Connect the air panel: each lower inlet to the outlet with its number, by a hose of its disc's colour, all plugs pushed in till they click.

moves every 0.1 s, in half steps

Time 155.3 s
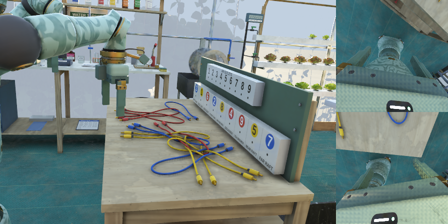C516 R463558439500600500550500414110e431512375 L392545513500600500550500413110e350486572

hold
hold
B502501499
B504502497
R500500500 L500500500 B507504496
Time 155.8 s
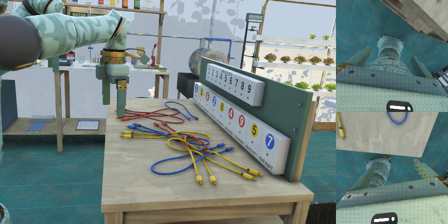C516 R464558439500600500550500413110e431512375 L393545514500600500549500413110e351486573

B509505495
B511506493
B512507492
B514508491
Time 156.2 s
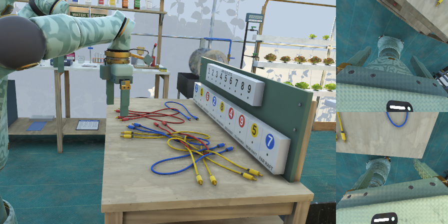C516 R466558441500600500548500412110e432512377 L397545517500600500547500412110e355486577

B516508490
R499498502 B518509488
B520511487
B521512487
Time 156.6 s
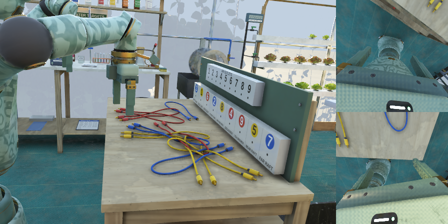C516 R470558443500600500545500411110e434512381 L403545522500600501544500410110e364486583

B523512486
B524512485
B525513484
B526514484
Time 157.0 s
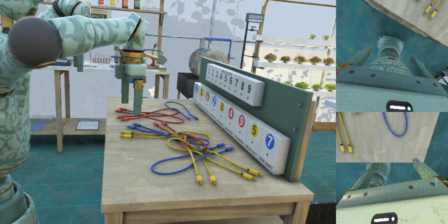C516 R476558446500600500541500409110e436512386 L413545528500600500540500408110e376486591

B526514484
B527515483
B527515483
B528515483
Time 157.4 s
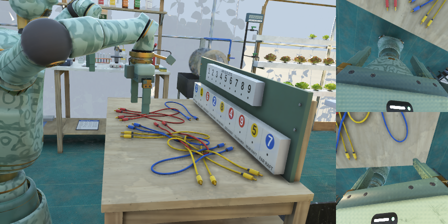C516 R482558450500600500536500407110e439512391 L423545535500600500535500406110e389486599

B528514483
B528514482
B527515482
B527515483
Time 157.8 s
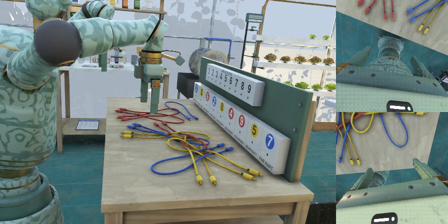C516 R488558453499600500531500405110e443512397 L434545541500600501530500405110e403486606

B527514484
B526514484
B525513484
B524513485
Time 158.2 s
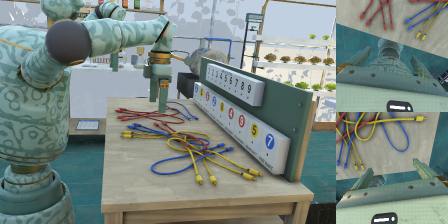C516 R494558456500600500527500404110e446512402 L444545546500600500526500403110e417486613

B523512486
B521512486
B520510487
B518509489
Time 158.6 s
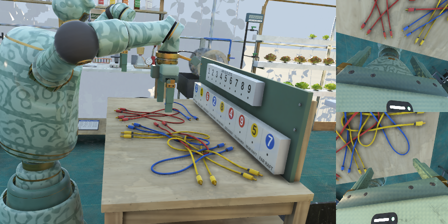C516 R499558458500600500523500403110e449512405 L453545550500600500522500402110e429486618

B516509490
B515509491
B513507492
B511506493
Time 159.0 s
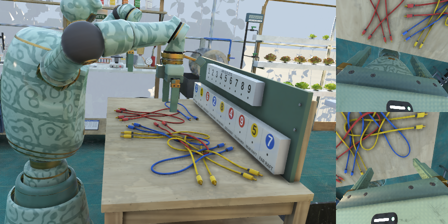C516 R503558459499600500520500402110e452512408 L459545552500600500519500402110e437486621

B509505494
B507503496
B504502497
B502501498
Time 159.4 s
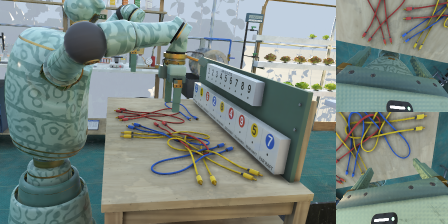C516 R504558459499600500519500402110e453512409 L462545553500600500518500402110e441486623

hold
hold
hold
R532510497502516490460e511516500
R569522493503532479460e520530500
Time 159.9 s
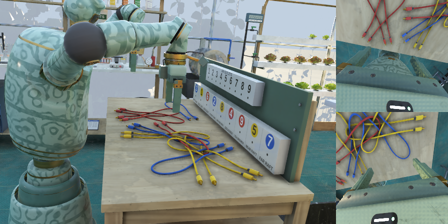C516 R507559459502600500515500401101e454513409 L461545553500600500518500402110e442486622

R596534490502544470460e528532506
R614538489499554462460
R621540488495558461464
R624540487492558459500
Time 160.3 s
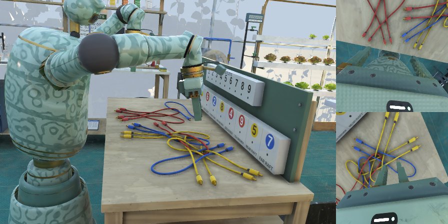C516 R529567456524597494477499403026e461517413 L461545553500600500518500402110e442486622

R626540486487558459500
R622542486484556462500
R614548485483550469500
R599554483485542474500
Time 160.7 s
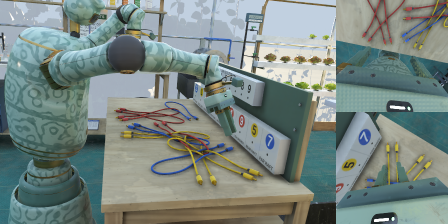C516 R555577452540586469441499420026e476518427 L461545553500600500518500402110e442486622

R574558480488528482500e549526563
R546552481493512490500
R521530487498504495500
hold
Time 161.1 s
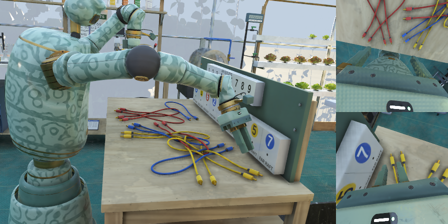C516 R566588449541581459430500428026e483523436 L462545553500600500518500402110e441486622

hold
hold
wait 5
R498498499
hold
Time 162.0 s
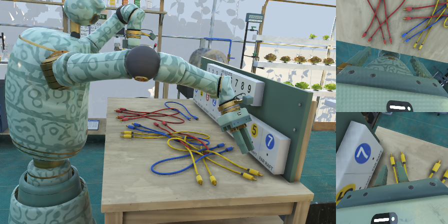C516 R566587449542581459430500428026e483523436 L461545553500600500518500402110e441486623

hold
hold
R507526494500498500500e503528497
R515554485500496500500
R522564479498496499500
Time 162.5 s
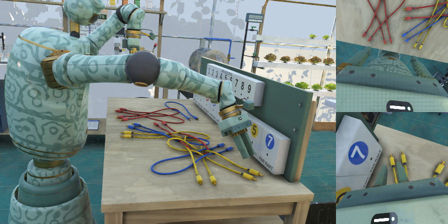C516 R568593447542581460431500428026e484528436 L461545553500600500518500402110e441486623

R522556479
R515540487
R508528492
R503514497
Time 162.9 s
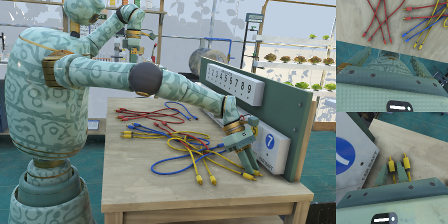C516 R571602444543581459432500427027e485534438 L461545553500600500518500402110e442486622

R501506498
hold
hold
hold
R500502500
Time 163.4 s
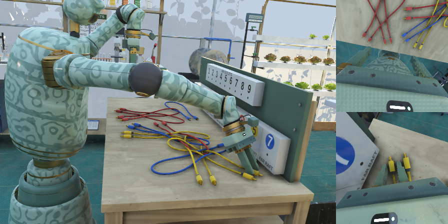C516 R571602444543580459432499427026e485534438 L461545553500600500518500402110e442486623

R500500500502500501474
hold
hold
hold
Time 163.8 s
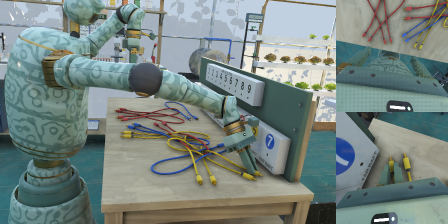C516 R571602444543581460432500427012e485534438 L461545553500600500518500402110e442486623

R499496502
R493472506
R486444511500498500500
R472424525500492500500
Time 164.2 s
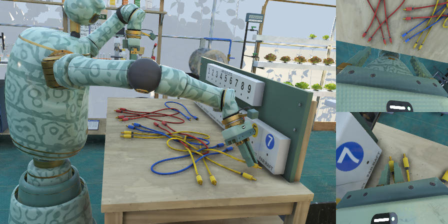C516 R570595446544581460433500426012e484531436 L462545553500600500518500402110e442486622

R462418538500482500500
R457440549500464500500
R454470554500446500500e462482448
R455488557500436500500
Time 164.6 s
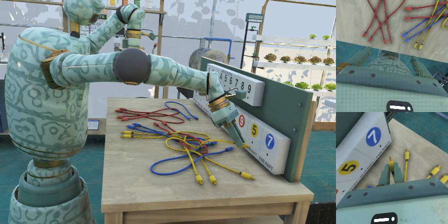C516 R561584456554580475459500409012e477525427 L461545553500600500518500402110e442486623

R457494558499434502500
R462498556499434502500
R470502554500436500500
R502514551502446501500
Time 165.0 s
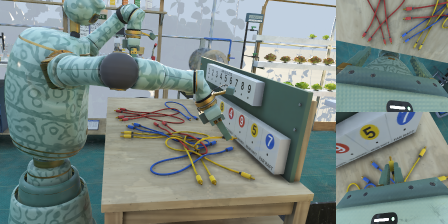C516 R554585468559581502505499400012e470527418 L461545553500600500518500402110e442486623

R537526545502460501500
R554530532500478500500
R549524517e530508535
R529512508e518500523
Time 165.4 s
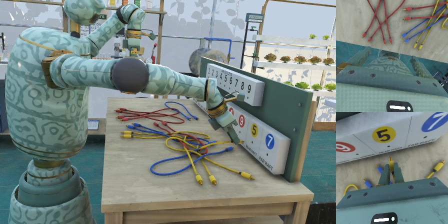C516 R564590474557581511519500402012e476530424 L462545553500600500518500402110e441486623

R510502502501500498500
hold
hold
hold
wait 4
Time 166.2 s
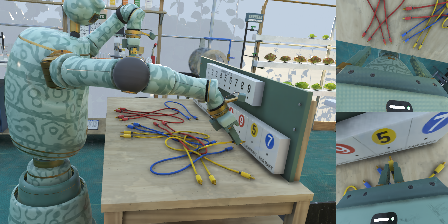C516 R565590474558581511519500402012e477530425 L461545553500600500518500402110e441486623

R516500503499500502500
R533500504498500504500
R533500506
R524500504499502502500
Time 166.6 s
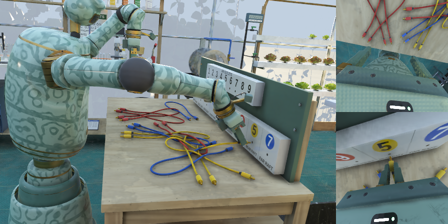C516 R570591475556582511519500402012e480531430 L462545553500600500518500402110e441486623

R520498504
R518498504500500500500
R514498502
hold
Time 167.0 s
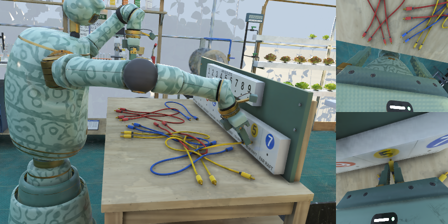C516 R573591475555583510519500402012e482531433 L461545553500600500518500402110e441486622

hold
R514500502502500496500
R521500503501500494500
R527502503501502492500
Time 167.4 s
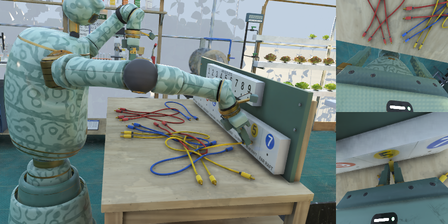C516 R573591475555583511519500402012e483532433 L461545553500600500518500402110e442486622

R533502506
R527502503
hold
hold
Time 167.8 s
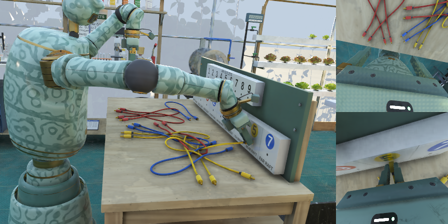C516 R575591476556582511519500402012e483532435 L461545553500600500518500402110e442486622

hold
R509500500502500496500
R499500497500500500500
R496500498
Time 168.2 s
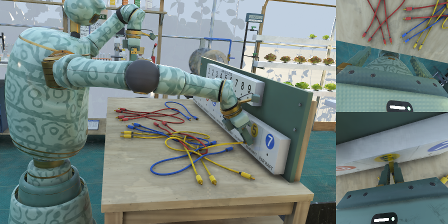C516 R575591476556582511519500402012e483532434 L462545553500600500518500402110e442486623

R497500501500500500514
hold
hold
hold
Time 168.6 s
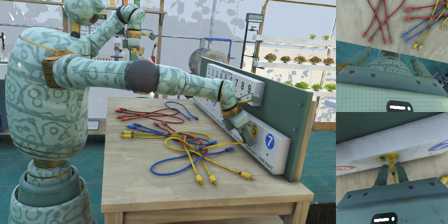C516 R575591476556582511519500402026e483532434 L462545553500600500518500402110e442486623

R496494498
R480476496
R461456494e475470467
R433446493500496500500e461464450
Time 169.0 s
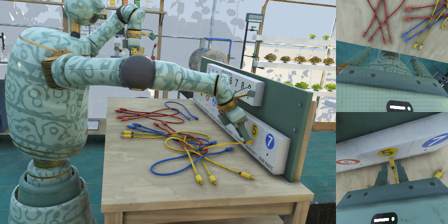C516 R569585475556582511519500402026e480529430 L462545553500600500518500402110e441486623

R410448500500486500500
R401466526500464500500
R401482557500444500500
R406494574500434500500
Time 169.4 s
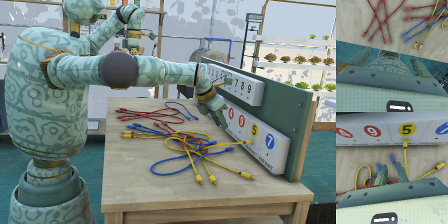C516 R549579483551582527547500412026e470526418 L461545553500600500518500402110e441486623

R413498580500430500500
R414500580500428500500
R414500582500428500500e505502504
R414500582502428501500
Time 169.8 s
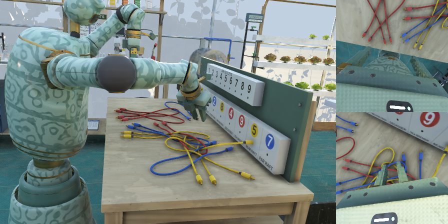C516 R531579500531582548585499447026e469528417 L461545553500600500518500402110e441486623

R416500581502428501500
R414500580502428501500
R414500580500428500500
R414500582500428500500
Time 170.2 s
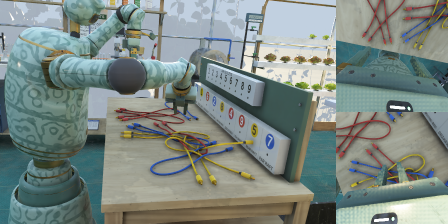C516 R513579517502582558600500497026e474530422 L461545553500600501518500402110e442486622

R416502581502430501500
R418510577501432503500e545506566
R425520572502438501500
R446534553502458501500
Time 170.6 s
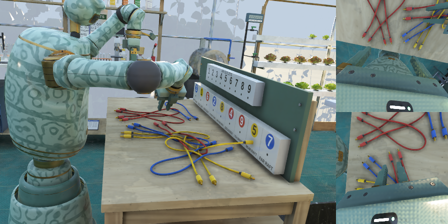C516 R497582533475581553590500543026e484532436 L461545553500600500518500402110e442486622

R469544530502478501500
R489530510500492500500
hold
R498500499
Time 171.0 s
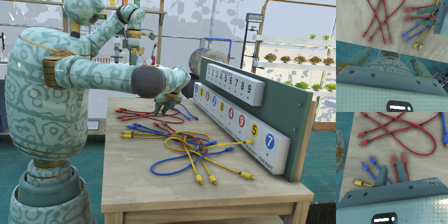C516 R495587536471581551588500548026e486536440 L461545553500600500518500402110e442486622

hold
hold
hold
hold
R499528508
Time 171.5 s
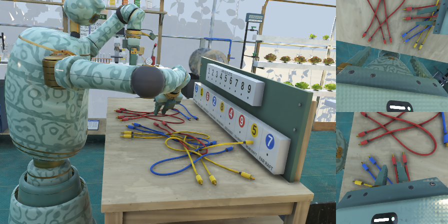C516 R495588536472581551588500548026e486536440 L461545553500600500518500402110e441486623

R496554518
R491562525502498501500
R489552526
R489540519e505516518
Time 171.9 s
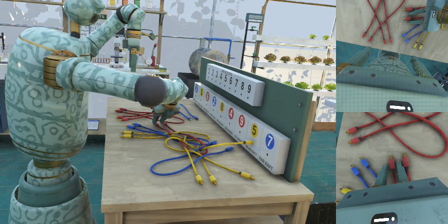C516 R493601541470581551587501549026e488543444 L462545553500600500518500402110e441486623

R493526510
R498512504
hold
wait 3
R497500501
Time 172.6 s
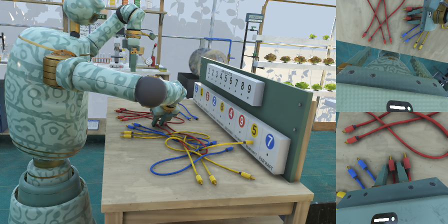C516 R493603542471580552587500549026e488544446 L461545553500600500518500402110e442486623

R498498504
hold
R499500502500500500474
hold
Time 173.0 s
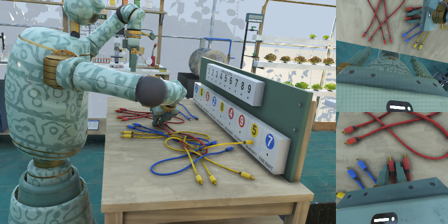C516 R493603542471581552587500549013e489544446 L461545553500600500518500402110e441486623

hold
hold
R498496499
R499470497
R502438495500502500500
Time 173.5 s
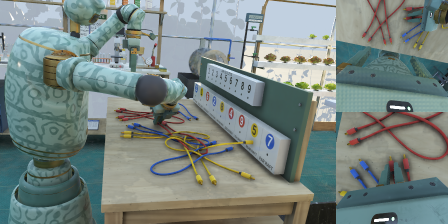C516 R493598542471581552587500549012e489543446 L462545553500600500518500402110e442486623

R506410492500508500500
R512392488500516500500
R524390484500536500500e481426468
R537400481500554500500
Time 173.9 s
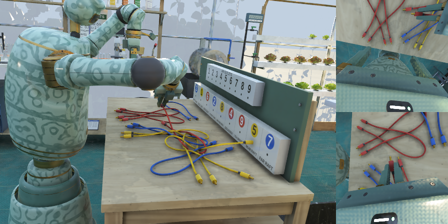C516 R497577539482581556595500530012e486530440 L462545553500600500518500402110e442486622

R547426477500564500500
R559452476500568500500
R566474474499568502500
R569486472499568502500
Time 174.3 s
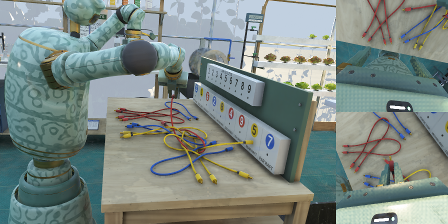C516 R510568533511581558598501481012e481520434 L461545553500600500518500402110e441486623

R570494470500568500500
R571496468498570499500e490462507
R570500470498570499500e495458517
R570506470498570499500
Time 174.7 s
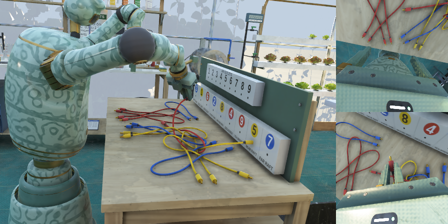C516 R525567527538581545576501435012e479512435 L461545553500600500518500402110e441486622

R568516471500570500500
R565530472500570500500
R557558479498566499500
R557580486498560499500
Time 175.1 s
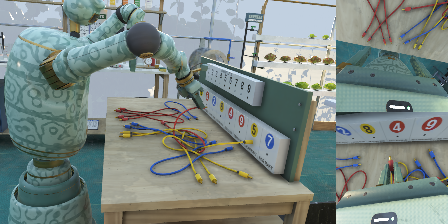C516 R539576522555581522536501407012e482509444 L461545553500600501518500402110e441486622

R563580495498544499500
R570570505500526500500
R566552509500512500500
R554534511500504500500e518532539
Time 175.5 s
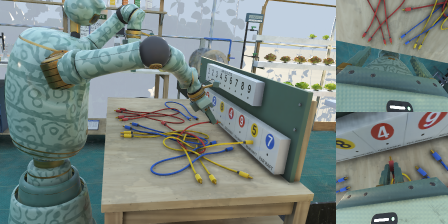C516 R553590522557581511519500402012e489517456 L462545553500600501518500402110e441486622

R530516507e509516524
Re503506508
R499500502
hold
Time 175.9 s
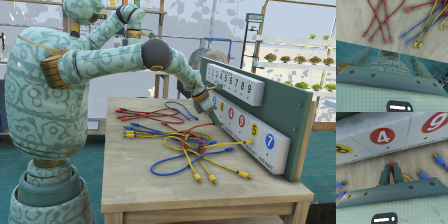C516 R556591523558581511519500402012e490519459 L461545553500600500518500402110e442486622

hold
hold
R498498499
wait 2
R515496505
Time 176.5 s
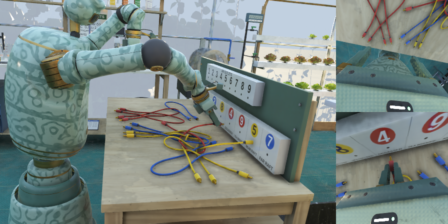C516 R556591523557581511519500402012e490519459 L461545553500600500518500402110e442486623

R532494507499500497500
R532496507
R524498506
R522496505
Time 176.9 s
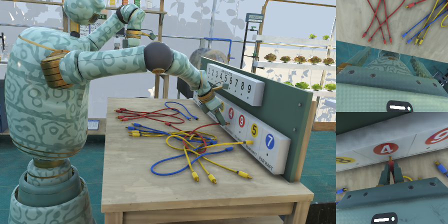C516 R562590524558581511519500402012e491521463 L461545553500600500518500402110e442486622

R518498504
R512498503
R508498501
hold
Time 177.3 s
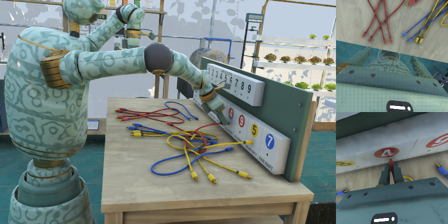C516 R564590525558581511519500402012e491522464 L461545553500600500518500402110e442486622

hold
hold
R514500502502500496500
R523500503502500495500
R528500506501500492500
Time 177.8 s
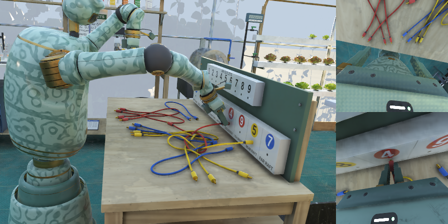C516 R565591525558581511519500402012e491523464 L461545553500600500518500402110e442486622

R533500506
R526500505
hold
hold
hold
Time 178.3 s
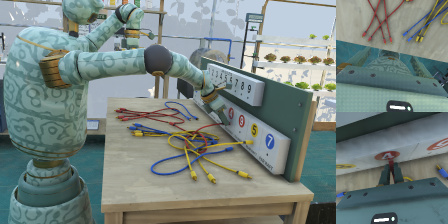C516 R565591525558581511519499402012e492524465 L461545552500600501518500402110e442486622

R513498501502500496500
R501498498501500498500
R498498499501500498500
R498498499501500498514
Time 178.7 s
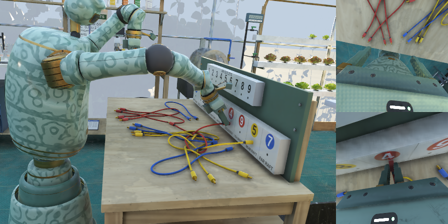C516 R565591525558581511519500402012e492523464 L462545553500600500518500402110e442486623

R499498502
hold
R498500499500500500500
R496496498
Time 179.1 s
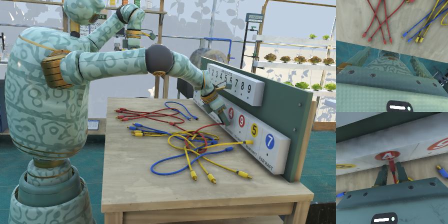C516 R565591525558581511519500402026e492523464 L462545553500600500518500402110e442486623

R482476496e493474490
R462454492
R434444486500496500500
R418438483500490500500
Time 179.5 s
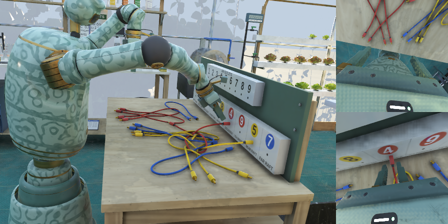C516 R557583524558580512520500402026e489516459 L462545553500600500518500402110e441486623

R419424486499468502500
R430416491499446502500
R437428494499434502500
R438444497500432500500
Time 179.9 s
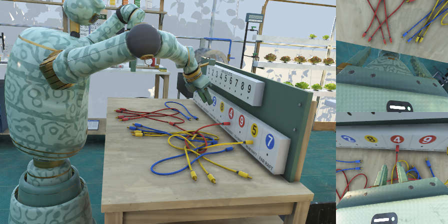C516 R542567521551581530551500414026e481510442 L461545553500600500518500402110e442486623

R435462498500430500500e475518439
R429476497500430500500
R425488497500430500500
R418496497499428502500
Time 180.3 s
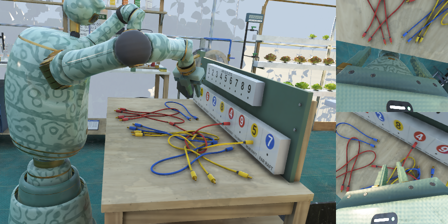C516 R527561521530581551587499450026e476515430 L461545553500600500518500402110e442486623

R418500497499430502500
R418500497500430500500
R418500497500430500500
R418502497499428502500e504516500
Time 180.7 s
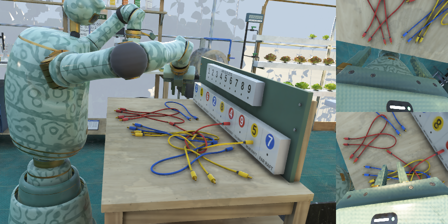C516 R510561520501581559600499499026e475521425 L461545553500600500518500402110e442486623

R418502497499428502500e507508505
R418504497500428500500
R423512497500428500500
R427524496499430502500
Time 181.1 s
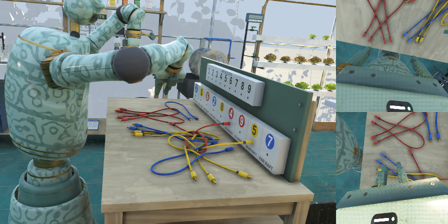C516 R494562520472581551588499548026e477524427 L461545553500600500518500402110e442486623

R435540498499430502500
R442558498500430500500
R447576501500438500500e530534542
R452586505500448500500e526538540
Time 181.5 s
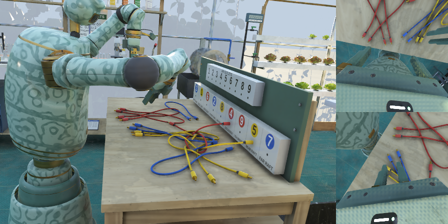C516 R481574520451581532554500584026e483530434 L461545553500600500518500402110e442486622

R459578508500468500500e518538528
R468558508500486500500
R481532503
hold
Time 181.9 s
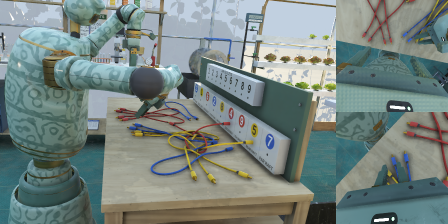C516 R474587521446581523540500592026e486537439 L461545553500600500518500402110e442486622

hold
R499498502
hold
hold
hold
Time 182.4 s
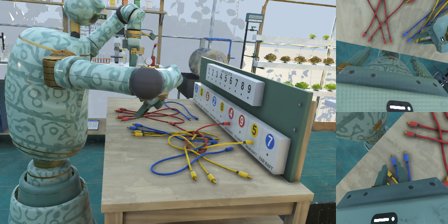C516 R474587521446581524540500592026e486537439 L461545553500600500518500402110e441486623

R495528507500492500500
R487554514500484500500
R480562515500486500500
R476552514
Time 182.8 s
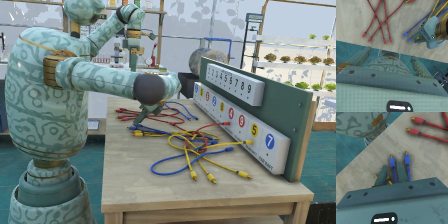C516 R472597523444581519533500595026e488542443 L462545553500600500518500402110e441486623

R480538506500498500500
R488526503
R495514502
hold
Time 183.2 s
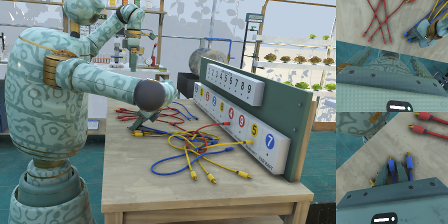C516 R469602524444581519532500595026e488546444 L461545553500600500518500402110e442486622

hold
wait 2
R498504499500500500474
hold
hold
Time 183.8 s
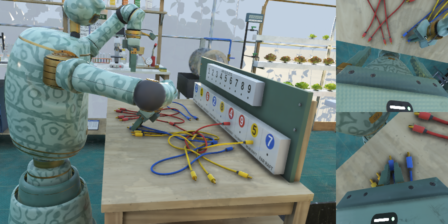C516 R469602524444581519532500595012e488546444 L461545553500600500518500402110e442486623

R497504501
R503488499
R510462498
R524434495498506495500
R537416495496514489500e497434488
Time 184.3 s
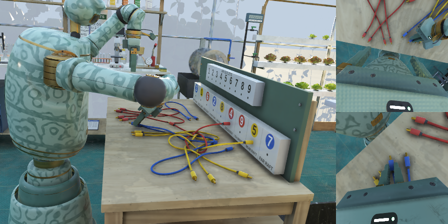C516 R472595524445582519533500594012e488542443 L462545553500600500518500402110e441486623

R541428501492526483500e494432489
R536460512485542474500
R534486522482554470500
R537496530483560475500
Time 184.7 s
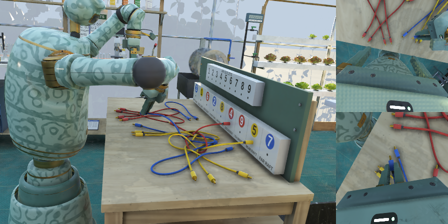C516 R480585526466591523559501581012e487529442 L461545553500600500518500402110e441486623

R543498536484564482500
R547498542488566488500
R554498546492568492500
R557498549497570497500
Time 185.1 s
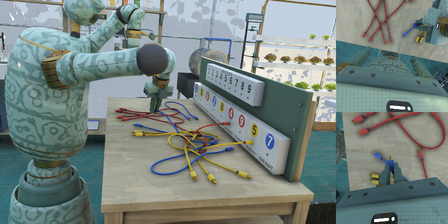C516 R491585535488596525590500544012e488521450 L461545553500600500518500402110e442486622

R559498550498568499500
R561496551500570500500e503470552
R560498553500570500500e501468557
R560498553501568498500
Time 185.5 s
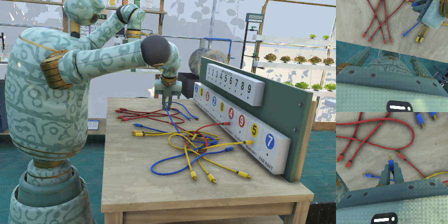C516 R504585546501596527600500494012e489516462 L461545553500600501518500402110e442486622

R560498553501570498500
R559496550501568498500
R558498552503568499500
R554498550506568496500
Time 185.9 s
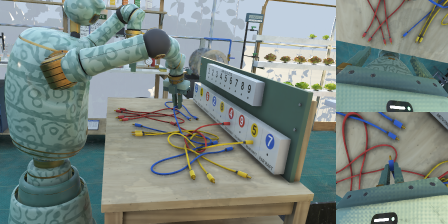C516 R517584557515596523584500446012e489512477 L461545553500600501518501402110e441486622

R550498546510568491500
R546498540513566486500e478476569
R542498534514564478500
R535500529516560470500e472478564
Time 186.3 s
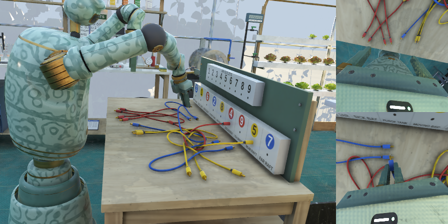C516 R527584565535592519549499413012e484507492 L462545553500600501518500402110e441486622

R544508528514552469500e488514552
R566520529511538474500e508560545
R575528524508524482500e518580534
R566528518504512491500e516580522
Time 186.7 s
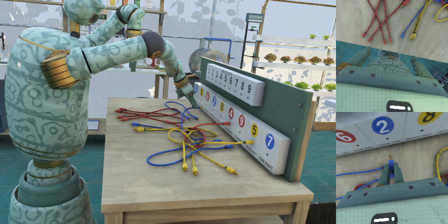C516 R540588571556582512521500402012e484516502 L462545553500600500518500402110e442486622

R546520509e511562509
R519510502
R503502499
hold
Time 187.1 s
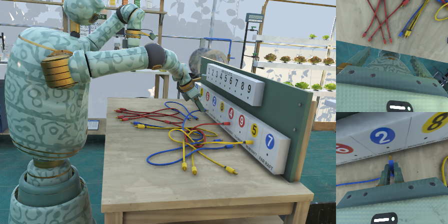C516 R546591572558581511519500402012e486524503 L461545553500600500518500402110e442486623

hold
hold
hold
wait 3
R517496505499500502500
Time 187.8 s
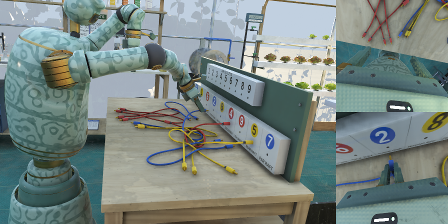C516 R546591572557581511519500402012e486524503 L461545553500600500518500402110e442486623

R531494509499500506500
R531496509
R525498509
R522498505
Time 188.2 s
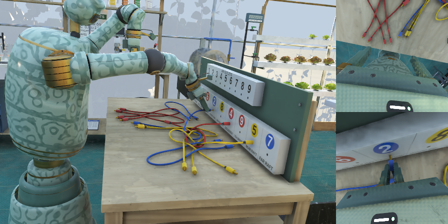C516 R552590574555583511519500402012e485530507 L462545553500600500518500402110e442486623

R518498504
R515498505
hold
hold
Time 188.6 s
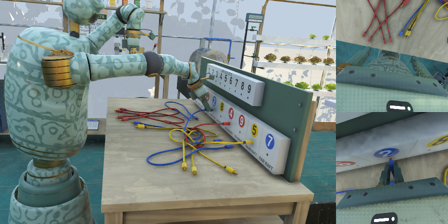C516 R554590574554584510519500402012e484532510 L461545553500600501518500402110e442486622

R515500505502500495500
R524500506
R530500507501500492500
R536500507
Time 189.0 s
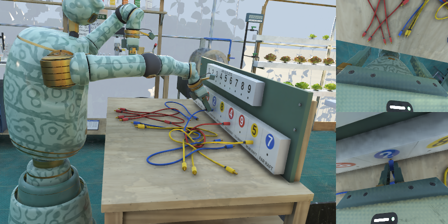C516 R555590574554583510519499402012e483534512 L461544552500600501518500402110e442486622

hold
R524500506
hold
hold
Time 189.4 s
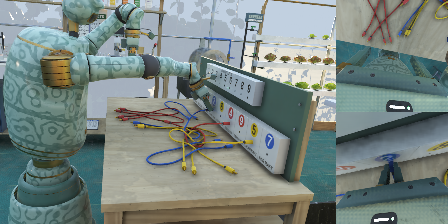C516 R556590574555583509519499402012e482536514 L461545552500600501518501402110e442486622

R510500502504500495500
R500500500503500499500
R497500501
R497500501502500501514
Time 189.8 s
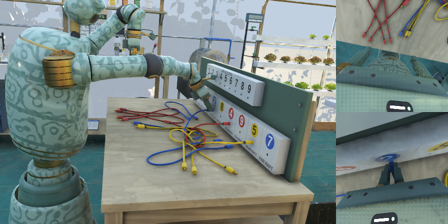C516 R556590574555583510519500402012e483534511 L462545553500600500518500402110e442486623

hold
hold
hold
R496494498
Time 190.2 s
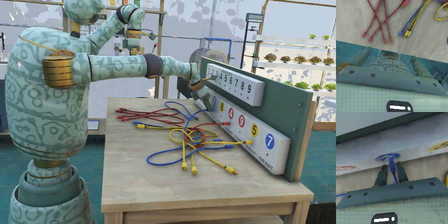C516 R556591574554583511519500402026e483534511 L462545553500600500518500402110e442486623

R484476497
R466458492
R442448483e512422453
R422448468
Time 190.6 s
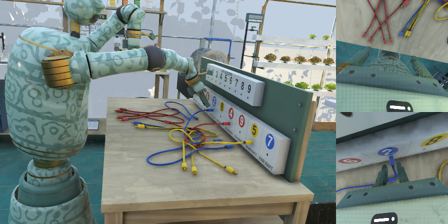C516 R549583573555583511519500402026e485524504 L462545553500600500518500402110e442486623

R422460439498500505500
R434470412496500509500
R448480394498502510500
R455484388497502512500
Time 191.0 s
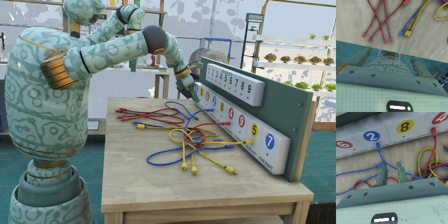C516 R535576557552585510519500402026e486508485 L461545553500600500518500402110e442486623

R457486385497500512500e490460393
R459486386497500512500
R459488386497500512500
R458488387497502512500
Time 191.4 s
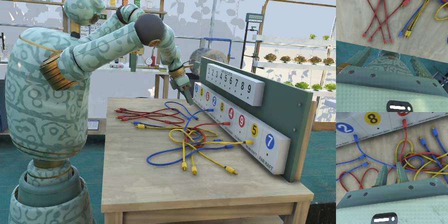C516 R527573533546588509519501402026e483502462 L461545553500600500518500402110e442486623

R459486386497502512500
R458486387497500512500
R459486386495500511500
R459486386495500511500
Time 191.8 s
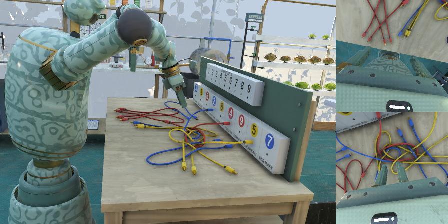C516 R518570509539592508519500402026e475501438 L461545553500600500518500402110e442486623

R460486388497500512500
R460488388497502512500e440546397
R460488388497502512500e440566404
R460486388495500511500e432568411
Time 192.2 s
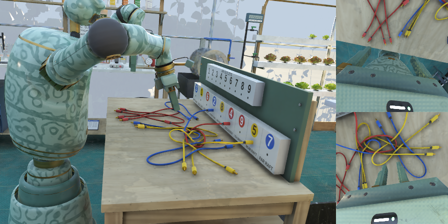C516 R509567485532594507518501402026e462511416 L461545553500600500518500402110e442486623

R460486388496500509500e426570424
R460486388496500509500e423568436
R460488388497500512500e427572448
R461488395497500512500
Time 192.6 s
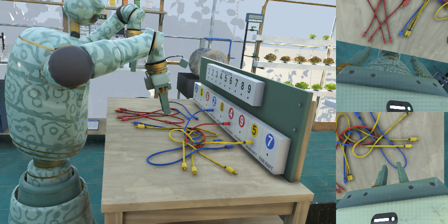C516 R500564462526596506519501402026e445526401 L461545553500600500518500402110e442486623

R469490412496502509500
R476492435497502507500
R487494464
hold
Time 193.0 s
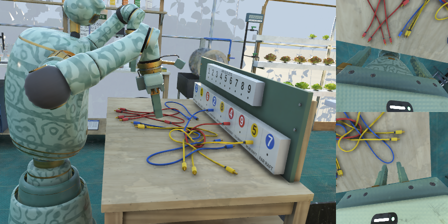C516 R495563448521598505518501402026e436535397 L461545553500600500518500402110e442486623

hold
hold
L498498499
R497488501e498488499 L496488498e488480497
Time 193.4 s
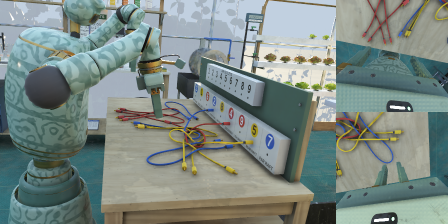C516 R495563447521598504518500402026e437535397 L461545553500600500518500402110e442486622

R496470500e494470499 L496470500e476458494
R496454500501498498500e494456499 L496454500501500498500e473446492
R496446500e497452501 L496448500e475448491
R500454500e501458503 L500454500e479452493
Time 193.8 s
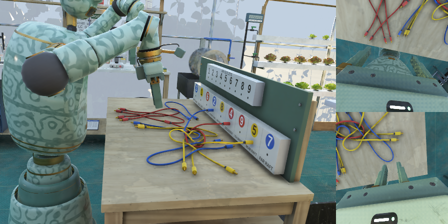C516 R494554447521598505519501402026e436527397 L461536553501600501518501402110e436476621

R502462501e503466503 L502460501e485456495
R502472501e503472503 L502468501e491462496
R502484501e502482501 L502484501499500502500e496472498
hold
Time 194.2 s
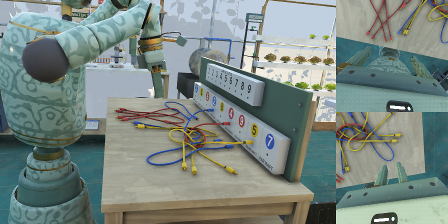C516 R495547447521598504519500402026e436521398 L461529553500600501518501402110e434468620

R500502500499500502500
hold
hold
R497498501 L517478510500514489460
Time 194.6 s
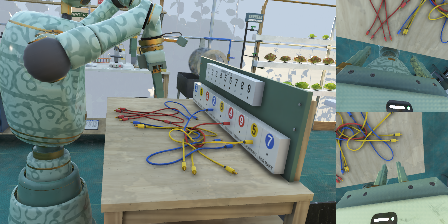C516 R495548447521598504519500402026e437521398 L461530553500600500518500402110e434468620

L541464520502530481460
L569472532500544476460
L588492543499550473460
L599518548498550475460
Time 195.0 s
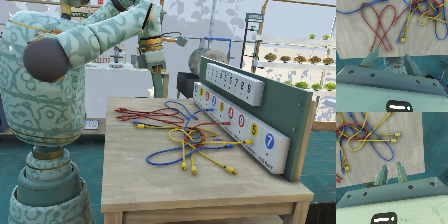C516 R495548447521598504519500402026e437521398 L475525559516599498489499401058e436473626

L599540548497546477467
L594554544495542481500
L591560542494540484500
L590562544494540484500
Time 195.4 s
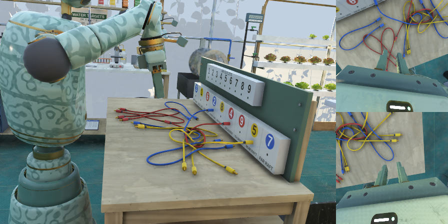C516 R495548447521598504519500402026e437521398 L496535568527596487457500410025e442492636

L590564544493538486500
L591566542491540485500
L589568541489540484500
L583574539489538486500
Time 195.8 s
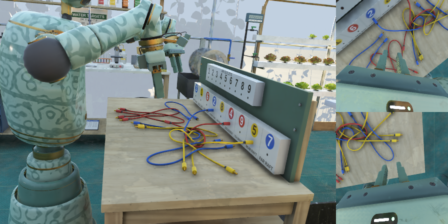C516 R495548447521598504519500402026e437521398 L515549577530591473433500426025e446512641

L578582536486538487500
L566594529484536486500
L554600522484534486500
L543602510486528487500
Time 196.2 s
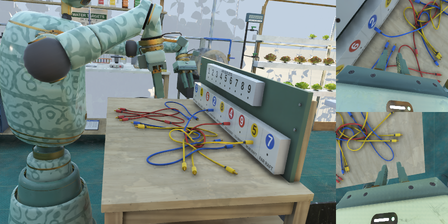C516 R495548447521598504519500402026e437521398 L530568584527585456415500447025e449530638

L534598497487520490500
L524580486492512494500
L515558480
L508530486
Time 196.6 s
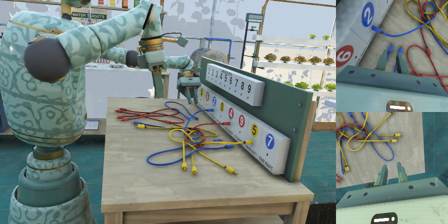C516 R495548447521598504519500402026e437521398 L536585582525581447410500457025e451542631

L502510495
hold
hold
hold
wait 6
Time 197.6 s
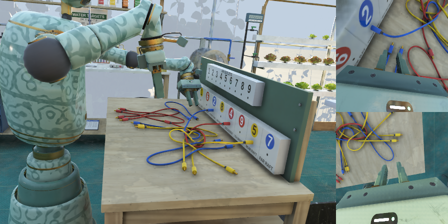C516 R495548447521598504519500402026e437521398 L536587582526581448410501456025e451542630

L507526490497502501500
L513552480497504501500
L514562473
L512554473
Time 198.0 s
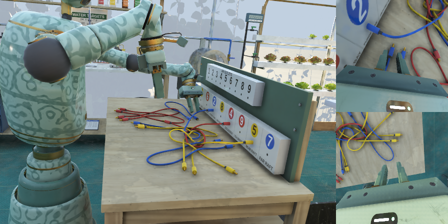C516 R495548447520598504519500402026e437521398 L538596578524581446409499458025e454546624

L506540481
L502528490
L500514496
hold
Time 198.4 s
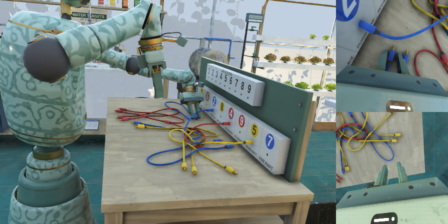C516 R495548447521598504519500402026e437521398 L539601575525580446409500458025e455549619

hold
hold
hold
L497502503
L496498505
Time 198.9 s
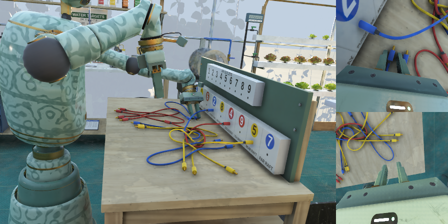C516 R495548447521598504519500402026e437521398 L539601575525580446409500458025e455549620

L496498505
hold
hold
L500500500500502500475
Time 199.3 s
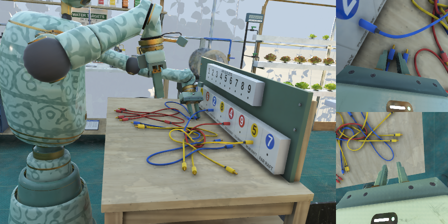C516 R495548447521598504519500402026e437521398 L539601576525581446409500458025e454549620

hold
hold
hold
hold
hold
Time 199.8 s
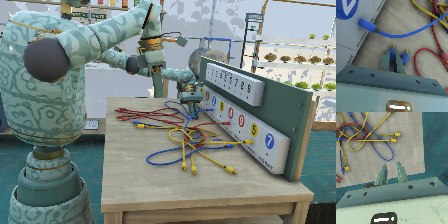C516 R495548447521598504519500402026e437521398 L539601576524581446409500459012e455549620

L494468508e497482523
L491438520500498500500e492468542
L483416543500492500500
L474416563500480500500
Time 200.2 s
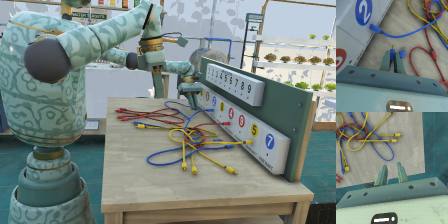C516 R495548447520598504519500402026e437521398 L537588582527581448411500454012e452544628

L467440590500460500500
L463470608499442502500
L463490615499432502500
L463498613500428500500
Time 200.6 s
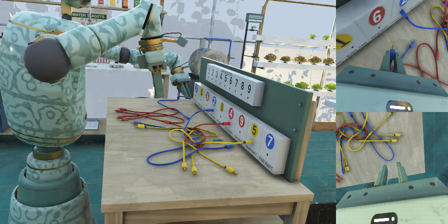C516 R495548447520598504519500402026e437521398 L529582605547581464439500421012e437539648

L465500609500428500500
L464500611500428500500
L464500611500430500500
L471502612499430502500e458482525
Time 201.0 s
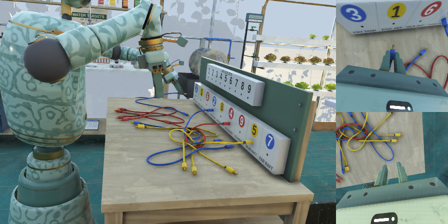C516 R495548447521598504519500402026e437521398 L522583629559581492487499401012e423536659

L499504602501438503500
L531506588502450501500
L553508558500468500500
L557508529500486500500
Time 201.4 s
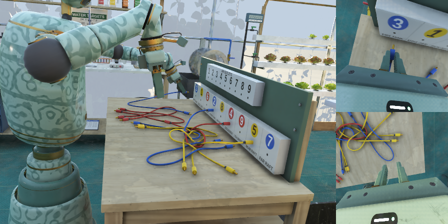C516 R495548447521598504519500402026e437521398 L529584645558581510518499402012e425535658

L537504510
hold
hold
hold
hold
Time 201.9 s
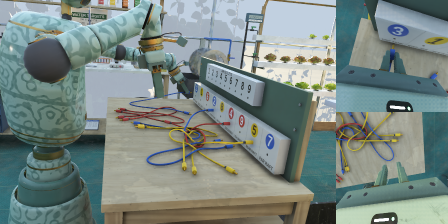C516 R495548447521598504519500402026e437521398 L532585646558581511519500402012e429536655

hold
hold
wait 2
L513514501
L525528502501502503500
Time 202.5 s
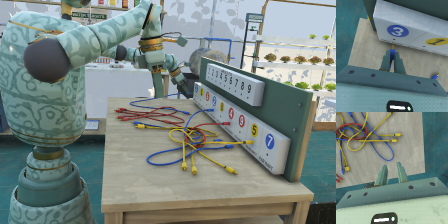C516 R495548447521598504519500402026e437521398 L534587646557581510518500402012e430536654

L529524504
L526508505
L524498504
L522496505
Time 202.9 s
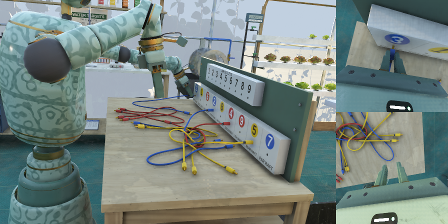C516 R495548447521598504519500402026e437521398 L539589647556582511518500402012e436538650

L515498500
hold
hold
hold
L513500501500500496500
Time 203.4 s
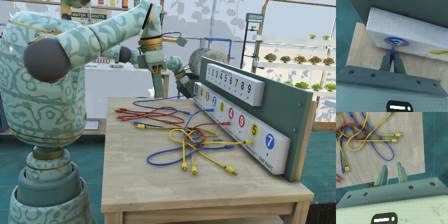C516 R495548447521598504519500402026e437521398 L540589647556582511518500402012e437538648

L523500503501500494500
L529500504501500494500
L533502506501500492500
L531502505
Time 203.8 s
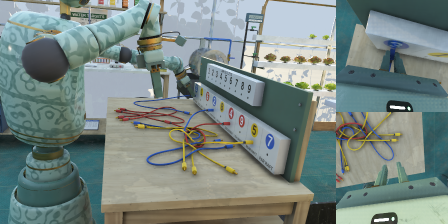C516 R494548447521598504519500402026e437521398 L542589648557582511518501402012e439538647

L504504502500500500500
hold
hold
hold
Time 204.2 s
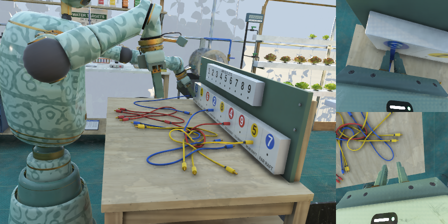C516 R495548447521598504518500402026e437521398 L542589648556582511518501402012e439538647

hold
hold
L504502500
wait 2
L504502500498500499500
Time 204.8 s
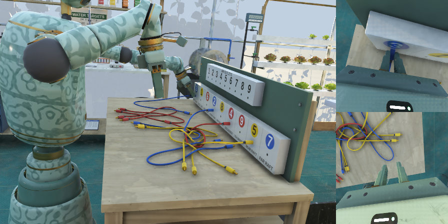C516 R495548447521598504519500402026e437521398 L542589648557582511518501402012e439538647

hold
L504502500498500499510
L503502499498500499509
hold
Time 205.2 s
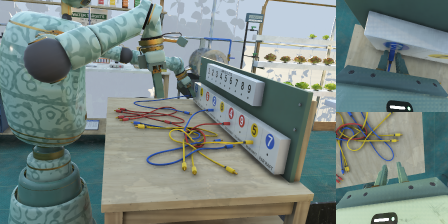C516 R495548447520598504519500402026e437521398 L542590648557582510518499402021e439539647

L498498499500500500500
hold
L495500498501500498500
L492502494
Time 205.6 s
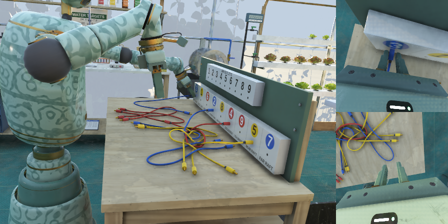C516 R495548447521598504519500402026e437521398 L542590647557581510518500402021e438539647

L491500496501500498500
hold
hold
L500500500
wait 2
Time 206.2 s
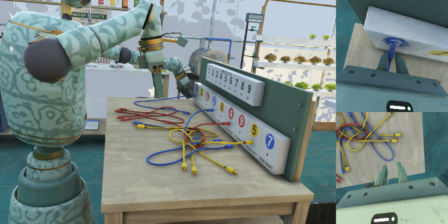C516 R495548447521598504519500402026e437521398 L541590647558581510518500402021e437539648

hold
hold
L497500501
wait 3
L498496499
L498494499501500498479
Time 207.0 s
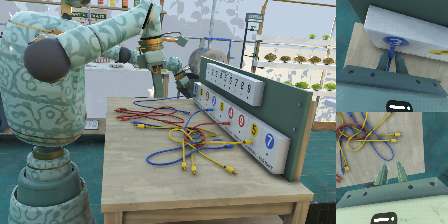C516 R495548447521598504519500402026e437521398 L541590647558581510518500402019e437539649

hold
L499498497
hold
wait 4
L511500500499500497500
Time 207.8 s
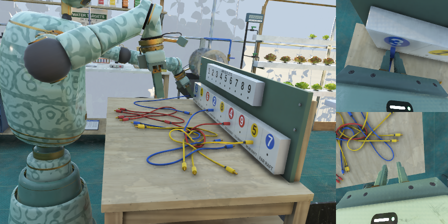C516 R495548447521598504519500402026e437521398 L541590647558581511518500402012e436539649

L523502503501500494500
L524502506
L525500509
hold
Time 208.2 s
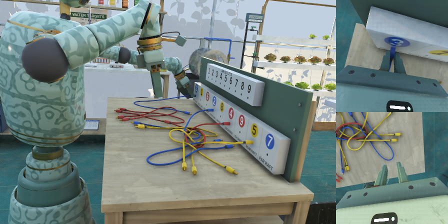C516 R494548447521598504519500402026e437521398 L541590648558581510518500402012e437539648

L524498506
L524500504
L525500502
hold
L524500504
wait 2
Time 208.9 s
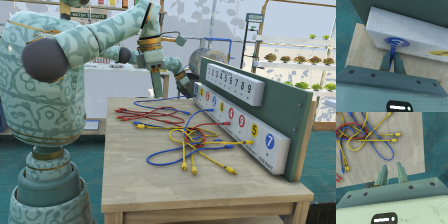C516 R494548447521598504519500402026e437521398 L541590648558581511518500402012e438539648

L512500503500500496500
L500498500499500497500
L498498499
L501498498500500500514
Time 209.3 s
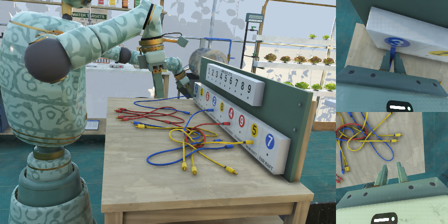C516 R495548447520598504518500402026e437521398 L541590648558581511518500402012e437539649

L501498498
hold
hold
L496496500
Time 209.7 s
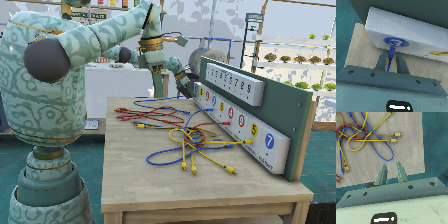C516 R495548447521598504519500402026e437521398 L541590647558581511518500402026e437539649

L484480497
L467462494
L444450488
L429450478500504500500
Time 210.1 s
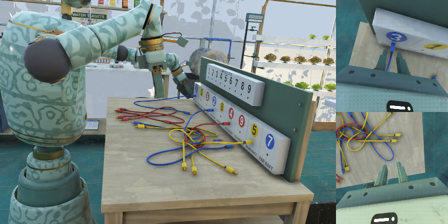C516 R495548447520598504519500402026e437521398 L534583646558581511519500402026e430536654

L435464445500518500500
L452480415500534500500e470488519
L469494397499542502500e490494507
L479500388499546502500e506500496
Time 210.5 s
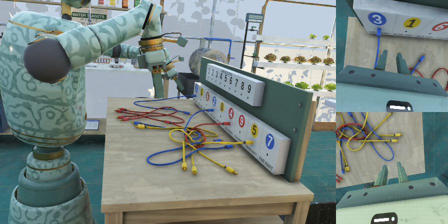C516 R495548447520598504519500402026e437521398 L523578630559581499498501400026e423534659

L486500387497546501500
L490504389498546499500
L497518398500542500500
L505532410500534500500
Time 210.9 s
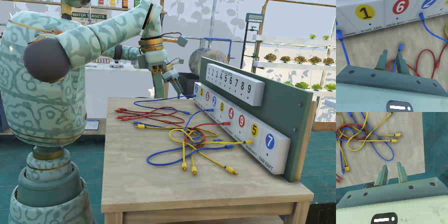C516 R495548447521598504519500402026e437521398 L521580607556581480466501406026e428536656

L514540438499522502500
L517540466
L510526487498502499500
hold
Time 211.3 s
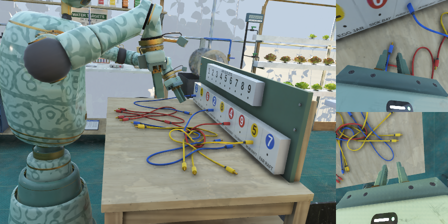C516 R495548447520598504519500402026e437521398 L524587598553581474457500410026e433540651

hold
hold
hold
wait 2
L510524498502508501500
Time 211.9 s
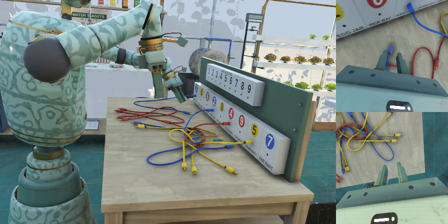C516 R495548447521598504519500402026e437521398 L523587598553581474457500410026e433541651

L519550495502516501500
L526556492500514500500
L523548488500506500500
L516536489
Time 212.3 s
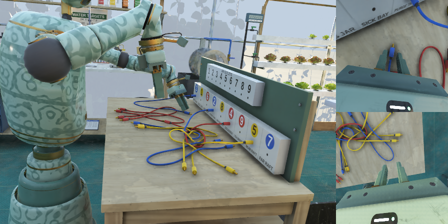C516 R495548447520598504519500402026e437521398 L528598596550581470449500414026e437546646

L507526494
L503512499
hold
hold
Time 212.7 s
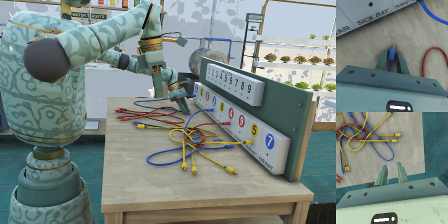C516 R495548447521598504519500402026e437521398 L530601596551581470449500414026e437548645

hold
hold
L500502500500500500474
hold
hold
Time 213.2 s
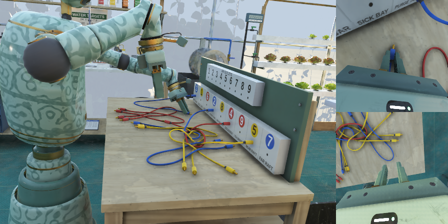C516 R495548447521598504519500402026e437521398 L530601596551581470449500414012e437548645

hold
L495488502
L489460506
L481428509502498505500
L471410511507494514500e503438519
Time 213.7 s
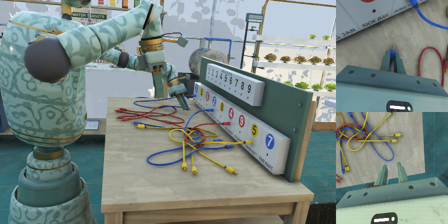C516 R495548447520598504519500402026e437521398 L527594597550582471450500414012e436544648

L476412500513486525500e528426497
L494426480519476541500e567420453
L509428456518466543500
L517414437511456529500
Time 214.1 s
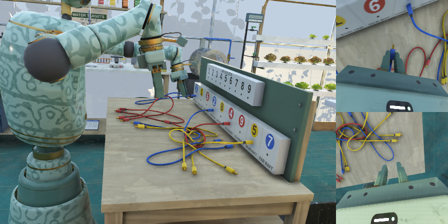C516 R495548447520598504519500402026e437521398 L525577593532594487465499406012e447528640

L518404429506452511500
L520398426502452501500
L518408429500454485500
L517424442500458465500
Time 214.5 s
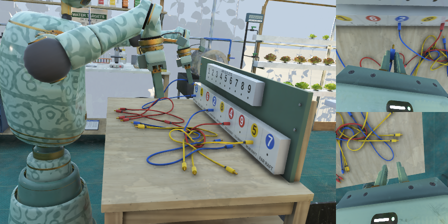C516 R495548447521598504519500402026e437521398 L530557578533595501499501400012e456512625

L530450461502466455500
L555488485502478460500
L569516502503488473500
L568526510502494486500
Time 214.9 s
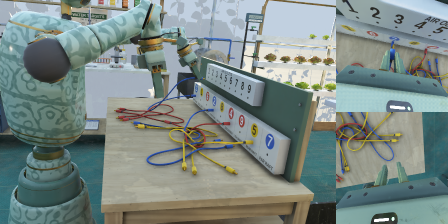C516 R495548447521598504519500402026e437521398 L540553573556582510518500402012e459511620

L544520509
L519508506
hold
L499500502
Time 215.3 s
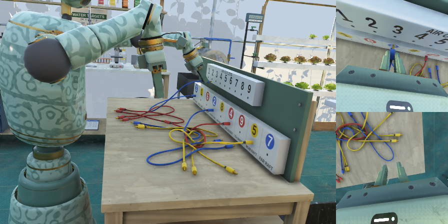C516 R495548447521598504519500402026e437521398 L546555575558581511519500402012e460513617

hold
L498500499
hold
hold
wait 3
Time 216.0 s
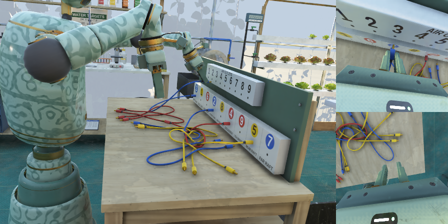C516 R495548447521598504519500402026e437521398 L546555574558581511519500402012e460513617

L514496504501500498500
L527494508501500494500
L529496508
L523498508
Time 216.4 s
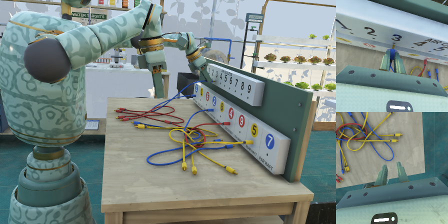C516 R495548447521598504519500402026e437521398 L551555576560579511519500402012e461514615

L520498504
L516498503
L512498503
hold
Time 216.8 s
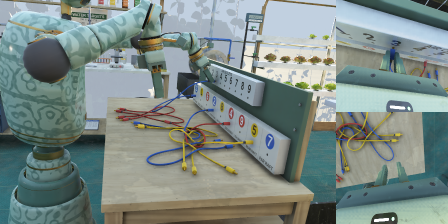C516 R495548447521598504519500402026e437521398 L553555576559580511519500402012e462515612

hold
L512498503502502496500
L520500504501502494500
L526500505501500494500
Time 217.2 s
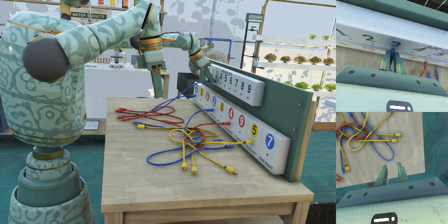C516 R494548447521598504519500402026e437521398 L554555576560579511518500402012e462516612

L530500507
L525500507501500494500
hold
hold
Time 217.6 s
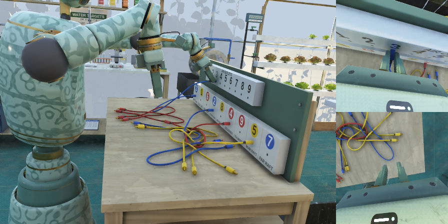C516 R494547447521598504519500402026e437521398 L555555577560579511518500402012e462516610

L509500504501500498500
L499500502500500500500
L496498500
L497500501500500500514
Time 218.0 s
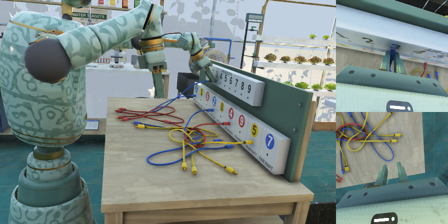C516 R495548447520598504518500402026e437521398 L555555577560579511518500402012e462516612

L498500499
hold
hold
L496494500
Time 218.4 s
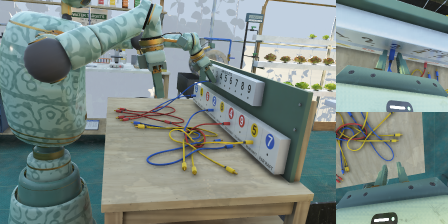C516 R495548447520598504519500402026e437521398 L555555577560579511518500402026e462516611

L481476498e494478513
L462458492
L432452485
L410458482500504500500
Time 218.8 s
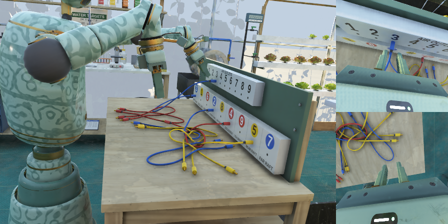C516 R495548447520598504519500402026e437521398 L544547574560579511518500402026e460510617

L399476482500524500500
L400498480499546502500
L413518484499558502500
L429526486499564502500
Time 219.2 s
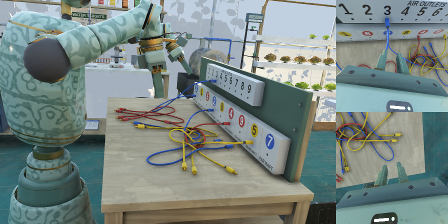C516 R495548447521598504519500402026e437521398 L525547571561579491484500401026e451510633

L438530486499568502500
L438532486499570502500
L440532487499570502500
L440530487499570502500
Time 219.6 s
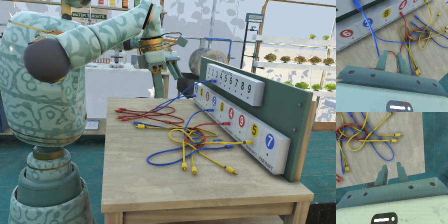C516 R495548447521598504519500402026e437521398 L512554568548580463438500421026e443520645

L440530487501570503500
L438530486501570503500
L438530486499570502500
L440530487500568500500
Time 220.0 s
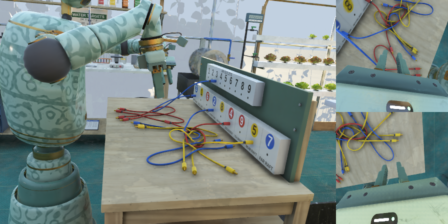C516 R495548447521598504519500402026e437521398 L499560565523580445408500461026e439528649

L438532486500568500500
L438532486499568502500
L440530487499568502500
L440528487500568500500
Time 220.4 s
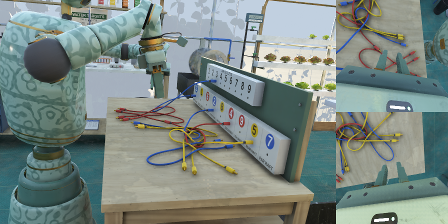C516 R495548447521598504519500402026e437521398 L486567563493580441401500511026e439534647

L440530487500568500500
L440530487502568501500e525508474
L440530487502568501500
L440530487501568498500
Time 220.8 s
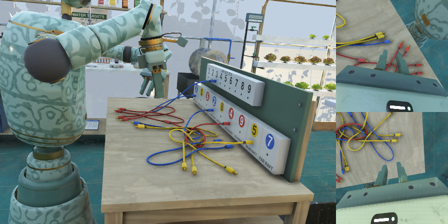C516 R495548447520598504519500402026e437521398 L474574560466581452419500558026e444537642

L437542483500562500500
L439554480500552500500
L452556481500534500500
L465550485502516501500
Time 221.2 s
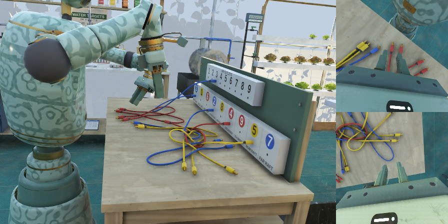C516 R495548447520598504519500402026e437521398 L462585556452581466442500581026e448543636

L483530490
hold
L498500499
hold
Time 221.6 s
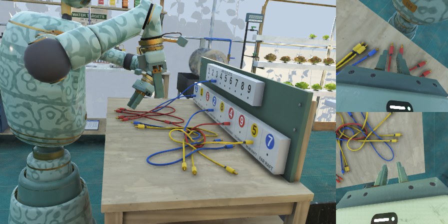C516 R495548447521598504519500402026e437521398 L461587555451581467443499582026e448546634

hold
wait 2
L494526499499496497500
L487550499499492497500
L479556493
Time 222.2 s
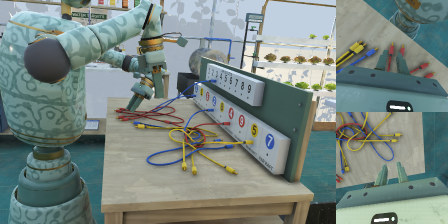C516 R495548447520598504519500402026e437521398 L460593555453581465440500580026e445549635

L479548488500496500500
L483538488
L490526493
L496512498
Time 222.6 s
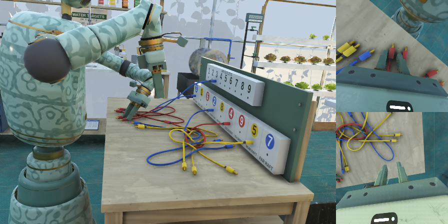C516 R495548447521598504519500402026e437521398 L456601553454581464439500579026e443555635

L500504500
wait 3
L500500500
L498498499
hold
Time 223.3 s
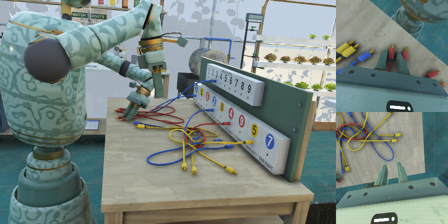C516 R495548447520598504519500402026e437521398 L456601553454581464439500579026e443555634

L498500499500500500474
hold
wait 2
L500496500
L507472505
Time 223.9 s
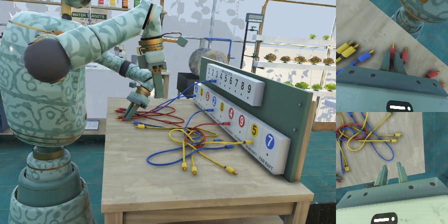C516 R495548447521598504519500402026e437521398 L456601553454581464439500579012e443555634

L515440511
L522412519500496500500
L530394522500488500500
L532386523500476500500
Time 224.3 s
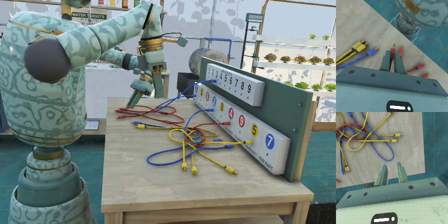C516 R495548447521598504519500402026e437521398 L461584556456581462435501576012e445544638

L529382519500466500500
L527378518499456502500
L527382518499448502500
L530398522498440499500
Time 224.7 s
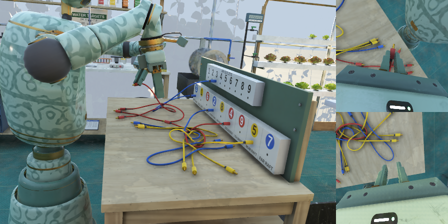C516 R495548447521598504519500402026e437521398 L467559560470581450415500552012e442529646

L533422525500434500500
L535450531500430500500
L534472532500430500500
L534486532498430499500
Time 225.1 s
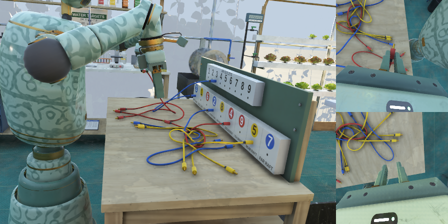C516 R495548447520598504519500402026e437521398 L475547567498581441400500504012e432521654

L534494532500430500500
L533498534500432500500
L533498534500430500500
L533498534500430500500
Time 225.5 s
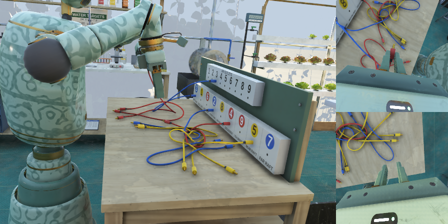C516 R495548447520598504519500402026e437521398 L482546574528581448412500453012e424519659

L533498534500430500500
L537502534500430500500
L542510534500430500500
L555530535502430501500
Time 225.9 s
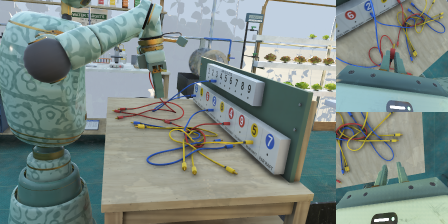C516 R495548447521598504519500402026e437521398 L490547581550580468446500416012e424515659

L567548536502430501500e541492477
L577568534500438500500
L580580531500450500500
L582590527500458500500
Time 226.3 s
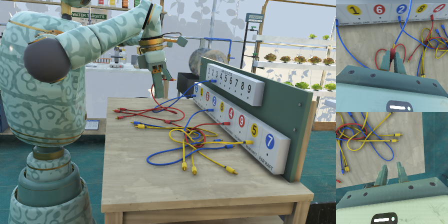C516 R495548447521598504519500402026e437521398 L506560588558581492488499401012e434517653

L583592526501462498500
L582588523501468498500
L582582523500472500500
L583572521500480500500
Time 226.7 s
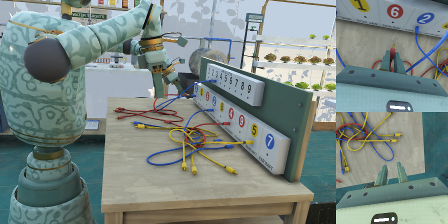C516 R495548447521598504519500402026e437521398 L525579593559581507513499401012e444527643

L581562518502488501500
L572546516500494500500
L556530512
L532516507
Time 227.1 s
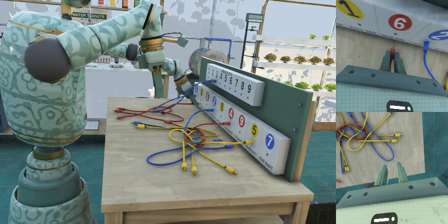C516 R495548447521598504519500402026e437521398 L540589596558581511519499402012e451533634

hold
hold
hold
hold
hold
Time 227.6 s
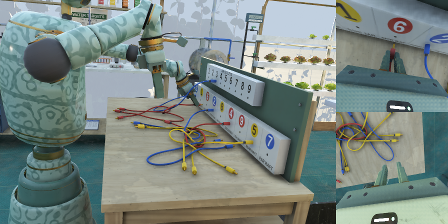C516 R495548447521598504519500402026e437521398 L542590597558581510519499402012e452534633

hold
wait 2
L514498502501500503500e511490485
L526496505501500507500
L528496506
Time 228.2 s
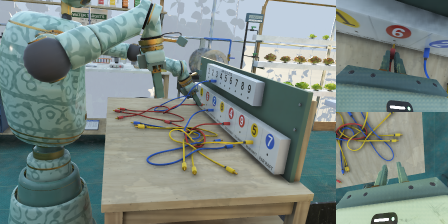C516 R495548447521598504519500402026e437521398 L545589597555583511519500402012e454532630

L522498505
L520498504
L518498504
hold
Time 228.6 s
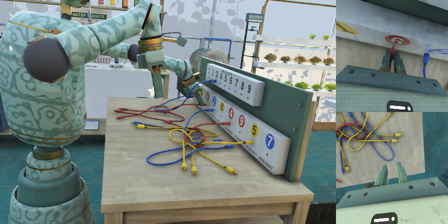C516 R495548447521598504519500402026e437521398 L549589598555583511519501402012e456533627

hold
L506500501
hold
L508500501
L514500502
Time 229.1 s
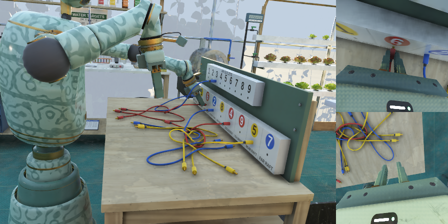C516 R495548447521598504519500402026e437521398 L549589598555583511519501402012e456533626

L523500503501500494500
L528502506
L534502506501502492500
hold
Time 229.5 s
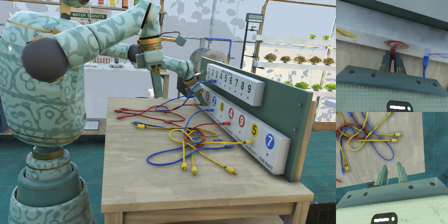C516 R494547447521598504519500402026e437521398 L551589599555583511519501402012e457533624

hold
hold
L510500502500500496500
L500498500498500499500
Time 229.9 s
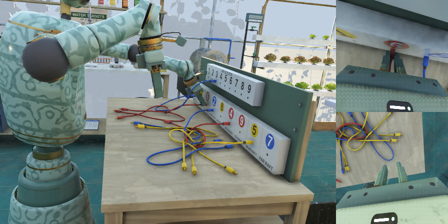C516 R495548447521598504519500402026e437521398 L551589599555583511519501402012e457533625

L498498499
L499498497501500498513
hold
hold
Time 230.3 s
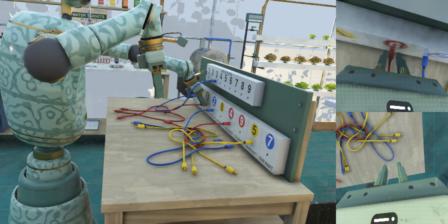C516 R495548447521598504518500402026e437521398 L551589598555583511519501402025e457533625

hold
L496496500
L482472496
L468444493
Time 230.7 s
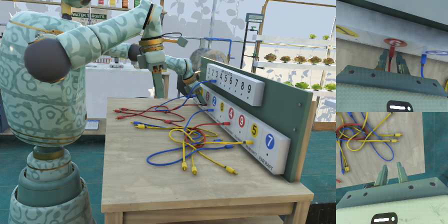C516 R495548447520598504519500402026e437521398 L548586598555582511519501402025e456532627

L458414492
L452396490e482438536
L434402486
L414420482499500502500
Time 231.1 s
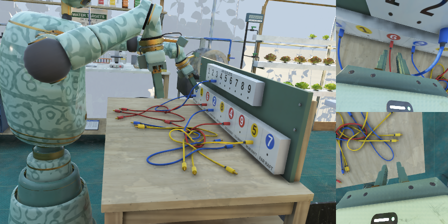C516 R495548447520598504519500402026e437521398 L536566595556582511519501402025e451521635

L398440479
L387456479
L383474477
L382492476
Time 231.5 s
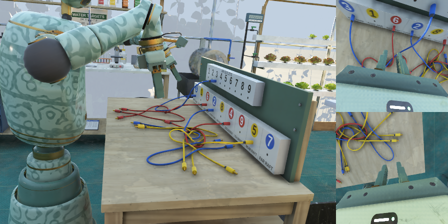C516 R495548447520598504519500402026e437521398 L512558591556582511519500402025e442513645

L387522479
L399546482
L428558486
L456554491
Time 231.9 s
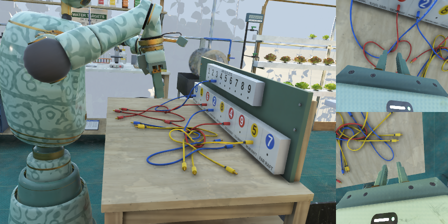C516 R495548447520598504519500402026e437521398 L494567587556582511519500402025e438514649

L480534496
hold
hold
hold
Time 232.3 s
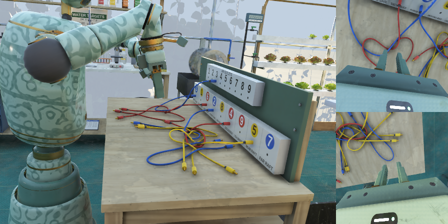C516 R495548447521598504519500402026e437521398 L493570587555583511519500402025e438516649

B500497498
B501488492
B502475482
B502462473
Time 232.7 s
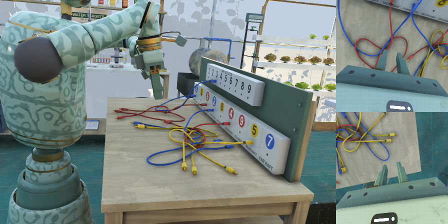C516 R494548437521598503515499401026e435521391 L496570577555583509515500401025e443516643

B503454467
B503450465
B503451465
B503455468
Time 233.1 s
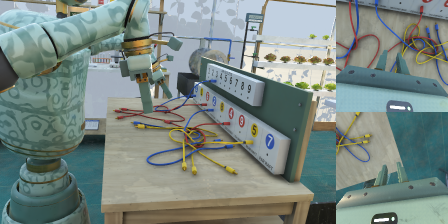C516 R489548404521598501505500400026e425521366 L506570543556583503505501400025e459516615

B503463473
B502475481
L498500505 B501488491
B502491494
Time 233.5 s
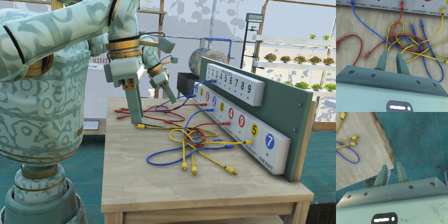C516 R485548390521598500500500400026e419521353 L509570527556583501500501400025e467516599

B505482487
B509467475
B512454466
B514447461
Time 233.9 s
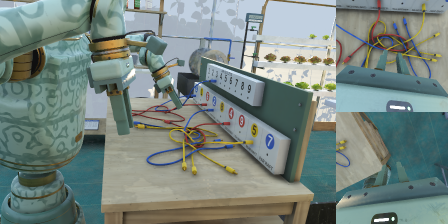C516 R481548367521598498492500400026e413521338 L515570502556583496492500400025e477516581

B513447461
B512452464
B510461471
B507475481
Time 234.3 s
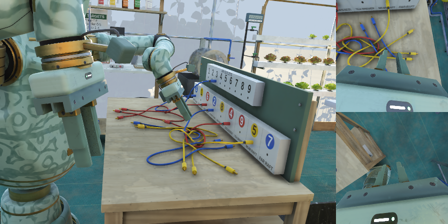C516 R473548338521598497482500402026e402521316 L520570470555583491483501402025e491516550

hold
hold
hold
hold
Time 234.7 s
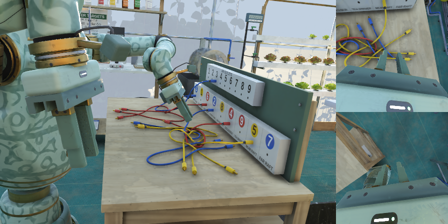C516 R472548339521598496482500402026e400521313 L520570470555583490482500402025e492516546

hold
hold
hold
hold
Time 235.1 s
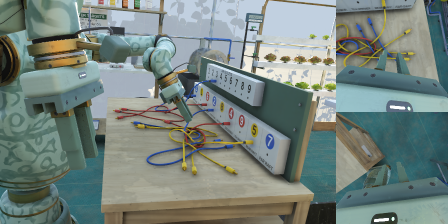C516 R472548338521598496482500402026e400521313 L520570469555583490482500402025e493516546

hold
hold
L499500497501512512500
L498502495506524527500
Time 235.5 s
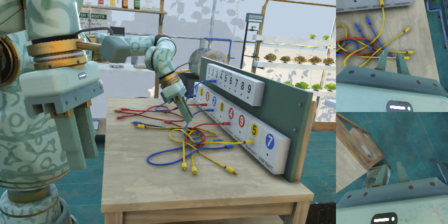C516 R472548338521598496482500402026e400521313 L520570468550586488476500403025e492516547

L497506488509538534500
L496508483511548533500
L494510478512558527500
L493512475512564518500
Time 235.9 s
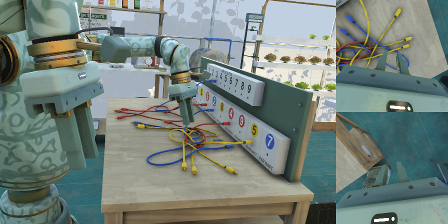C516 R472548338521598496482500402026e400521313 L520572464524596483442500418025e493518546

L493512471508566508500
L493514471501566503500
L493514471496566498500
L495512472491568496500
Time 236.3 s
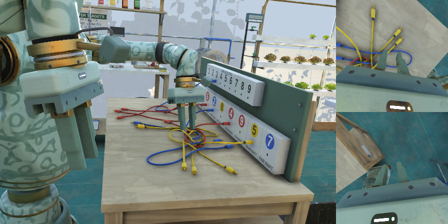C516 R472548338521598496482500402026e400521313 L518576458512596475410500455025e495523543

L495512476484564493500
L494514478473558492500
L496520483462550492500
L497530488457540494500
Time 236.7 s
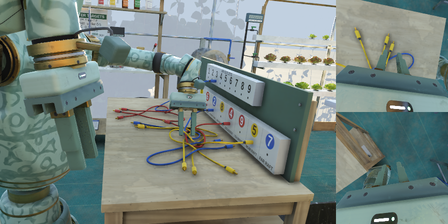C516 R472548338521598496482500402026e400521313 L518579453502587451400499495025e492534547

L498544490467526496500
L499550493483512499500
L500534496494504499500
L498512499
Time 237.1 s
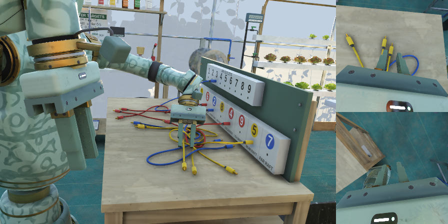C516 R472548338520598496482500402026e400521313 L518587452498581441400500504025e487544550

hold
hold
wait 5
L501498498
hold
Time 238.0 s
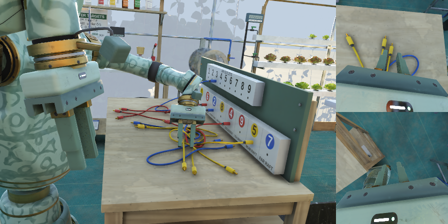C516 R472548338521598496482500402026e400521313 L518587452498581441400500503025e487544550

hold
hold
L498526495
L499552488
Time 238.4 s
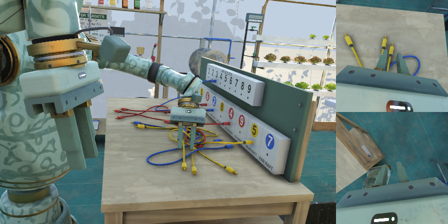C516 R472548338521598496482500402026e400521313 L518591451498581441400500503025e487545550

L498558479
L498546475
L497534481
L499526493
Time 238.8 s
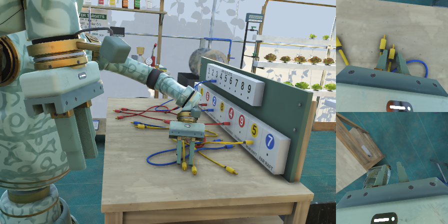C516 R472548338521598496482500402026e400521313 L517600447498581441400500503025e487551545

L499514497
hold
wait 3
L498500499
L499498497
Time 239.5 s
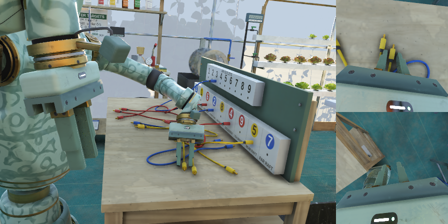C516 R472548338521598496482500402026e400521313 L517601447498581441400500503025e487552545

L499500497
L498500499500502500475
hold
L500502500
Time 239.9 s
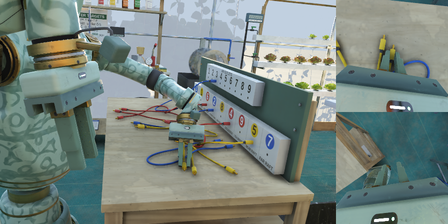C516 R472548338521598496482500402026e400521313 L517601446498581441400500504012e487552545

hold
L500496500
L499472502
L501444507500498500500
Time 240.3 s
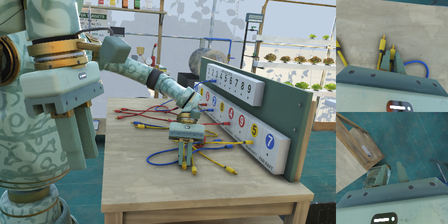C516 R472548338520598496482500402026e400521313 L517599447498581441400500504012e488551545

L504424526500490500500
L507420549500478500500
L513446580500460500500
L519474607500446500500
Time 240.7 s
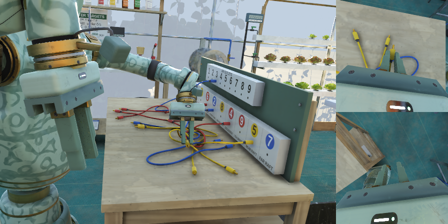C516 R472548338521598496482500402026e400521313 L519585457508581442401500487012e484543555

L521490616500440500500
L522496619500438500500
L521500616502438501500
L523500617502438501500
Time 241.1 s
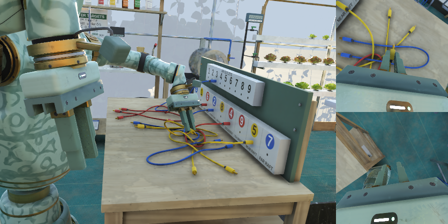C516 R472548338521598496482500402026e400521313 L524583482533581451417500444012e470537572

L522498619500436500500
L522498619500436500500
L522498619502436501500
L521498616503438499500
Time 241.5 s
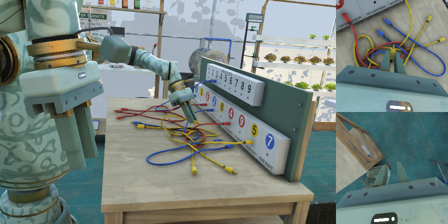C516 R472548338521598496482500402026e400521313 L529583507551581471452499412012e457531580

L520498618501438498500
L522498619500436500500
L529500613500438500500
L535506605502444501500
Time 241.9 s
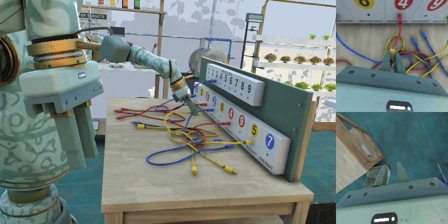C516 R472548338521598496482500402026e400521313 L534583532559581497496499400012e450528584

L552516586503458499500
L565524561501472498500
L566528538500486500500
L554524517e537514481
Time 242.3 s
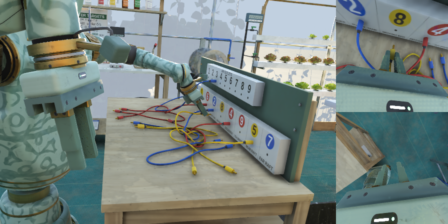C516 R472548338521598496482500402026e400521313 L547588547557581511519500402012e456532581

L531514505
hold
hold
hold
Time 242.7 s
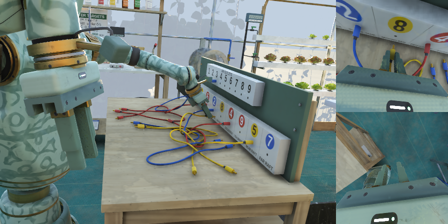C516 R472548338521598496482500402026e400521313 L551590548558581511519500402012e458532580

hold
hold
L500498500
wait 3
L516498503502500495500
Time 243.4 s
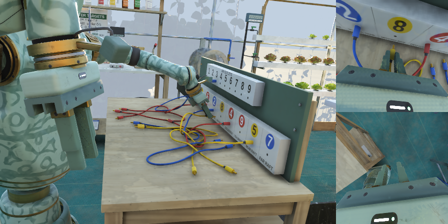C516 R472548338521598496482500402026e400521313 L551590548558581511519500402012e458532579

L532498507502500490500
L532500507501500492500
L524498506
L520498504
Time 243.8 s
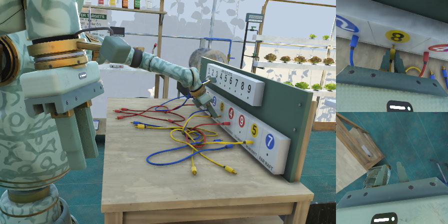C516 R472548338521598496482500402026e400521313 L558590549561578512519500402012e461534578

L520498504
L514498502
hold
hold
hold
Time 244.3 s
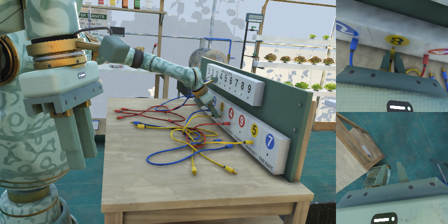C516 R472548338521598496482500402026e400521313 L559589549561578512519500402012e463534577

L514500504502500496500
L522500505501500494500
L530500507501500492500
L534500506
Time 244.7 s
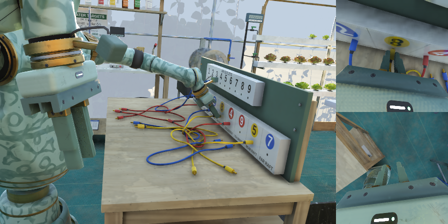C516 R472548338521598496482500402026e400521313 L560590549562578512519500402012e463535576

L532500507
hold
L504504502500500500500
hold
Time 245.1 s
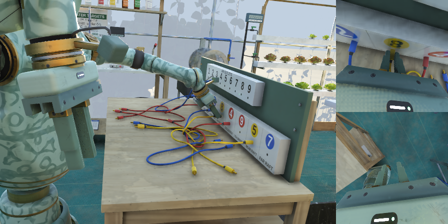C516 R472548338521598496482500402026e400521313 L561590550562578512519501402012e464535576

hold
hold
hold
L504502500
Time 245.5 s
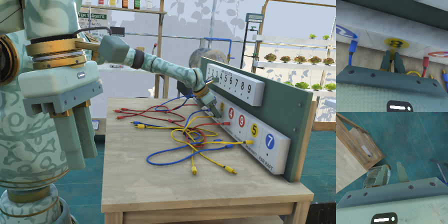C516 R472548338521598496482500402026e400521313 L561590550562578513519501402012e464535576

L501500498498500499500
hold
L501500498497500501513
hold
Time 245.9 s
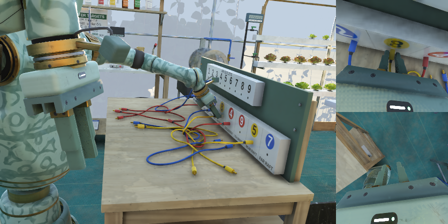C516 R472548338521598496482500402026e400521313 L561590549561578512519500402025e463535576

hold
hold
L496496500
L482480496
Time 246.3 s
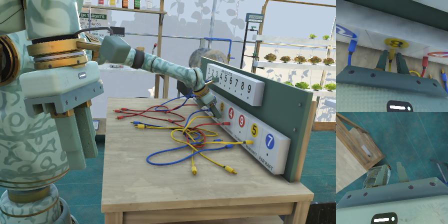C516 R472548338521598496482500402026e400521313 L560589549561578512519499402025e463535576

L466460494
L443450486
L429454473
L445466441500494500500
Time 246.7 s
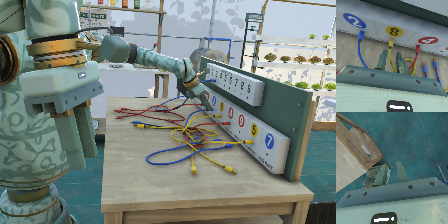C516 R472548338521598496482500402026e400521313 L548579545562578512520500402025e456530581

L473482407501488503500
L497494387500486504500
L511498385498486504500
L515500386498486504500e592522425
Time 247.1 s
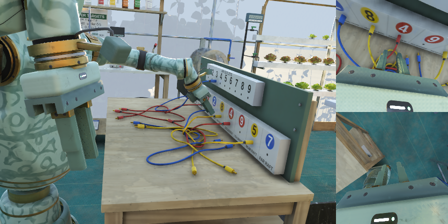C516 R472548338520598496482500402026e400521313 L548578522558579518530499405025e469535572

L515500386499486502500
L516498385499486502500
L517502387498486504500
L522516400499486502500
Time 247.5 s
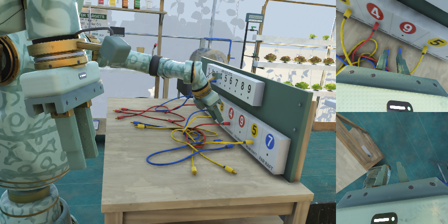C516 R472548338520598496482500402026e400521313 L551579497554581523540500408025e487539552

L527534420499488502500
L529542454
L524544486500498500500
L512528503
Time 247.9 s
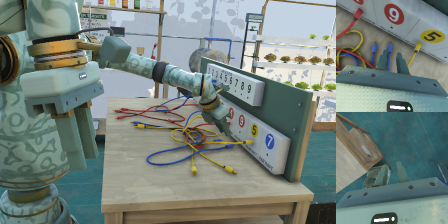C516 R472548338520598496482500402026e400521313 L557587489552581526544501410025e493543539

L504510506
hold
hold
hold
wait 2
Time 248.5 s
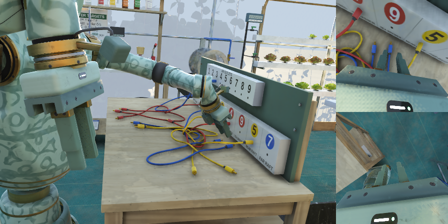C516 R472548338521598496482500402026e400521313 L557588489553581526544500410025e493544539

hold
hold
hold
L497500501
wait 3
L507524505500492500500
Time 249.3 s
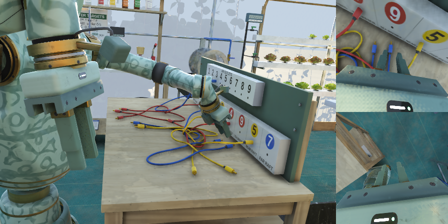C516 R472548338521598496482500402026e400521313 L557588489553581526544500410025e493544539

L513548510498484499500
L519554513498488499500
L520544513500494500500
L513534510
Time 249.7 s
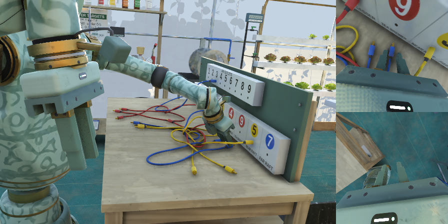C516 R472548338520598496482500402026e400521313 L561598492550581530551500414025e493548536

L507522505
L502512501
hold
hold
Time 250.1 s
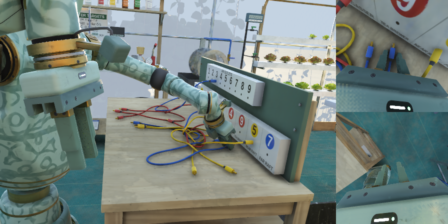C516 R472548338521598496482500402026e400521313 L562601493550581530551500414025e493550535

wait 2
L502500501
L505498504
hold
L502500501
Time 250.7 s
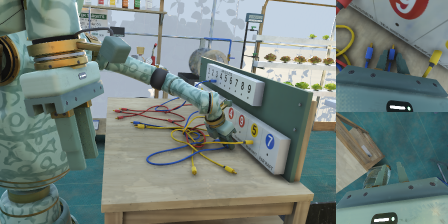C516 R472548338520598496482500402026e400521313 L563601493550581530551500414025e493549535

hold
L500500500500500500475
hold
hold
hold
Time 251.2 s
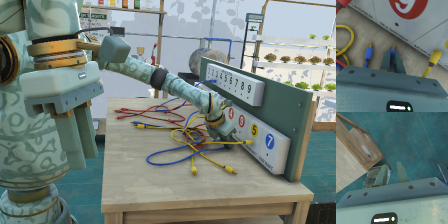C516 R472548338521598496482500402026e400521313 L563601493550581530551500414012e493549535

L496486500
L489462495e506480507
L481436487e508470508
L473416477e509464504
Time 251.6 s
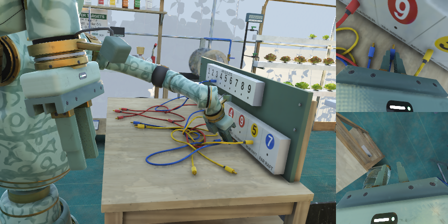C516 R472548338520598496482500402026e400521313 L561594492550581530551500414012e493546537

L472422455500506500500
L477442422500516500500
L486468398500522500500
L493484388500524500500
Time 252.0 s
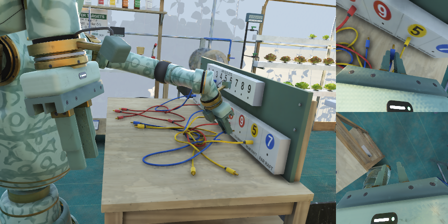C516 R472548338520598496482500402026e400521313 L556582477553581525543500410012e497542530

L498496385500526500500
L502500387500528500500
L519502401498524499500
L549506428498520499500
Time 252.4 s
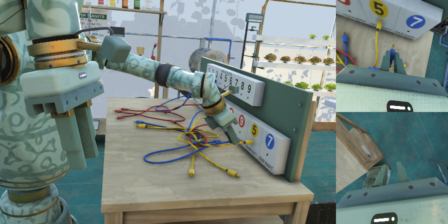C516 R472548338520598496482500402026e400521313 L557582454557581515525501403012e499542513

L564508458498514499500
L562506488
L544502504
L522500505
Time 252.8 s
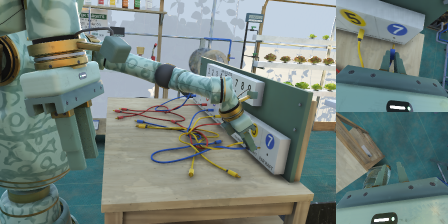C516 R472548338521598496482500402026e400521313 L569583449558581511519500402012e499541505

hold
hold
hold
hold
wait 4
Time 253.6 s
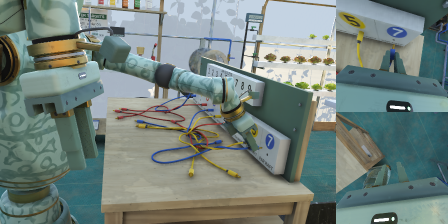C516 R472548338521598496482500402026e400521313 L570583449558581511519500402012e499541505

L505516502499502502500
L512530503498502504500
L516528503
L520516504499500502500
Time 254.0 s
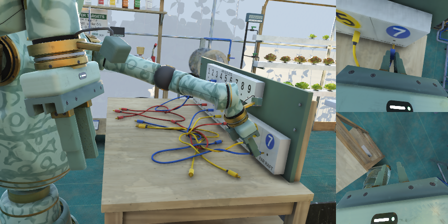C516 R472548338520598496482500402026e400521313 L573589450556582510518500402012e499543503

L520508504
L520502504
L518498504
L518498504
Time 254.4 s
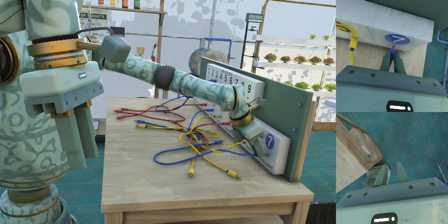C516 R472548338521598496482500402026e400521313 L577589451555583510518500402012e499542500

L514496504
hold
hold
hold
L514498504500500496500
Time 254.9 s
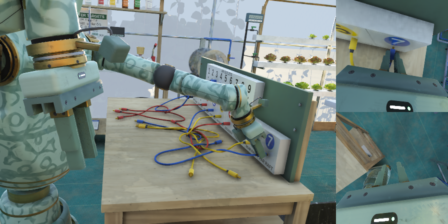C516 R472548338521598496482500402026e400521313 L578589451555583510518500402012e499542499

L522500505501500494500
L528500506501500492500
L532500507
L530500507
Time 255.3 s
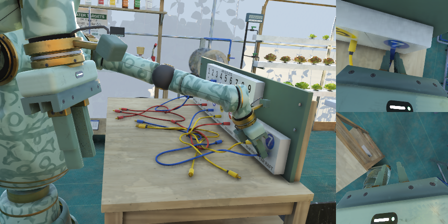C516 R472548338521598496482500402026e400521313 L579589451556582510518500402012e498541497

L504504500500500500500
hold
hold
hold
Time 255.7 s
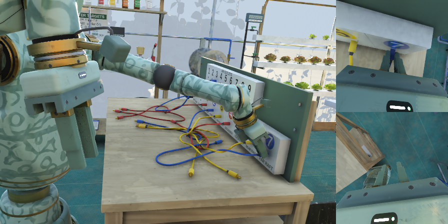C516 R472548338521598496482500402026e400521313 L579589451556582511519500402012e498541497

hold
L504504500
L503502499
L499500497498500499500
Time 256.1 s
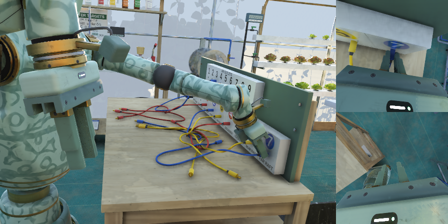C516 R472548338521598496482500402026e400521313 L579589451556582511519500402012e498542498

hold
L499500497498500499514
hold
hold
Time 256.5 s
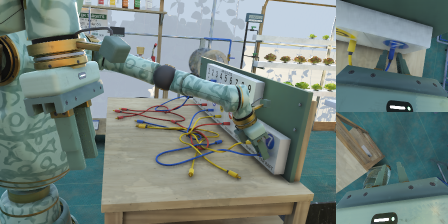C516 R472548338521598496482500402026e400521313 L579590451556582510518500402026e499542498

hold
L497494503
L483476499
L465456495
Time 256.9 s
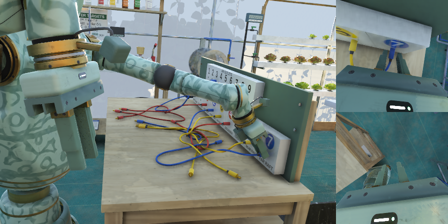C516 R472548338520598496482500402026e400521313 L578588451556582510519499402026e499542500

L439446495
L419450506500496500500e505494553
L421468541502488501500
L430482580502480501500
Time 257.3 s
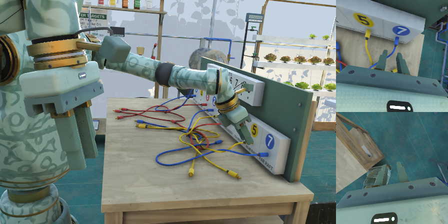C516 R472548338521598496482500402026e400521313 L563578453556582512522499402026e500541512

L441496605502474501500
L450500613500474500500
L453504612503474499500
L454506613503472499500
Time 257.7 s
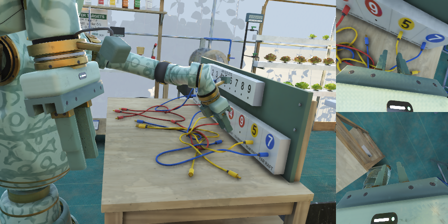C516 R472548338521598496482500402026e400521313 L552578476554581522539499408026e496542532

L464520607502476501500
L477536597502480501500
L495546570502486501500
L511546540
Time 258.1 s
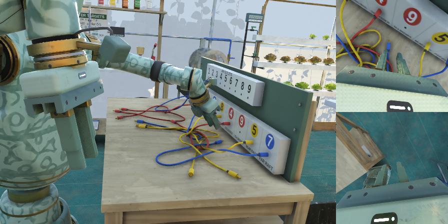C516 R472548338521598496482500402026e400521313 L547584496550581530552499414026e490544546

L511528516
L502508505500498500500
hold
L500500500
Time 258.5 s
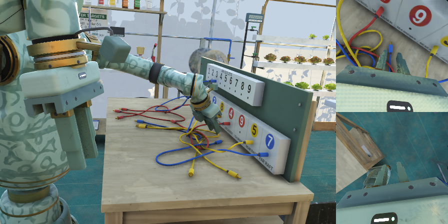C516 R472548338521598496482500402026e400521313 L549588498550581531553500415026e489546546

L500500500
hold
hold
L507522505501488498500
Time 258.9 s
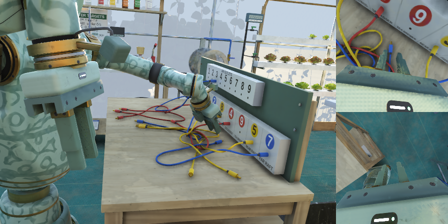C516 R472548338521598496482500402026e400521313 L549589498550581531554499416026e489546546

L516546509503478499500
L519554513502482501500
L520546515500492500500
L512534512
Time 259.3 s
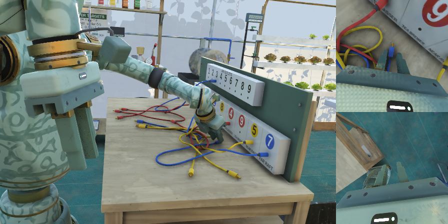C516 R472548338520598496482500402026e400521313 L553599501546581537563500422026e490550542

L506524507
L501512503
hold
L500502500500500500500
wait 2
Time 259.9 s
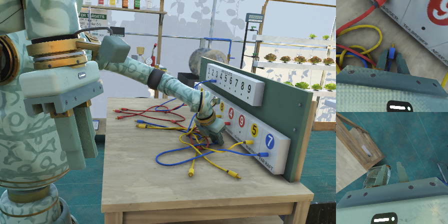C516 R472548338521598496482500402026e400521313 L554601501546581537563500422026e489551542

L501498503
hold
hold
L500500500500500500474
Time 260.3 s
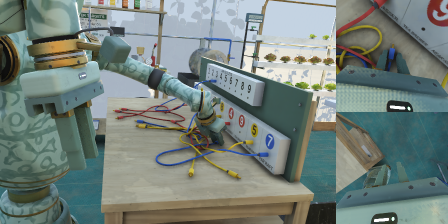C516 R472548338520598496482500402026e400521313 L554601501546581537563500422021e489551542

hold
hold
hold
L498496499
L495474498
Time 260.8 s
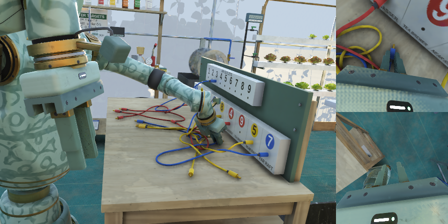C516 R472548338521598496482500402026e400521313 L554601501546581537563500422012e489551542

L488446493e508474506
L479422484e513462506
L470408483500502500500
L470400500500514500500
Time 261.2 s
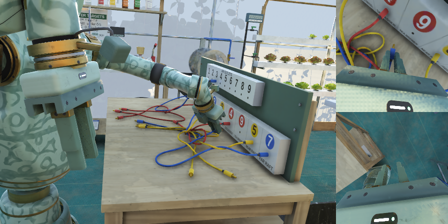C516 R472548338520598496482500402026e400521313 L550587499547580537562500421012e491544544

L472396523499524502500
L476396544499532502500
L480400555501536503500
L485404559502538501500
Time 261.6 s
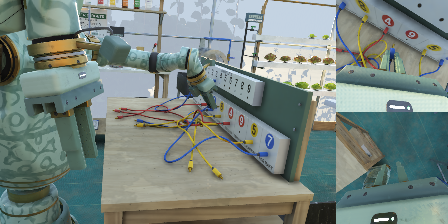C516 R472548338521598496482500402026e400521313 L545565506553581525543500410012e485535557

L493410560500538500500
L521438557500532500500
L551472549500524500500
L560500533500514500500
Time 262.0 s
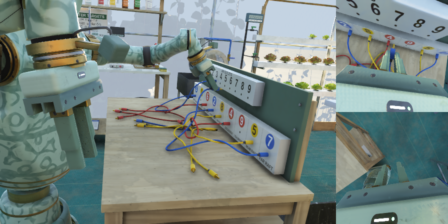C516 R472548338521598496482500402026e400521313 L549552518558581512521500402012e477531567

L550514515
L528512506
hold
hold
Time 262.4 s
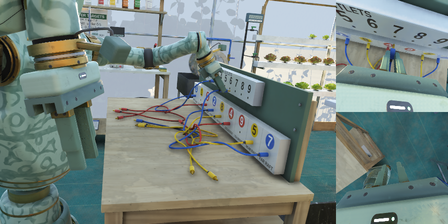C516 R472548338521598496482500402026e400521313 L556554520558581511519500402012e478533566

hold
hold
hold
L500500500
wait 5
L499498497
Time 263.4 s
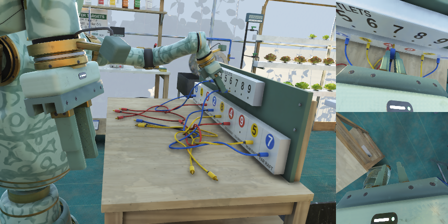C516 R472548338521598496482500402026e400521313 L556554520558581511519500402012e478533565

hold
hold
hold
L513500506
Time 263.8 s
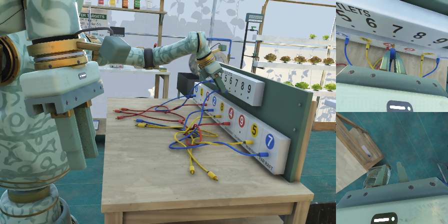C516 R472548338521598496482500402026e400521313 L556554520558581511519500402012e478533565

L526500509
L527500508
L523498508501500498500
L519498506
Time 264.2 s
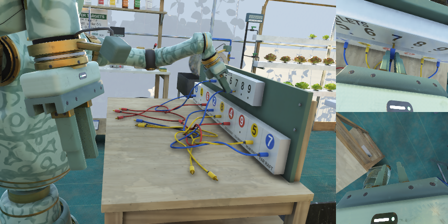C516 R472548338520598496482500402026e400521313 L562554522558580511519500402012e480534563

L516500503
L513500501
hold
hold
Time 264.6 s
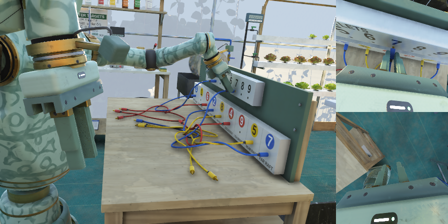C516 R472548338521598496482500402026e400521313 L564554522558581512519500402012e481534562

hold
L510500502501502498500
L518500504500502496500
L524502504501500494500
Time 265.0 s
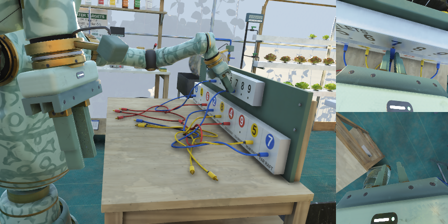C516 R472548338521598496482500402026e400521313 L564554522558580511518500402012e481534562

L530502507
L528502506501500494500
hold
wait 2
L507500503501500498500
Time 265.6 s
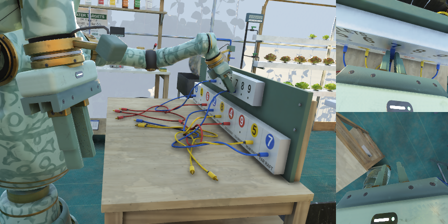C516 R471548338521598496482500402026e400521313 L565554523559580511518500402012e482534561

L497500501500500500500
L496500500
L498500499500500500514
L498500499
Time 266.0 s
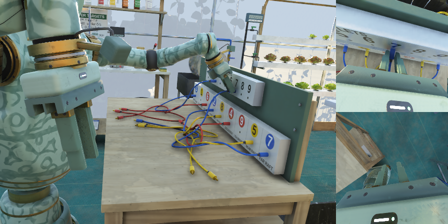C516 R472548338520598496482500402026e400521313 L565554523558580511518501402027e481534562

hold
hold
L496496500
L482478496
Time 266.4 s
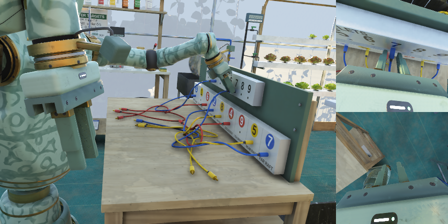C516 R472548338521598496482500402026e400521313 L564554523558581511518501402026e481534562

L464458493
L435450489
L410456487499502502500
L394478497498508510500
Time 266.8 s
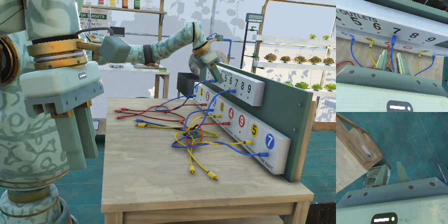C516 R472548338521598496482500402026e400521313 L549545520558581510517500401026e477529567

L387502514497516521500
L387522529495524531500
L391536539497528536500
L394542543498530539500
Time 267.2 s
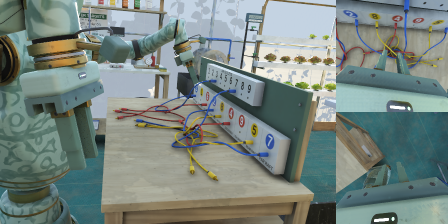C516 R472548338521598496482500402026e400521313 L526550527541591500499501400026e462525578

L398540543501530538500
L416534537502526531500
L438526527502520525500
L466514513
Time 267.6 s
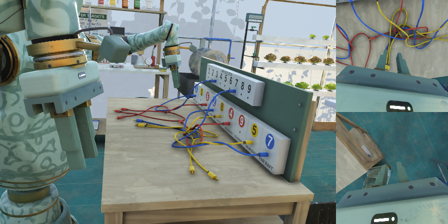C516 R472548338521598496482500402026e400521313 L510557534521598496482500402026e449522584

hold
L497500501501500503500
L499500502
hold
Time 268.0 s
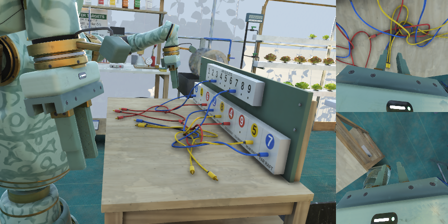C516 R472548338521598496482500402026e400521313 L510557534520598497482500402026e448522584

hold
hold
B499502501
B497508504
B495516508
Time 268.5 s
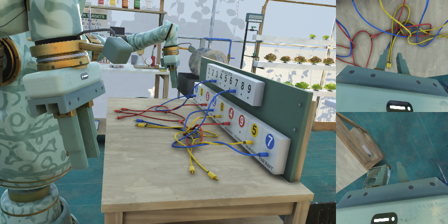C516 R473548340521598497482500402026e400521314 L509557536520598497483501402026e447522586

B493524512
B490532516
B488538519
B487542521
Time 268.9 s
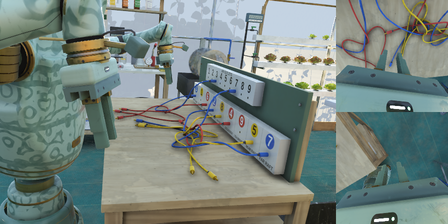C516 R477548360521598497487500401026e405521328 L503557557520598498488500401026e440522602

B486546522
B485547523
B485547523
B486545523
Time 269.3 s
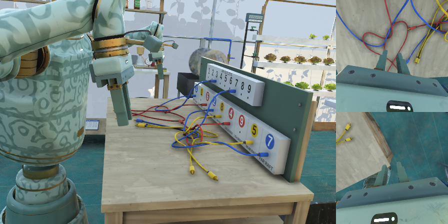C516 R480548387521598499494500400026e411521350 L492557586520598499494500400026e427522625

B487542521
B488537518
B490531515
B493523512
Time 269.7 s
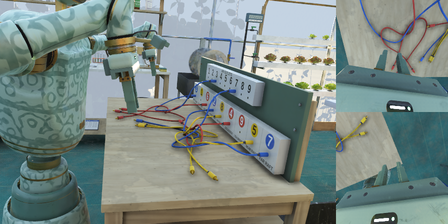C516 R481548407521598500499500400026e414521368 L483557607520598500500500400026e415522644

B496515508
L502498496500500500500 B498507504
B499506503
B499512505
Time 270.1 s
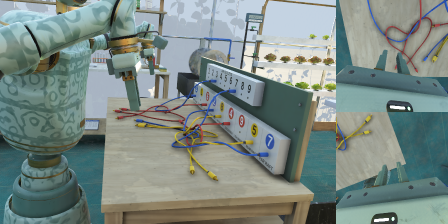C516 R482548412521598500501500400026e416521373 L481557611520598500501500400026e411522649

B498522510
B496531515
B495539519
B495545521
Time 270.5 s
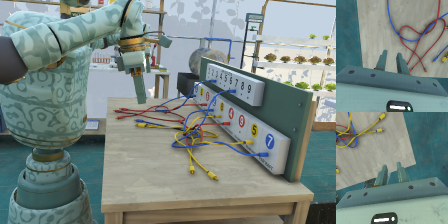C516 R485548431521598501506500400026e419521387 L474557631520598501506500400026e404522663

B495549523
B494552524
B494551524
B494549523
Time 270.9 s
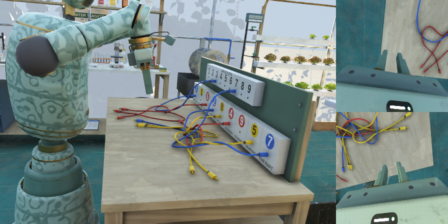C516 R487548461521598502513500401026e425521412 L462557659520598503513500401026e390522685

B494545521
B495540519
B496532516
B497524512
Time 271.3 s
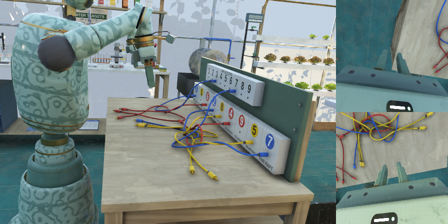C516 R487548483521598503518500402026e428521432 L452557679520598503518500402026e377522703

B499515507
hold
hold
hold
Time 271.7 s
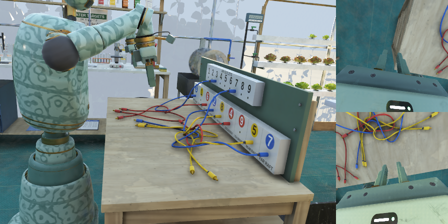C516 R487548486520598504519500402026e429521436 L451557682520598504519500402026e375522707

hold
hold
hold
hold
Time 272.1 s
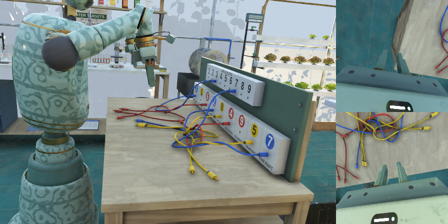C516 R487548486521598504519500402026e429521436 L451557682520598504519500402026e375522706

R512508518502484496500
R525516542504466491500
R539526561506452487500
R545530572506442485500
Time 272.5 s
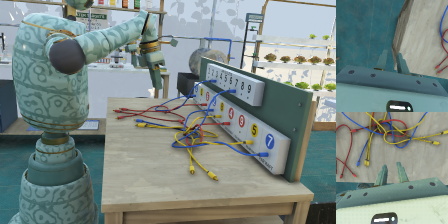C516 R493552495524596513544501410026e433523438 L451557682520598504519500402026e375522706

R547532577509438484500
R548530580511436485500
R548530580513436486500
R549532578515436487500
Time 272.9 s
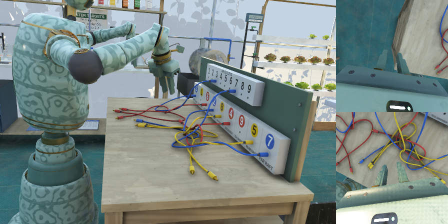C516 R504559512523592532580501440026e443529443 L451557682520598504519500402026e375522706

R549532578516438489500
R550532579515438491500
R550532581517436492500
R548534580518436495500
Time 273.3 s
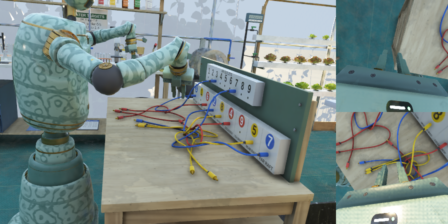C516 R514567529507586550599501483026e456539455 L451557682520598504519500402026e375522706

R546540579517440496500
R541546579514446498500
R527560573512460499500
R510566561507476499500
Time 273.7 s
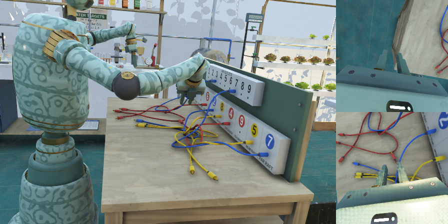C516 R522578544489581557598501518026e467547474 L451557682520598504519500402026e375522706

R500564546
R495550531501498498500
R497530516
hold
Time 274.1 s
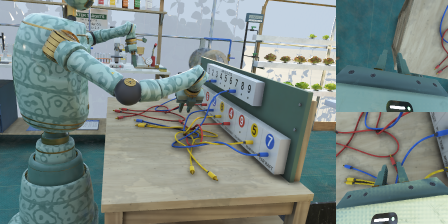C516 R521588550487581558598500521026e468553480 L451557682520598504519500402026e375522706

hold
R498498499
hold
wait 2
R490510524500492500496
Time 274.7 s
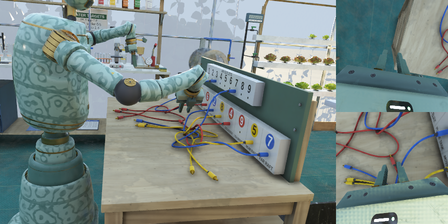C516 R521588550487581558598500521026e468553480 L451557682520598504519500402026e375522706

R479524548500484500500
R474532563500478500500
R473536567500476500500
R479542552498482499500
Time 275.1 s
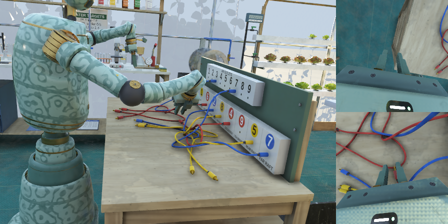C516 R516595564478581555593500537022e470556490 L451557682520598504519500402026e375522706

R487544529498490499500
R495536511
R502524496
R506510487
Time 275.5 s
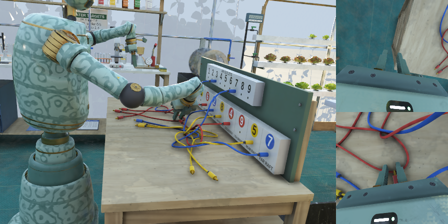C516 R515602566476581554592501539022e470559495 L451557682520598504519500402026e375522706

R507502479
R509502474
R512502473
R513502471
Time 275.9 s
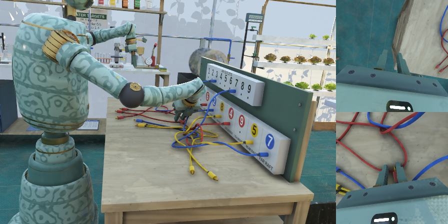C516 R517602561476581554592501539022e470559493 L451557682520598504519500402026e375522706

R512502473
R510506472
R509508475
R505508483
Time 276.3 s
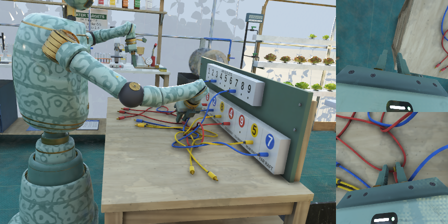C516 R519602557476580555592500539022e470558492 L451557682520598504519500402026e375522706

hold
R504508491
hold
hold
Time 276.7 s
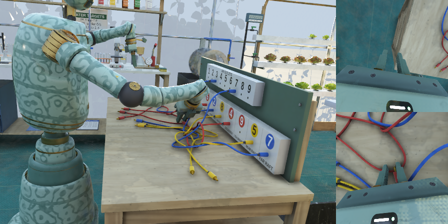C516 R519602557476580555592501539022e470558492 L451557682520598504519500402026e375522706

hold
hold
R502498496
R504490500498498499504
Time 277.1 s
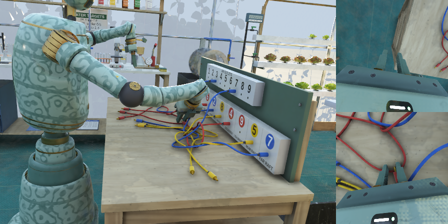C516 R519602557476581554592501540022e470558492 L451557682520598504519500402026e375522706

R509486495499494497500
R511488485499488497500
R513494480500488500500
R515500476500490500500
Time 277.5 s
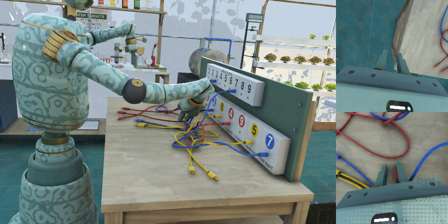C516 R522600554472581552589500546026e472555494 L451557682520598504519500402026e375522706

R513502475
R511508474
R507512484
R502516495
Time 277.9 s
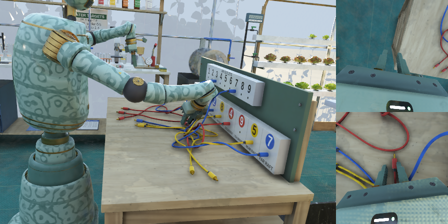C516 R524602550472581552588500548026e472554495 L451557682520598504519500402026e375522706

R500512500
hold
hold
hold
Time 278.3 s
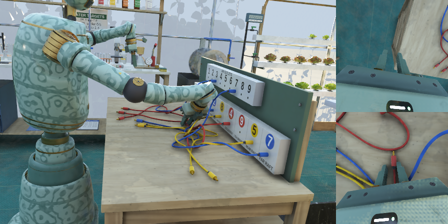C516 R524603550472581552588500548026e472554496 L451557682520598504519500402026e375522706

hold
R501498507500518500500
R504496517500532500500
R500496520500524500500
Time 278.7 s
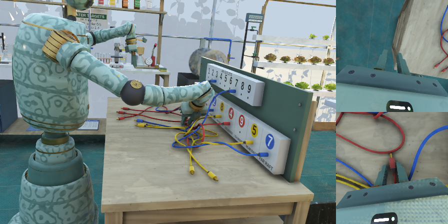C516 R524603552479581555594500535026e471556492 L451557682520598504519500402026e375522706

R496500520
R496504514
R498504504
R500504500
hold
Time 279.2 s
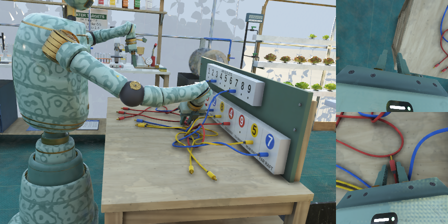C516 R524603554480581555594500533026e470557492 L451557682520598504519500402026e375522706

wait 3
R502500501
R504498500
R504500500
hold
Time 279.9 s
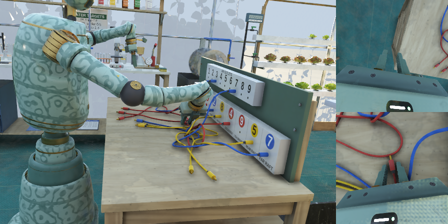C516 R525603554480581555594500533026e470557493 L451557682520598504519500402026e375522706

hold
hold
R498502499500500500474
hold
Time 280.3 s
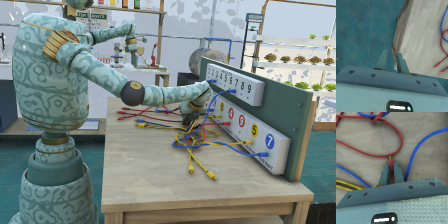C516 R524603554480581555594500533012e470557493 L451557682520598504519500402026e375522706

hold
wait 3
R504474491
R507444479
R512416462
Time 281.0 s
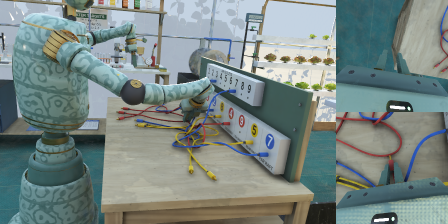C516 R525597552480581555594500533012e471555491 L451557682520598504519500402026e375522706

R515402450
R519392443
R520392439
R520392439498502499500
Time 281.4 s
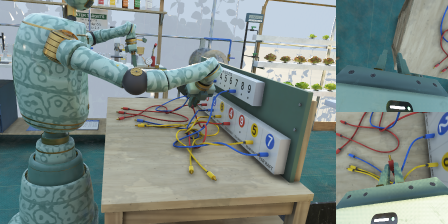C516 R529576541480581556594500533012e474543485 L451557682520598504519500402026e375522706

R520396445492506499500
R516412459476520494500
R511434481463534490500
R505458504461548494500
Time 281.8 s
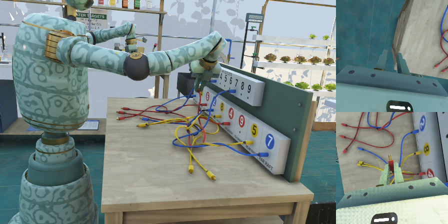C516 R533557532491589545598500519012e475530481 L451557682520598504519500402026e375522706

R500476524466558498500
R500486535476564500500
R499486541486566502500
R498484545495568502500
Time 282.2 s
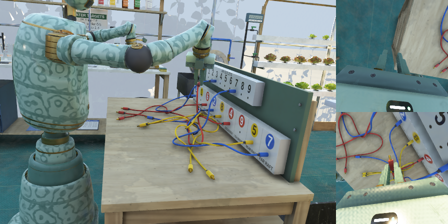C516 R534554539507596527596500474012e475524483 L451557682520598504519500402026e375522706

R497482547497568501500
R497482547500570500500
R498484545503568499500
R498484545507568494500
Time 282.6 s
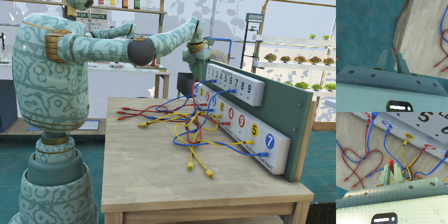C516 R534551549520596520571499430012e477519487 L451557682520598504519500402026e375522706

R499484541512568488500
R500488535515562476500
R505494528516552468500
R531508524515542467500
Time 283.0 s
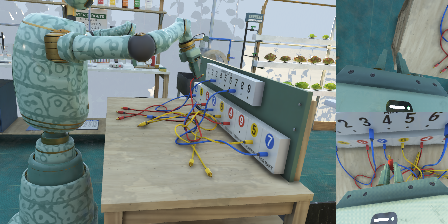C516 R535549557544589514533499406012e477517487 L451557682520598504519500402026e375522706

R557522525510530472500
R565526522505516483500
R557524514503506493500
R534514506
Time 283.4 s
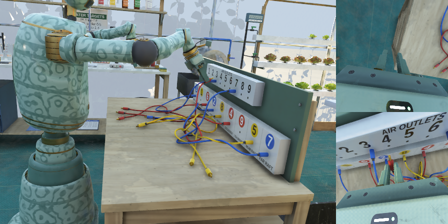C516 R547554561557581511519500402012e479521494 L451557682520598504519500402026e375522706

hold
hold
R499498497
hold
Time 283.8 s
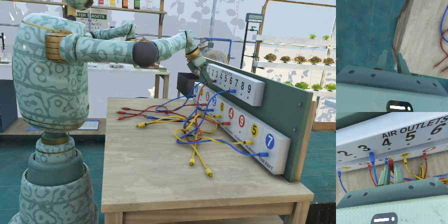C516 R548554561558581511519500402012e479522495 L451557682520598504519500402026e375522706

hold
hold
hold
hold
R482478496
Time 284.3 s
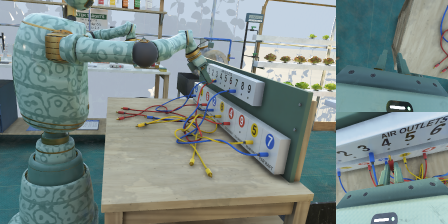C516 R548554561557581511519500402012e479522495 L451557682520598504519500402026e375522706

R461458494
R435450489
R415460484e485464454
R403492492500496500500
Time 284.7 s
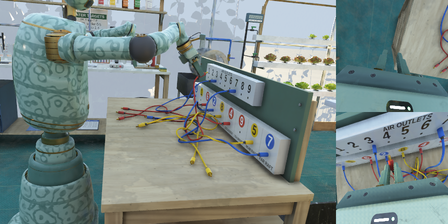C516 R536546559558580511519500402012e477516488 L451557682520598504519500402026e375522706

R399530506499492502500
R411566520501488503500
R426584529501488503500
R433594534501486503500
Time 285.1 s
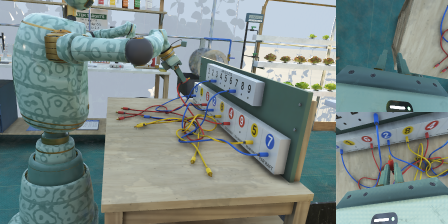C516 R518558562557580516527500404012e475520483 L451557682520598504519500402026e375522706

R435594535501486503500
R435594535499486502500
R437592534499486502500
R437592534502486501500
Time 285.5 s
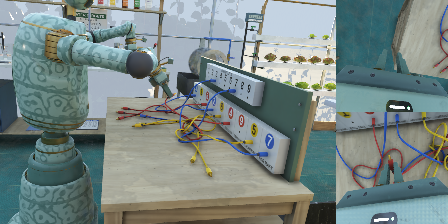C516 R505578570555581521537499407012e476532486 L451557682520598504519500402026e375522706

R440588532502486501500
R449570528502488501500
R463554521502492501500
R477540512
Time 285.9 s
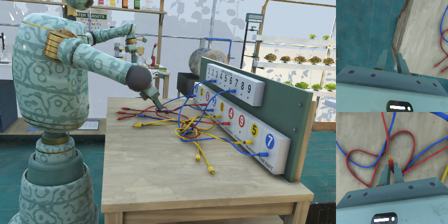C516 R495594575554580526545499410012e475543490 L451557682520598504519500402026e375522706

R489534506
R497532503
R497530501501500503500
R497520501
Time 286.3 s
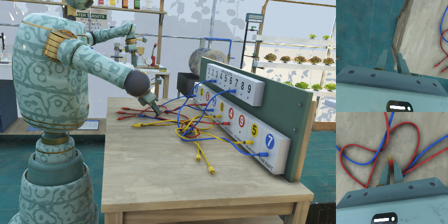C516 R494600576553580526545499411012e474548491 L451557682520598504519500402026e375522706

R498512499501502503540
R503512497501502503540
R505510498499500502540
R507504499500500500516
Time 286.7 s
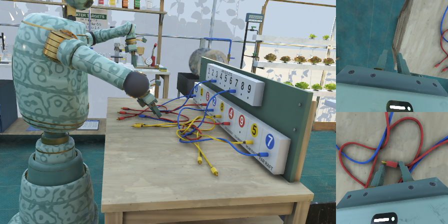C516 R493601576552581527545500411048e473548491 L451557682520598504519500402026e375522706

hold
hold
hold
hold
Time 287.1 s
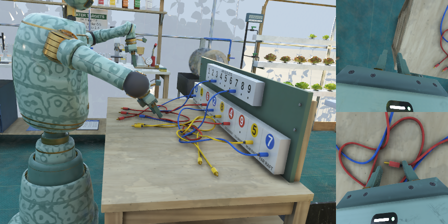C516 R493601576553581527545500411056e473548491 L451557682520598504519500402026e375522706

R504502495
R499486493
R491468490e506476492
R486452487
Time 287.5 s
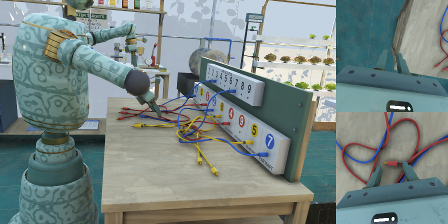C516 R492597575553581527545501411056e474546490 L451557682520598504519500402026e375522706

R483448488500500500470
R484454491
R486462492
R492476494
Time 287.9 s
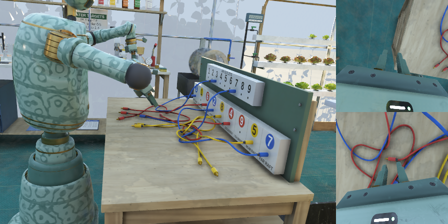C516 R489588573552581527545501411026e475541488 L451557682520598504519500402026e375522706

hold
hold
hold
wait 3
R493476497494494508500
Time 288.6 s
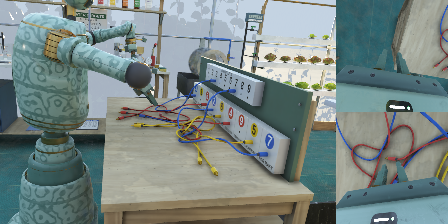C516 R489588573552581527545501411026e475540488 L451557682520598504519500402026e375522706

R488458493488486517500
R493464490480474526500
R504482491475462533500
R515490491476448529500
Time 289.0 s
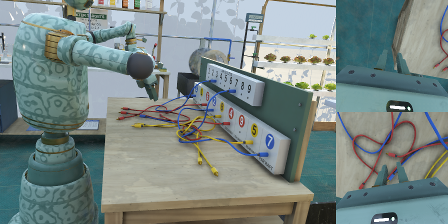C516 R488581571532592523561499421026e476531487 L451557682520598504519500402026e375522706

R521490492483440519500
R523490488490436509500
R524492486497434503500
R525494487500432500500
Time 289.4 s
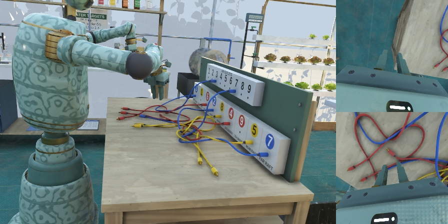C516 R492579569512596525590500456026e475531484 L451557682520598504519500402026e375522706

R525494489505432498500
R524492491517436496500
R519496491528442497500
R513510499539452500500
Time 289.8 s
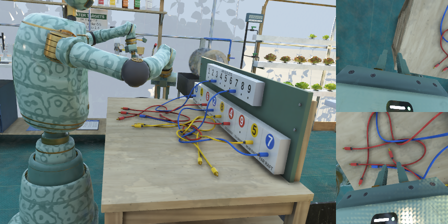C516 R497578567498592539600501502026e473538479 L451557682520598504519500402026e375522706

R507526510543462501500
R500540520531476503500
R496544524514490502500
R496528518504498500500
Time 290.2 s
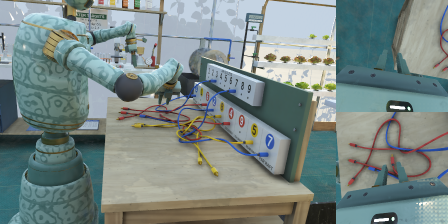C516 R498586571487581557598501521026e468549478 L451557682520598504519500402026e375522706

hold
hold
hold
hold
hold
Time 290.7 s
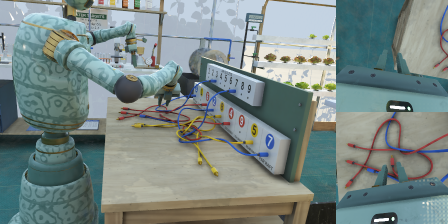C516 R498587571487581557598500521026e468550478 L451557682520598504519500402026e375522706

hold
R494528504500510500500
R492556509501518498500
R490562517501516498500
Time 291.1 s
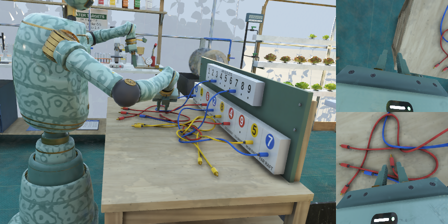C516 R497595573493581558599500513026e467554478 L451557682520598504519500402026e375522706

R494552524
R496540520500502500500
R498528510
R498512504
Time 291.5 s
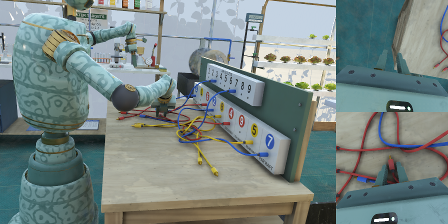C516 R496603576494581558599500511026e465559481 L451557682520598504519500402026e375522706

hold
R500500500
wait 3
R498502499500502500474
hold
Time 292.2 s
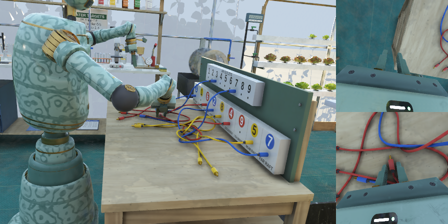C516 R496603576494581558599500511013e465559481 L451557682520598504519500402026e375522706

hold
hold
hold
hold
R501476492
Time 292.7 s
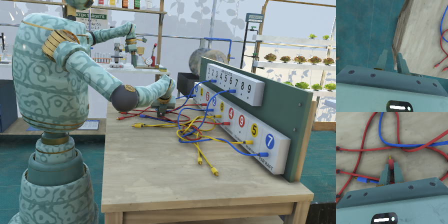C516 R496603576494581558599500510012e465559481 L451557682520598504519500402026e375522706

R503446484
R502418470
R506406461500502500500
R520402459500520500500
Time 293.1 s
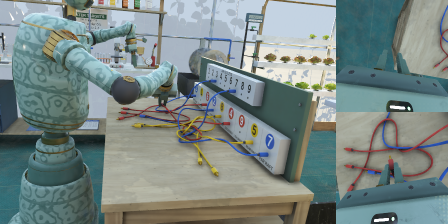C516 R497585569496581558600499507012e466551475 L451557682520598504519500402026e375522706

R536410463500538500500
R547424473502552501500
R552440481501562503500
R554448487499564502500
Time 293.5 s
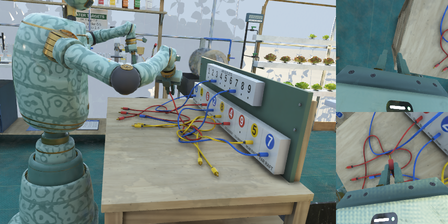C516 R508570564519581556595500467012e467541470 L451557682520598504519500402026e375522706

R556452487500564500500
R554452487501564498500
R554452487500566500500
R553452488500566500500
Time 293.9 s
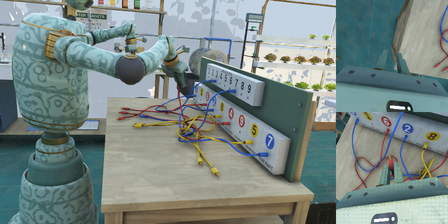C516 R520560561543581541569500427012e470533473 L451557682520598504519500402026e375522706

R556452487500566500500
R559454489500564500500
R565460491500562500500
R577480499500548500500
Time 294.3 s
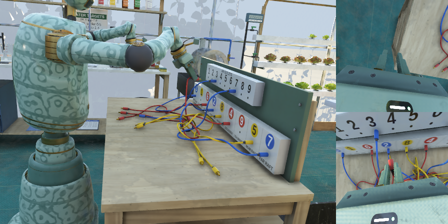C516 R533551559556581518530500405012e476524483 L451557682520598504519500402026e375522706

R583500506500532500500
R575516509500516500500
R555518509501506498500
R528512506
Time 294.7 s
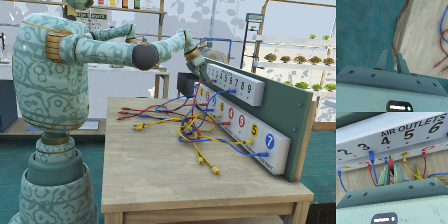C516 R548554561558581511519500402012e479524494 L451557682520598504519500402026e375522706

hold
hold
R500500500
R500500500
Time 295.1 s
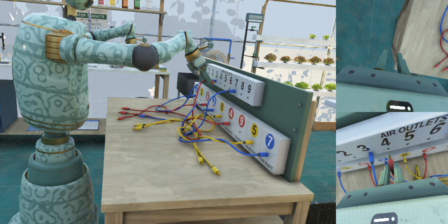C516 R548555561558581511519500402012e479525495 L451557682520598504519500402026e375522706

hold
hold
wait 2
R507502503500500489500
R515506505503500479500
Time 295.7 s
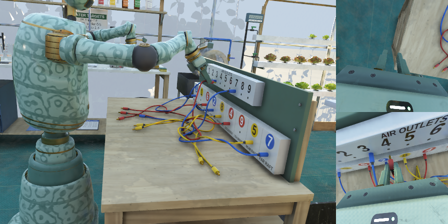C516 R549555561560579511519500402012e479526495 L451557682520598504519500402026e375522706

R520506504504500480500
R522504505503500488500
R524500504
R522500505501500498500
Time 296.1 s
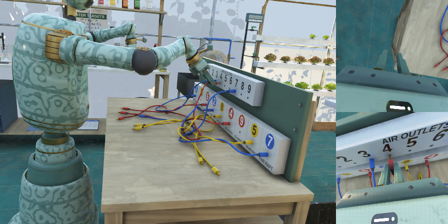C516 R554556562568572513519500402012e479528495 L451557682520598504519500402026e375522706

R514498504
hold
hold
hold
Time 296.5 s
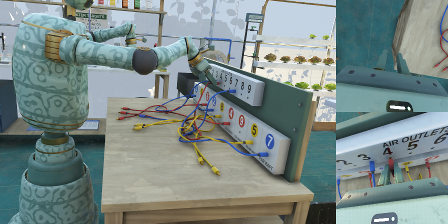C516 R555556562568573513519500402012e479528496 L451557682520598504519500402026e375522706

R510500502502500496500
R518500504501500494500
R524500506
R528500506
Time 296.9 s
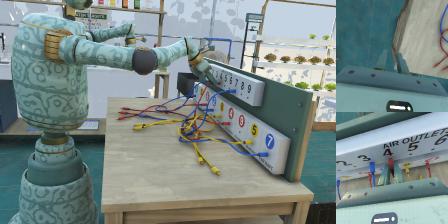C516 R556556562568572513519499402012e479529497 L450557682520598504519500402026e375522706

R526500505502500495500
hold
hold
R520498504
R524498506
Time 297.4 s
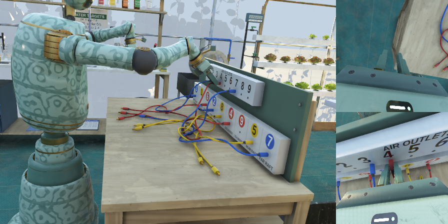C516 R557556563569572513519500402012e479529498 L450557682520598504519500402026e375522706

hold
hold
hold
R512498503501500498500
R500498500500500500500
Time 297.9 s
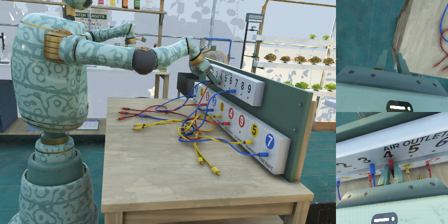C516 R557556563568572512519499402012e479529498 L450557682520598504519500402026e375522706

R497500501
R499500502500500500514
hold
hold
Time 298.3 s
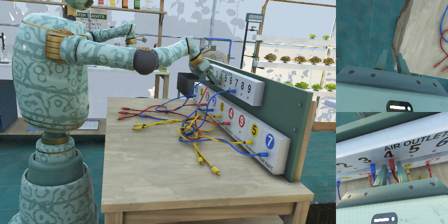C516 R557556563568572512519499402026e479529498 L451557682520598504519500402026e375522706

hold
R493494497
R468478493
R439462489
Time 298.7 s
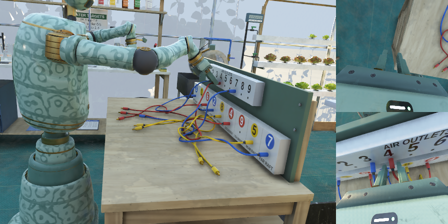C516 R555555562568572512518499402026e479528496 L451557682520598504519500402026e375522706

R408458481
R389460475
R399470477
R422482483
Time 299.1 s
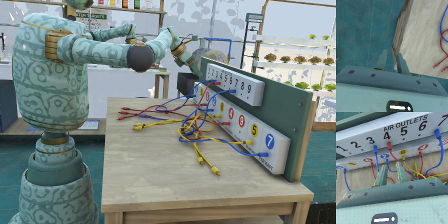C516 R534547558569571513519500402026e476524485 L451557682520598504519500402026e375522706

R456492491
hold
hold
hold
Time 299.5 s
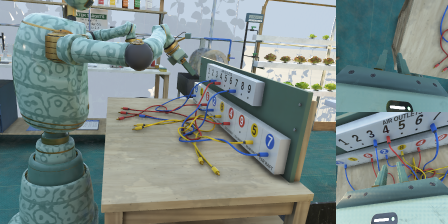C516 R529546557568572512518499402026e475523482 L451557682520598504519500402026e375522706

B500500501
B500498509
B499494524
B499490540
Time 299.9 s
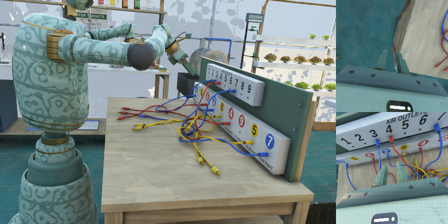C516 R529546561568572514521499402026e478523485 L447557683520598504522500402026e371522705

B499488553
B499486563
B498484568
B498484569
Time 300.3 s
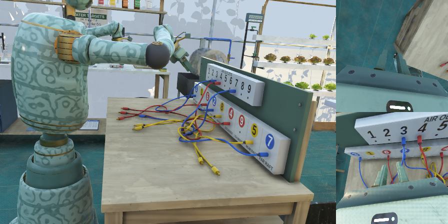C516 R528546584564572526538499408026e491523499 L426557689519598508539500408026e346522697

B499485564
B499487554
B499490542
B499494525
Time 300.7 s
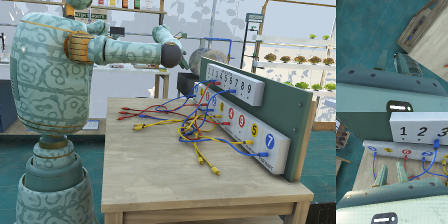C516 R524546604559572536553499415026e501523514 L405557691517598511554500416026e326522686

hold
hold
hold
hold
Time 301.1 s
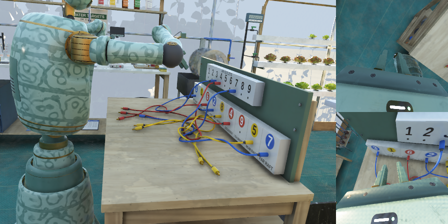C516 R523546605558572537554499416026e502523516 L403557691517598511555500416026e324522685

hold
R495502491494486508500
R491508481487472519500
R486512468481460524500
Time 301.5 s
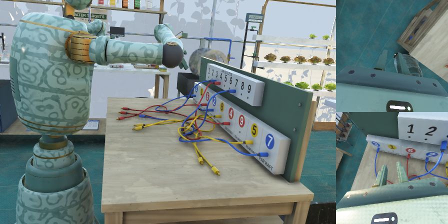C516 R522546604550577539562500422026e502523513 L403557691517598511555500416026e324522685

R479516458473450525500
R473522451473442521500
R472524444476440516500
R467528435480436511500
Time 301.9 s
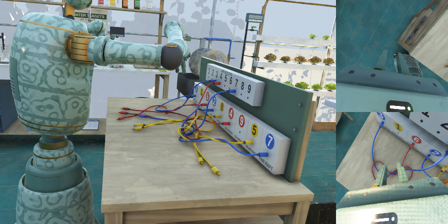C516 R517551594521590538588500453026e502524504 L403557691517598511555500416026e324522685

R465530430484436506500
R462536422490434502500
R459538419494432499500
R458538416495432498500
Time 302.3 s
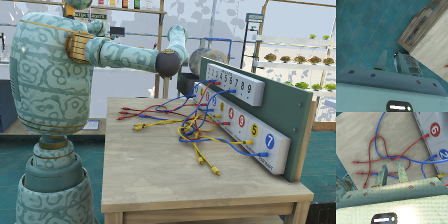C516 R509558578500593536600500500026e498529490 L403557691517598511555500416026e324522685

R458538416496432498500
R456538415496432500500
R456538415496432498500
R458538416496432498500
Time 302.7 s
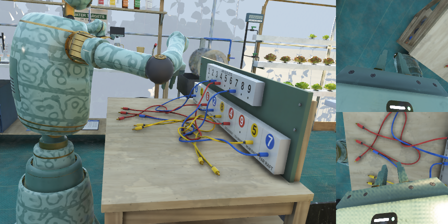C516 R500566560484594530588499548026e492532476 L403557691517598511555500416026e324522685

R460538417498432499500
R462536422501434503500
R463534429503434508500
R468528438508434517500
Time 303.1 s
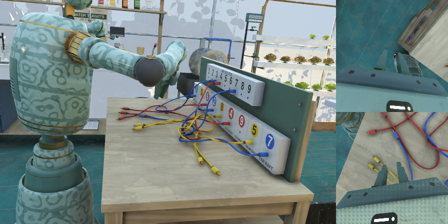C516 R491574544469593520554500584026e485532465 L403557691517598511555500416026e324522685

R472526449509438524500
R471534457509444528500
R469544467507452529500
R469548482505468519500
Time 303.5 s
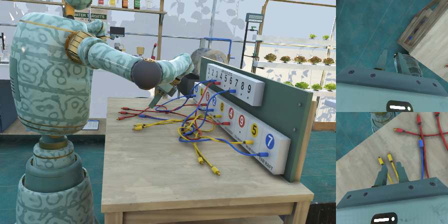C516 R485581534445583509515500599026e484535464 L403557691517598511555500416026e324522685

R470548493500484509500
R479530497
hold
hold
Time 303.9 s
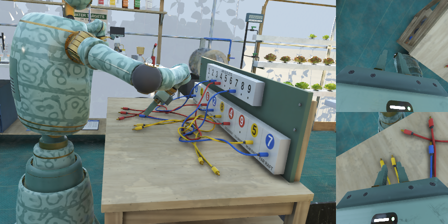C516 R481588533441581505508500600026e484538465 L403557691517598511555500416026e324522685

hold
hold
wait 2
R492528503500496500500
R484556506500492500500
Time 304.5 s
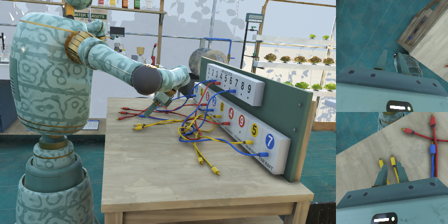C516 R480592534441581503506500600026e484539465 L403557691517598511555500416026e324522685

R475560507500492500500
R472552503
R479538502
R488528501
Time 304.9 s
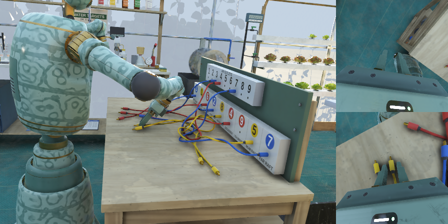C516 R475602535441581502503500600026e483545467 L403557691517598511555500416026e324522685

R496514500
hold
hold
R498504499502500501500
hold
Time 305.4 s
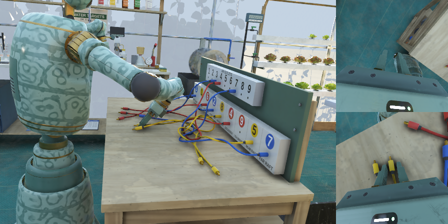C516 R475602535441581502503500600026e483545467 L403557691517598511555500416026e324522685

hold
R498502499
R498500499
hold
R498502499500500500474
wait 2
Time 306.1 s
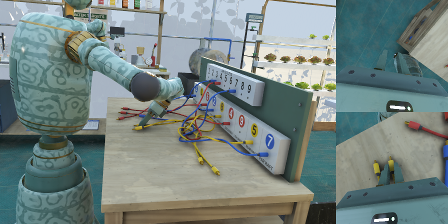C516 R475602534441581502503500600012e483545467 L403557691517598511555500416026e324522685

hold
R499496502
R506472501
R517440501501502498500
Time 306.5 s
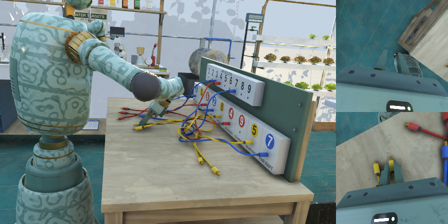C516 R476600535441581502503500600012e483544467 L403557691517598511555500416026e324522685

R531414503499508493500
R542406510498518486500
R537418521496534474500
R526436531492548464500
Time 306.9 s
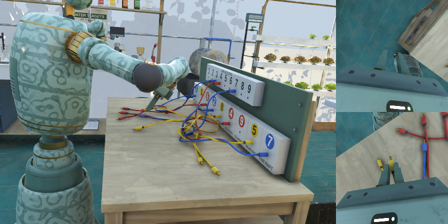C516 R483582537452587508517500599012e484536465 L403557691517598511555500416026e324522685

R515450540488556462500
R510460546488560468500
R507472553488564477500
R504480561489568484500
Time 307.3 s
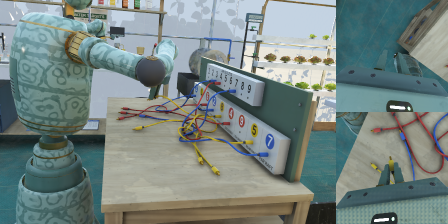C516 R486574547479597514558500582012e488533469 L403557691517598511555500416026e324522685

R499486567491570492500
R495490570495570496500
R494494574498570499500
R492498573500572500500
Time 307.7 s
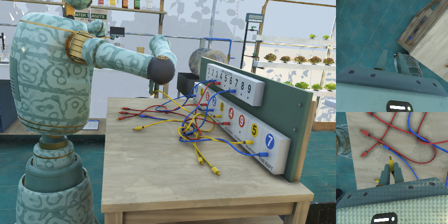C516 R486572562492598517590500543012e495533482 L403557691517598511555500416026e324522685

R491498575500572500500
R493496576502572501500
R493496576502570501500
R491498575502570501500
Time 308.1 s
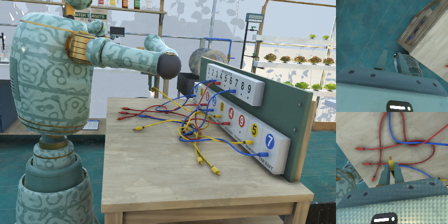C516 R484571578502598519600500491012e500530499 L403557691517598511555500416026e324522685

R494498574502572501500
R498500574502572501500e505480588
R513504575505572498500e499486581
R531508575510570493500e495492570
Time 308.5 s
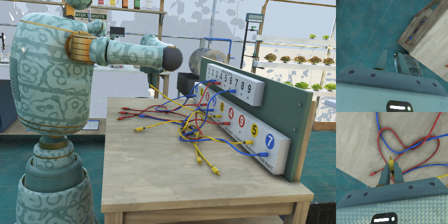C516 R485572594512598517582500442012e502526518 L403557691517598511555500416026e324522685

R555516573515568485500
R579524568518564479500
R598528561519556476500
R608532552517548470500
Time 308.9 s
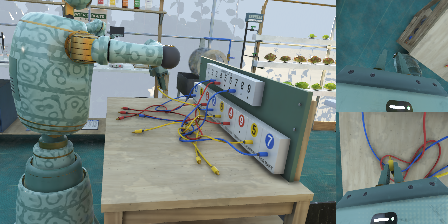C516 R501577609533593517547500412012e500527530 L403557691517598511555500416026e324522685

R611534545514542469500
R607536540513536471500
R603536534508526477500
R595536527504516486500
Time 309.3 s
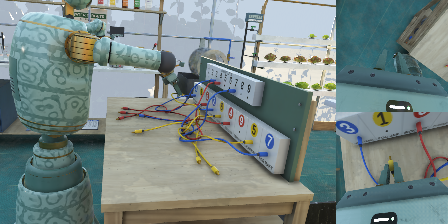C516 R523584618555583512522500402012e496533540 L403557691517598511555500416026e324522685

R582534517503508493500
R563526510
R536516503
hold
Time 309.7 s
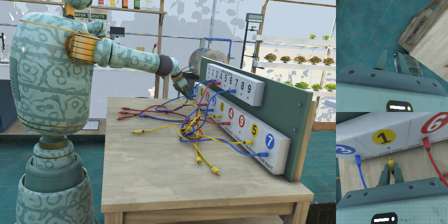C516 R537590621558581511519500402012e494537544 L403557691517598511555500416026e324522685

hold
hold
hold
hold
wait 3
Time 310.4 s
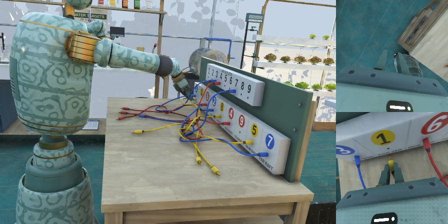C516 R537590621558581511519500402012e494537544 L403557691517598511555500416026e324522685

R512502503502502490500
R524504506503502479500
R527504508504500482500
R526502505502500490500
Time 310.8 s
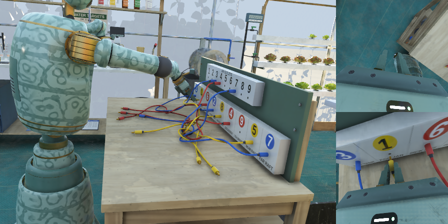C516 R542591622566574512518500402012e493538545 L403557691517598511555500416026e324522685

R524500504
R521498503
R514500502
hold
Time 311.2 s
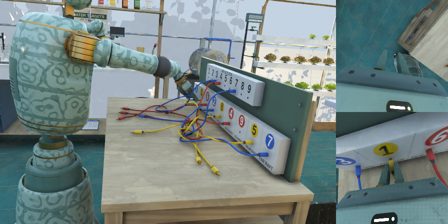C516 R545591623566574512518500402012e492539547 L403557691517598511555500416026e324522685

hold
hold
R513500501501500498500
R520500504502500496500
R528500506502500495500
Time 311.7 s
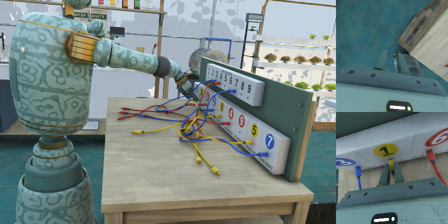C516 R545591623566574512518500402012e492539547 L403557691517598511555500416026e324522685

R533500506
hold
R524500504
hold
hold
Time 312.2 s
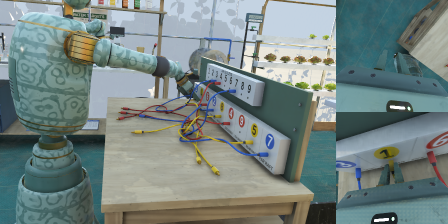C516 R546591623566574512518500402012e491539548 L403557690517598511555500416026e324522685

R510500502502500496500
R500498500501500498500
R498498499500500500500
R498498499500500500513
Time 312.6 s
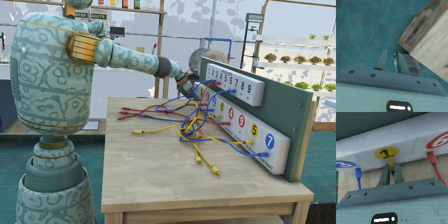C516 R546591623567574512518500402012e492539547 L404557691517598511555500416026e324522685

hold
hold
R500500500
R496496498
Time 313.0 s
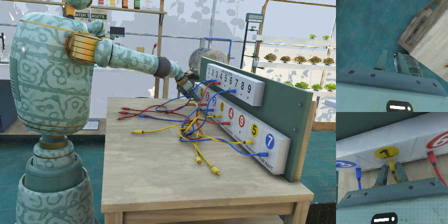C516 R546591623567574512518500402025e492539548 L403557691517598511555500416026e324522685

R478478495e510484487
R458460490
R430452485499498502500
R408450477499494506500
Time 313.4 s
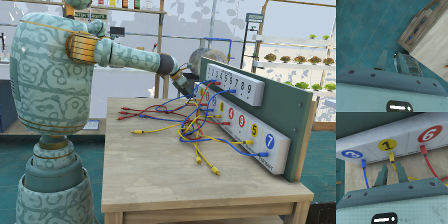C516 R535583621566574513520500402025e495535543 L403557691517598511555500416026e324522685

R393458466496484514500e522474451
R388464457493474521500
R388468451489466526500
R387468448487460529500
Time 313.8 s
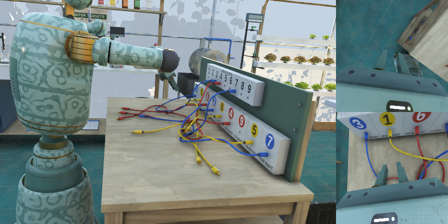C516 R512575612550584521539500408025e499530532 L403557691517598511555500416026e324522685

R389470445484456530500
R391470441481454529500
R404472431481448524500
R420476423480438520500
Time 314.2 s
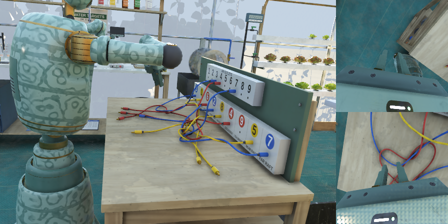C516 R490569599525594524570500428025e502525521 L403557691517598511555500416026e324522685

R447482418484434512500
R468488414488430508500
R488494414491430505500
R503498414495430502500
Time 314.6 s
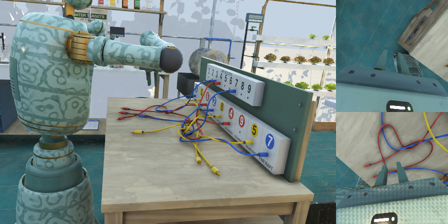C516 R485567581508596525596499472025e501526502 L403557691517598511555500416026e324522685

R509498414497430501500
R509498414497430501500
R509498414496430500500
R510500413496428498500
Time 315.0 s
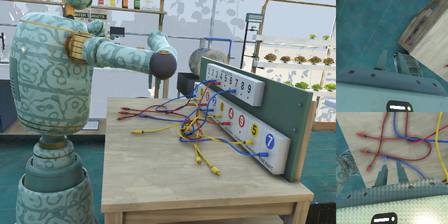C516 R487567563495597524597500523025e496529482 L403557691517598511555500416026e324522685

R510500413496428498500
R510498413496430498500
R509498414498430499500
R509500414498430499500
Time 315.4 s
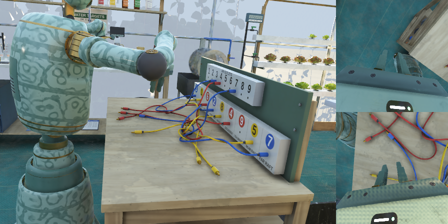C516 R489566545484597518573499568025e487528467 L403557691517598511555500416026e324522685

R507504415499430502500
R505508419502430505500
R502514426506432511500
R496522435506434520500
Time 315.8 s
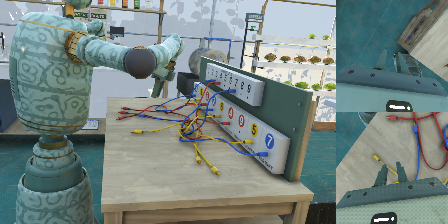C516 R489569529471595510531500595025e479526458 L403557691517598511555500416026e324522685

R490530443503436528500
R485538450503440532500
R478550455500444535500
R471560461497452531500
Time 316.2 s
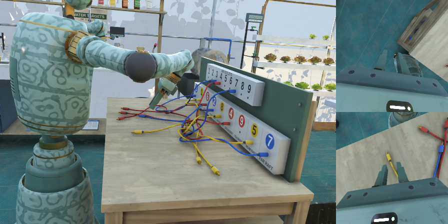C516 R485578518448585494488500599025e479528458 L403557691517598511555500416026e324522685

R468562473497468521500
R470554483498484510500
R482532492
hold
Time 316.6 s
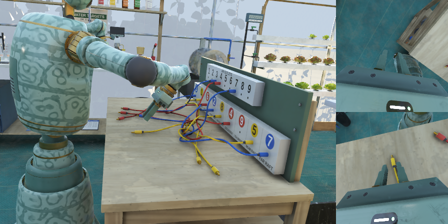C516 R481587515443581486477500597025e480532459 L403557691517598511555500416026e324522685

hold
hold
hold
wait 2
R492528499500498500500
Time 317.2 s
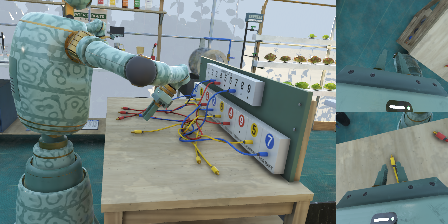C516 R481588515443581486477500597025e480532459 L403557691517598511555500416026e324522685

R484556497
R477562497
R474552495
R478540495
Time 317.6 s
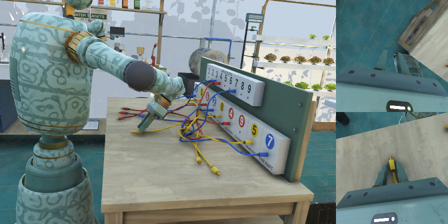C516 R476600514443581486476500597025e479535459 L403557691517598511555500416026e324522685

R488526497
R496514498
hold
hold
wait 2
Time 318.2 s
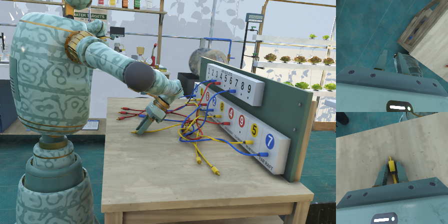C516 R475602514443581485476500597025e479536459 L403557691517598511555500416026e324522685

R498504499
R498502499500500500475
hold
hold
hold
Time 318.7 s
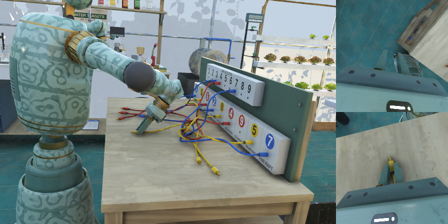C516 R475602514443581485476501597012e479536459 L403557691517598511555500416026e324522685

R500498500
R508474501
R517442505
R529420513502510495500
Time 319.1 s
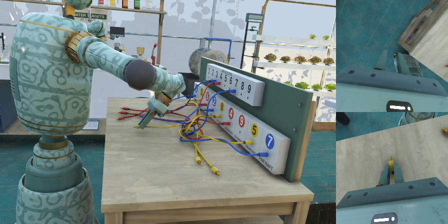C516 R477594515443581486477500597012e479534459 L403557691517598511555500416026e324522685

R539416520503520488500
R536436527503538479500
R529462534500552470500
R523474541498560469500
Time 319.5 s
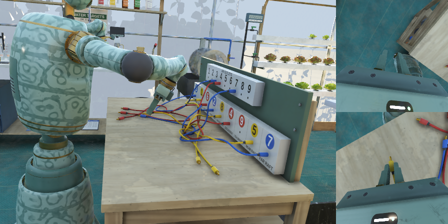C516 R485582521457590502508501600012e477528456 L403557691517598511555500416026e324522685

R524478545497564472500
R529476552496566479500
R532472560496566485500
R534470567497568492500
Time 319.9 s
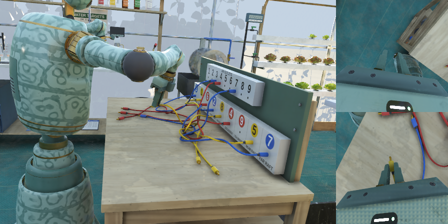C516 R491577533475596515554500584012e478528457 L403557691517598511555500416026e324522685

R537468571497570497500
R538468572498570499500
R539468574500568500500
R539466576500570500500
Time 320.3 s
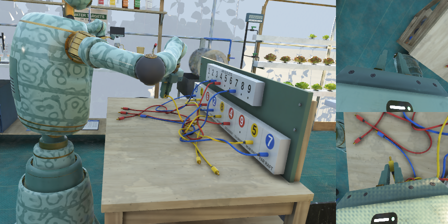C516 R499571549486596524588501547012e486531466 L403557691517598511555500416026e324522685

R539466574501570498500
R539466574501570498500
R539466576500570500500
R537466575500570500500
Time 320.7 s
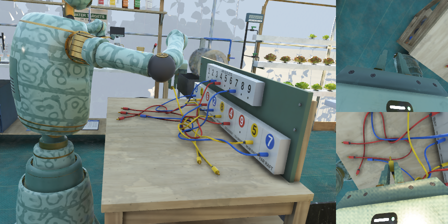C516 R508564565500596527600500497012e495531480 L403557691517598511555500416026e324522685

R538466573500570500500
R538464573503570499500
R538466573503570499500
R535468570506570496500
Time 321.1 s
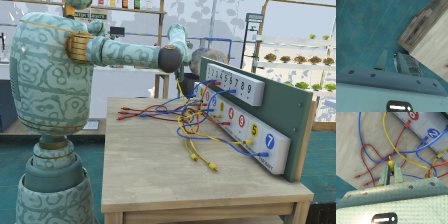C516 R517557581515596524585500448012e500525497 L404557691517598511555500416026e324522685

R532470566510568493500
R527472558512568488500
R523476552514564482500
R522480545518562475500
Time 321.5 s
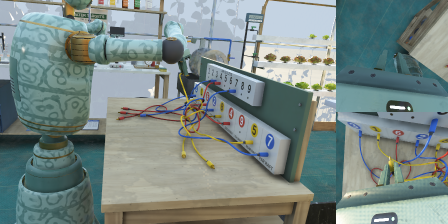C516 R523552593536591520551499414012e502519510 L404557691517598511555500416026e324522685

R526486540517560470500
R546500535511550474500
R566514533506536481500
R569524526505520489500
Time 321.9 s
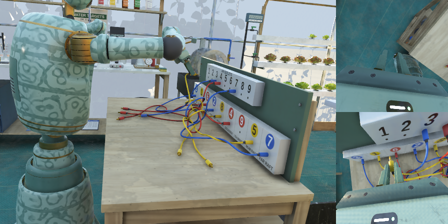C516 R535553600556582511520499402012e501517522 L403557691517598511555500416026e324522685

R558524517
R532514507
hold
R500500500
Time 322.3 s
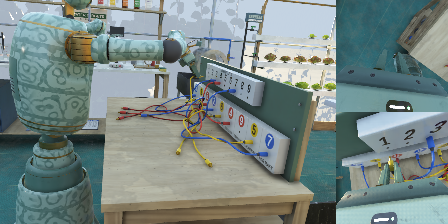C516 R541555601558581511519500402012e501520524 L403557691517598511555500416026e324522685

R498500499500500500500
hold
hold
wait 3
R515502505500502500500
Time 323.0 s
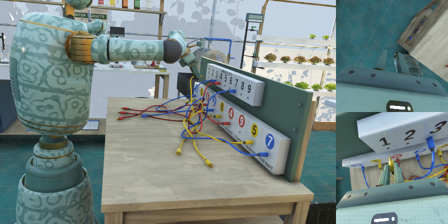C516 R541555601558581511519500402012e501520524 L403557691517598511555500416026e324522685

R529502508501502498500
R531504509
R524502506
R520500504
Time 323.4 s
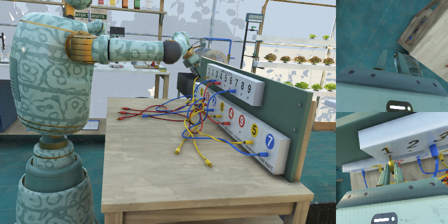C516 R547556603559580510518500402012e501521527 L403557691517598511555500416026e324522685

R518498504
R514502502
hold
hold
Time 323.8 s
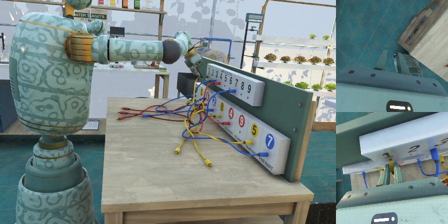C516 R549556603559580510518500402012e500521528 L403557691517598511555500416026e324522685

hold
R514502504501500498500
R520502504502500496500
R526502505502500495500
R533502506
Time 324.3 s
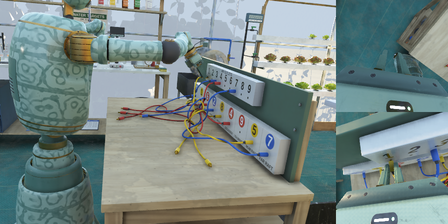C516 R549556603559580510518500402012e500521529 L403557690517598511555500416026e324522685

R533502506
R526502505502500495500
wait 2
R523502503
hold
R524502504
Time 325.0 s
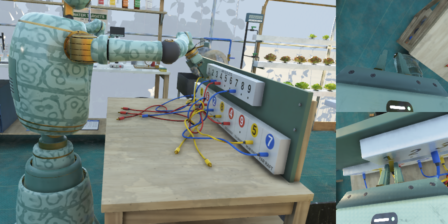C516 R550556604559580510518499402012e500521529 L403557690517598511555500416026e324522685

R525500507
R526500505
hold
R527500503
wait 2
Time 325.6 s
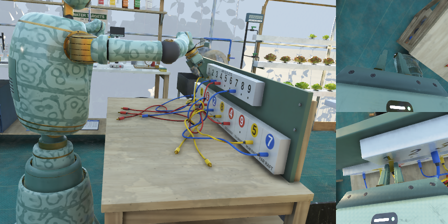C516 R550556604558580510518499402012e500521530 L403557690517598511555500416026e324522685

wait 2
R512502503502500496500
R500502500502500501500
R497502501
R497502501502500501513
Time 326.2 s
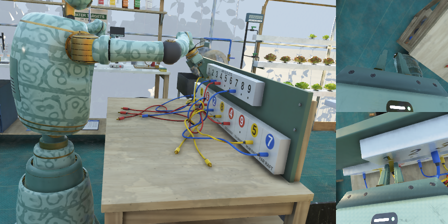C516 R550556604558580511518500402012e501521529 L404557691517598511555500416026e324522685

hold
R498502499
hold
R495496496
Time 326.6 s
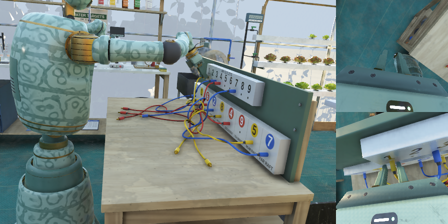C516 R550556604558581511518500402025e500521529 L403557691517598511555500416026e324522685

R481478494
R460458491
R428450486500498500500
R403458477497494501500
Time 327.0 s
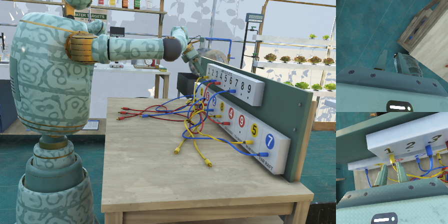C516 R541549602558580512519501402025e501517525 L403557691517598511555500416026e324522685

R395482471497472501500
R400506469499448502500
R413522468499434502500
R428530470499430502500
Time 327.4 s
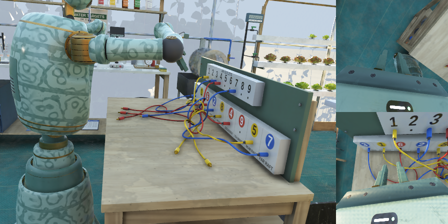C516 R521548596552580529549500413025e502519511 L403557691517598511555500416026e324522685

R435532474499428502500
R436532476500428500500
R434534475500428500500
R435534474500428500500
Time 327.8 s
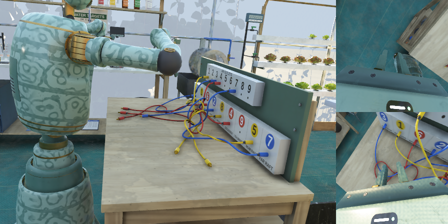C516 R507555591530581551586500449025e500529494 L403557691517598511555500416026e324522685

R435532474500426500500
R437532474502428501500
R437532474501428503500
R437532474500428500500
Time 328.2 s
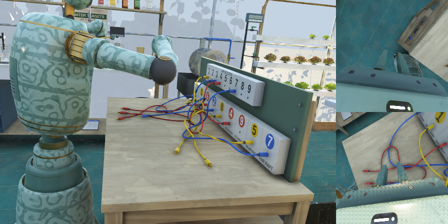C516 R493562586500581559600500500025e495534483 L403557691517598511555500416026e324522685

R436532476500428500500
R436532476500428500500
R437532474500428500500
R435532474500428500500
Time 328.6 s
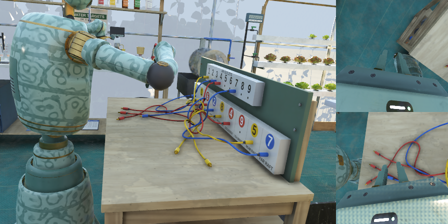C516 R480569581469581551586500551025e494539482 L403557691517598511555500416026e324522685

R437532474500430500500
R436534476498430499500
R433542479501432498500
R433552484500440500500
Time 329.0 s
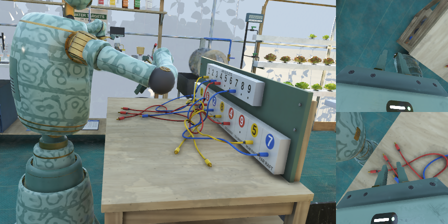C516 R466577576449581529549500587025e495544489 L403557691517598511555500416026e324522685

R443556490500458500500
R459552499500480500500
R478532501
hold
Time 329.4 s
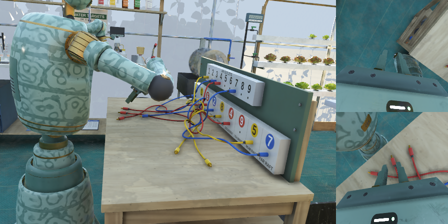C516 R456587575443580518531500595025e494551494 L403557691517598511555500416026e324522685

hold
hold
hold
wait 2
R493528506499486497500
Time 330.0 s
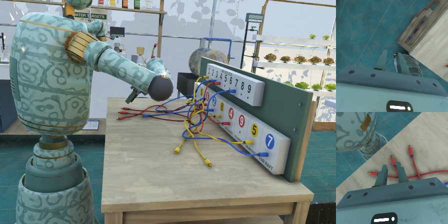C516 R457588575444581518530500595025e494551494 L403557691517598511555500416026e324522685

R487556510499476497500
R480562511500480500500
R475554507501488498500
R479540504
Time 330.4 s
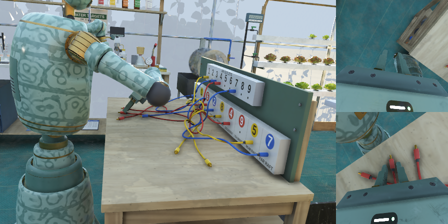C516 R452600577442581510517500599025e493558500 L403557691517598511555500416026e324522685

R488528501
hold
R498504499
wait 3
R497500501
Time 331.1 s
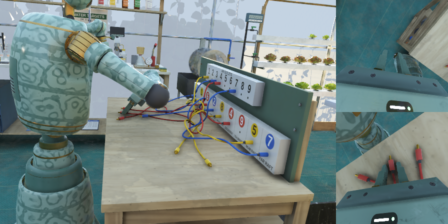C516 R451603577443581510517500598025e492560500 L403557691517598511555500416026e324522685

R496498500
R496500500
R498500499500500500475
hold
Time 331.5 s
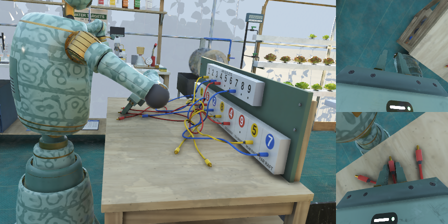C516 R451603577443581510517500598013e492560501 L403557691517598511555500416026e324522685

hold
hold
R500496500
R507472499
R518442495500502500500
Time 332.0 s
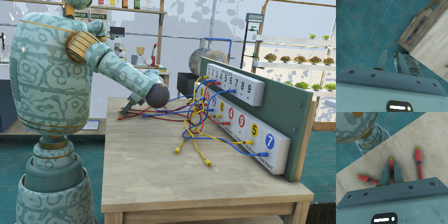C516 R451600577443581510517500598012e492558501 L403557691517598511555500416026e324522685

R536422487500510500500
R551418479500522500500
R557444466499542502500
R557474455501560503500
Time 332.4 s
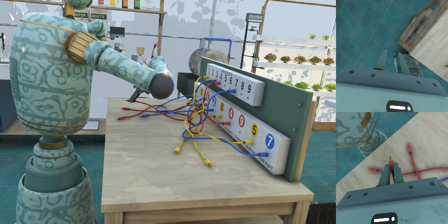C516 R461585573446581520535500594012e494548490 L403557691517598511555500416026e324522685

R558494443502568501500
R564498434500570500500
R567498427500570500500
R571498422500570500500
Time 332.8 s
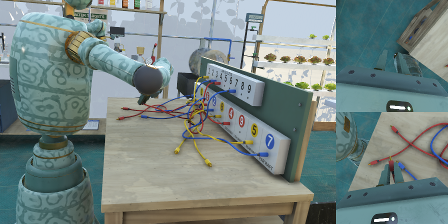C516 R475584559462581545576500565012e483537464 L403557691517598511555500416026e324522685

R576500417500570500500
R579500415500570500500
R577498414500570500500
R580498413500570500500e429424458
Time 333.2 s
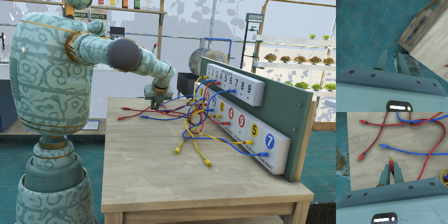C516 R491584541490581558598500518012e467518448 L403557691517598511555500416026e324522685

R581498411500570500500e437442470
R580498413500570500500
R578498412500570500500
R577500414500570500500
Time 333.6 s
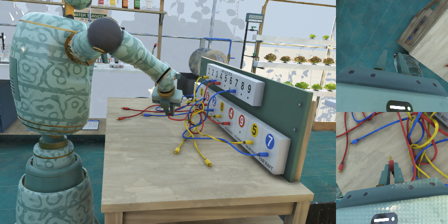C516 R508584522520581555594500467012e455507443 L403557691517598511555500416026e324522685

R581498415500570500500
R582498423500570500500
R588498429500570500500e510496507
R590500439500570500500e519524502
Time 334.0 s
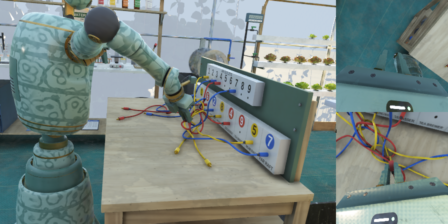C516 R525584506545581539566500424012e454502444 L403557691517598511555500416026e324522685

R600502452500568500500
R608504464500564500500
R606514483498548499500
R600522496498532499500
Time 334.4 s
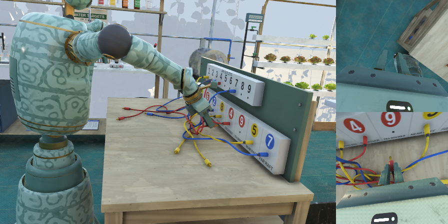C516 R547585498557581516527500404012e464514446 L403557691517598511555500416026e324522685

R583526506498516499500
R563524510498506499500
R534514508500502500500
R511504505
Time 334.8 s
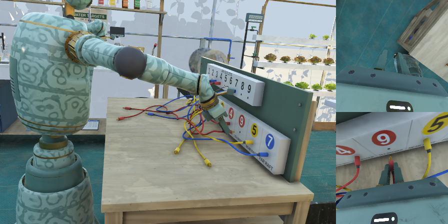C516 R561590499558581511519500402012e473526452 L404557691517598511555500416026e324522685

hold
hold
hold
hold
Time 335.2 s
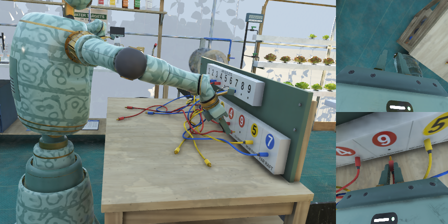C516 R561590499558581511519500402012e473526452 L403557691517598511555500416026e324522685

hold
hold
hold
hold
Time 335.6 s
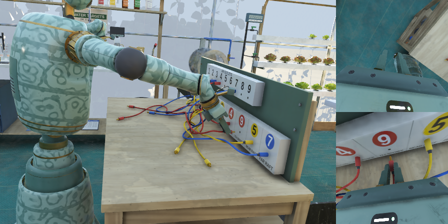C516 R561590499558581511519500402012e473526452 L403557691517598511555500416026e324522685

R513500501500500496500
R527502503501500494500
R529502504
R523500503
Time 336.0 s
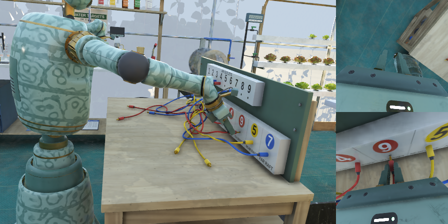C516 R566591499560579512519500402012e475529454 L403557691517598511555500416026e324522685

R518498504
R518498504
R514500504
hold
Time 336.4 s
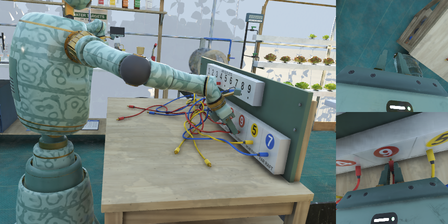C516 R568590500559580511519500402012e476531455 L403557691517598511555500416026e324522685

R506500501
hold
R508500501
R514500502500500496500
R520500504501500494500
R528500506
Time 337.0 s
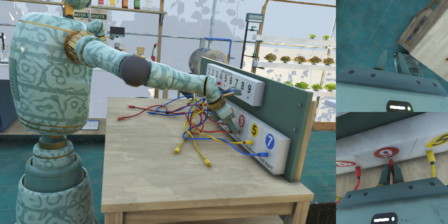C516 R568590500560579511519499402012e477531456 L403557691517598511555500416026e324522685

R533500506502500495500
R531500505
hold
hold
hold
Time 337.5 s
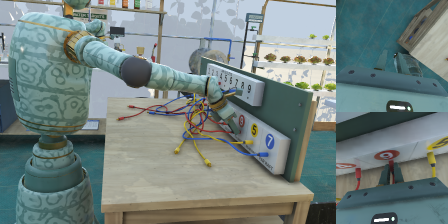C516 R569590500560579511519500402012e478533457 L403557691517598511555500416026e324522685

R511500500502500496500
R500500500501500498500
R497500501500500500500
R497500501500500500514
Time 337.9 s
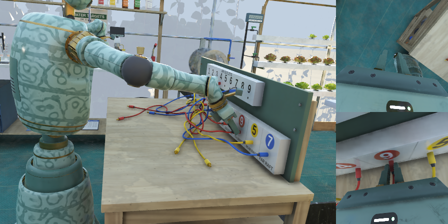C516 R569590500560579511519500402012e477531456 L403557691517598511555500416026e324522685

hold
hold
hold
R496496498
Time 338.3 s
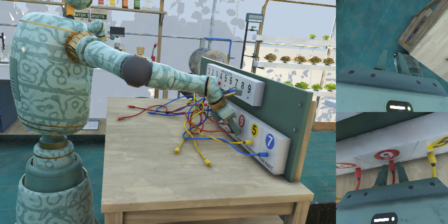C516 R569590500560579511519500402026e477532456 L403557691517598511555500416026e324522685

R476482494
R452468490
R422466483
R401472481
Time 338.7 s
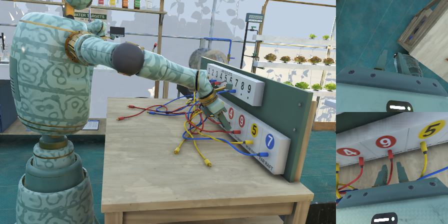C516 R557585498560579511519499402026e471523450 L403557691517598511555500416026e324522685

R390482478e432414461
R386492476e429424469
R386492476e427426477
R393486479e428432484
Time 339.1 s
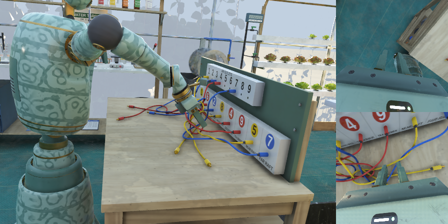C516 R533582493560579511519499402026e456506444 L403557691517598511555500416026e324522685

R428472486e442446492
R464464493e461462498
R487474499
hold
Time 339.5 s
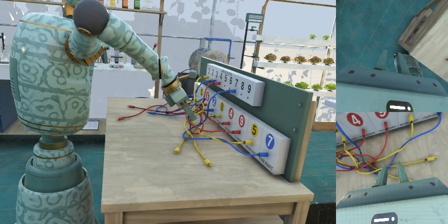C516 R526576492560579511519499402026e447497443 L403557691517598511555500416026e324522685

hold
hold
B500501500
B504509499
B509521498
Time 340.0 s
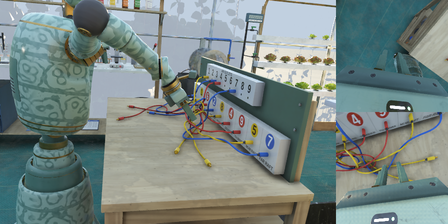C516 R526576492560579511519500402026e447497444 L403556691517598511555500416026e324522686

B512530497
B511528497
B507516498
hold
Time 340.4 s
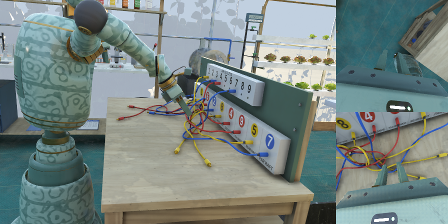C516 R523576504560579510518499402026e444497455 L402558704517598510554499416026e323522698

hold
hold
hold
hold
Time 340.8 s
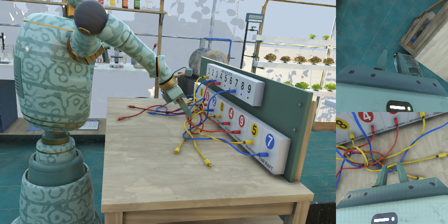C516 R523576503560579511518499402026e444497454 L402557703517598511554500416026e323522697

hold
hold
hold
hold
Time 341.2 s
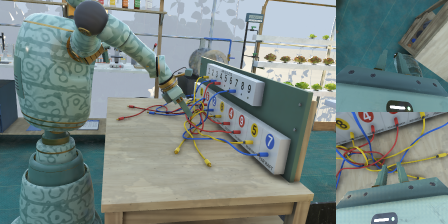C516 R523576503560579511518500402026e444497454 L402557703517598511554500416026e323522697

R502496490500518500500
R506492481502538501500
R508486471501554503500
R511482461499566502500
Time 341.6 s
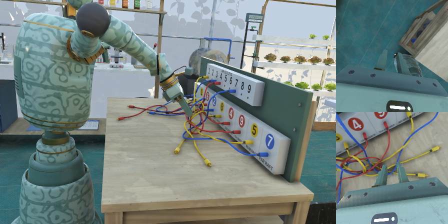C516 R525574499560580497494500400026e446499455 L402557703517598511554500416026e323522697

R510482452499570502500
R512480448499570502500
R510478448501570503500
R511476446501572503500
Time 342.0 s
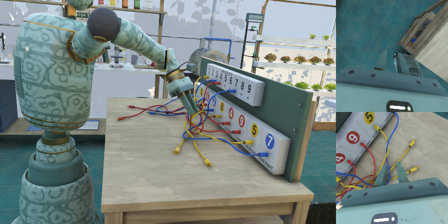C516 R527570489550580468445500416026e453501457 L402557703517598511554500416026e323522697

R513476447499572502500
R514478447499570502500e541538511
R521480452500570500500
R526488457500568500500
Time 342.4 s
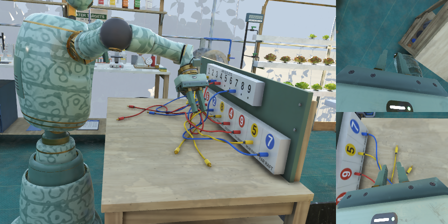C516 R530565478527581448411500455026e462509460 L402557703517598511554500416026e323522697

R526524455499554502500
R524562450499536502500
R516578448498518499500
R510580452
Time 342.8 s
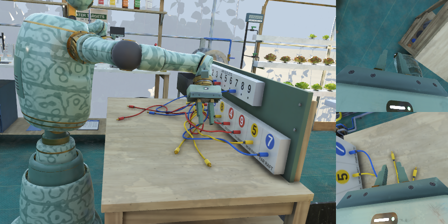C516 R535575468509581443401499483026e469521462 L402557703517598511554500416026e323522697

R508570462
R507558470
R504532482
R501510492
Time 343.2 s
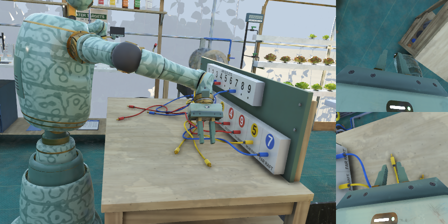C516 R536587462510581442401500483026e469523462 L402557703517598511554500416026e323522697

hold
hold
hold
hold
hold
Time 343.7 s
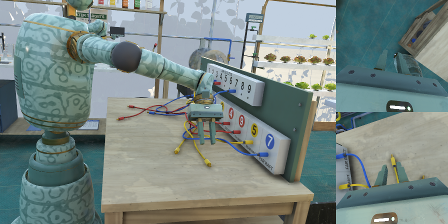C516 R536587461510581442402500482026e469523462 L402557703517598511554500416026e323522697

R498526490500496500500
R498554479500494500500
R501562472500494500500
R503552473
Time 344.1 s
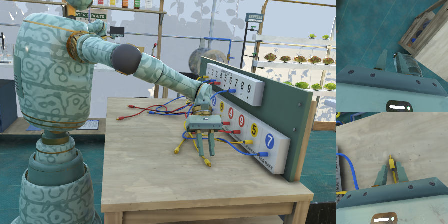C516 R536598457512581442402499479026e469524462 L402557703517598511554500416026e323522697

R504538480
R502528490
R500514496
hold
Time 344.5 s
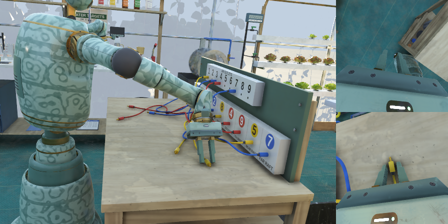C516 R537601455512581442402500479026e469528463 L402557703517598511554500416026e323522697

hold
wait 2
R499504502
R498500504
hold
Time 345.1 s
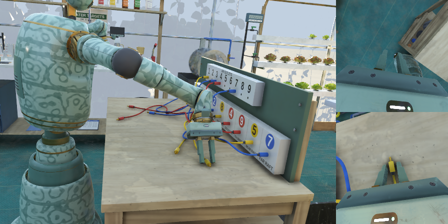C516 R537601455512581442402500479026e469527463 L402557703517598511554500416026e323522697

R498500504501500498474
hold
hold
hold
R499496502
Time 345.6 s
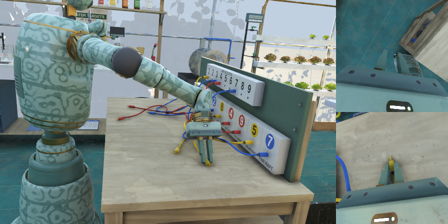C516 R537601456513581442402500479012e469527463 L402557703517598511554500416026e323522697

R496474509
R496444520
R491416535
R487404549
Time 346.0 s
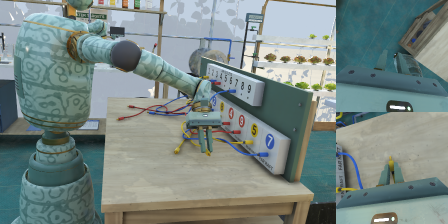C516 R536591460513581442402501479012e468521462 L402557703517598511554500416026e323522697

R487396560501498503500
R486398566501494503500
R488406576499484502500
R494420589500470500500
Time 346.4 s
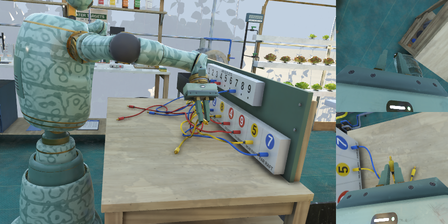C516 R533570475516581444404500473012e467517462 L402557703517598511554500416026e323522697

R500440600500452500500
R502456606500438500500
R505468607501434498500
R506472610501432498500
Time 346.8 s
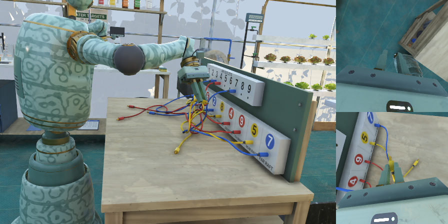C516 R534560496537581455423500436012e471526464 L402557703517598511554500416026e323522697

R506474610500430500500
R505474607500430500500
R505474607501432498500e529542539
R505474607501432498500
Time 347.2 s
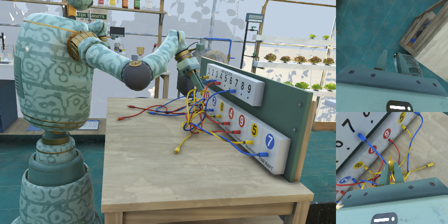C516 R535554520555581479464499407012e477538471 L402557703517598511554500416026e323522697

R509474609501432498500
R517478606501434498500
R539494589501448498500e530568585
R560512568501464498500e525568592
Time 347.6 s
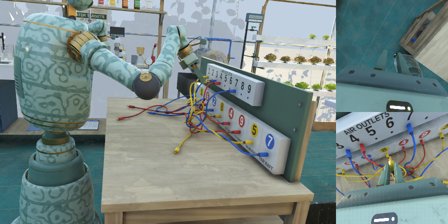C516 R540551542559581506510500401012e484550486 L402557703517598511554500416026e323522697

R565522542500480500500e514554576
R556524522
R533514506
hold
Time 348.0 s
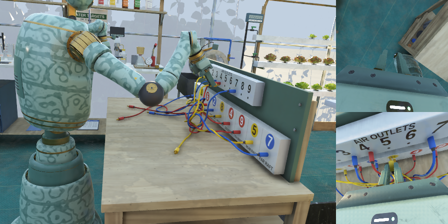C516 R551555548557581511519500402012e486558499 L402557703517598511554500416026e323522697

R501500498
hold
hold
R499500497
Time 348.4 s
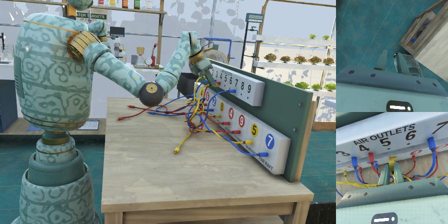C516 R551555548558581511519500402012e486558499 L402557703517598511554500416026e323522697

hold
hold
hold
R514500502501500503500
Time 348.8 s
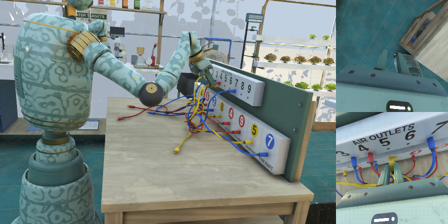C516 R551555548557581511519500402012e486558498 L402557703517598511554500416026e323522697

R529500504
R530500507
R524498506
R520498504
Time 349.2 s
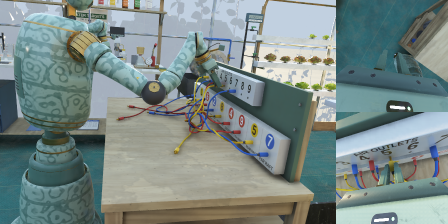C516 R557556549556582511519500402012e488557503 L402557703517598511554500416026e323522697

R518498504
R513498499500502500500
hold
R505500498
hold
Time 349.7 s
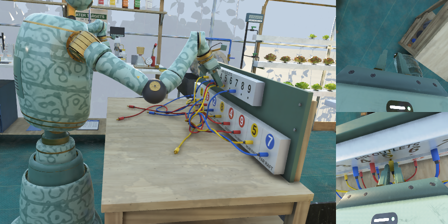C516 R559556549555582511519500402012e489556504 L402557703517598511554500416026e323522697

R507500499
R513500499502502496500
R521500503501502494500
R527500503501502494500
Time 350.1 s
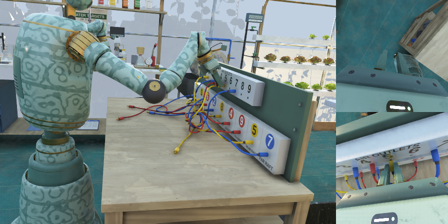C516 R559556549556582511519500402012e489557505 L402557703517598511554500416026e323522697

R531500503
R525500502
R523500502501502492500
hold
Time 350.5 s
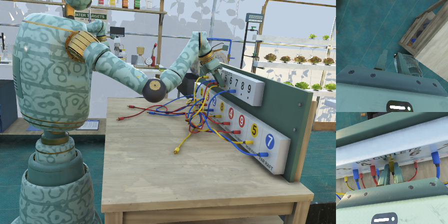C516 R561556550556582511519500402013e489556506 L401557703517598511554500416026e323522697

hold
R523500502
R524500500
hold
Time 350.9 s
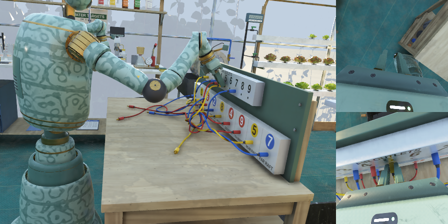C516 R561555550556582511519500402013e490556506 L401557703517598511554500416026e323522697

R522502501
hold
hold
R511500500502500496500
R503500499501500498500
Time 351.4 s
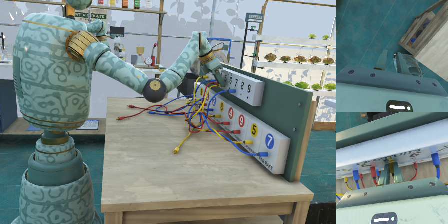C516 R561555550556582511519500402012e490556506 L402557703517598511554500416026e323522697

R500498500500500500500e498504504
R500498500500500500510
R500498500500500500509
R500500500
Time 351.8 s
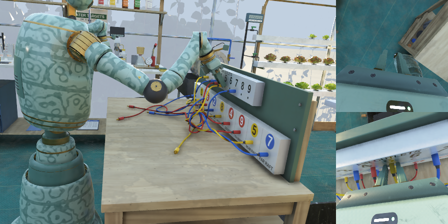C516 R562555550556582511519500402021e490556507 L402557703517598511554500416026e323522697

hold
hold
R490500498501500498500
R481504494502500496500
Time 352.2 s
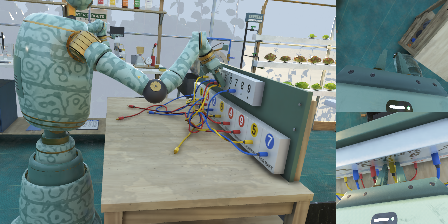C516 R561556550557582511519500402021e489557506 L402557703517598511554500416026e323522697

R485502495
R495500498
hold
hold
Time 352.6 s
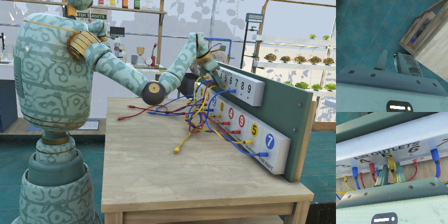C516 R559556549558581512519500402021e488558504 L402557703517598511554500416026e323522697

hold
R499500497500502500500
R499500497498502499479
hold
hold
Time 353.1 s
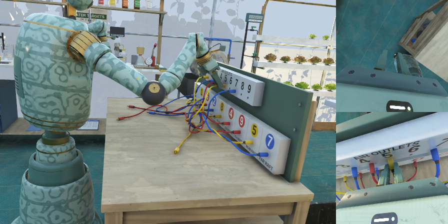C516 R559556549558581511519500402012e488558504 L402557703517598511554500416026e323522697

hold
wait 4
R511500500502502496500
R520502500502502495500
R523502502
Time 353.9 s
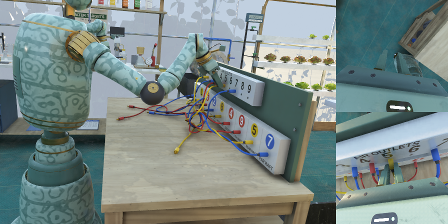C516 R559556549558580511519500402012e488558505 L401557703517598511554500416026e323522697

R523500502
hold
R522500499501502494500
R521500496
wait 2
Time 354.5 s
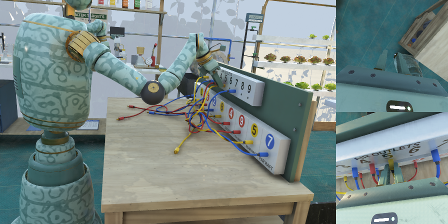C516 R559556549558581511519500402012e488558505 L401557703517598511554500416026e323522697

R522502499
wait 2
R510500498501502498500
R499500497
hold
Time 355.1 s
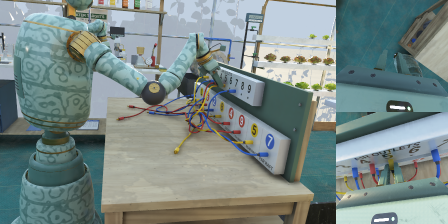C516 R559556549558580511519500402012e488558504 L402557703517598511554500416026e323522697

R498500499500500500513
hold
hold
hold
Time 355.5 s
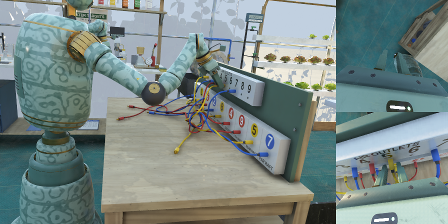C516 R559556549558581511519500402025e488558504 L402557703517598511554500416026e323522697

R496494498
R480476496
R460458491
R431450487
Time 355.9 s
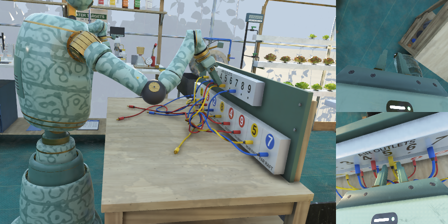C516 R555552548558580511519500402025e488556502 L402557703517598511554500416026e323522697

R406450485498496505500e495436421
R395452486495484522500e498398414
R392452487489474539500e500374430
R403454492482468551500
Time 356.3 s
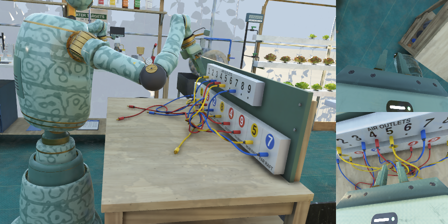C516 R534541546546588513529499404025e488537486 L402557703517598511554500416026e323522697

R420456498478464554500
R440464502482466545500
R456476505486472531500
R462484507488474523500e501444507
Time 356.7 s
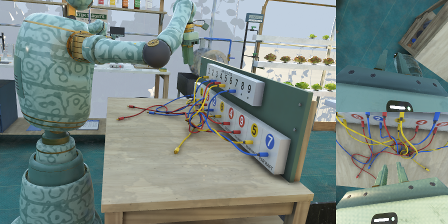C516 R521534546514599507550499414025e490520487 L402557703517598511554500416026e323522697

R463486510487470520500e493426501 Le501504498
R460492517485460520500e487414505 Le502502501
R456502525484448517500e485412513
R459516532486438511500e497446523
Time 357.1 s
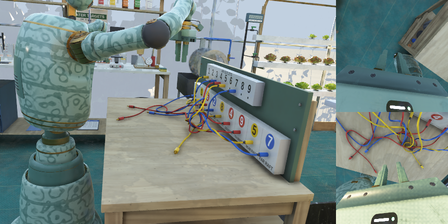C516 R512533550499600498574499432025e488503489 L402557703517598511554500416026e323522697

R468528538490434507500e510484531
R472538544497432503500e520514533
R475538546500430500500e521524531
R473540547500428500500e524534535
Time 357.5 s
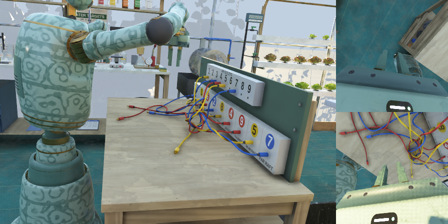C516 R506540560499600493597500476025e491503495 L402557703517598511554500416026e323522697

R473542547500430500500e523534536
R475542548502430501500e520538535
R475542548504430502500
R474546543509432504500
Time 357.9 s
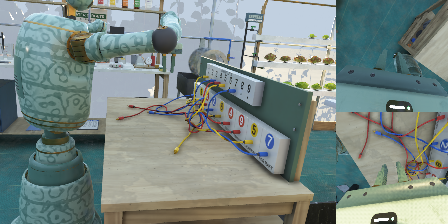C516 R501549570502600494596500529025e496511503 L402557703517598511554500416026e323523697

R474552539516434507500
R477558533526440516500
R478564530533446525500
R481568522537452534500
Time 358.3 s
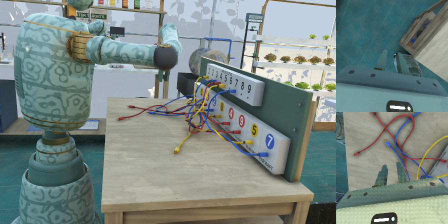C516 R496562578490599510574501568025e496527504 L402557703517598511554500416026e323523697

R482570516539456541500
R484576512535462544500
R484582511530466542500
R487578510520476529500
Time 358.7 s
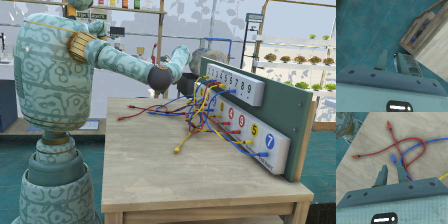C516 R492578581455586526551501586025e492545501 L402557703517598511554500416026e323523697

R489566506511488516500
R493538501e489530506
R497514501
hold
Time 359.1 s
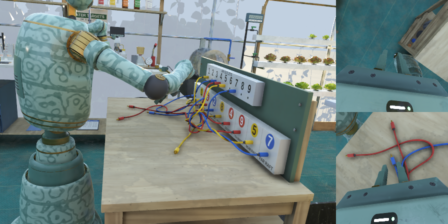C516 R491587582448581527546500589025e490552502 L402557703517598511554500416026e323522697

hold
hold
hold
hold
R494526504500486500500
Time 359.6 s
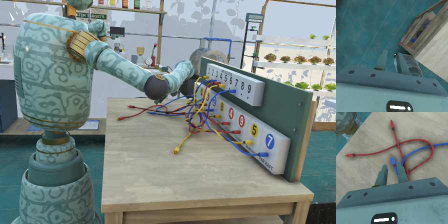C516 R491588582448581526545500589025e490552502 L402557703517598511554500416026e323522697

R489552510500474500500
R481560513500478500500
R475552511500488500500
R480538506
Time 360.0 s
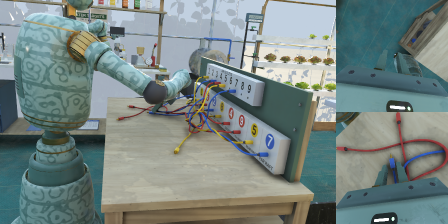C516 R487600584444581519532500595025e489558508 L402557703517598511554500416026e323522697

R489526504
R497514503
hold
hold
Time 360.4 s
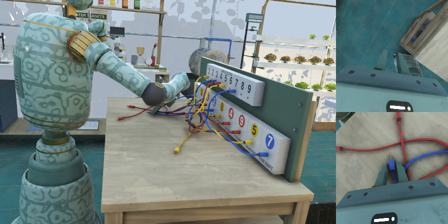C516 R486603585444581519532500595025e488560508 L402557703517598511554500416026e323522697

hold
hold
R498500499500500500474
hold
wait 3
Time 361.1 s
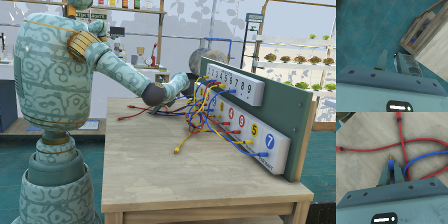C516 R486603585444581519532500595012e488560508 L402557703517598511554500416026e323522697

hold
R503472499
R503440497
R509412495500506500500
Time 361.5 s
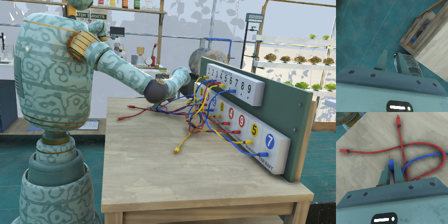C516 R486594585445581519533500594012e490557508 L402557703517598511554500416026e323522697

R513396495500516500500
R519388497500534500500
R522390499499552502500
R527402499501562503500
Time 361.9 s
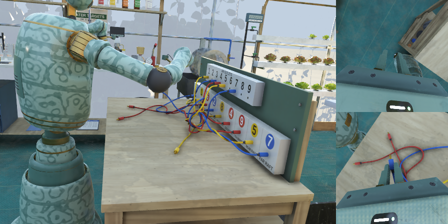C516 R491571584453581535560500580012e492545501 L402557703517598511554500416026e323522697

R529418499502566501500
R532434501502566501500
R537444501500566500500
R541452501500566500500
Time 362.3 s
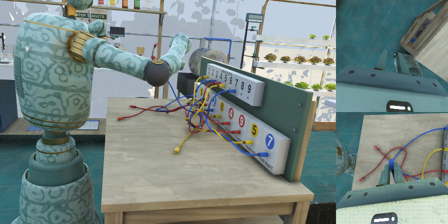C516 R499558584475581553591500542012e491537492 L402557703517598511554500416026e323522697

R543458501500566500500
R543460501502566501500
R541462501500566500500
R541460501500566500500
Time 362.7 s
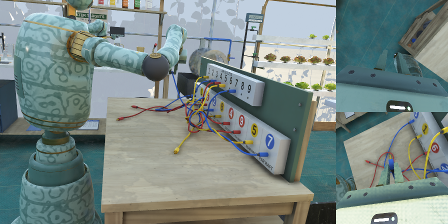C516 R508549585504581559600500494012e489532488 L402557703517598511554500416026e323522697

R541460501500566500500
R541460501499568502500
R541462501499566502500
R541468501500566500500
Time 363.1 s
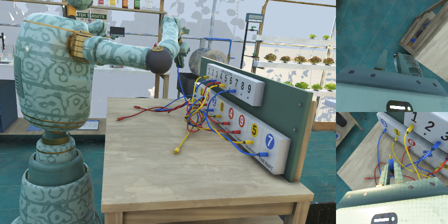C516 R517541585530581550586500448012e492526491 L402557703517598511554500416026e323522697

R539476502500568500500
R537490501500568500500
R534506502500568500500
R534530502500566500500
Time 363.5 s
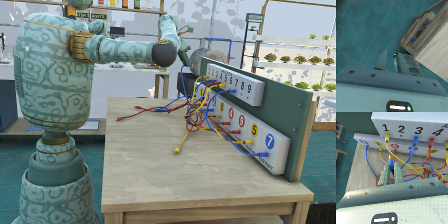C516 R525541585551581530550500413012e495521500 L402557703517598511554500416026e323522697

R538548504499562502500
R553558508499550502500
R569558513500534500500
R565546511500516500500
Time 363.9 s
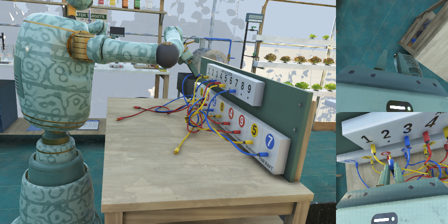C516 R538552587558581512520500402012e498523510 L402557703517598511554500416026e323522697

R553532508
R529516504
hold
R500502500
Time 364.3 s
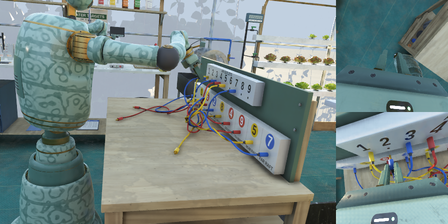C516 R543555588558581512519500402012e498526513 L402557703517598511554500416026e323522697

hold
hold
hold
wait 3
R512500503500502500500
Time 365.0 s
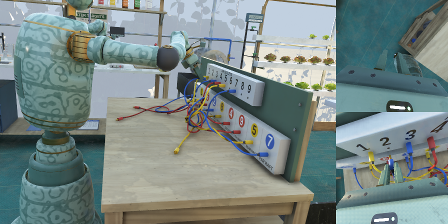C516 R544555588558581511520500402012e498526513 L402557703517598511554500416026e323522697

R525500507501502498500
R528500506
R523500503
R518500504
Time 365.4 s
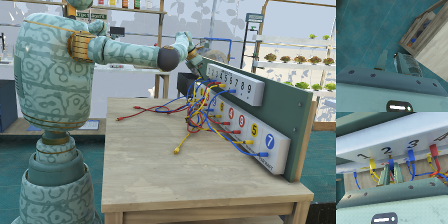C516 R549556589558581511519500402012e499527515 L402557703517598511554500416026e323522697

R518498504
R514498502
hold
hold
R514498502501500494500
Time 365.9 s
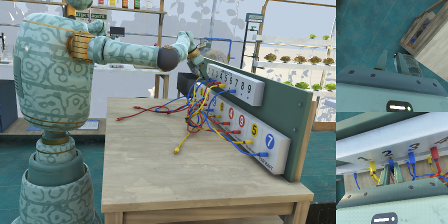C516 R550556589558581511519500402012e499527516 L402557703517598511554500416026e323522697

R521500503
R529500504502500495500
R534500506503500493500
R533500506
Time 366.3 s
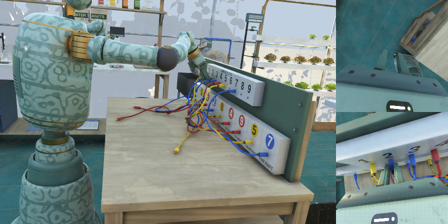C516 R552556590558580511519500402013e499527517 L402557702517598511554500416026e323522697

hold
hold
R511500500500500496500
R501500498500500500500
R498500499
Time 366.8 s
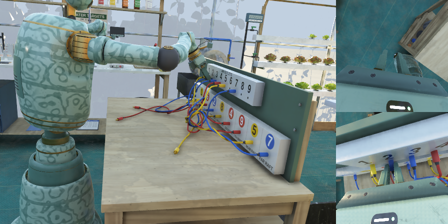C516 R552556590558581511519500402012e499527517 L402557703517598511554500416026e323522697

R498500499500500500513
hold
hold
hold
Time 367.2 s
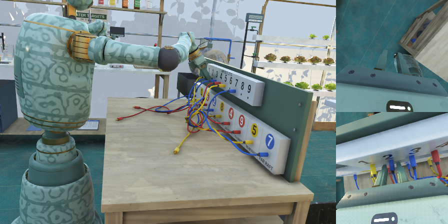C516 R552556590558581511519500402025e499527517 L402557703517598511554500416026e323522697

R496494498
R480476496
R460458491
R431452483
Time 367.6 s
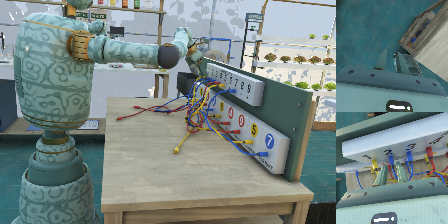C516 R546550589558580511519500402025e499525515 L402557703517598511554500416026e323522697

R407458472499498502500
R406476445498492510500
R416498417495486517500
R432516396494480524500
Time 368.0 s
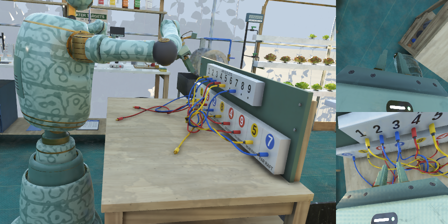C516 R527547576551585514526500404025e496520502 L402557703517598511554500416026e323522697

R443526385492478527500
R450530386491478526500
R452530385489476526500
R454530386487476525500
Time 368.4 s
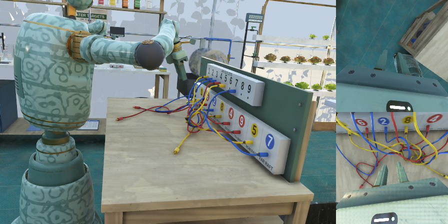C516 R517553552533593515542500409025e485521479 L402557703517598511554500416026e323522697

R455528388487476525500
R462524407488480521500
R473518431491486516500
R486510463494492508500
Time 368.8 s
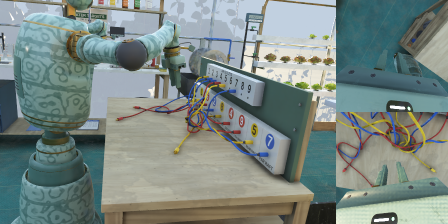C516 R510557534518598512554500416025e472521465 L402557703517598511554500416026e323522697

hold
R498500499499500502500
hold
hold
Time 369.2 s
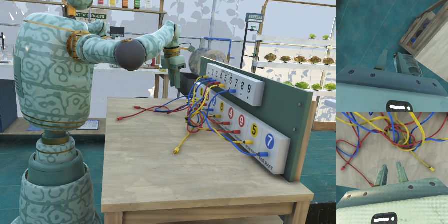C516 R510557534517598511554500416025e471521464 L402557703517598511554500416026e323522697

B499496494
B498490484
B496484472
B495478460
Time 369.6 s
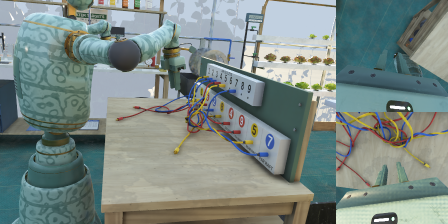C516 R509557521518598510549500413025e468521456 L412557696518598510549500413026e330522696

R500500496 B493472450
B491466441
B490462434
B489459428
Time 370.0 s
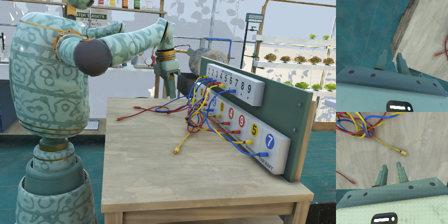C516 R503557482520598507532500405025e452521428 L440557672519598506532500405026e357522687

B488457424
B488456422
B487455421
B487456422
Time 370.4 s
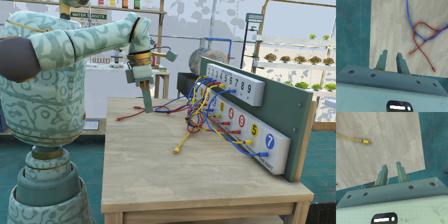C516 R486557434520598502509500400025e423521394 L468557634520598502510500400026e391522668

B488458426
B490460430
B491465438
B492470446
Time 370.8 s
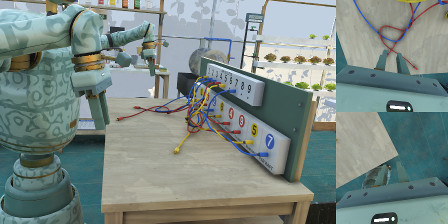C516 R462558398521598498489501401025e391521370 L484557597520598498490500401026e416522645

B494475456
B496480467
B497487478
B498494489
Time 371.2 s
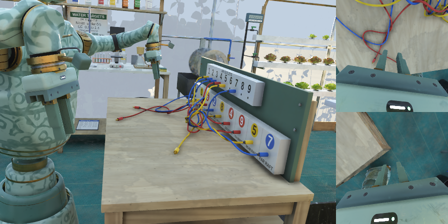C516 R449558383520598496480501402025e373521360 L489557579520598496481500402026e427522631

hold
hold
hold
hold
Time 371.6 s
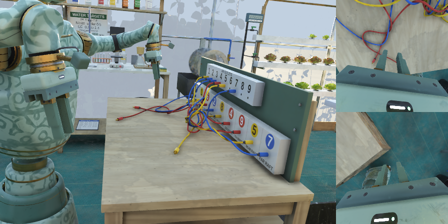C516 R449557383520598496480500402025e372521360 L489557579520598496481500402026e428522631

hold
hold
hold
hold
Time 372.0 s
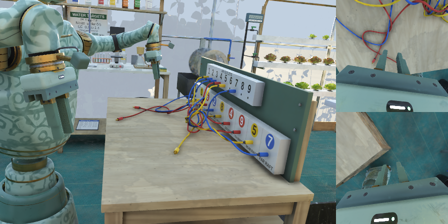C516 R449557383520598496480500402025e372521360 L489557579520598496481500402026e428522631

L493492497503514508500
L485488494505530518500
L477488488506544520500
L470492483507554518500
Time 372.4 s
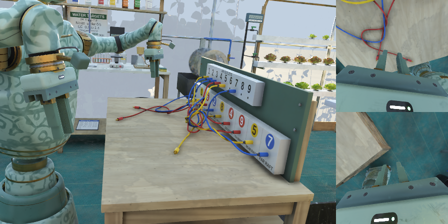C516 R449557383520598496480500402025e372521360 L485555578508600497457500410026e432524629

L462502481507560514500
L457510479505564509500
L453518477501564503500
L451524476495564498500
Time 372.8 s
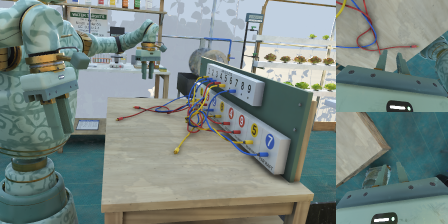C516 R449557383520598496480500402025e372521360 L476558573502600497421500439026e433524629

L449528477492564494500
L449530477489564495500
L450532476486564496500
L452532475484564497500
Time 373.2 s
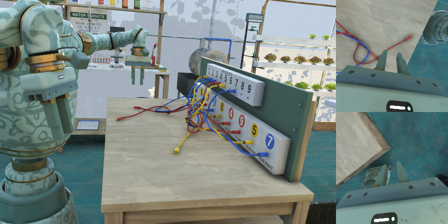C516 R448557383520598496480500402025e372521360 L465565568502599488402500482026e423520632

L455534478477562498500
L461536480471558501500
L468538484463552504500
L473540486457546509500
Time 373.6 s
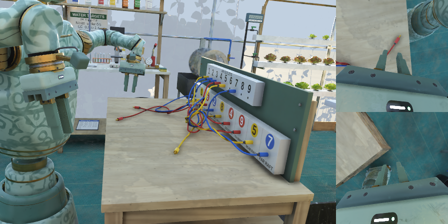C516 R448557383520598496480500402025e372521360 L457573564491594466403499523026e412515634

L476550485455540513500
L478560481458534512500
L482558477473522508500
L486548478488510503500
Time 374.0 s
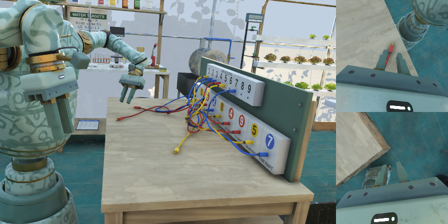C516 R449557383520598496480500402025e372521360 L453585559475581447410500543026e414518634

L492528488497504501500
L497508497
hold
hold
hold
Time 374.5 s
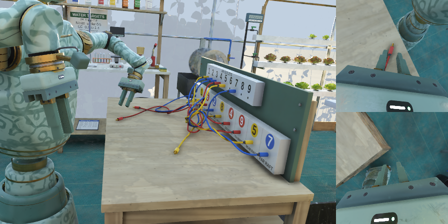C516 R448557383520598496480500402025e372521360 L452587558475581447410500544026e416519634

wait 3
L500500500
hold
L500500500
L500500500
hold
L500500500
L500498500500502500500
L504496506500512500500
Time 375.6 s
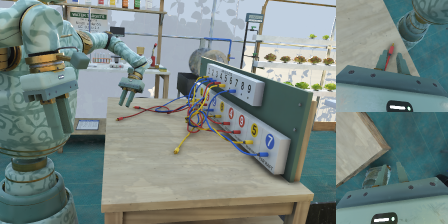C516 R448557383520598496480500402025e372521360 L453587558474581448411500545026e416519634

L506492511497520501500
L505494509497516501500
hold
hold
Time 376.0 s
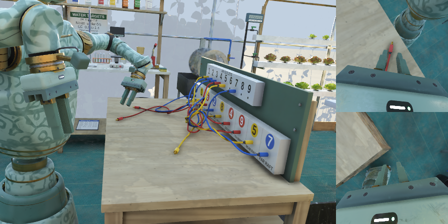C516 R448557383520598496480500402025e372521360 L454586560469580449415500553026e418521633

hold
hold
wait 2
L495528491503502499500
L488556482503504499500
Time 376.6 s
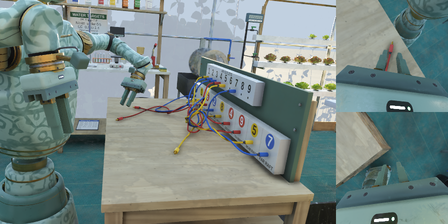C516 R448557383520598496480500402025e372521360 L453589559469581450415500553026e419522633

L484562478
L484552478
L488540484
L493528490
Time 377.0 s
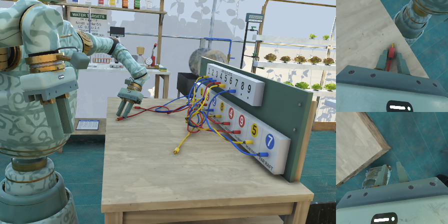C516 R448557383520598496480500402025e372521360 L450600555468581451416500554026e424527632

L497514497
hold
hold
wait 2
L498500499
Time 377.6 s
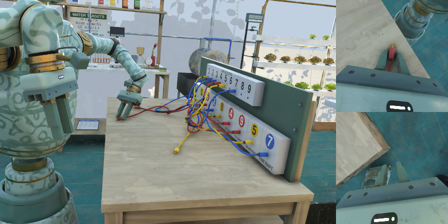C516 R448557383520598496480500402025e372521360 L450602554468581451416500554026e424527632

L497500497
hold
L496502498500500500474
L498502499
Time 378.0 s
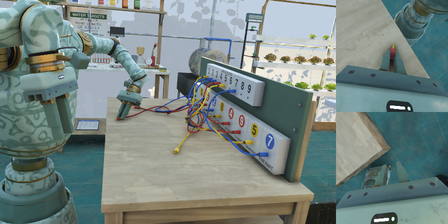C516 R448557383520598496480500402025e372521360 L450602554469581451416500554012e424527632

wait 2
L499496502
L503472508
L511442514
L530418517500488500500
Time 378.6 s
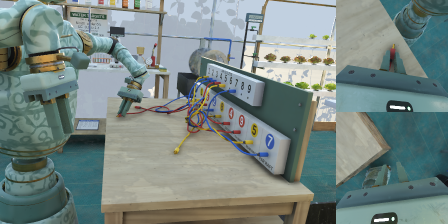C516 R449557383520598496480500402025e372521360 L451596555469581451416500554012e422525632

L550410515500474500500
L572424499500454500500
L587444481500436500500
L593456473500430500500
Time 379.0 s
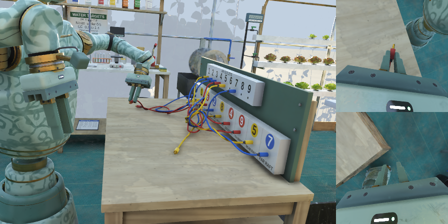C516 R448557383520598496480500402025e372521360 L465580555485582444403500525012e420521633

L592460470498428499500
L592460470499428497500
L592460470499428497500
L592460470499426497500
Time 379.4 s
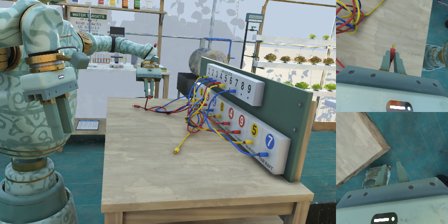C516 R448557383520598496480500402025e372521360 L484572549515581444404500474012e425524632

L592460469501426498500e562522479
L592460470501428498500
L592460470501428498500
L592460469499426497500
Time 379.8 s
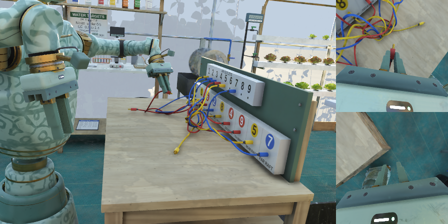C516 R448557383520598496480500402025e372521360 L504564543541582460430500429012e441529625

L594458469500426496500
L592460470501428498500
L590460470501428498500
L594462469501428498500
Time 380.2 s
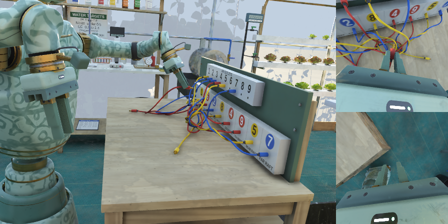C516 R449557383520598496480500402025e372521360 L523556536556581486476500403012e461528608

L599466474502430496500
L601484483502446496500
L598504495501464498500
L585518507501480498500
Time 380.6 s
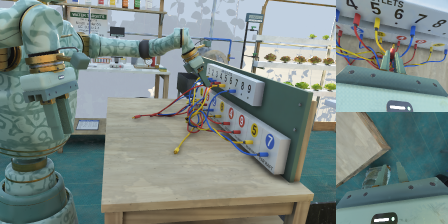C516 R449557383520598496480500402025e372521360 L545552533557581510516500401012e474525587

L563522510
L534516508
hold
hold
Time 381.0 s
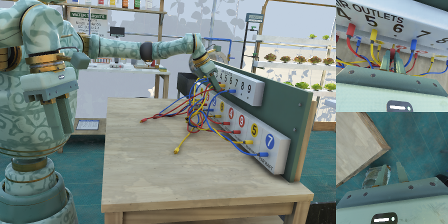C516 R449557383520598496480500402025e372521360 L554556534558581512519501402012e476527582

L500498500
hold
hold
hold
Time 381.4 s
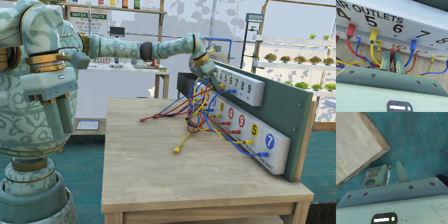C516 R449557383520598496480500402025e372521360 L554556534558581512519501402012e476527582

hold
hold
hold
hold
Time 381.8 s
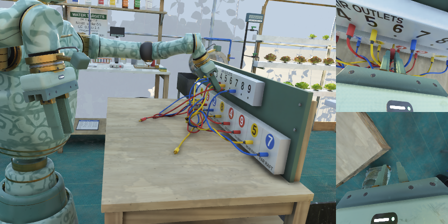C516 R449557383520598496480500402025e372521360 L554556534558581512519501402012e476527582

hold
L513494506499500502500
L526490509497500503500
L527492508
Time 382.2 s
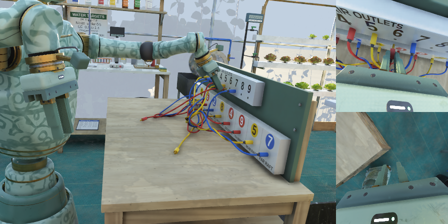C516 R448557383520598496480500402025e372521360 L557555535557581511519500402012e477526581

L522496505
L520498504
L518498504
L512500503500500500500
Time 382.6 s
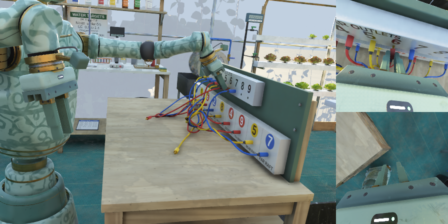C516 R448557383520598496480500402025e372521360 L560554536556582510519500402012e477526578

L509500504
hold
hold
L505500502
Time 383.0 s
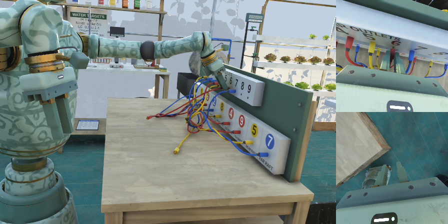C516 R448557383520598496480500402025e372521360 L561554536556582510518500402012e477526578

hold
L507500503
L514500504502500496500
L520500504501500494500
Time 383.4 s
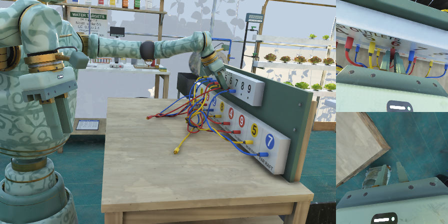C516 R448557383521598496480500402025e372521360 L561554536556582510518500402012e478526577

L526500505
L532500507501500492500
hold
L522502505
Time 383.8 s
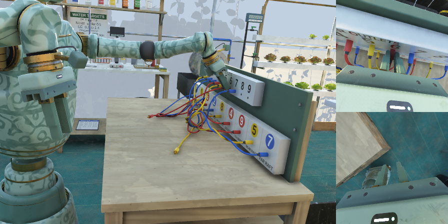C516 R448557383521598496480500402025e372521360 L563554536557582511518500402012e478526576

hold
hold
hold
L522500505
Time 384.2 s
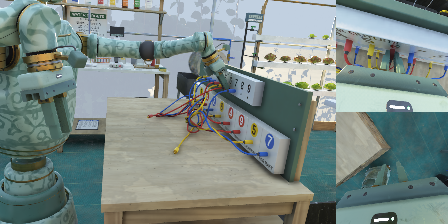C516 R448557383521598496480500402025e372521360 L563554536557582511518500402012e478526576

L524500506
hold
hold
hold
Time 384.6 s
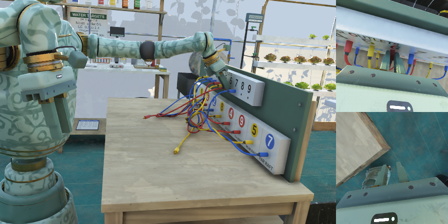C516 R448557383521598496480500402025e372521360 L563554536557582511518500402012e478526575

hold
hold
hold
hold
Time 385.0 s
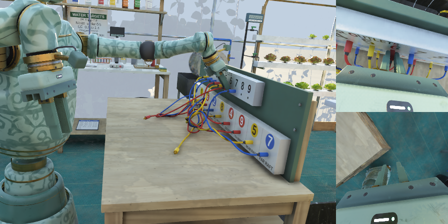C516 R448557383521598496480500402025e372521360 L563554536557582511518500402012e478526575

hold
L510500502499500497500
L502498501500500500500
L500498500
L500498500501500498510
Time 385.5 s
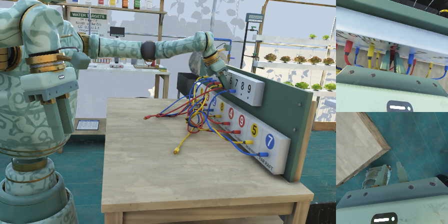C516 R449557383520598496480500402025e372521360 L563554536556582511518500402012e478525576

L500498500499500497509
hold
L497500501500500500500
hold
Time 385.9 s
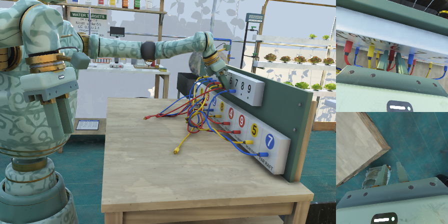C516 R449557383520598496480500402025e372521360 L563554536557582510518500402021e478526576

L493500497e497494507
L487504494501500498500
hold
L496500500
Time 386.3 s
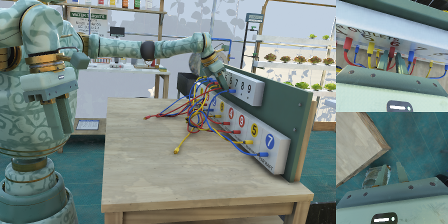C516 R448557383520598496480500402025e372521360 L562555535557581511518500402021e477525578

hold
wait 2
L499498502499500497500
L499498502499500497479
L499500502
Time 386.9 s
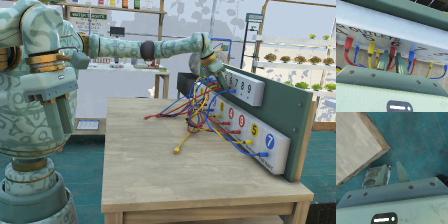C516 R449557383520598496480500402025e372521360 L562555536558581510518499402016e477525578

hold
hold
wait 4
L510502502502500496500
L519504506502500495500
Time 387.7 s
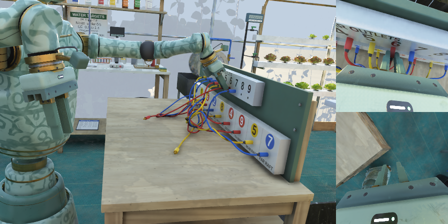C516 R448557383521598496480500402025e372521360 L562555536559580511518500402012e477525578

L523502508501500494500
hold
L523500508
hold
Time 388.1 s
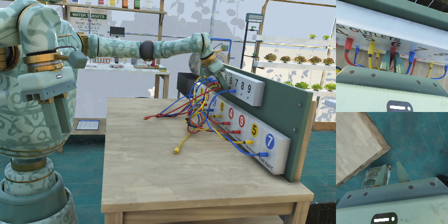C516 R448557383521598496480500402025e372521360 L562555536559580511518500402012e477526578

L522500505
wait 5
L522502505
L522504505
L524502506
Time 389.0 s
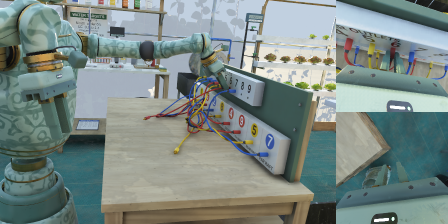C516 R448557383521598496480500402025e372521360 L562555536559580511518500402012e477526578

L525502509
L525500507
hold
L523500503
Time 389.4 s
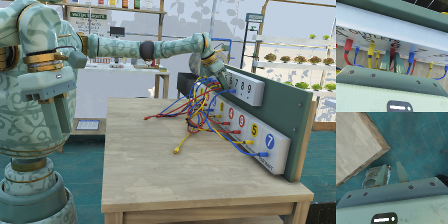C516 R448557383521598496480500402025e372521360 L562555536559580511518500402012e478526577

L523502503
hold
L522502505
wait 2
L509500504500500496500
L499498502499500497500
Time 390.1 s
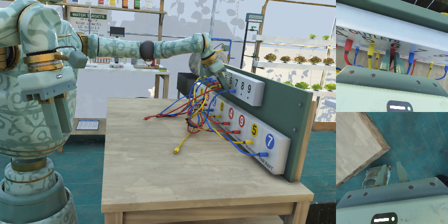C516 R448557383521598496480500402025e372521360 L563555536559580511518500402012e477526578

L497498501500500500500
L498498499500500500514
hold
hold
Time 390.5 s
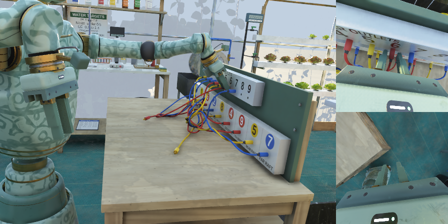C516 R449557383520598496480500402025e372521360 L562555536559580511518500402026e477526578

L499500502
L496496500
L482478496499500502500
L466458494498500505500
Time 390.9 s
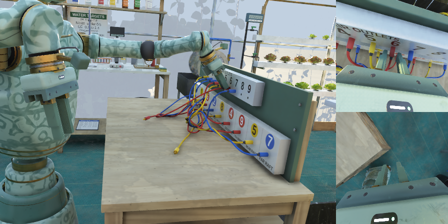C516 R449557383520598496480500402025e372521360 L560552536558581511518500402026e477525579

L455460493496500518500
L451472492495500531500
L452484490492500538500
L452490490490500542500
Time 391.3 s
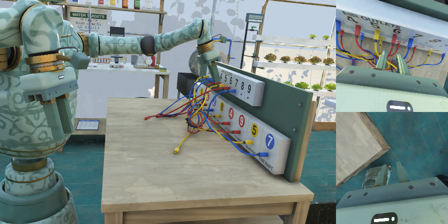C516 R449557383520598496480500402025e372521360 L550547534539592507518499402026e477519578

L454492491492500542500
L454494491493500541500
L454494491492500542500
L454486491493500541500
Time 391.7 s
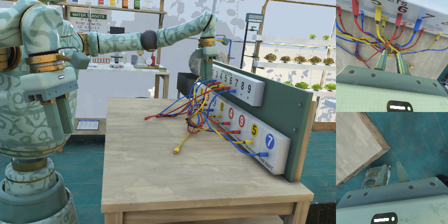C516 R449557383520598496480500402025e372521360 L540545532509600501518500402026e478514572

L454460491494502534500
L456438485495510522500
L462458468498532504500
L468502453501552487500
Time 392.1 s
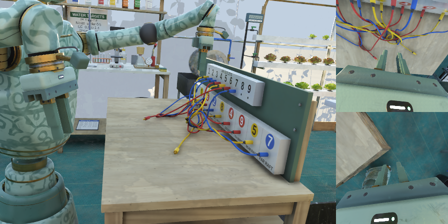C516 R448557383520598496480500402025e372521360 L532537527499600500502500400026e478506568

L476534446500564480500
L478548445496566479500
L478552445492566479500
L478552445490566478500e500588509
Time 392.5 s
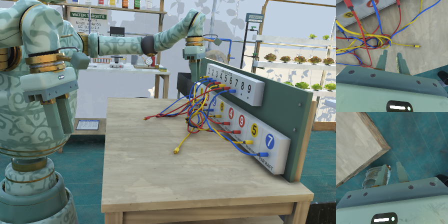C516 R448557383520598496480500402025e372521360 L527547515514599493454500411026e479519572

L478552445487566479500e497592501
L478552445486566483500e493592497
L478552445484566486500
L478554445482566486500
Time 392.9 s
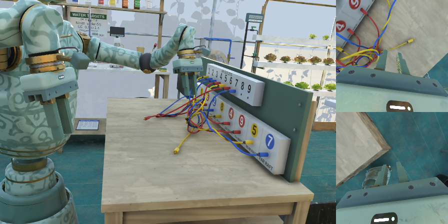C516 R449557383520598496480500402025e372521360 L522558503518595474418500443026e477538571

L478554445479566488500
L478554445478566490500
L478552445477566492500
L478554445477566497500e479558458
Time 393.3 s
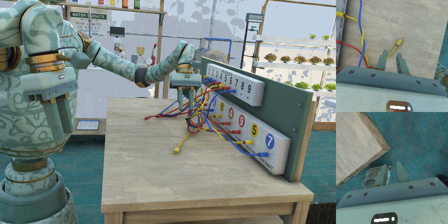C516 R449557383520598496480500402025e372521360 L518570491506588452401500488026e473554567

L478562445478564499500e480550447
L479570449480558500500
L485568465487538501500
L491560481494520499500
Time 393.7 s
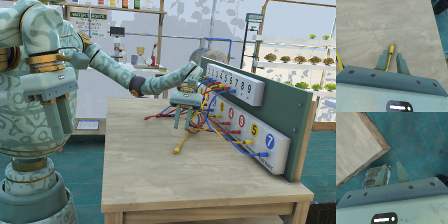C516 R449557383520598496480500402025e372521360 L515584481486581443403500524026e469563557

L497536492496508498500
hold
hold
hold
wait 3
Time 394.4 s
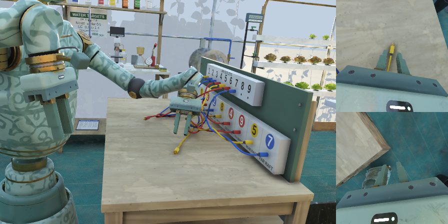C516 R449557383520598496480500402025e372521360 L514587481486581443403501525026e468565555

L494526493502500501500
L489550486
L487556479
L491548476
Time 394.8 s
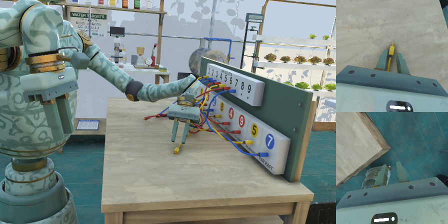C516 R449557383520598496480500402025e372521360 L513596478485581443403500526026e466568553

L493538482
L496524489
L499512497
hold
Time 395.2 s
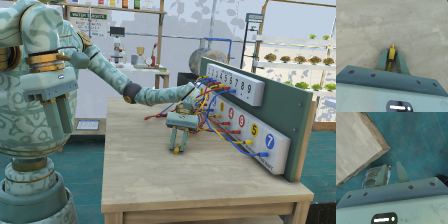C516 R448557383520598496480500402025e372521360 L512601475485581443403500525026e464570551

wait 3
L499504502
L499502502502500501474
hold
hold
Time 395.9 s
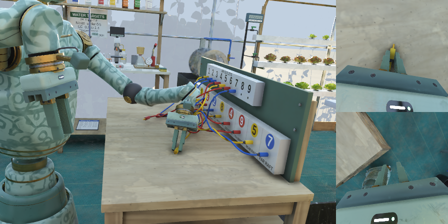C516 R448557383520598496480500402025e372521360 L512601475486581443403501525012e464570551

hold
L499496502
L499472502
L502438505499498502500
L508410512500490500500
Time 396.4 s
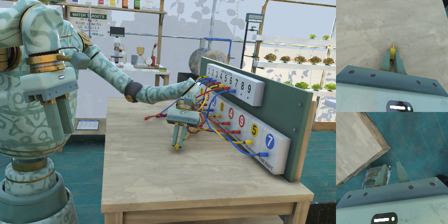C516 R449557383520598496480500402025e372521360 L513595476485581443403500525012e466568552

L513400519500478500500e520472524
L524414526500458500500e510484531
L532436532500440500500
L537452534500432500500
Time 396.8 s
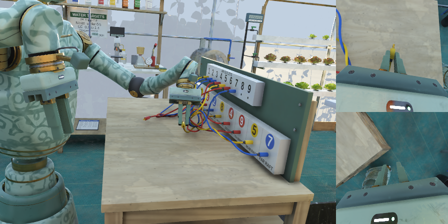C516 R449557383520598496480500402025e372521360 L517577481503581442400500495012e469564559

L536458533500432500500
L536458531501432498500
L536458531501430498500e507490510
L536460533500430500500e509486500
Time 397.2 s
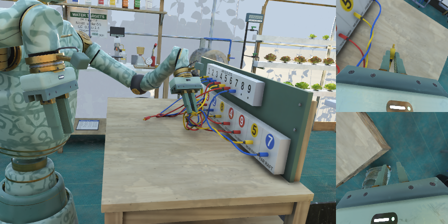C516 R448557383520598496480500402025e372521360 L525568488531581451415501447012e470562564

L536460531500430500500e511478494
L536458531501432498500e516470488
L536458533500432500500e518468479
L536460533500430500500
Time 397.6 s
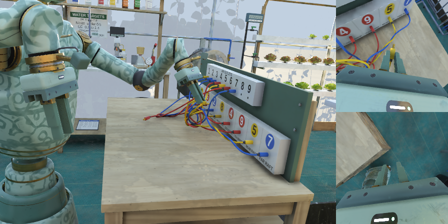C516 R448557383520598496480500402025e372521360 L533560495551581472452500412012e473556561

L536460531500430500500
L538460532501430498500
L543464532501434498500
L562482534500446500500
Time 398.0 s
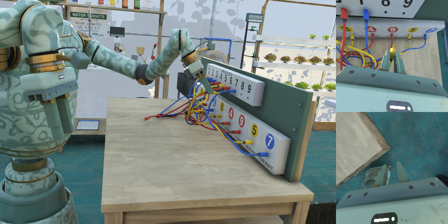C516 R448557383520598496480500402025e372521360 L542552502559581500500500400012e476547553

L578502532500460500500
L575518524500478500500
L559520515
L534512508
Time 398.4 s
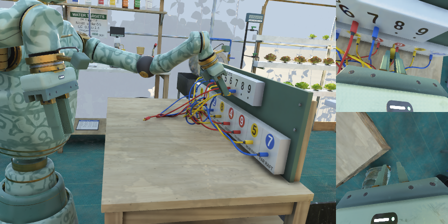C516 R449557383520598496480500402025e372521360 L557554507557581512520501402012e478539547

L510504502
hold
hold
hold
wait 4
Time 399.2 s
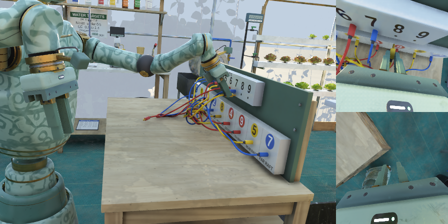C516 R449557383520598496480500402025e372521360 L559555507558581511519500402012e478539547

L514494504
L526492505497498501500
L528492506
L523496503
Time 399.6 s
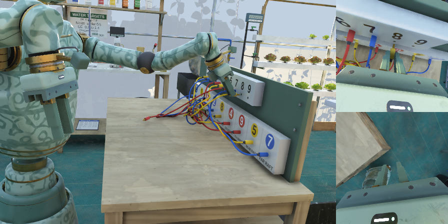C516 R449557383520598496480500402025e372521360 L563554508557582511520500402012e479534545

L520498504
L518498504
L512498503
hold
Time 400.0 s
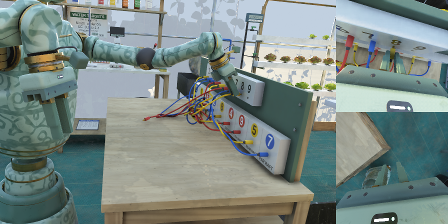C516 R448557383520598496480500402025e372521360 L566554509556582511520500402012e479531543

hold
hold
L512498503500500496500
L520498504501500494500
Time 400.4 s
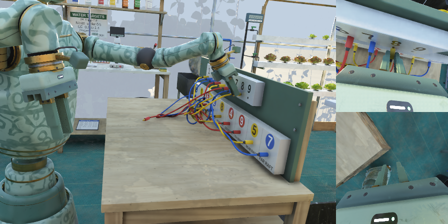C516 R448557383521598496480500402025e372521360 L566554509557582511520500402012e479531542

L526500505
L532500507501500492500
L528500506
hold
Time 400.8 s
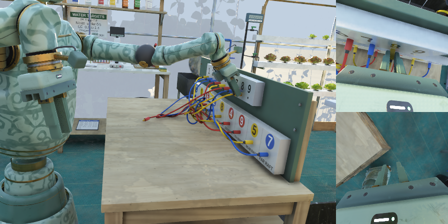C516 R448557383521598496480500402025e372521360 L568554509557582512520500402012e478528540

L504504500500500500500
hold
hold
hold
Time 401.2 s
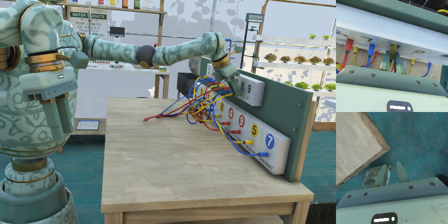C516 R448557383520598496480500402025e372521360 L568554509556582512520501402012e478528540

L506504501
hold
L506504501498500499500
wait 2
L506504501498500499510
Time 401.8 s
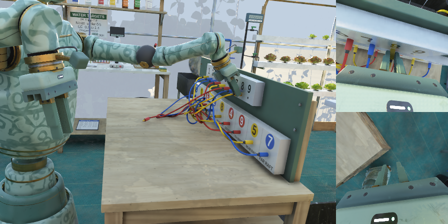C516 R448557383520598496480500402025e372521360 L568554509556582512520501402015e478528540

L506504501498500499509
hold
hold
L496500500
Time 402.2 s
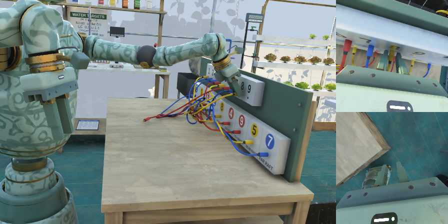C516 R448557383520598496480500402025e372521360 L569555509557582511520500402021e478528540

L492502499499504497500
L492502499
L496500500501502498500
hold
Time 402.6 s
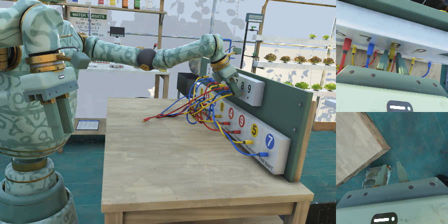C516 R449557383520598496480500402025e372521360 L568555509558581511518500402021e479531543

hold
hold
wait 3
L496498500
hold
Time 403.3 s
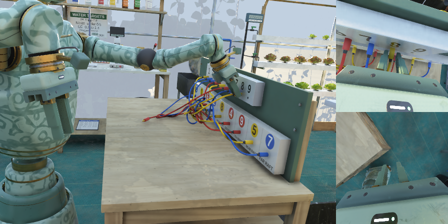C516 R449557383520598496480500402025e372521360 L567555509558581511518500402021e479532543

hold
hold
L498496499
L496494500500500500479
hold
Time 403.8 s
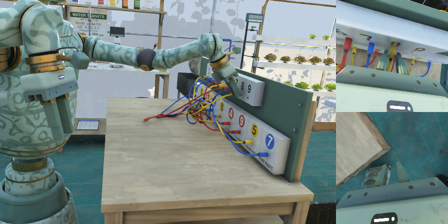C516 R449557383520598496480500402025e372521360 L567554509558581511518500402013e479532543

hold
hold
hold
hold
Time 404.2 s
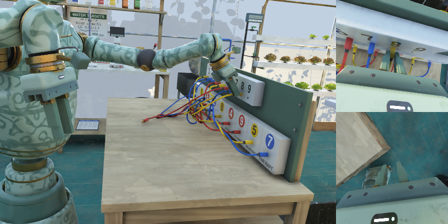C516 R449557383520598496480500402025e372521360 L567554509558581511518500402012e479532543

hold
hold
hold
L510500502501500498500
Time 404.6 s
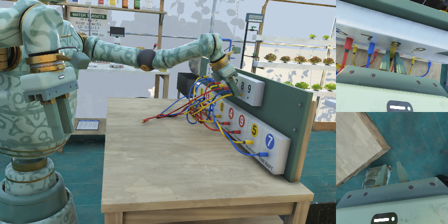C516 R448557383520598496480500402025e372521360 L567554509558581511518500402012e479532543

L520502504500500496500
L524502506501500494500
L523500508
L524500506
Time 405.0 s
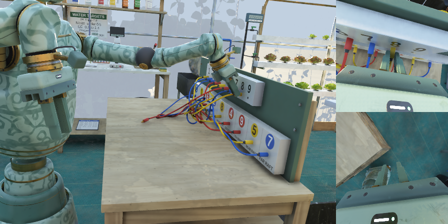C516 R448557383521598496480500402025e372521360 L567554509558581511519500402012e478530542

L523500503
hold
hold
L523502503
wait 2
L523504503
hold
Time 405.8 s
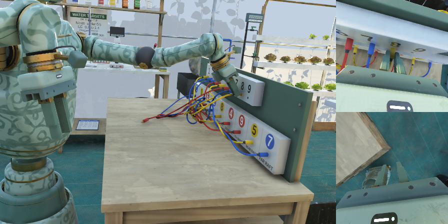C516 R448557383521598496480500402025e372521360 L567554509558581512519501402012e478530542

L524504506
L525504507
L526502505
hold
L525502502
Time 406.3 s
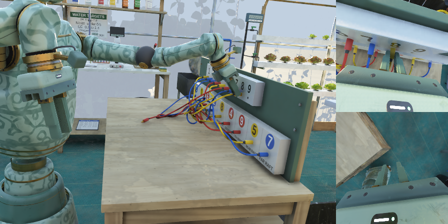C516 R447557383521598496480500402025e372521360 L567554509558581512519501402012e478530541

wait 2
L524504504
hold
L507506499500500500500
hold
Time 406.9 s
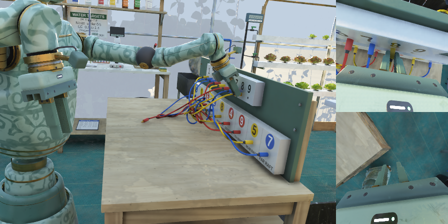C516 R448557383520598496480500402025e372521360 L567554509557581512519501402012e478530541

hold
L509506500
hold
hold
L509506500498500499500
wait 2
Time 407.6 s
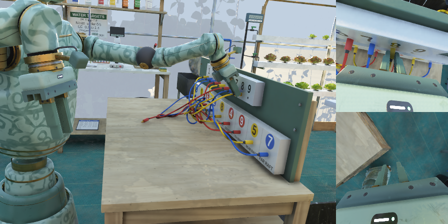C516 R448557383521598496480500402025e372521360 L567554509557581512519501402012e478530541

L507506499496500500510
L507506499496500500509
L507506499498502499500
L502500501
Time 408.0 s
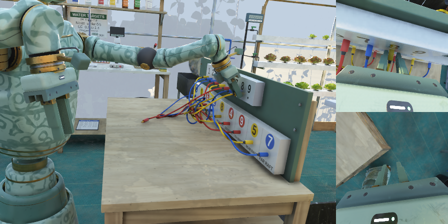C516 R449557383520598496480500402025e372521360 L569555508557581510518500402021e479530541

hold
L494498499
hold
L496500498
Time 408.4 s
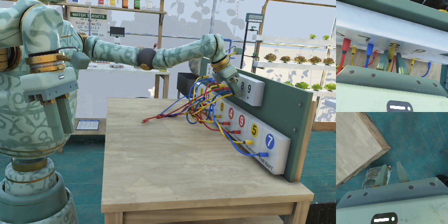C516 R449557383520598496480500402025e372521360 L568555508557581510518500402021e479531542

hold
hold
L499500502
hold
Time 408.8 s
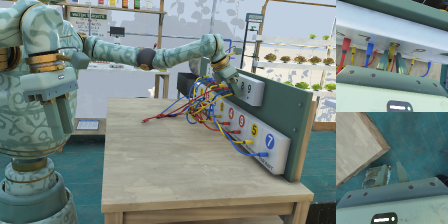C516 R449557383520598496480500402025e372521360 L568555508557581510518500402021e479531542

hold
hold
L495494502501500498500
L490492502501500498479
L493494501
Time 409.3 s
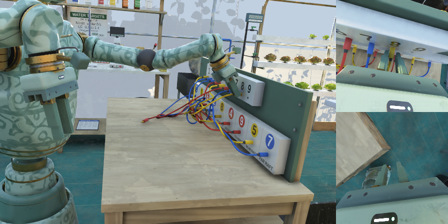C516 R449557383520598496480500402025e372521360 L567555509558581511518500402013e479532543

L496496498
hold
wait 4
L508500501502500496500
L518502504502500495500
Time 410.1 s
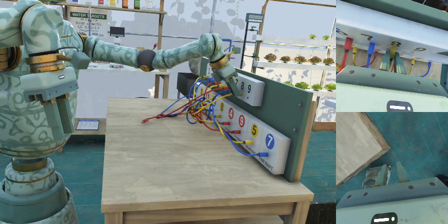C516 R448557383520598496480500402025e372521360 L567555509558580511518500402012e479532543

L522502505
L524500506
hold
L523500503
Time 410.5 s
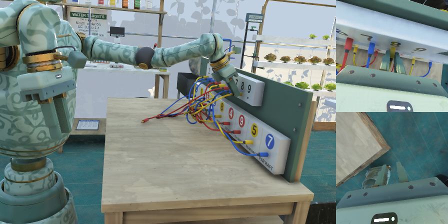C516 R447557383521598496480500402025e372521360 L567555509558581512519501402012e478530541

hold
L523502502
L523502503
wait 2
L524502504
hold
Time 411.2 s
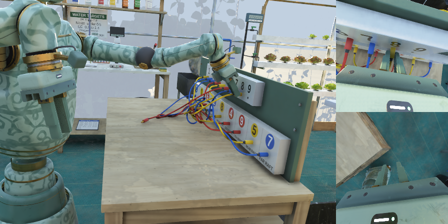C516 R447557383521598496480500402025e372521360 L567555509558581512519501402012e478530541

hold
L510500502498500495500
L500498500497500497500
L498498499498500499500
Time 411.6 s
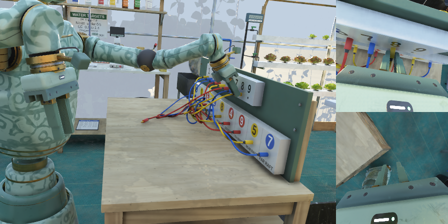C516 R449557383520598496480500402025e372521360 L567555509558581511519500402012e479532543

L498498499500500500513
hold
hold
hold
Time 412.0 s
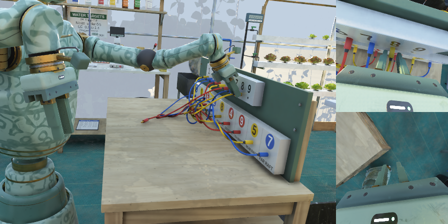C516 R449557383520598496480500402025e372521360 L567555509558581512519501402025e479532543

L495494502
L477472497497500507500
L456454491496500520500
L436458487492500538500
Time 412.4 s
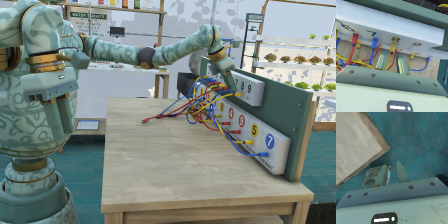C516 R449557383520598496480500402025e372521360 L561548508550586510519500402025e479530542

L422474483490500552500
L411482478493500541500e494490484
L406484480496500518500e502540514
L410484487500500500500e508548547
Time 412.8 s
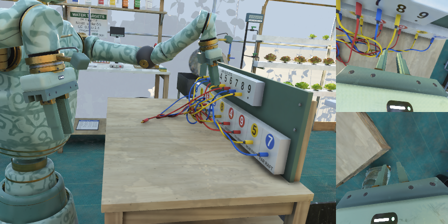C516 R449557383520598496480500402025e372521360 L542544504530595505519499402025e478529540

L414482486504500482500e511522579
L414488482507500470500e510490592
L423496486508500466500e507474579
L450500493508500466500e503474554
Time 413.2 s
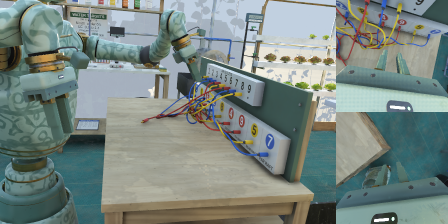C516 R448557383520598496480500402025e372521360 L526542501551585510519500402025e480529557

L476502496505500474500e501482529
hold
hold
L497500501
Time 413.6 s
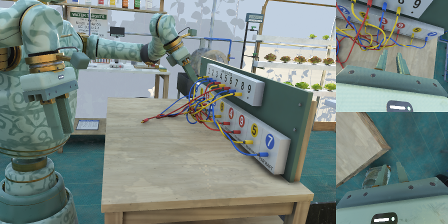C516 R448557383520598496480500402025e372521360 L524542501558581511519500402025e480527560

hold
hold
B502501500
B507502500
B512504500
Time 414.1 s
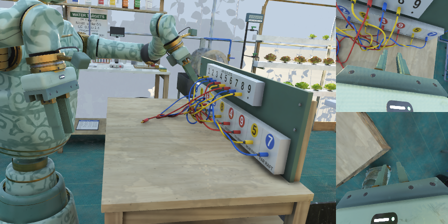C516 R449557383521598496480500402025e373521360 L525542501558581511519500402025e481527561

B517505500
L502502501 B520506500
B520506500
B516505500
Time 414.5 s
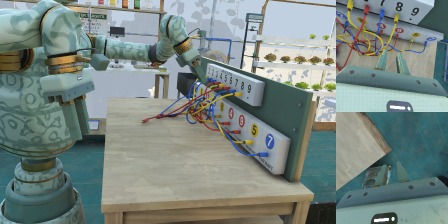C516 R458557384520598496480500402025e382521361 L534543502558581511519500402025e490527561

B511503500
hold
hold
hold
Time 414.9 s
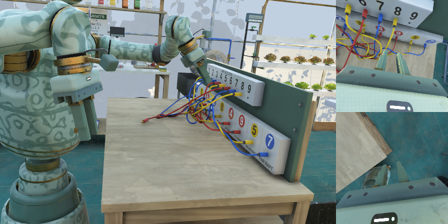C516 R461557384520598496480500402025e385521361 L537543502558581511519500402025e492527562

hold
hold
L488488503498510514500e501472513
L473474506497520531500e499444528
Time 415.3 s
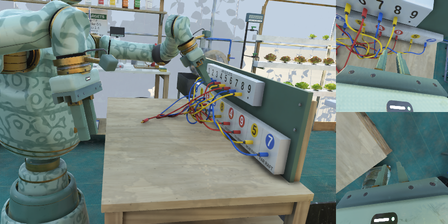C516 R461557384520598496480500402025e384521361 L536542502555583509516500401025e492525563

L462460512495528546500e495428531
L457456514496534555500e491428525
L453458517499540556500e488426517
L450464524505546553500e485428513
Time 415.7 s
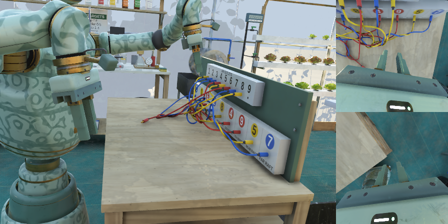C516 R461557384520598496480500402025e384521361 L527534505522598499491501400025e491510568

L448478534507552543500e484440521
L446494544509558534500e482450536
L446510553507562523500e479468548
L446524559508566512500e480486561
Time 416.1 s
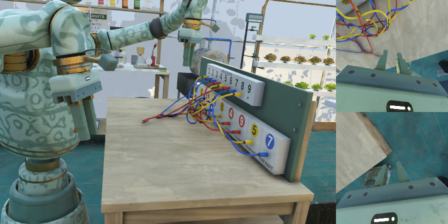C516 R461557384520598496480500402025e384521361 L516532514497600502451500413025e487499575

L445536565504570506500e485512570
L449542567501570503500e480526574
L450546570502570501500e477532577
L450544568502570501500e472530573
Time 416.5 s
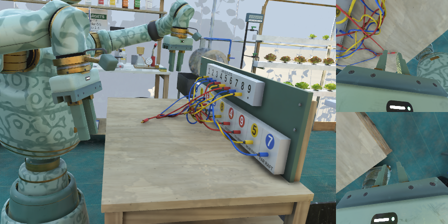C516 R461557385520598496480500402025e384521361 L505540528497600505414500448025e483503591

L449544567500570500500e468538573
L449546565498568499500
L452552564490568498500
L455558559480566500500
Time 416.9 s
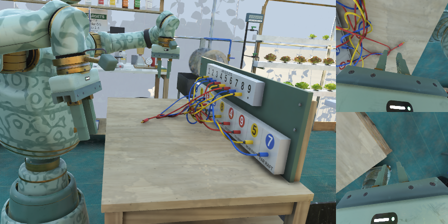C516 R461557384520598496480500402025e384521361 L495550541500600503400500497025e474514607

L460564550472560505500
L464568541463554510500
L470570533454548515500
L478570525450542519500
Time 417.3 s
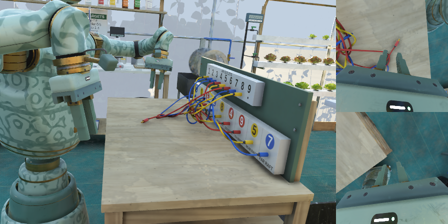C516 R461557385520598496480500402025e384521361 L487565550490597477407499537025e457529624

L480576520451538522500
L482582516455532524500
L487578510469522517500
L490562502485512509500
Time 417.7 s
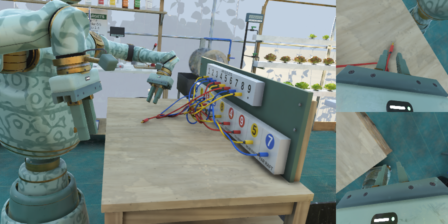C516 R461557385520598496480500402025e384521361 L484582554467582453418500557025e448534628

L494536499
L496512498
hold
hold
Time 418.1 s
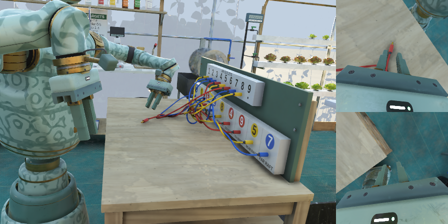C516 R461557385520598496480500402025e384521361 L483586553465581453419500559025e448535627

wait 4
L500500500
L502500501
hold
hold
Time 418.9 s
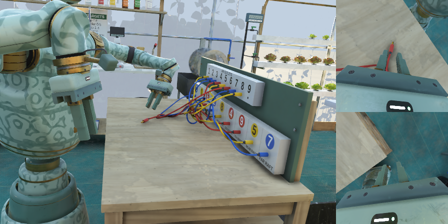C516 R461557385520598496480500402025e384521361 L484586554465581453419500559025e448535627

hold
L490526487508506492500
L483552475517510486500
L480558471515510487500
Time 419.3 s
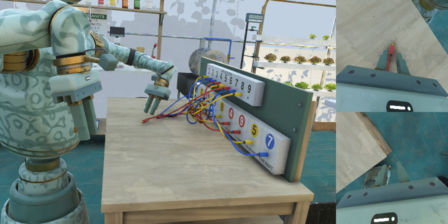C516 R461557384520598496480500402025e384521361 L481593550468586460422500563025e450538626

L482552477508506492500
L487542485503502497500
L494530493
L496514498
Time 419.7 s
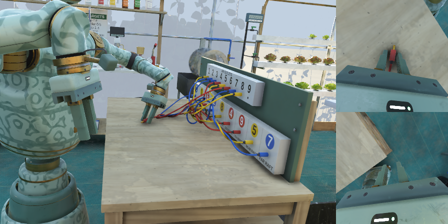C516 R461557385520598496480500402025e384521361 L479602547469588463423500564025e451543624

L497504501
hold
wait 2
L503498503
L506498507501500498475
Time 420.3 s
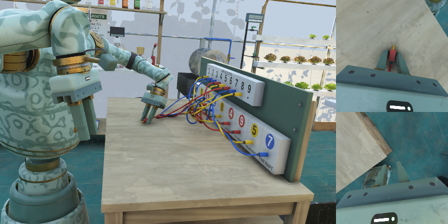C516 R461557384520598496480500402025e384521361 L479602548470588463423500564025e451543624

L505498504
L502498501500500500500
hold
hold
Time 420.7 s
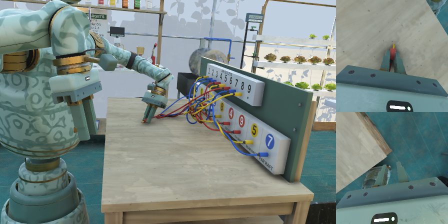C516 R461557384520598496480500402025e384521361 L480602548470588463423500564012e451543624

hold
L499470502
L503436503
L508408501500492500500
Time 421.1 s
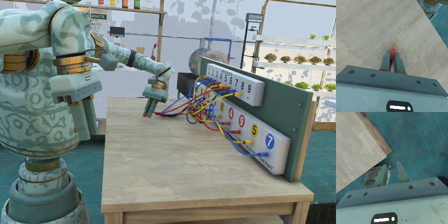C516 R461557385520598496480500402025e384521361 L480593549470588463423501563012e451540625

L517392496499480502500
L527386483497462503500
L537390470495446502500
L548404456495436502500
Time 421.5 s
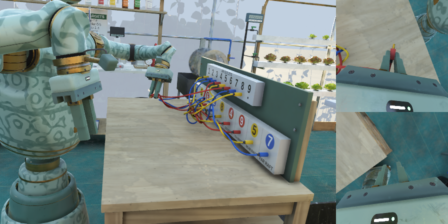C516 R461557385520598496480500402025e384521361 L487570544483587454407501536012e451533626

L558418447495432502500
L566430439496430500500
L569442437496430500500
L575450435496430498500
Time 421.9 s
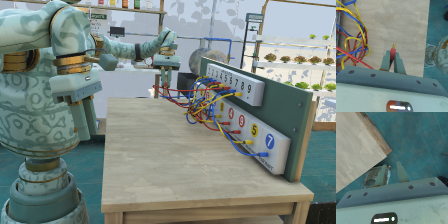C516 R461557385520598496480500402025e384521361 L501555532507586449401500486012e460531621

L578454432496430498500
L577456429496430498500
L577456429497430497500
L577456429497430497500
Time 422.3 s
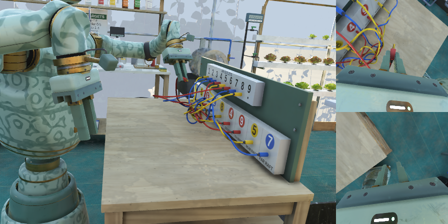C516 R461557385520598496480500402025e384521361 L518546517532584457420500440012e476528606

L576458431497430497500
L576462433499430497500
L573468434500430496500
L569482438500430496500
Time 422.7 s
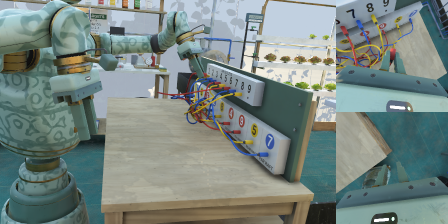C516 R461557385520598496480500402025e384521361 L534539503550583478460500408012e488517585

L565498441499430493500
L559524450499430493500
L557548460501434494500
L566558474500450496500
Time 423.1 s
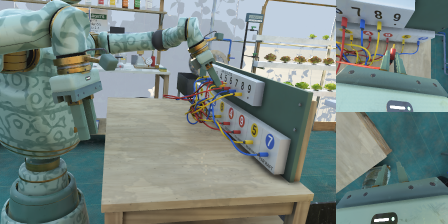C516 R461557385520598496480500402025e384521361 L547546493558582505508500400012e492512561

L575556489499468497500
L571548503499482497500
L558534508
L531518505
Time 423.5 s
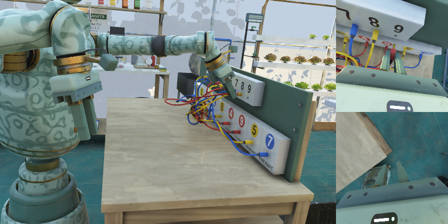C516 R461557385520598496480500402025e384521361 L561554494558581511519499402012e492517550

L509506500
hold
hold
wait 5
L513512501502500501500
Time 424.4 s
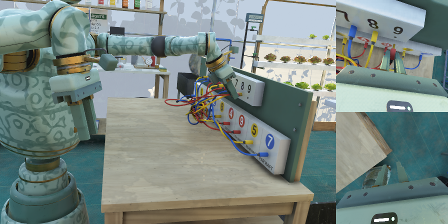C516 R461557385520598496480500402025e384521361 L561554494558580511519499402012e492518550

L524520504503500499500
L528518506
L524508504
L521504503
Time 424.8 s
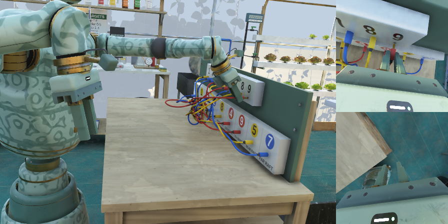C516 R461557385520598496480500402025e384521361 L567556495559580512519500402012e492519547

L519504502
L514504502
hold
hold
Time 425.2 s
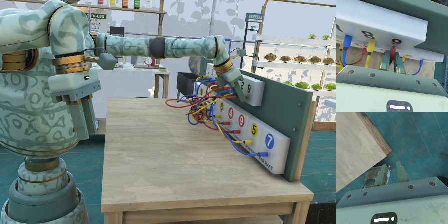C516 R460557385520598496480500402025e384521361 L569556495559580512519500402012e491519545

hold
L513504501501502498500
L521504503502502496500
L527506503501500494500
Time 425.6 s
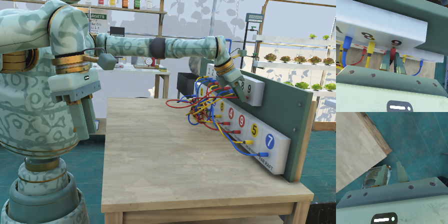C516 R460557385521598496480500402025e384521361 L569556495559580512519501402012e491520544

L533506506501500494500
hold
L524506504
hold
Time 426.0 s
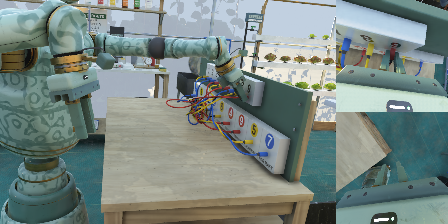C516 R460557385521598496480500402025e384521361 L571556496559580512519500402012e491520543

L507504499500500500500
hold
hold
L507504499
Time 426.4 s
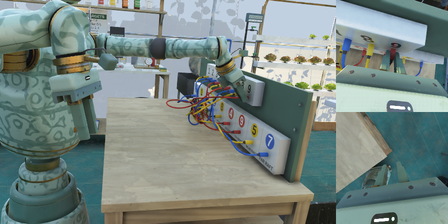C516 R461557385520598496480500402025e384521361 L571556496559580512519501402012e491520543

hold
hold
L504504500
hold
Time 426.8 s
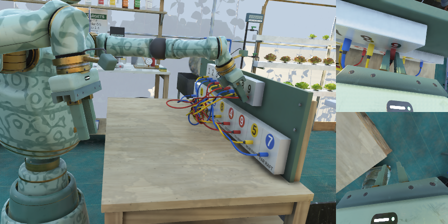C516 R461557385520598496480500402025e384521361 L571556496559580512519501402012e491520544

L502504501
L498502499
hold
L496500498
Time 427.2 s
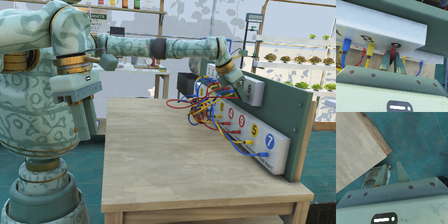C516 R461557385520598496480500402025e384521361 L571556496559580512519500402012e491520545

L496502498499500502514
hold
L498502499500500500500
hold
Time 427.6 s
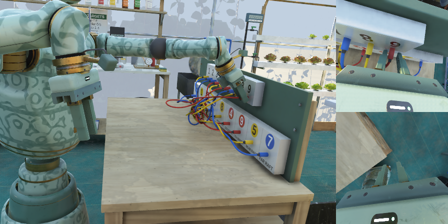C516 R461557384520598496480500402025e384521361 L570556495559580511519500402026e491520544

L493492501
L475472498
L453456492
L427452487
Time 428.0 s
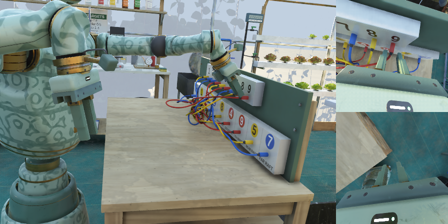C516 R461557384520598496480500402025e384521361 L563550494560580511519500402026e492518548

L409456484500500500540e501468533
L397460481500500500540e499462528
L393462479501500503536e495456517
L391464478501500503500
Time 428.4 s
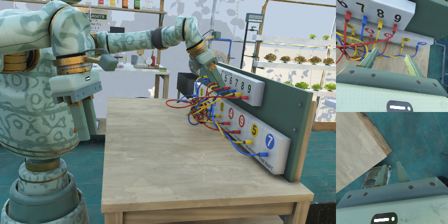C516 R461557384520598496480500402025e384521361 L542542490560580511518500402080e491510554

L401466481
L421474487
L449484493
L477494497
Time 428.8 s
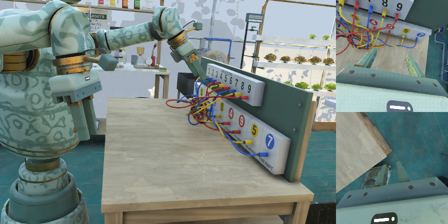C516 R461557384520598496480500402025e384521361 L527537487560580511518500402080e489501554

hold
hold
hold
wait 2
L496498500
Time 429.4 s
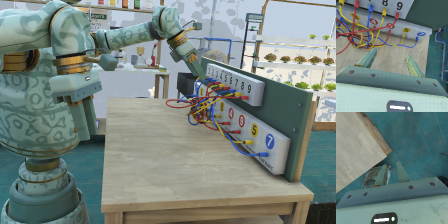C516 R461557384520598496480500402025e384521361 L527537487559580511519500402080e489500553

hold
hold
hold
hold
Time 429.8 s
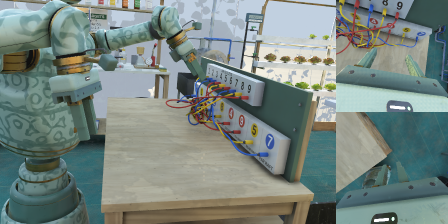C516 R461557384520598496480500402025e384521361 L527537487559580511519500402080e489500553

hold
hold
hold
hold
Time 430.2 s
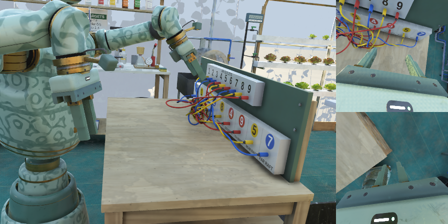C516 R461557384520598496480500402025e384521361 L527537487559580511518500402080e489500553

hold
hold
hold
hold
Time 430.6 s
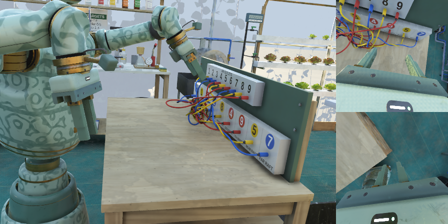C516 R461557384520598496480500402025e384521361 L527537487559580511518500402080e489500553

done
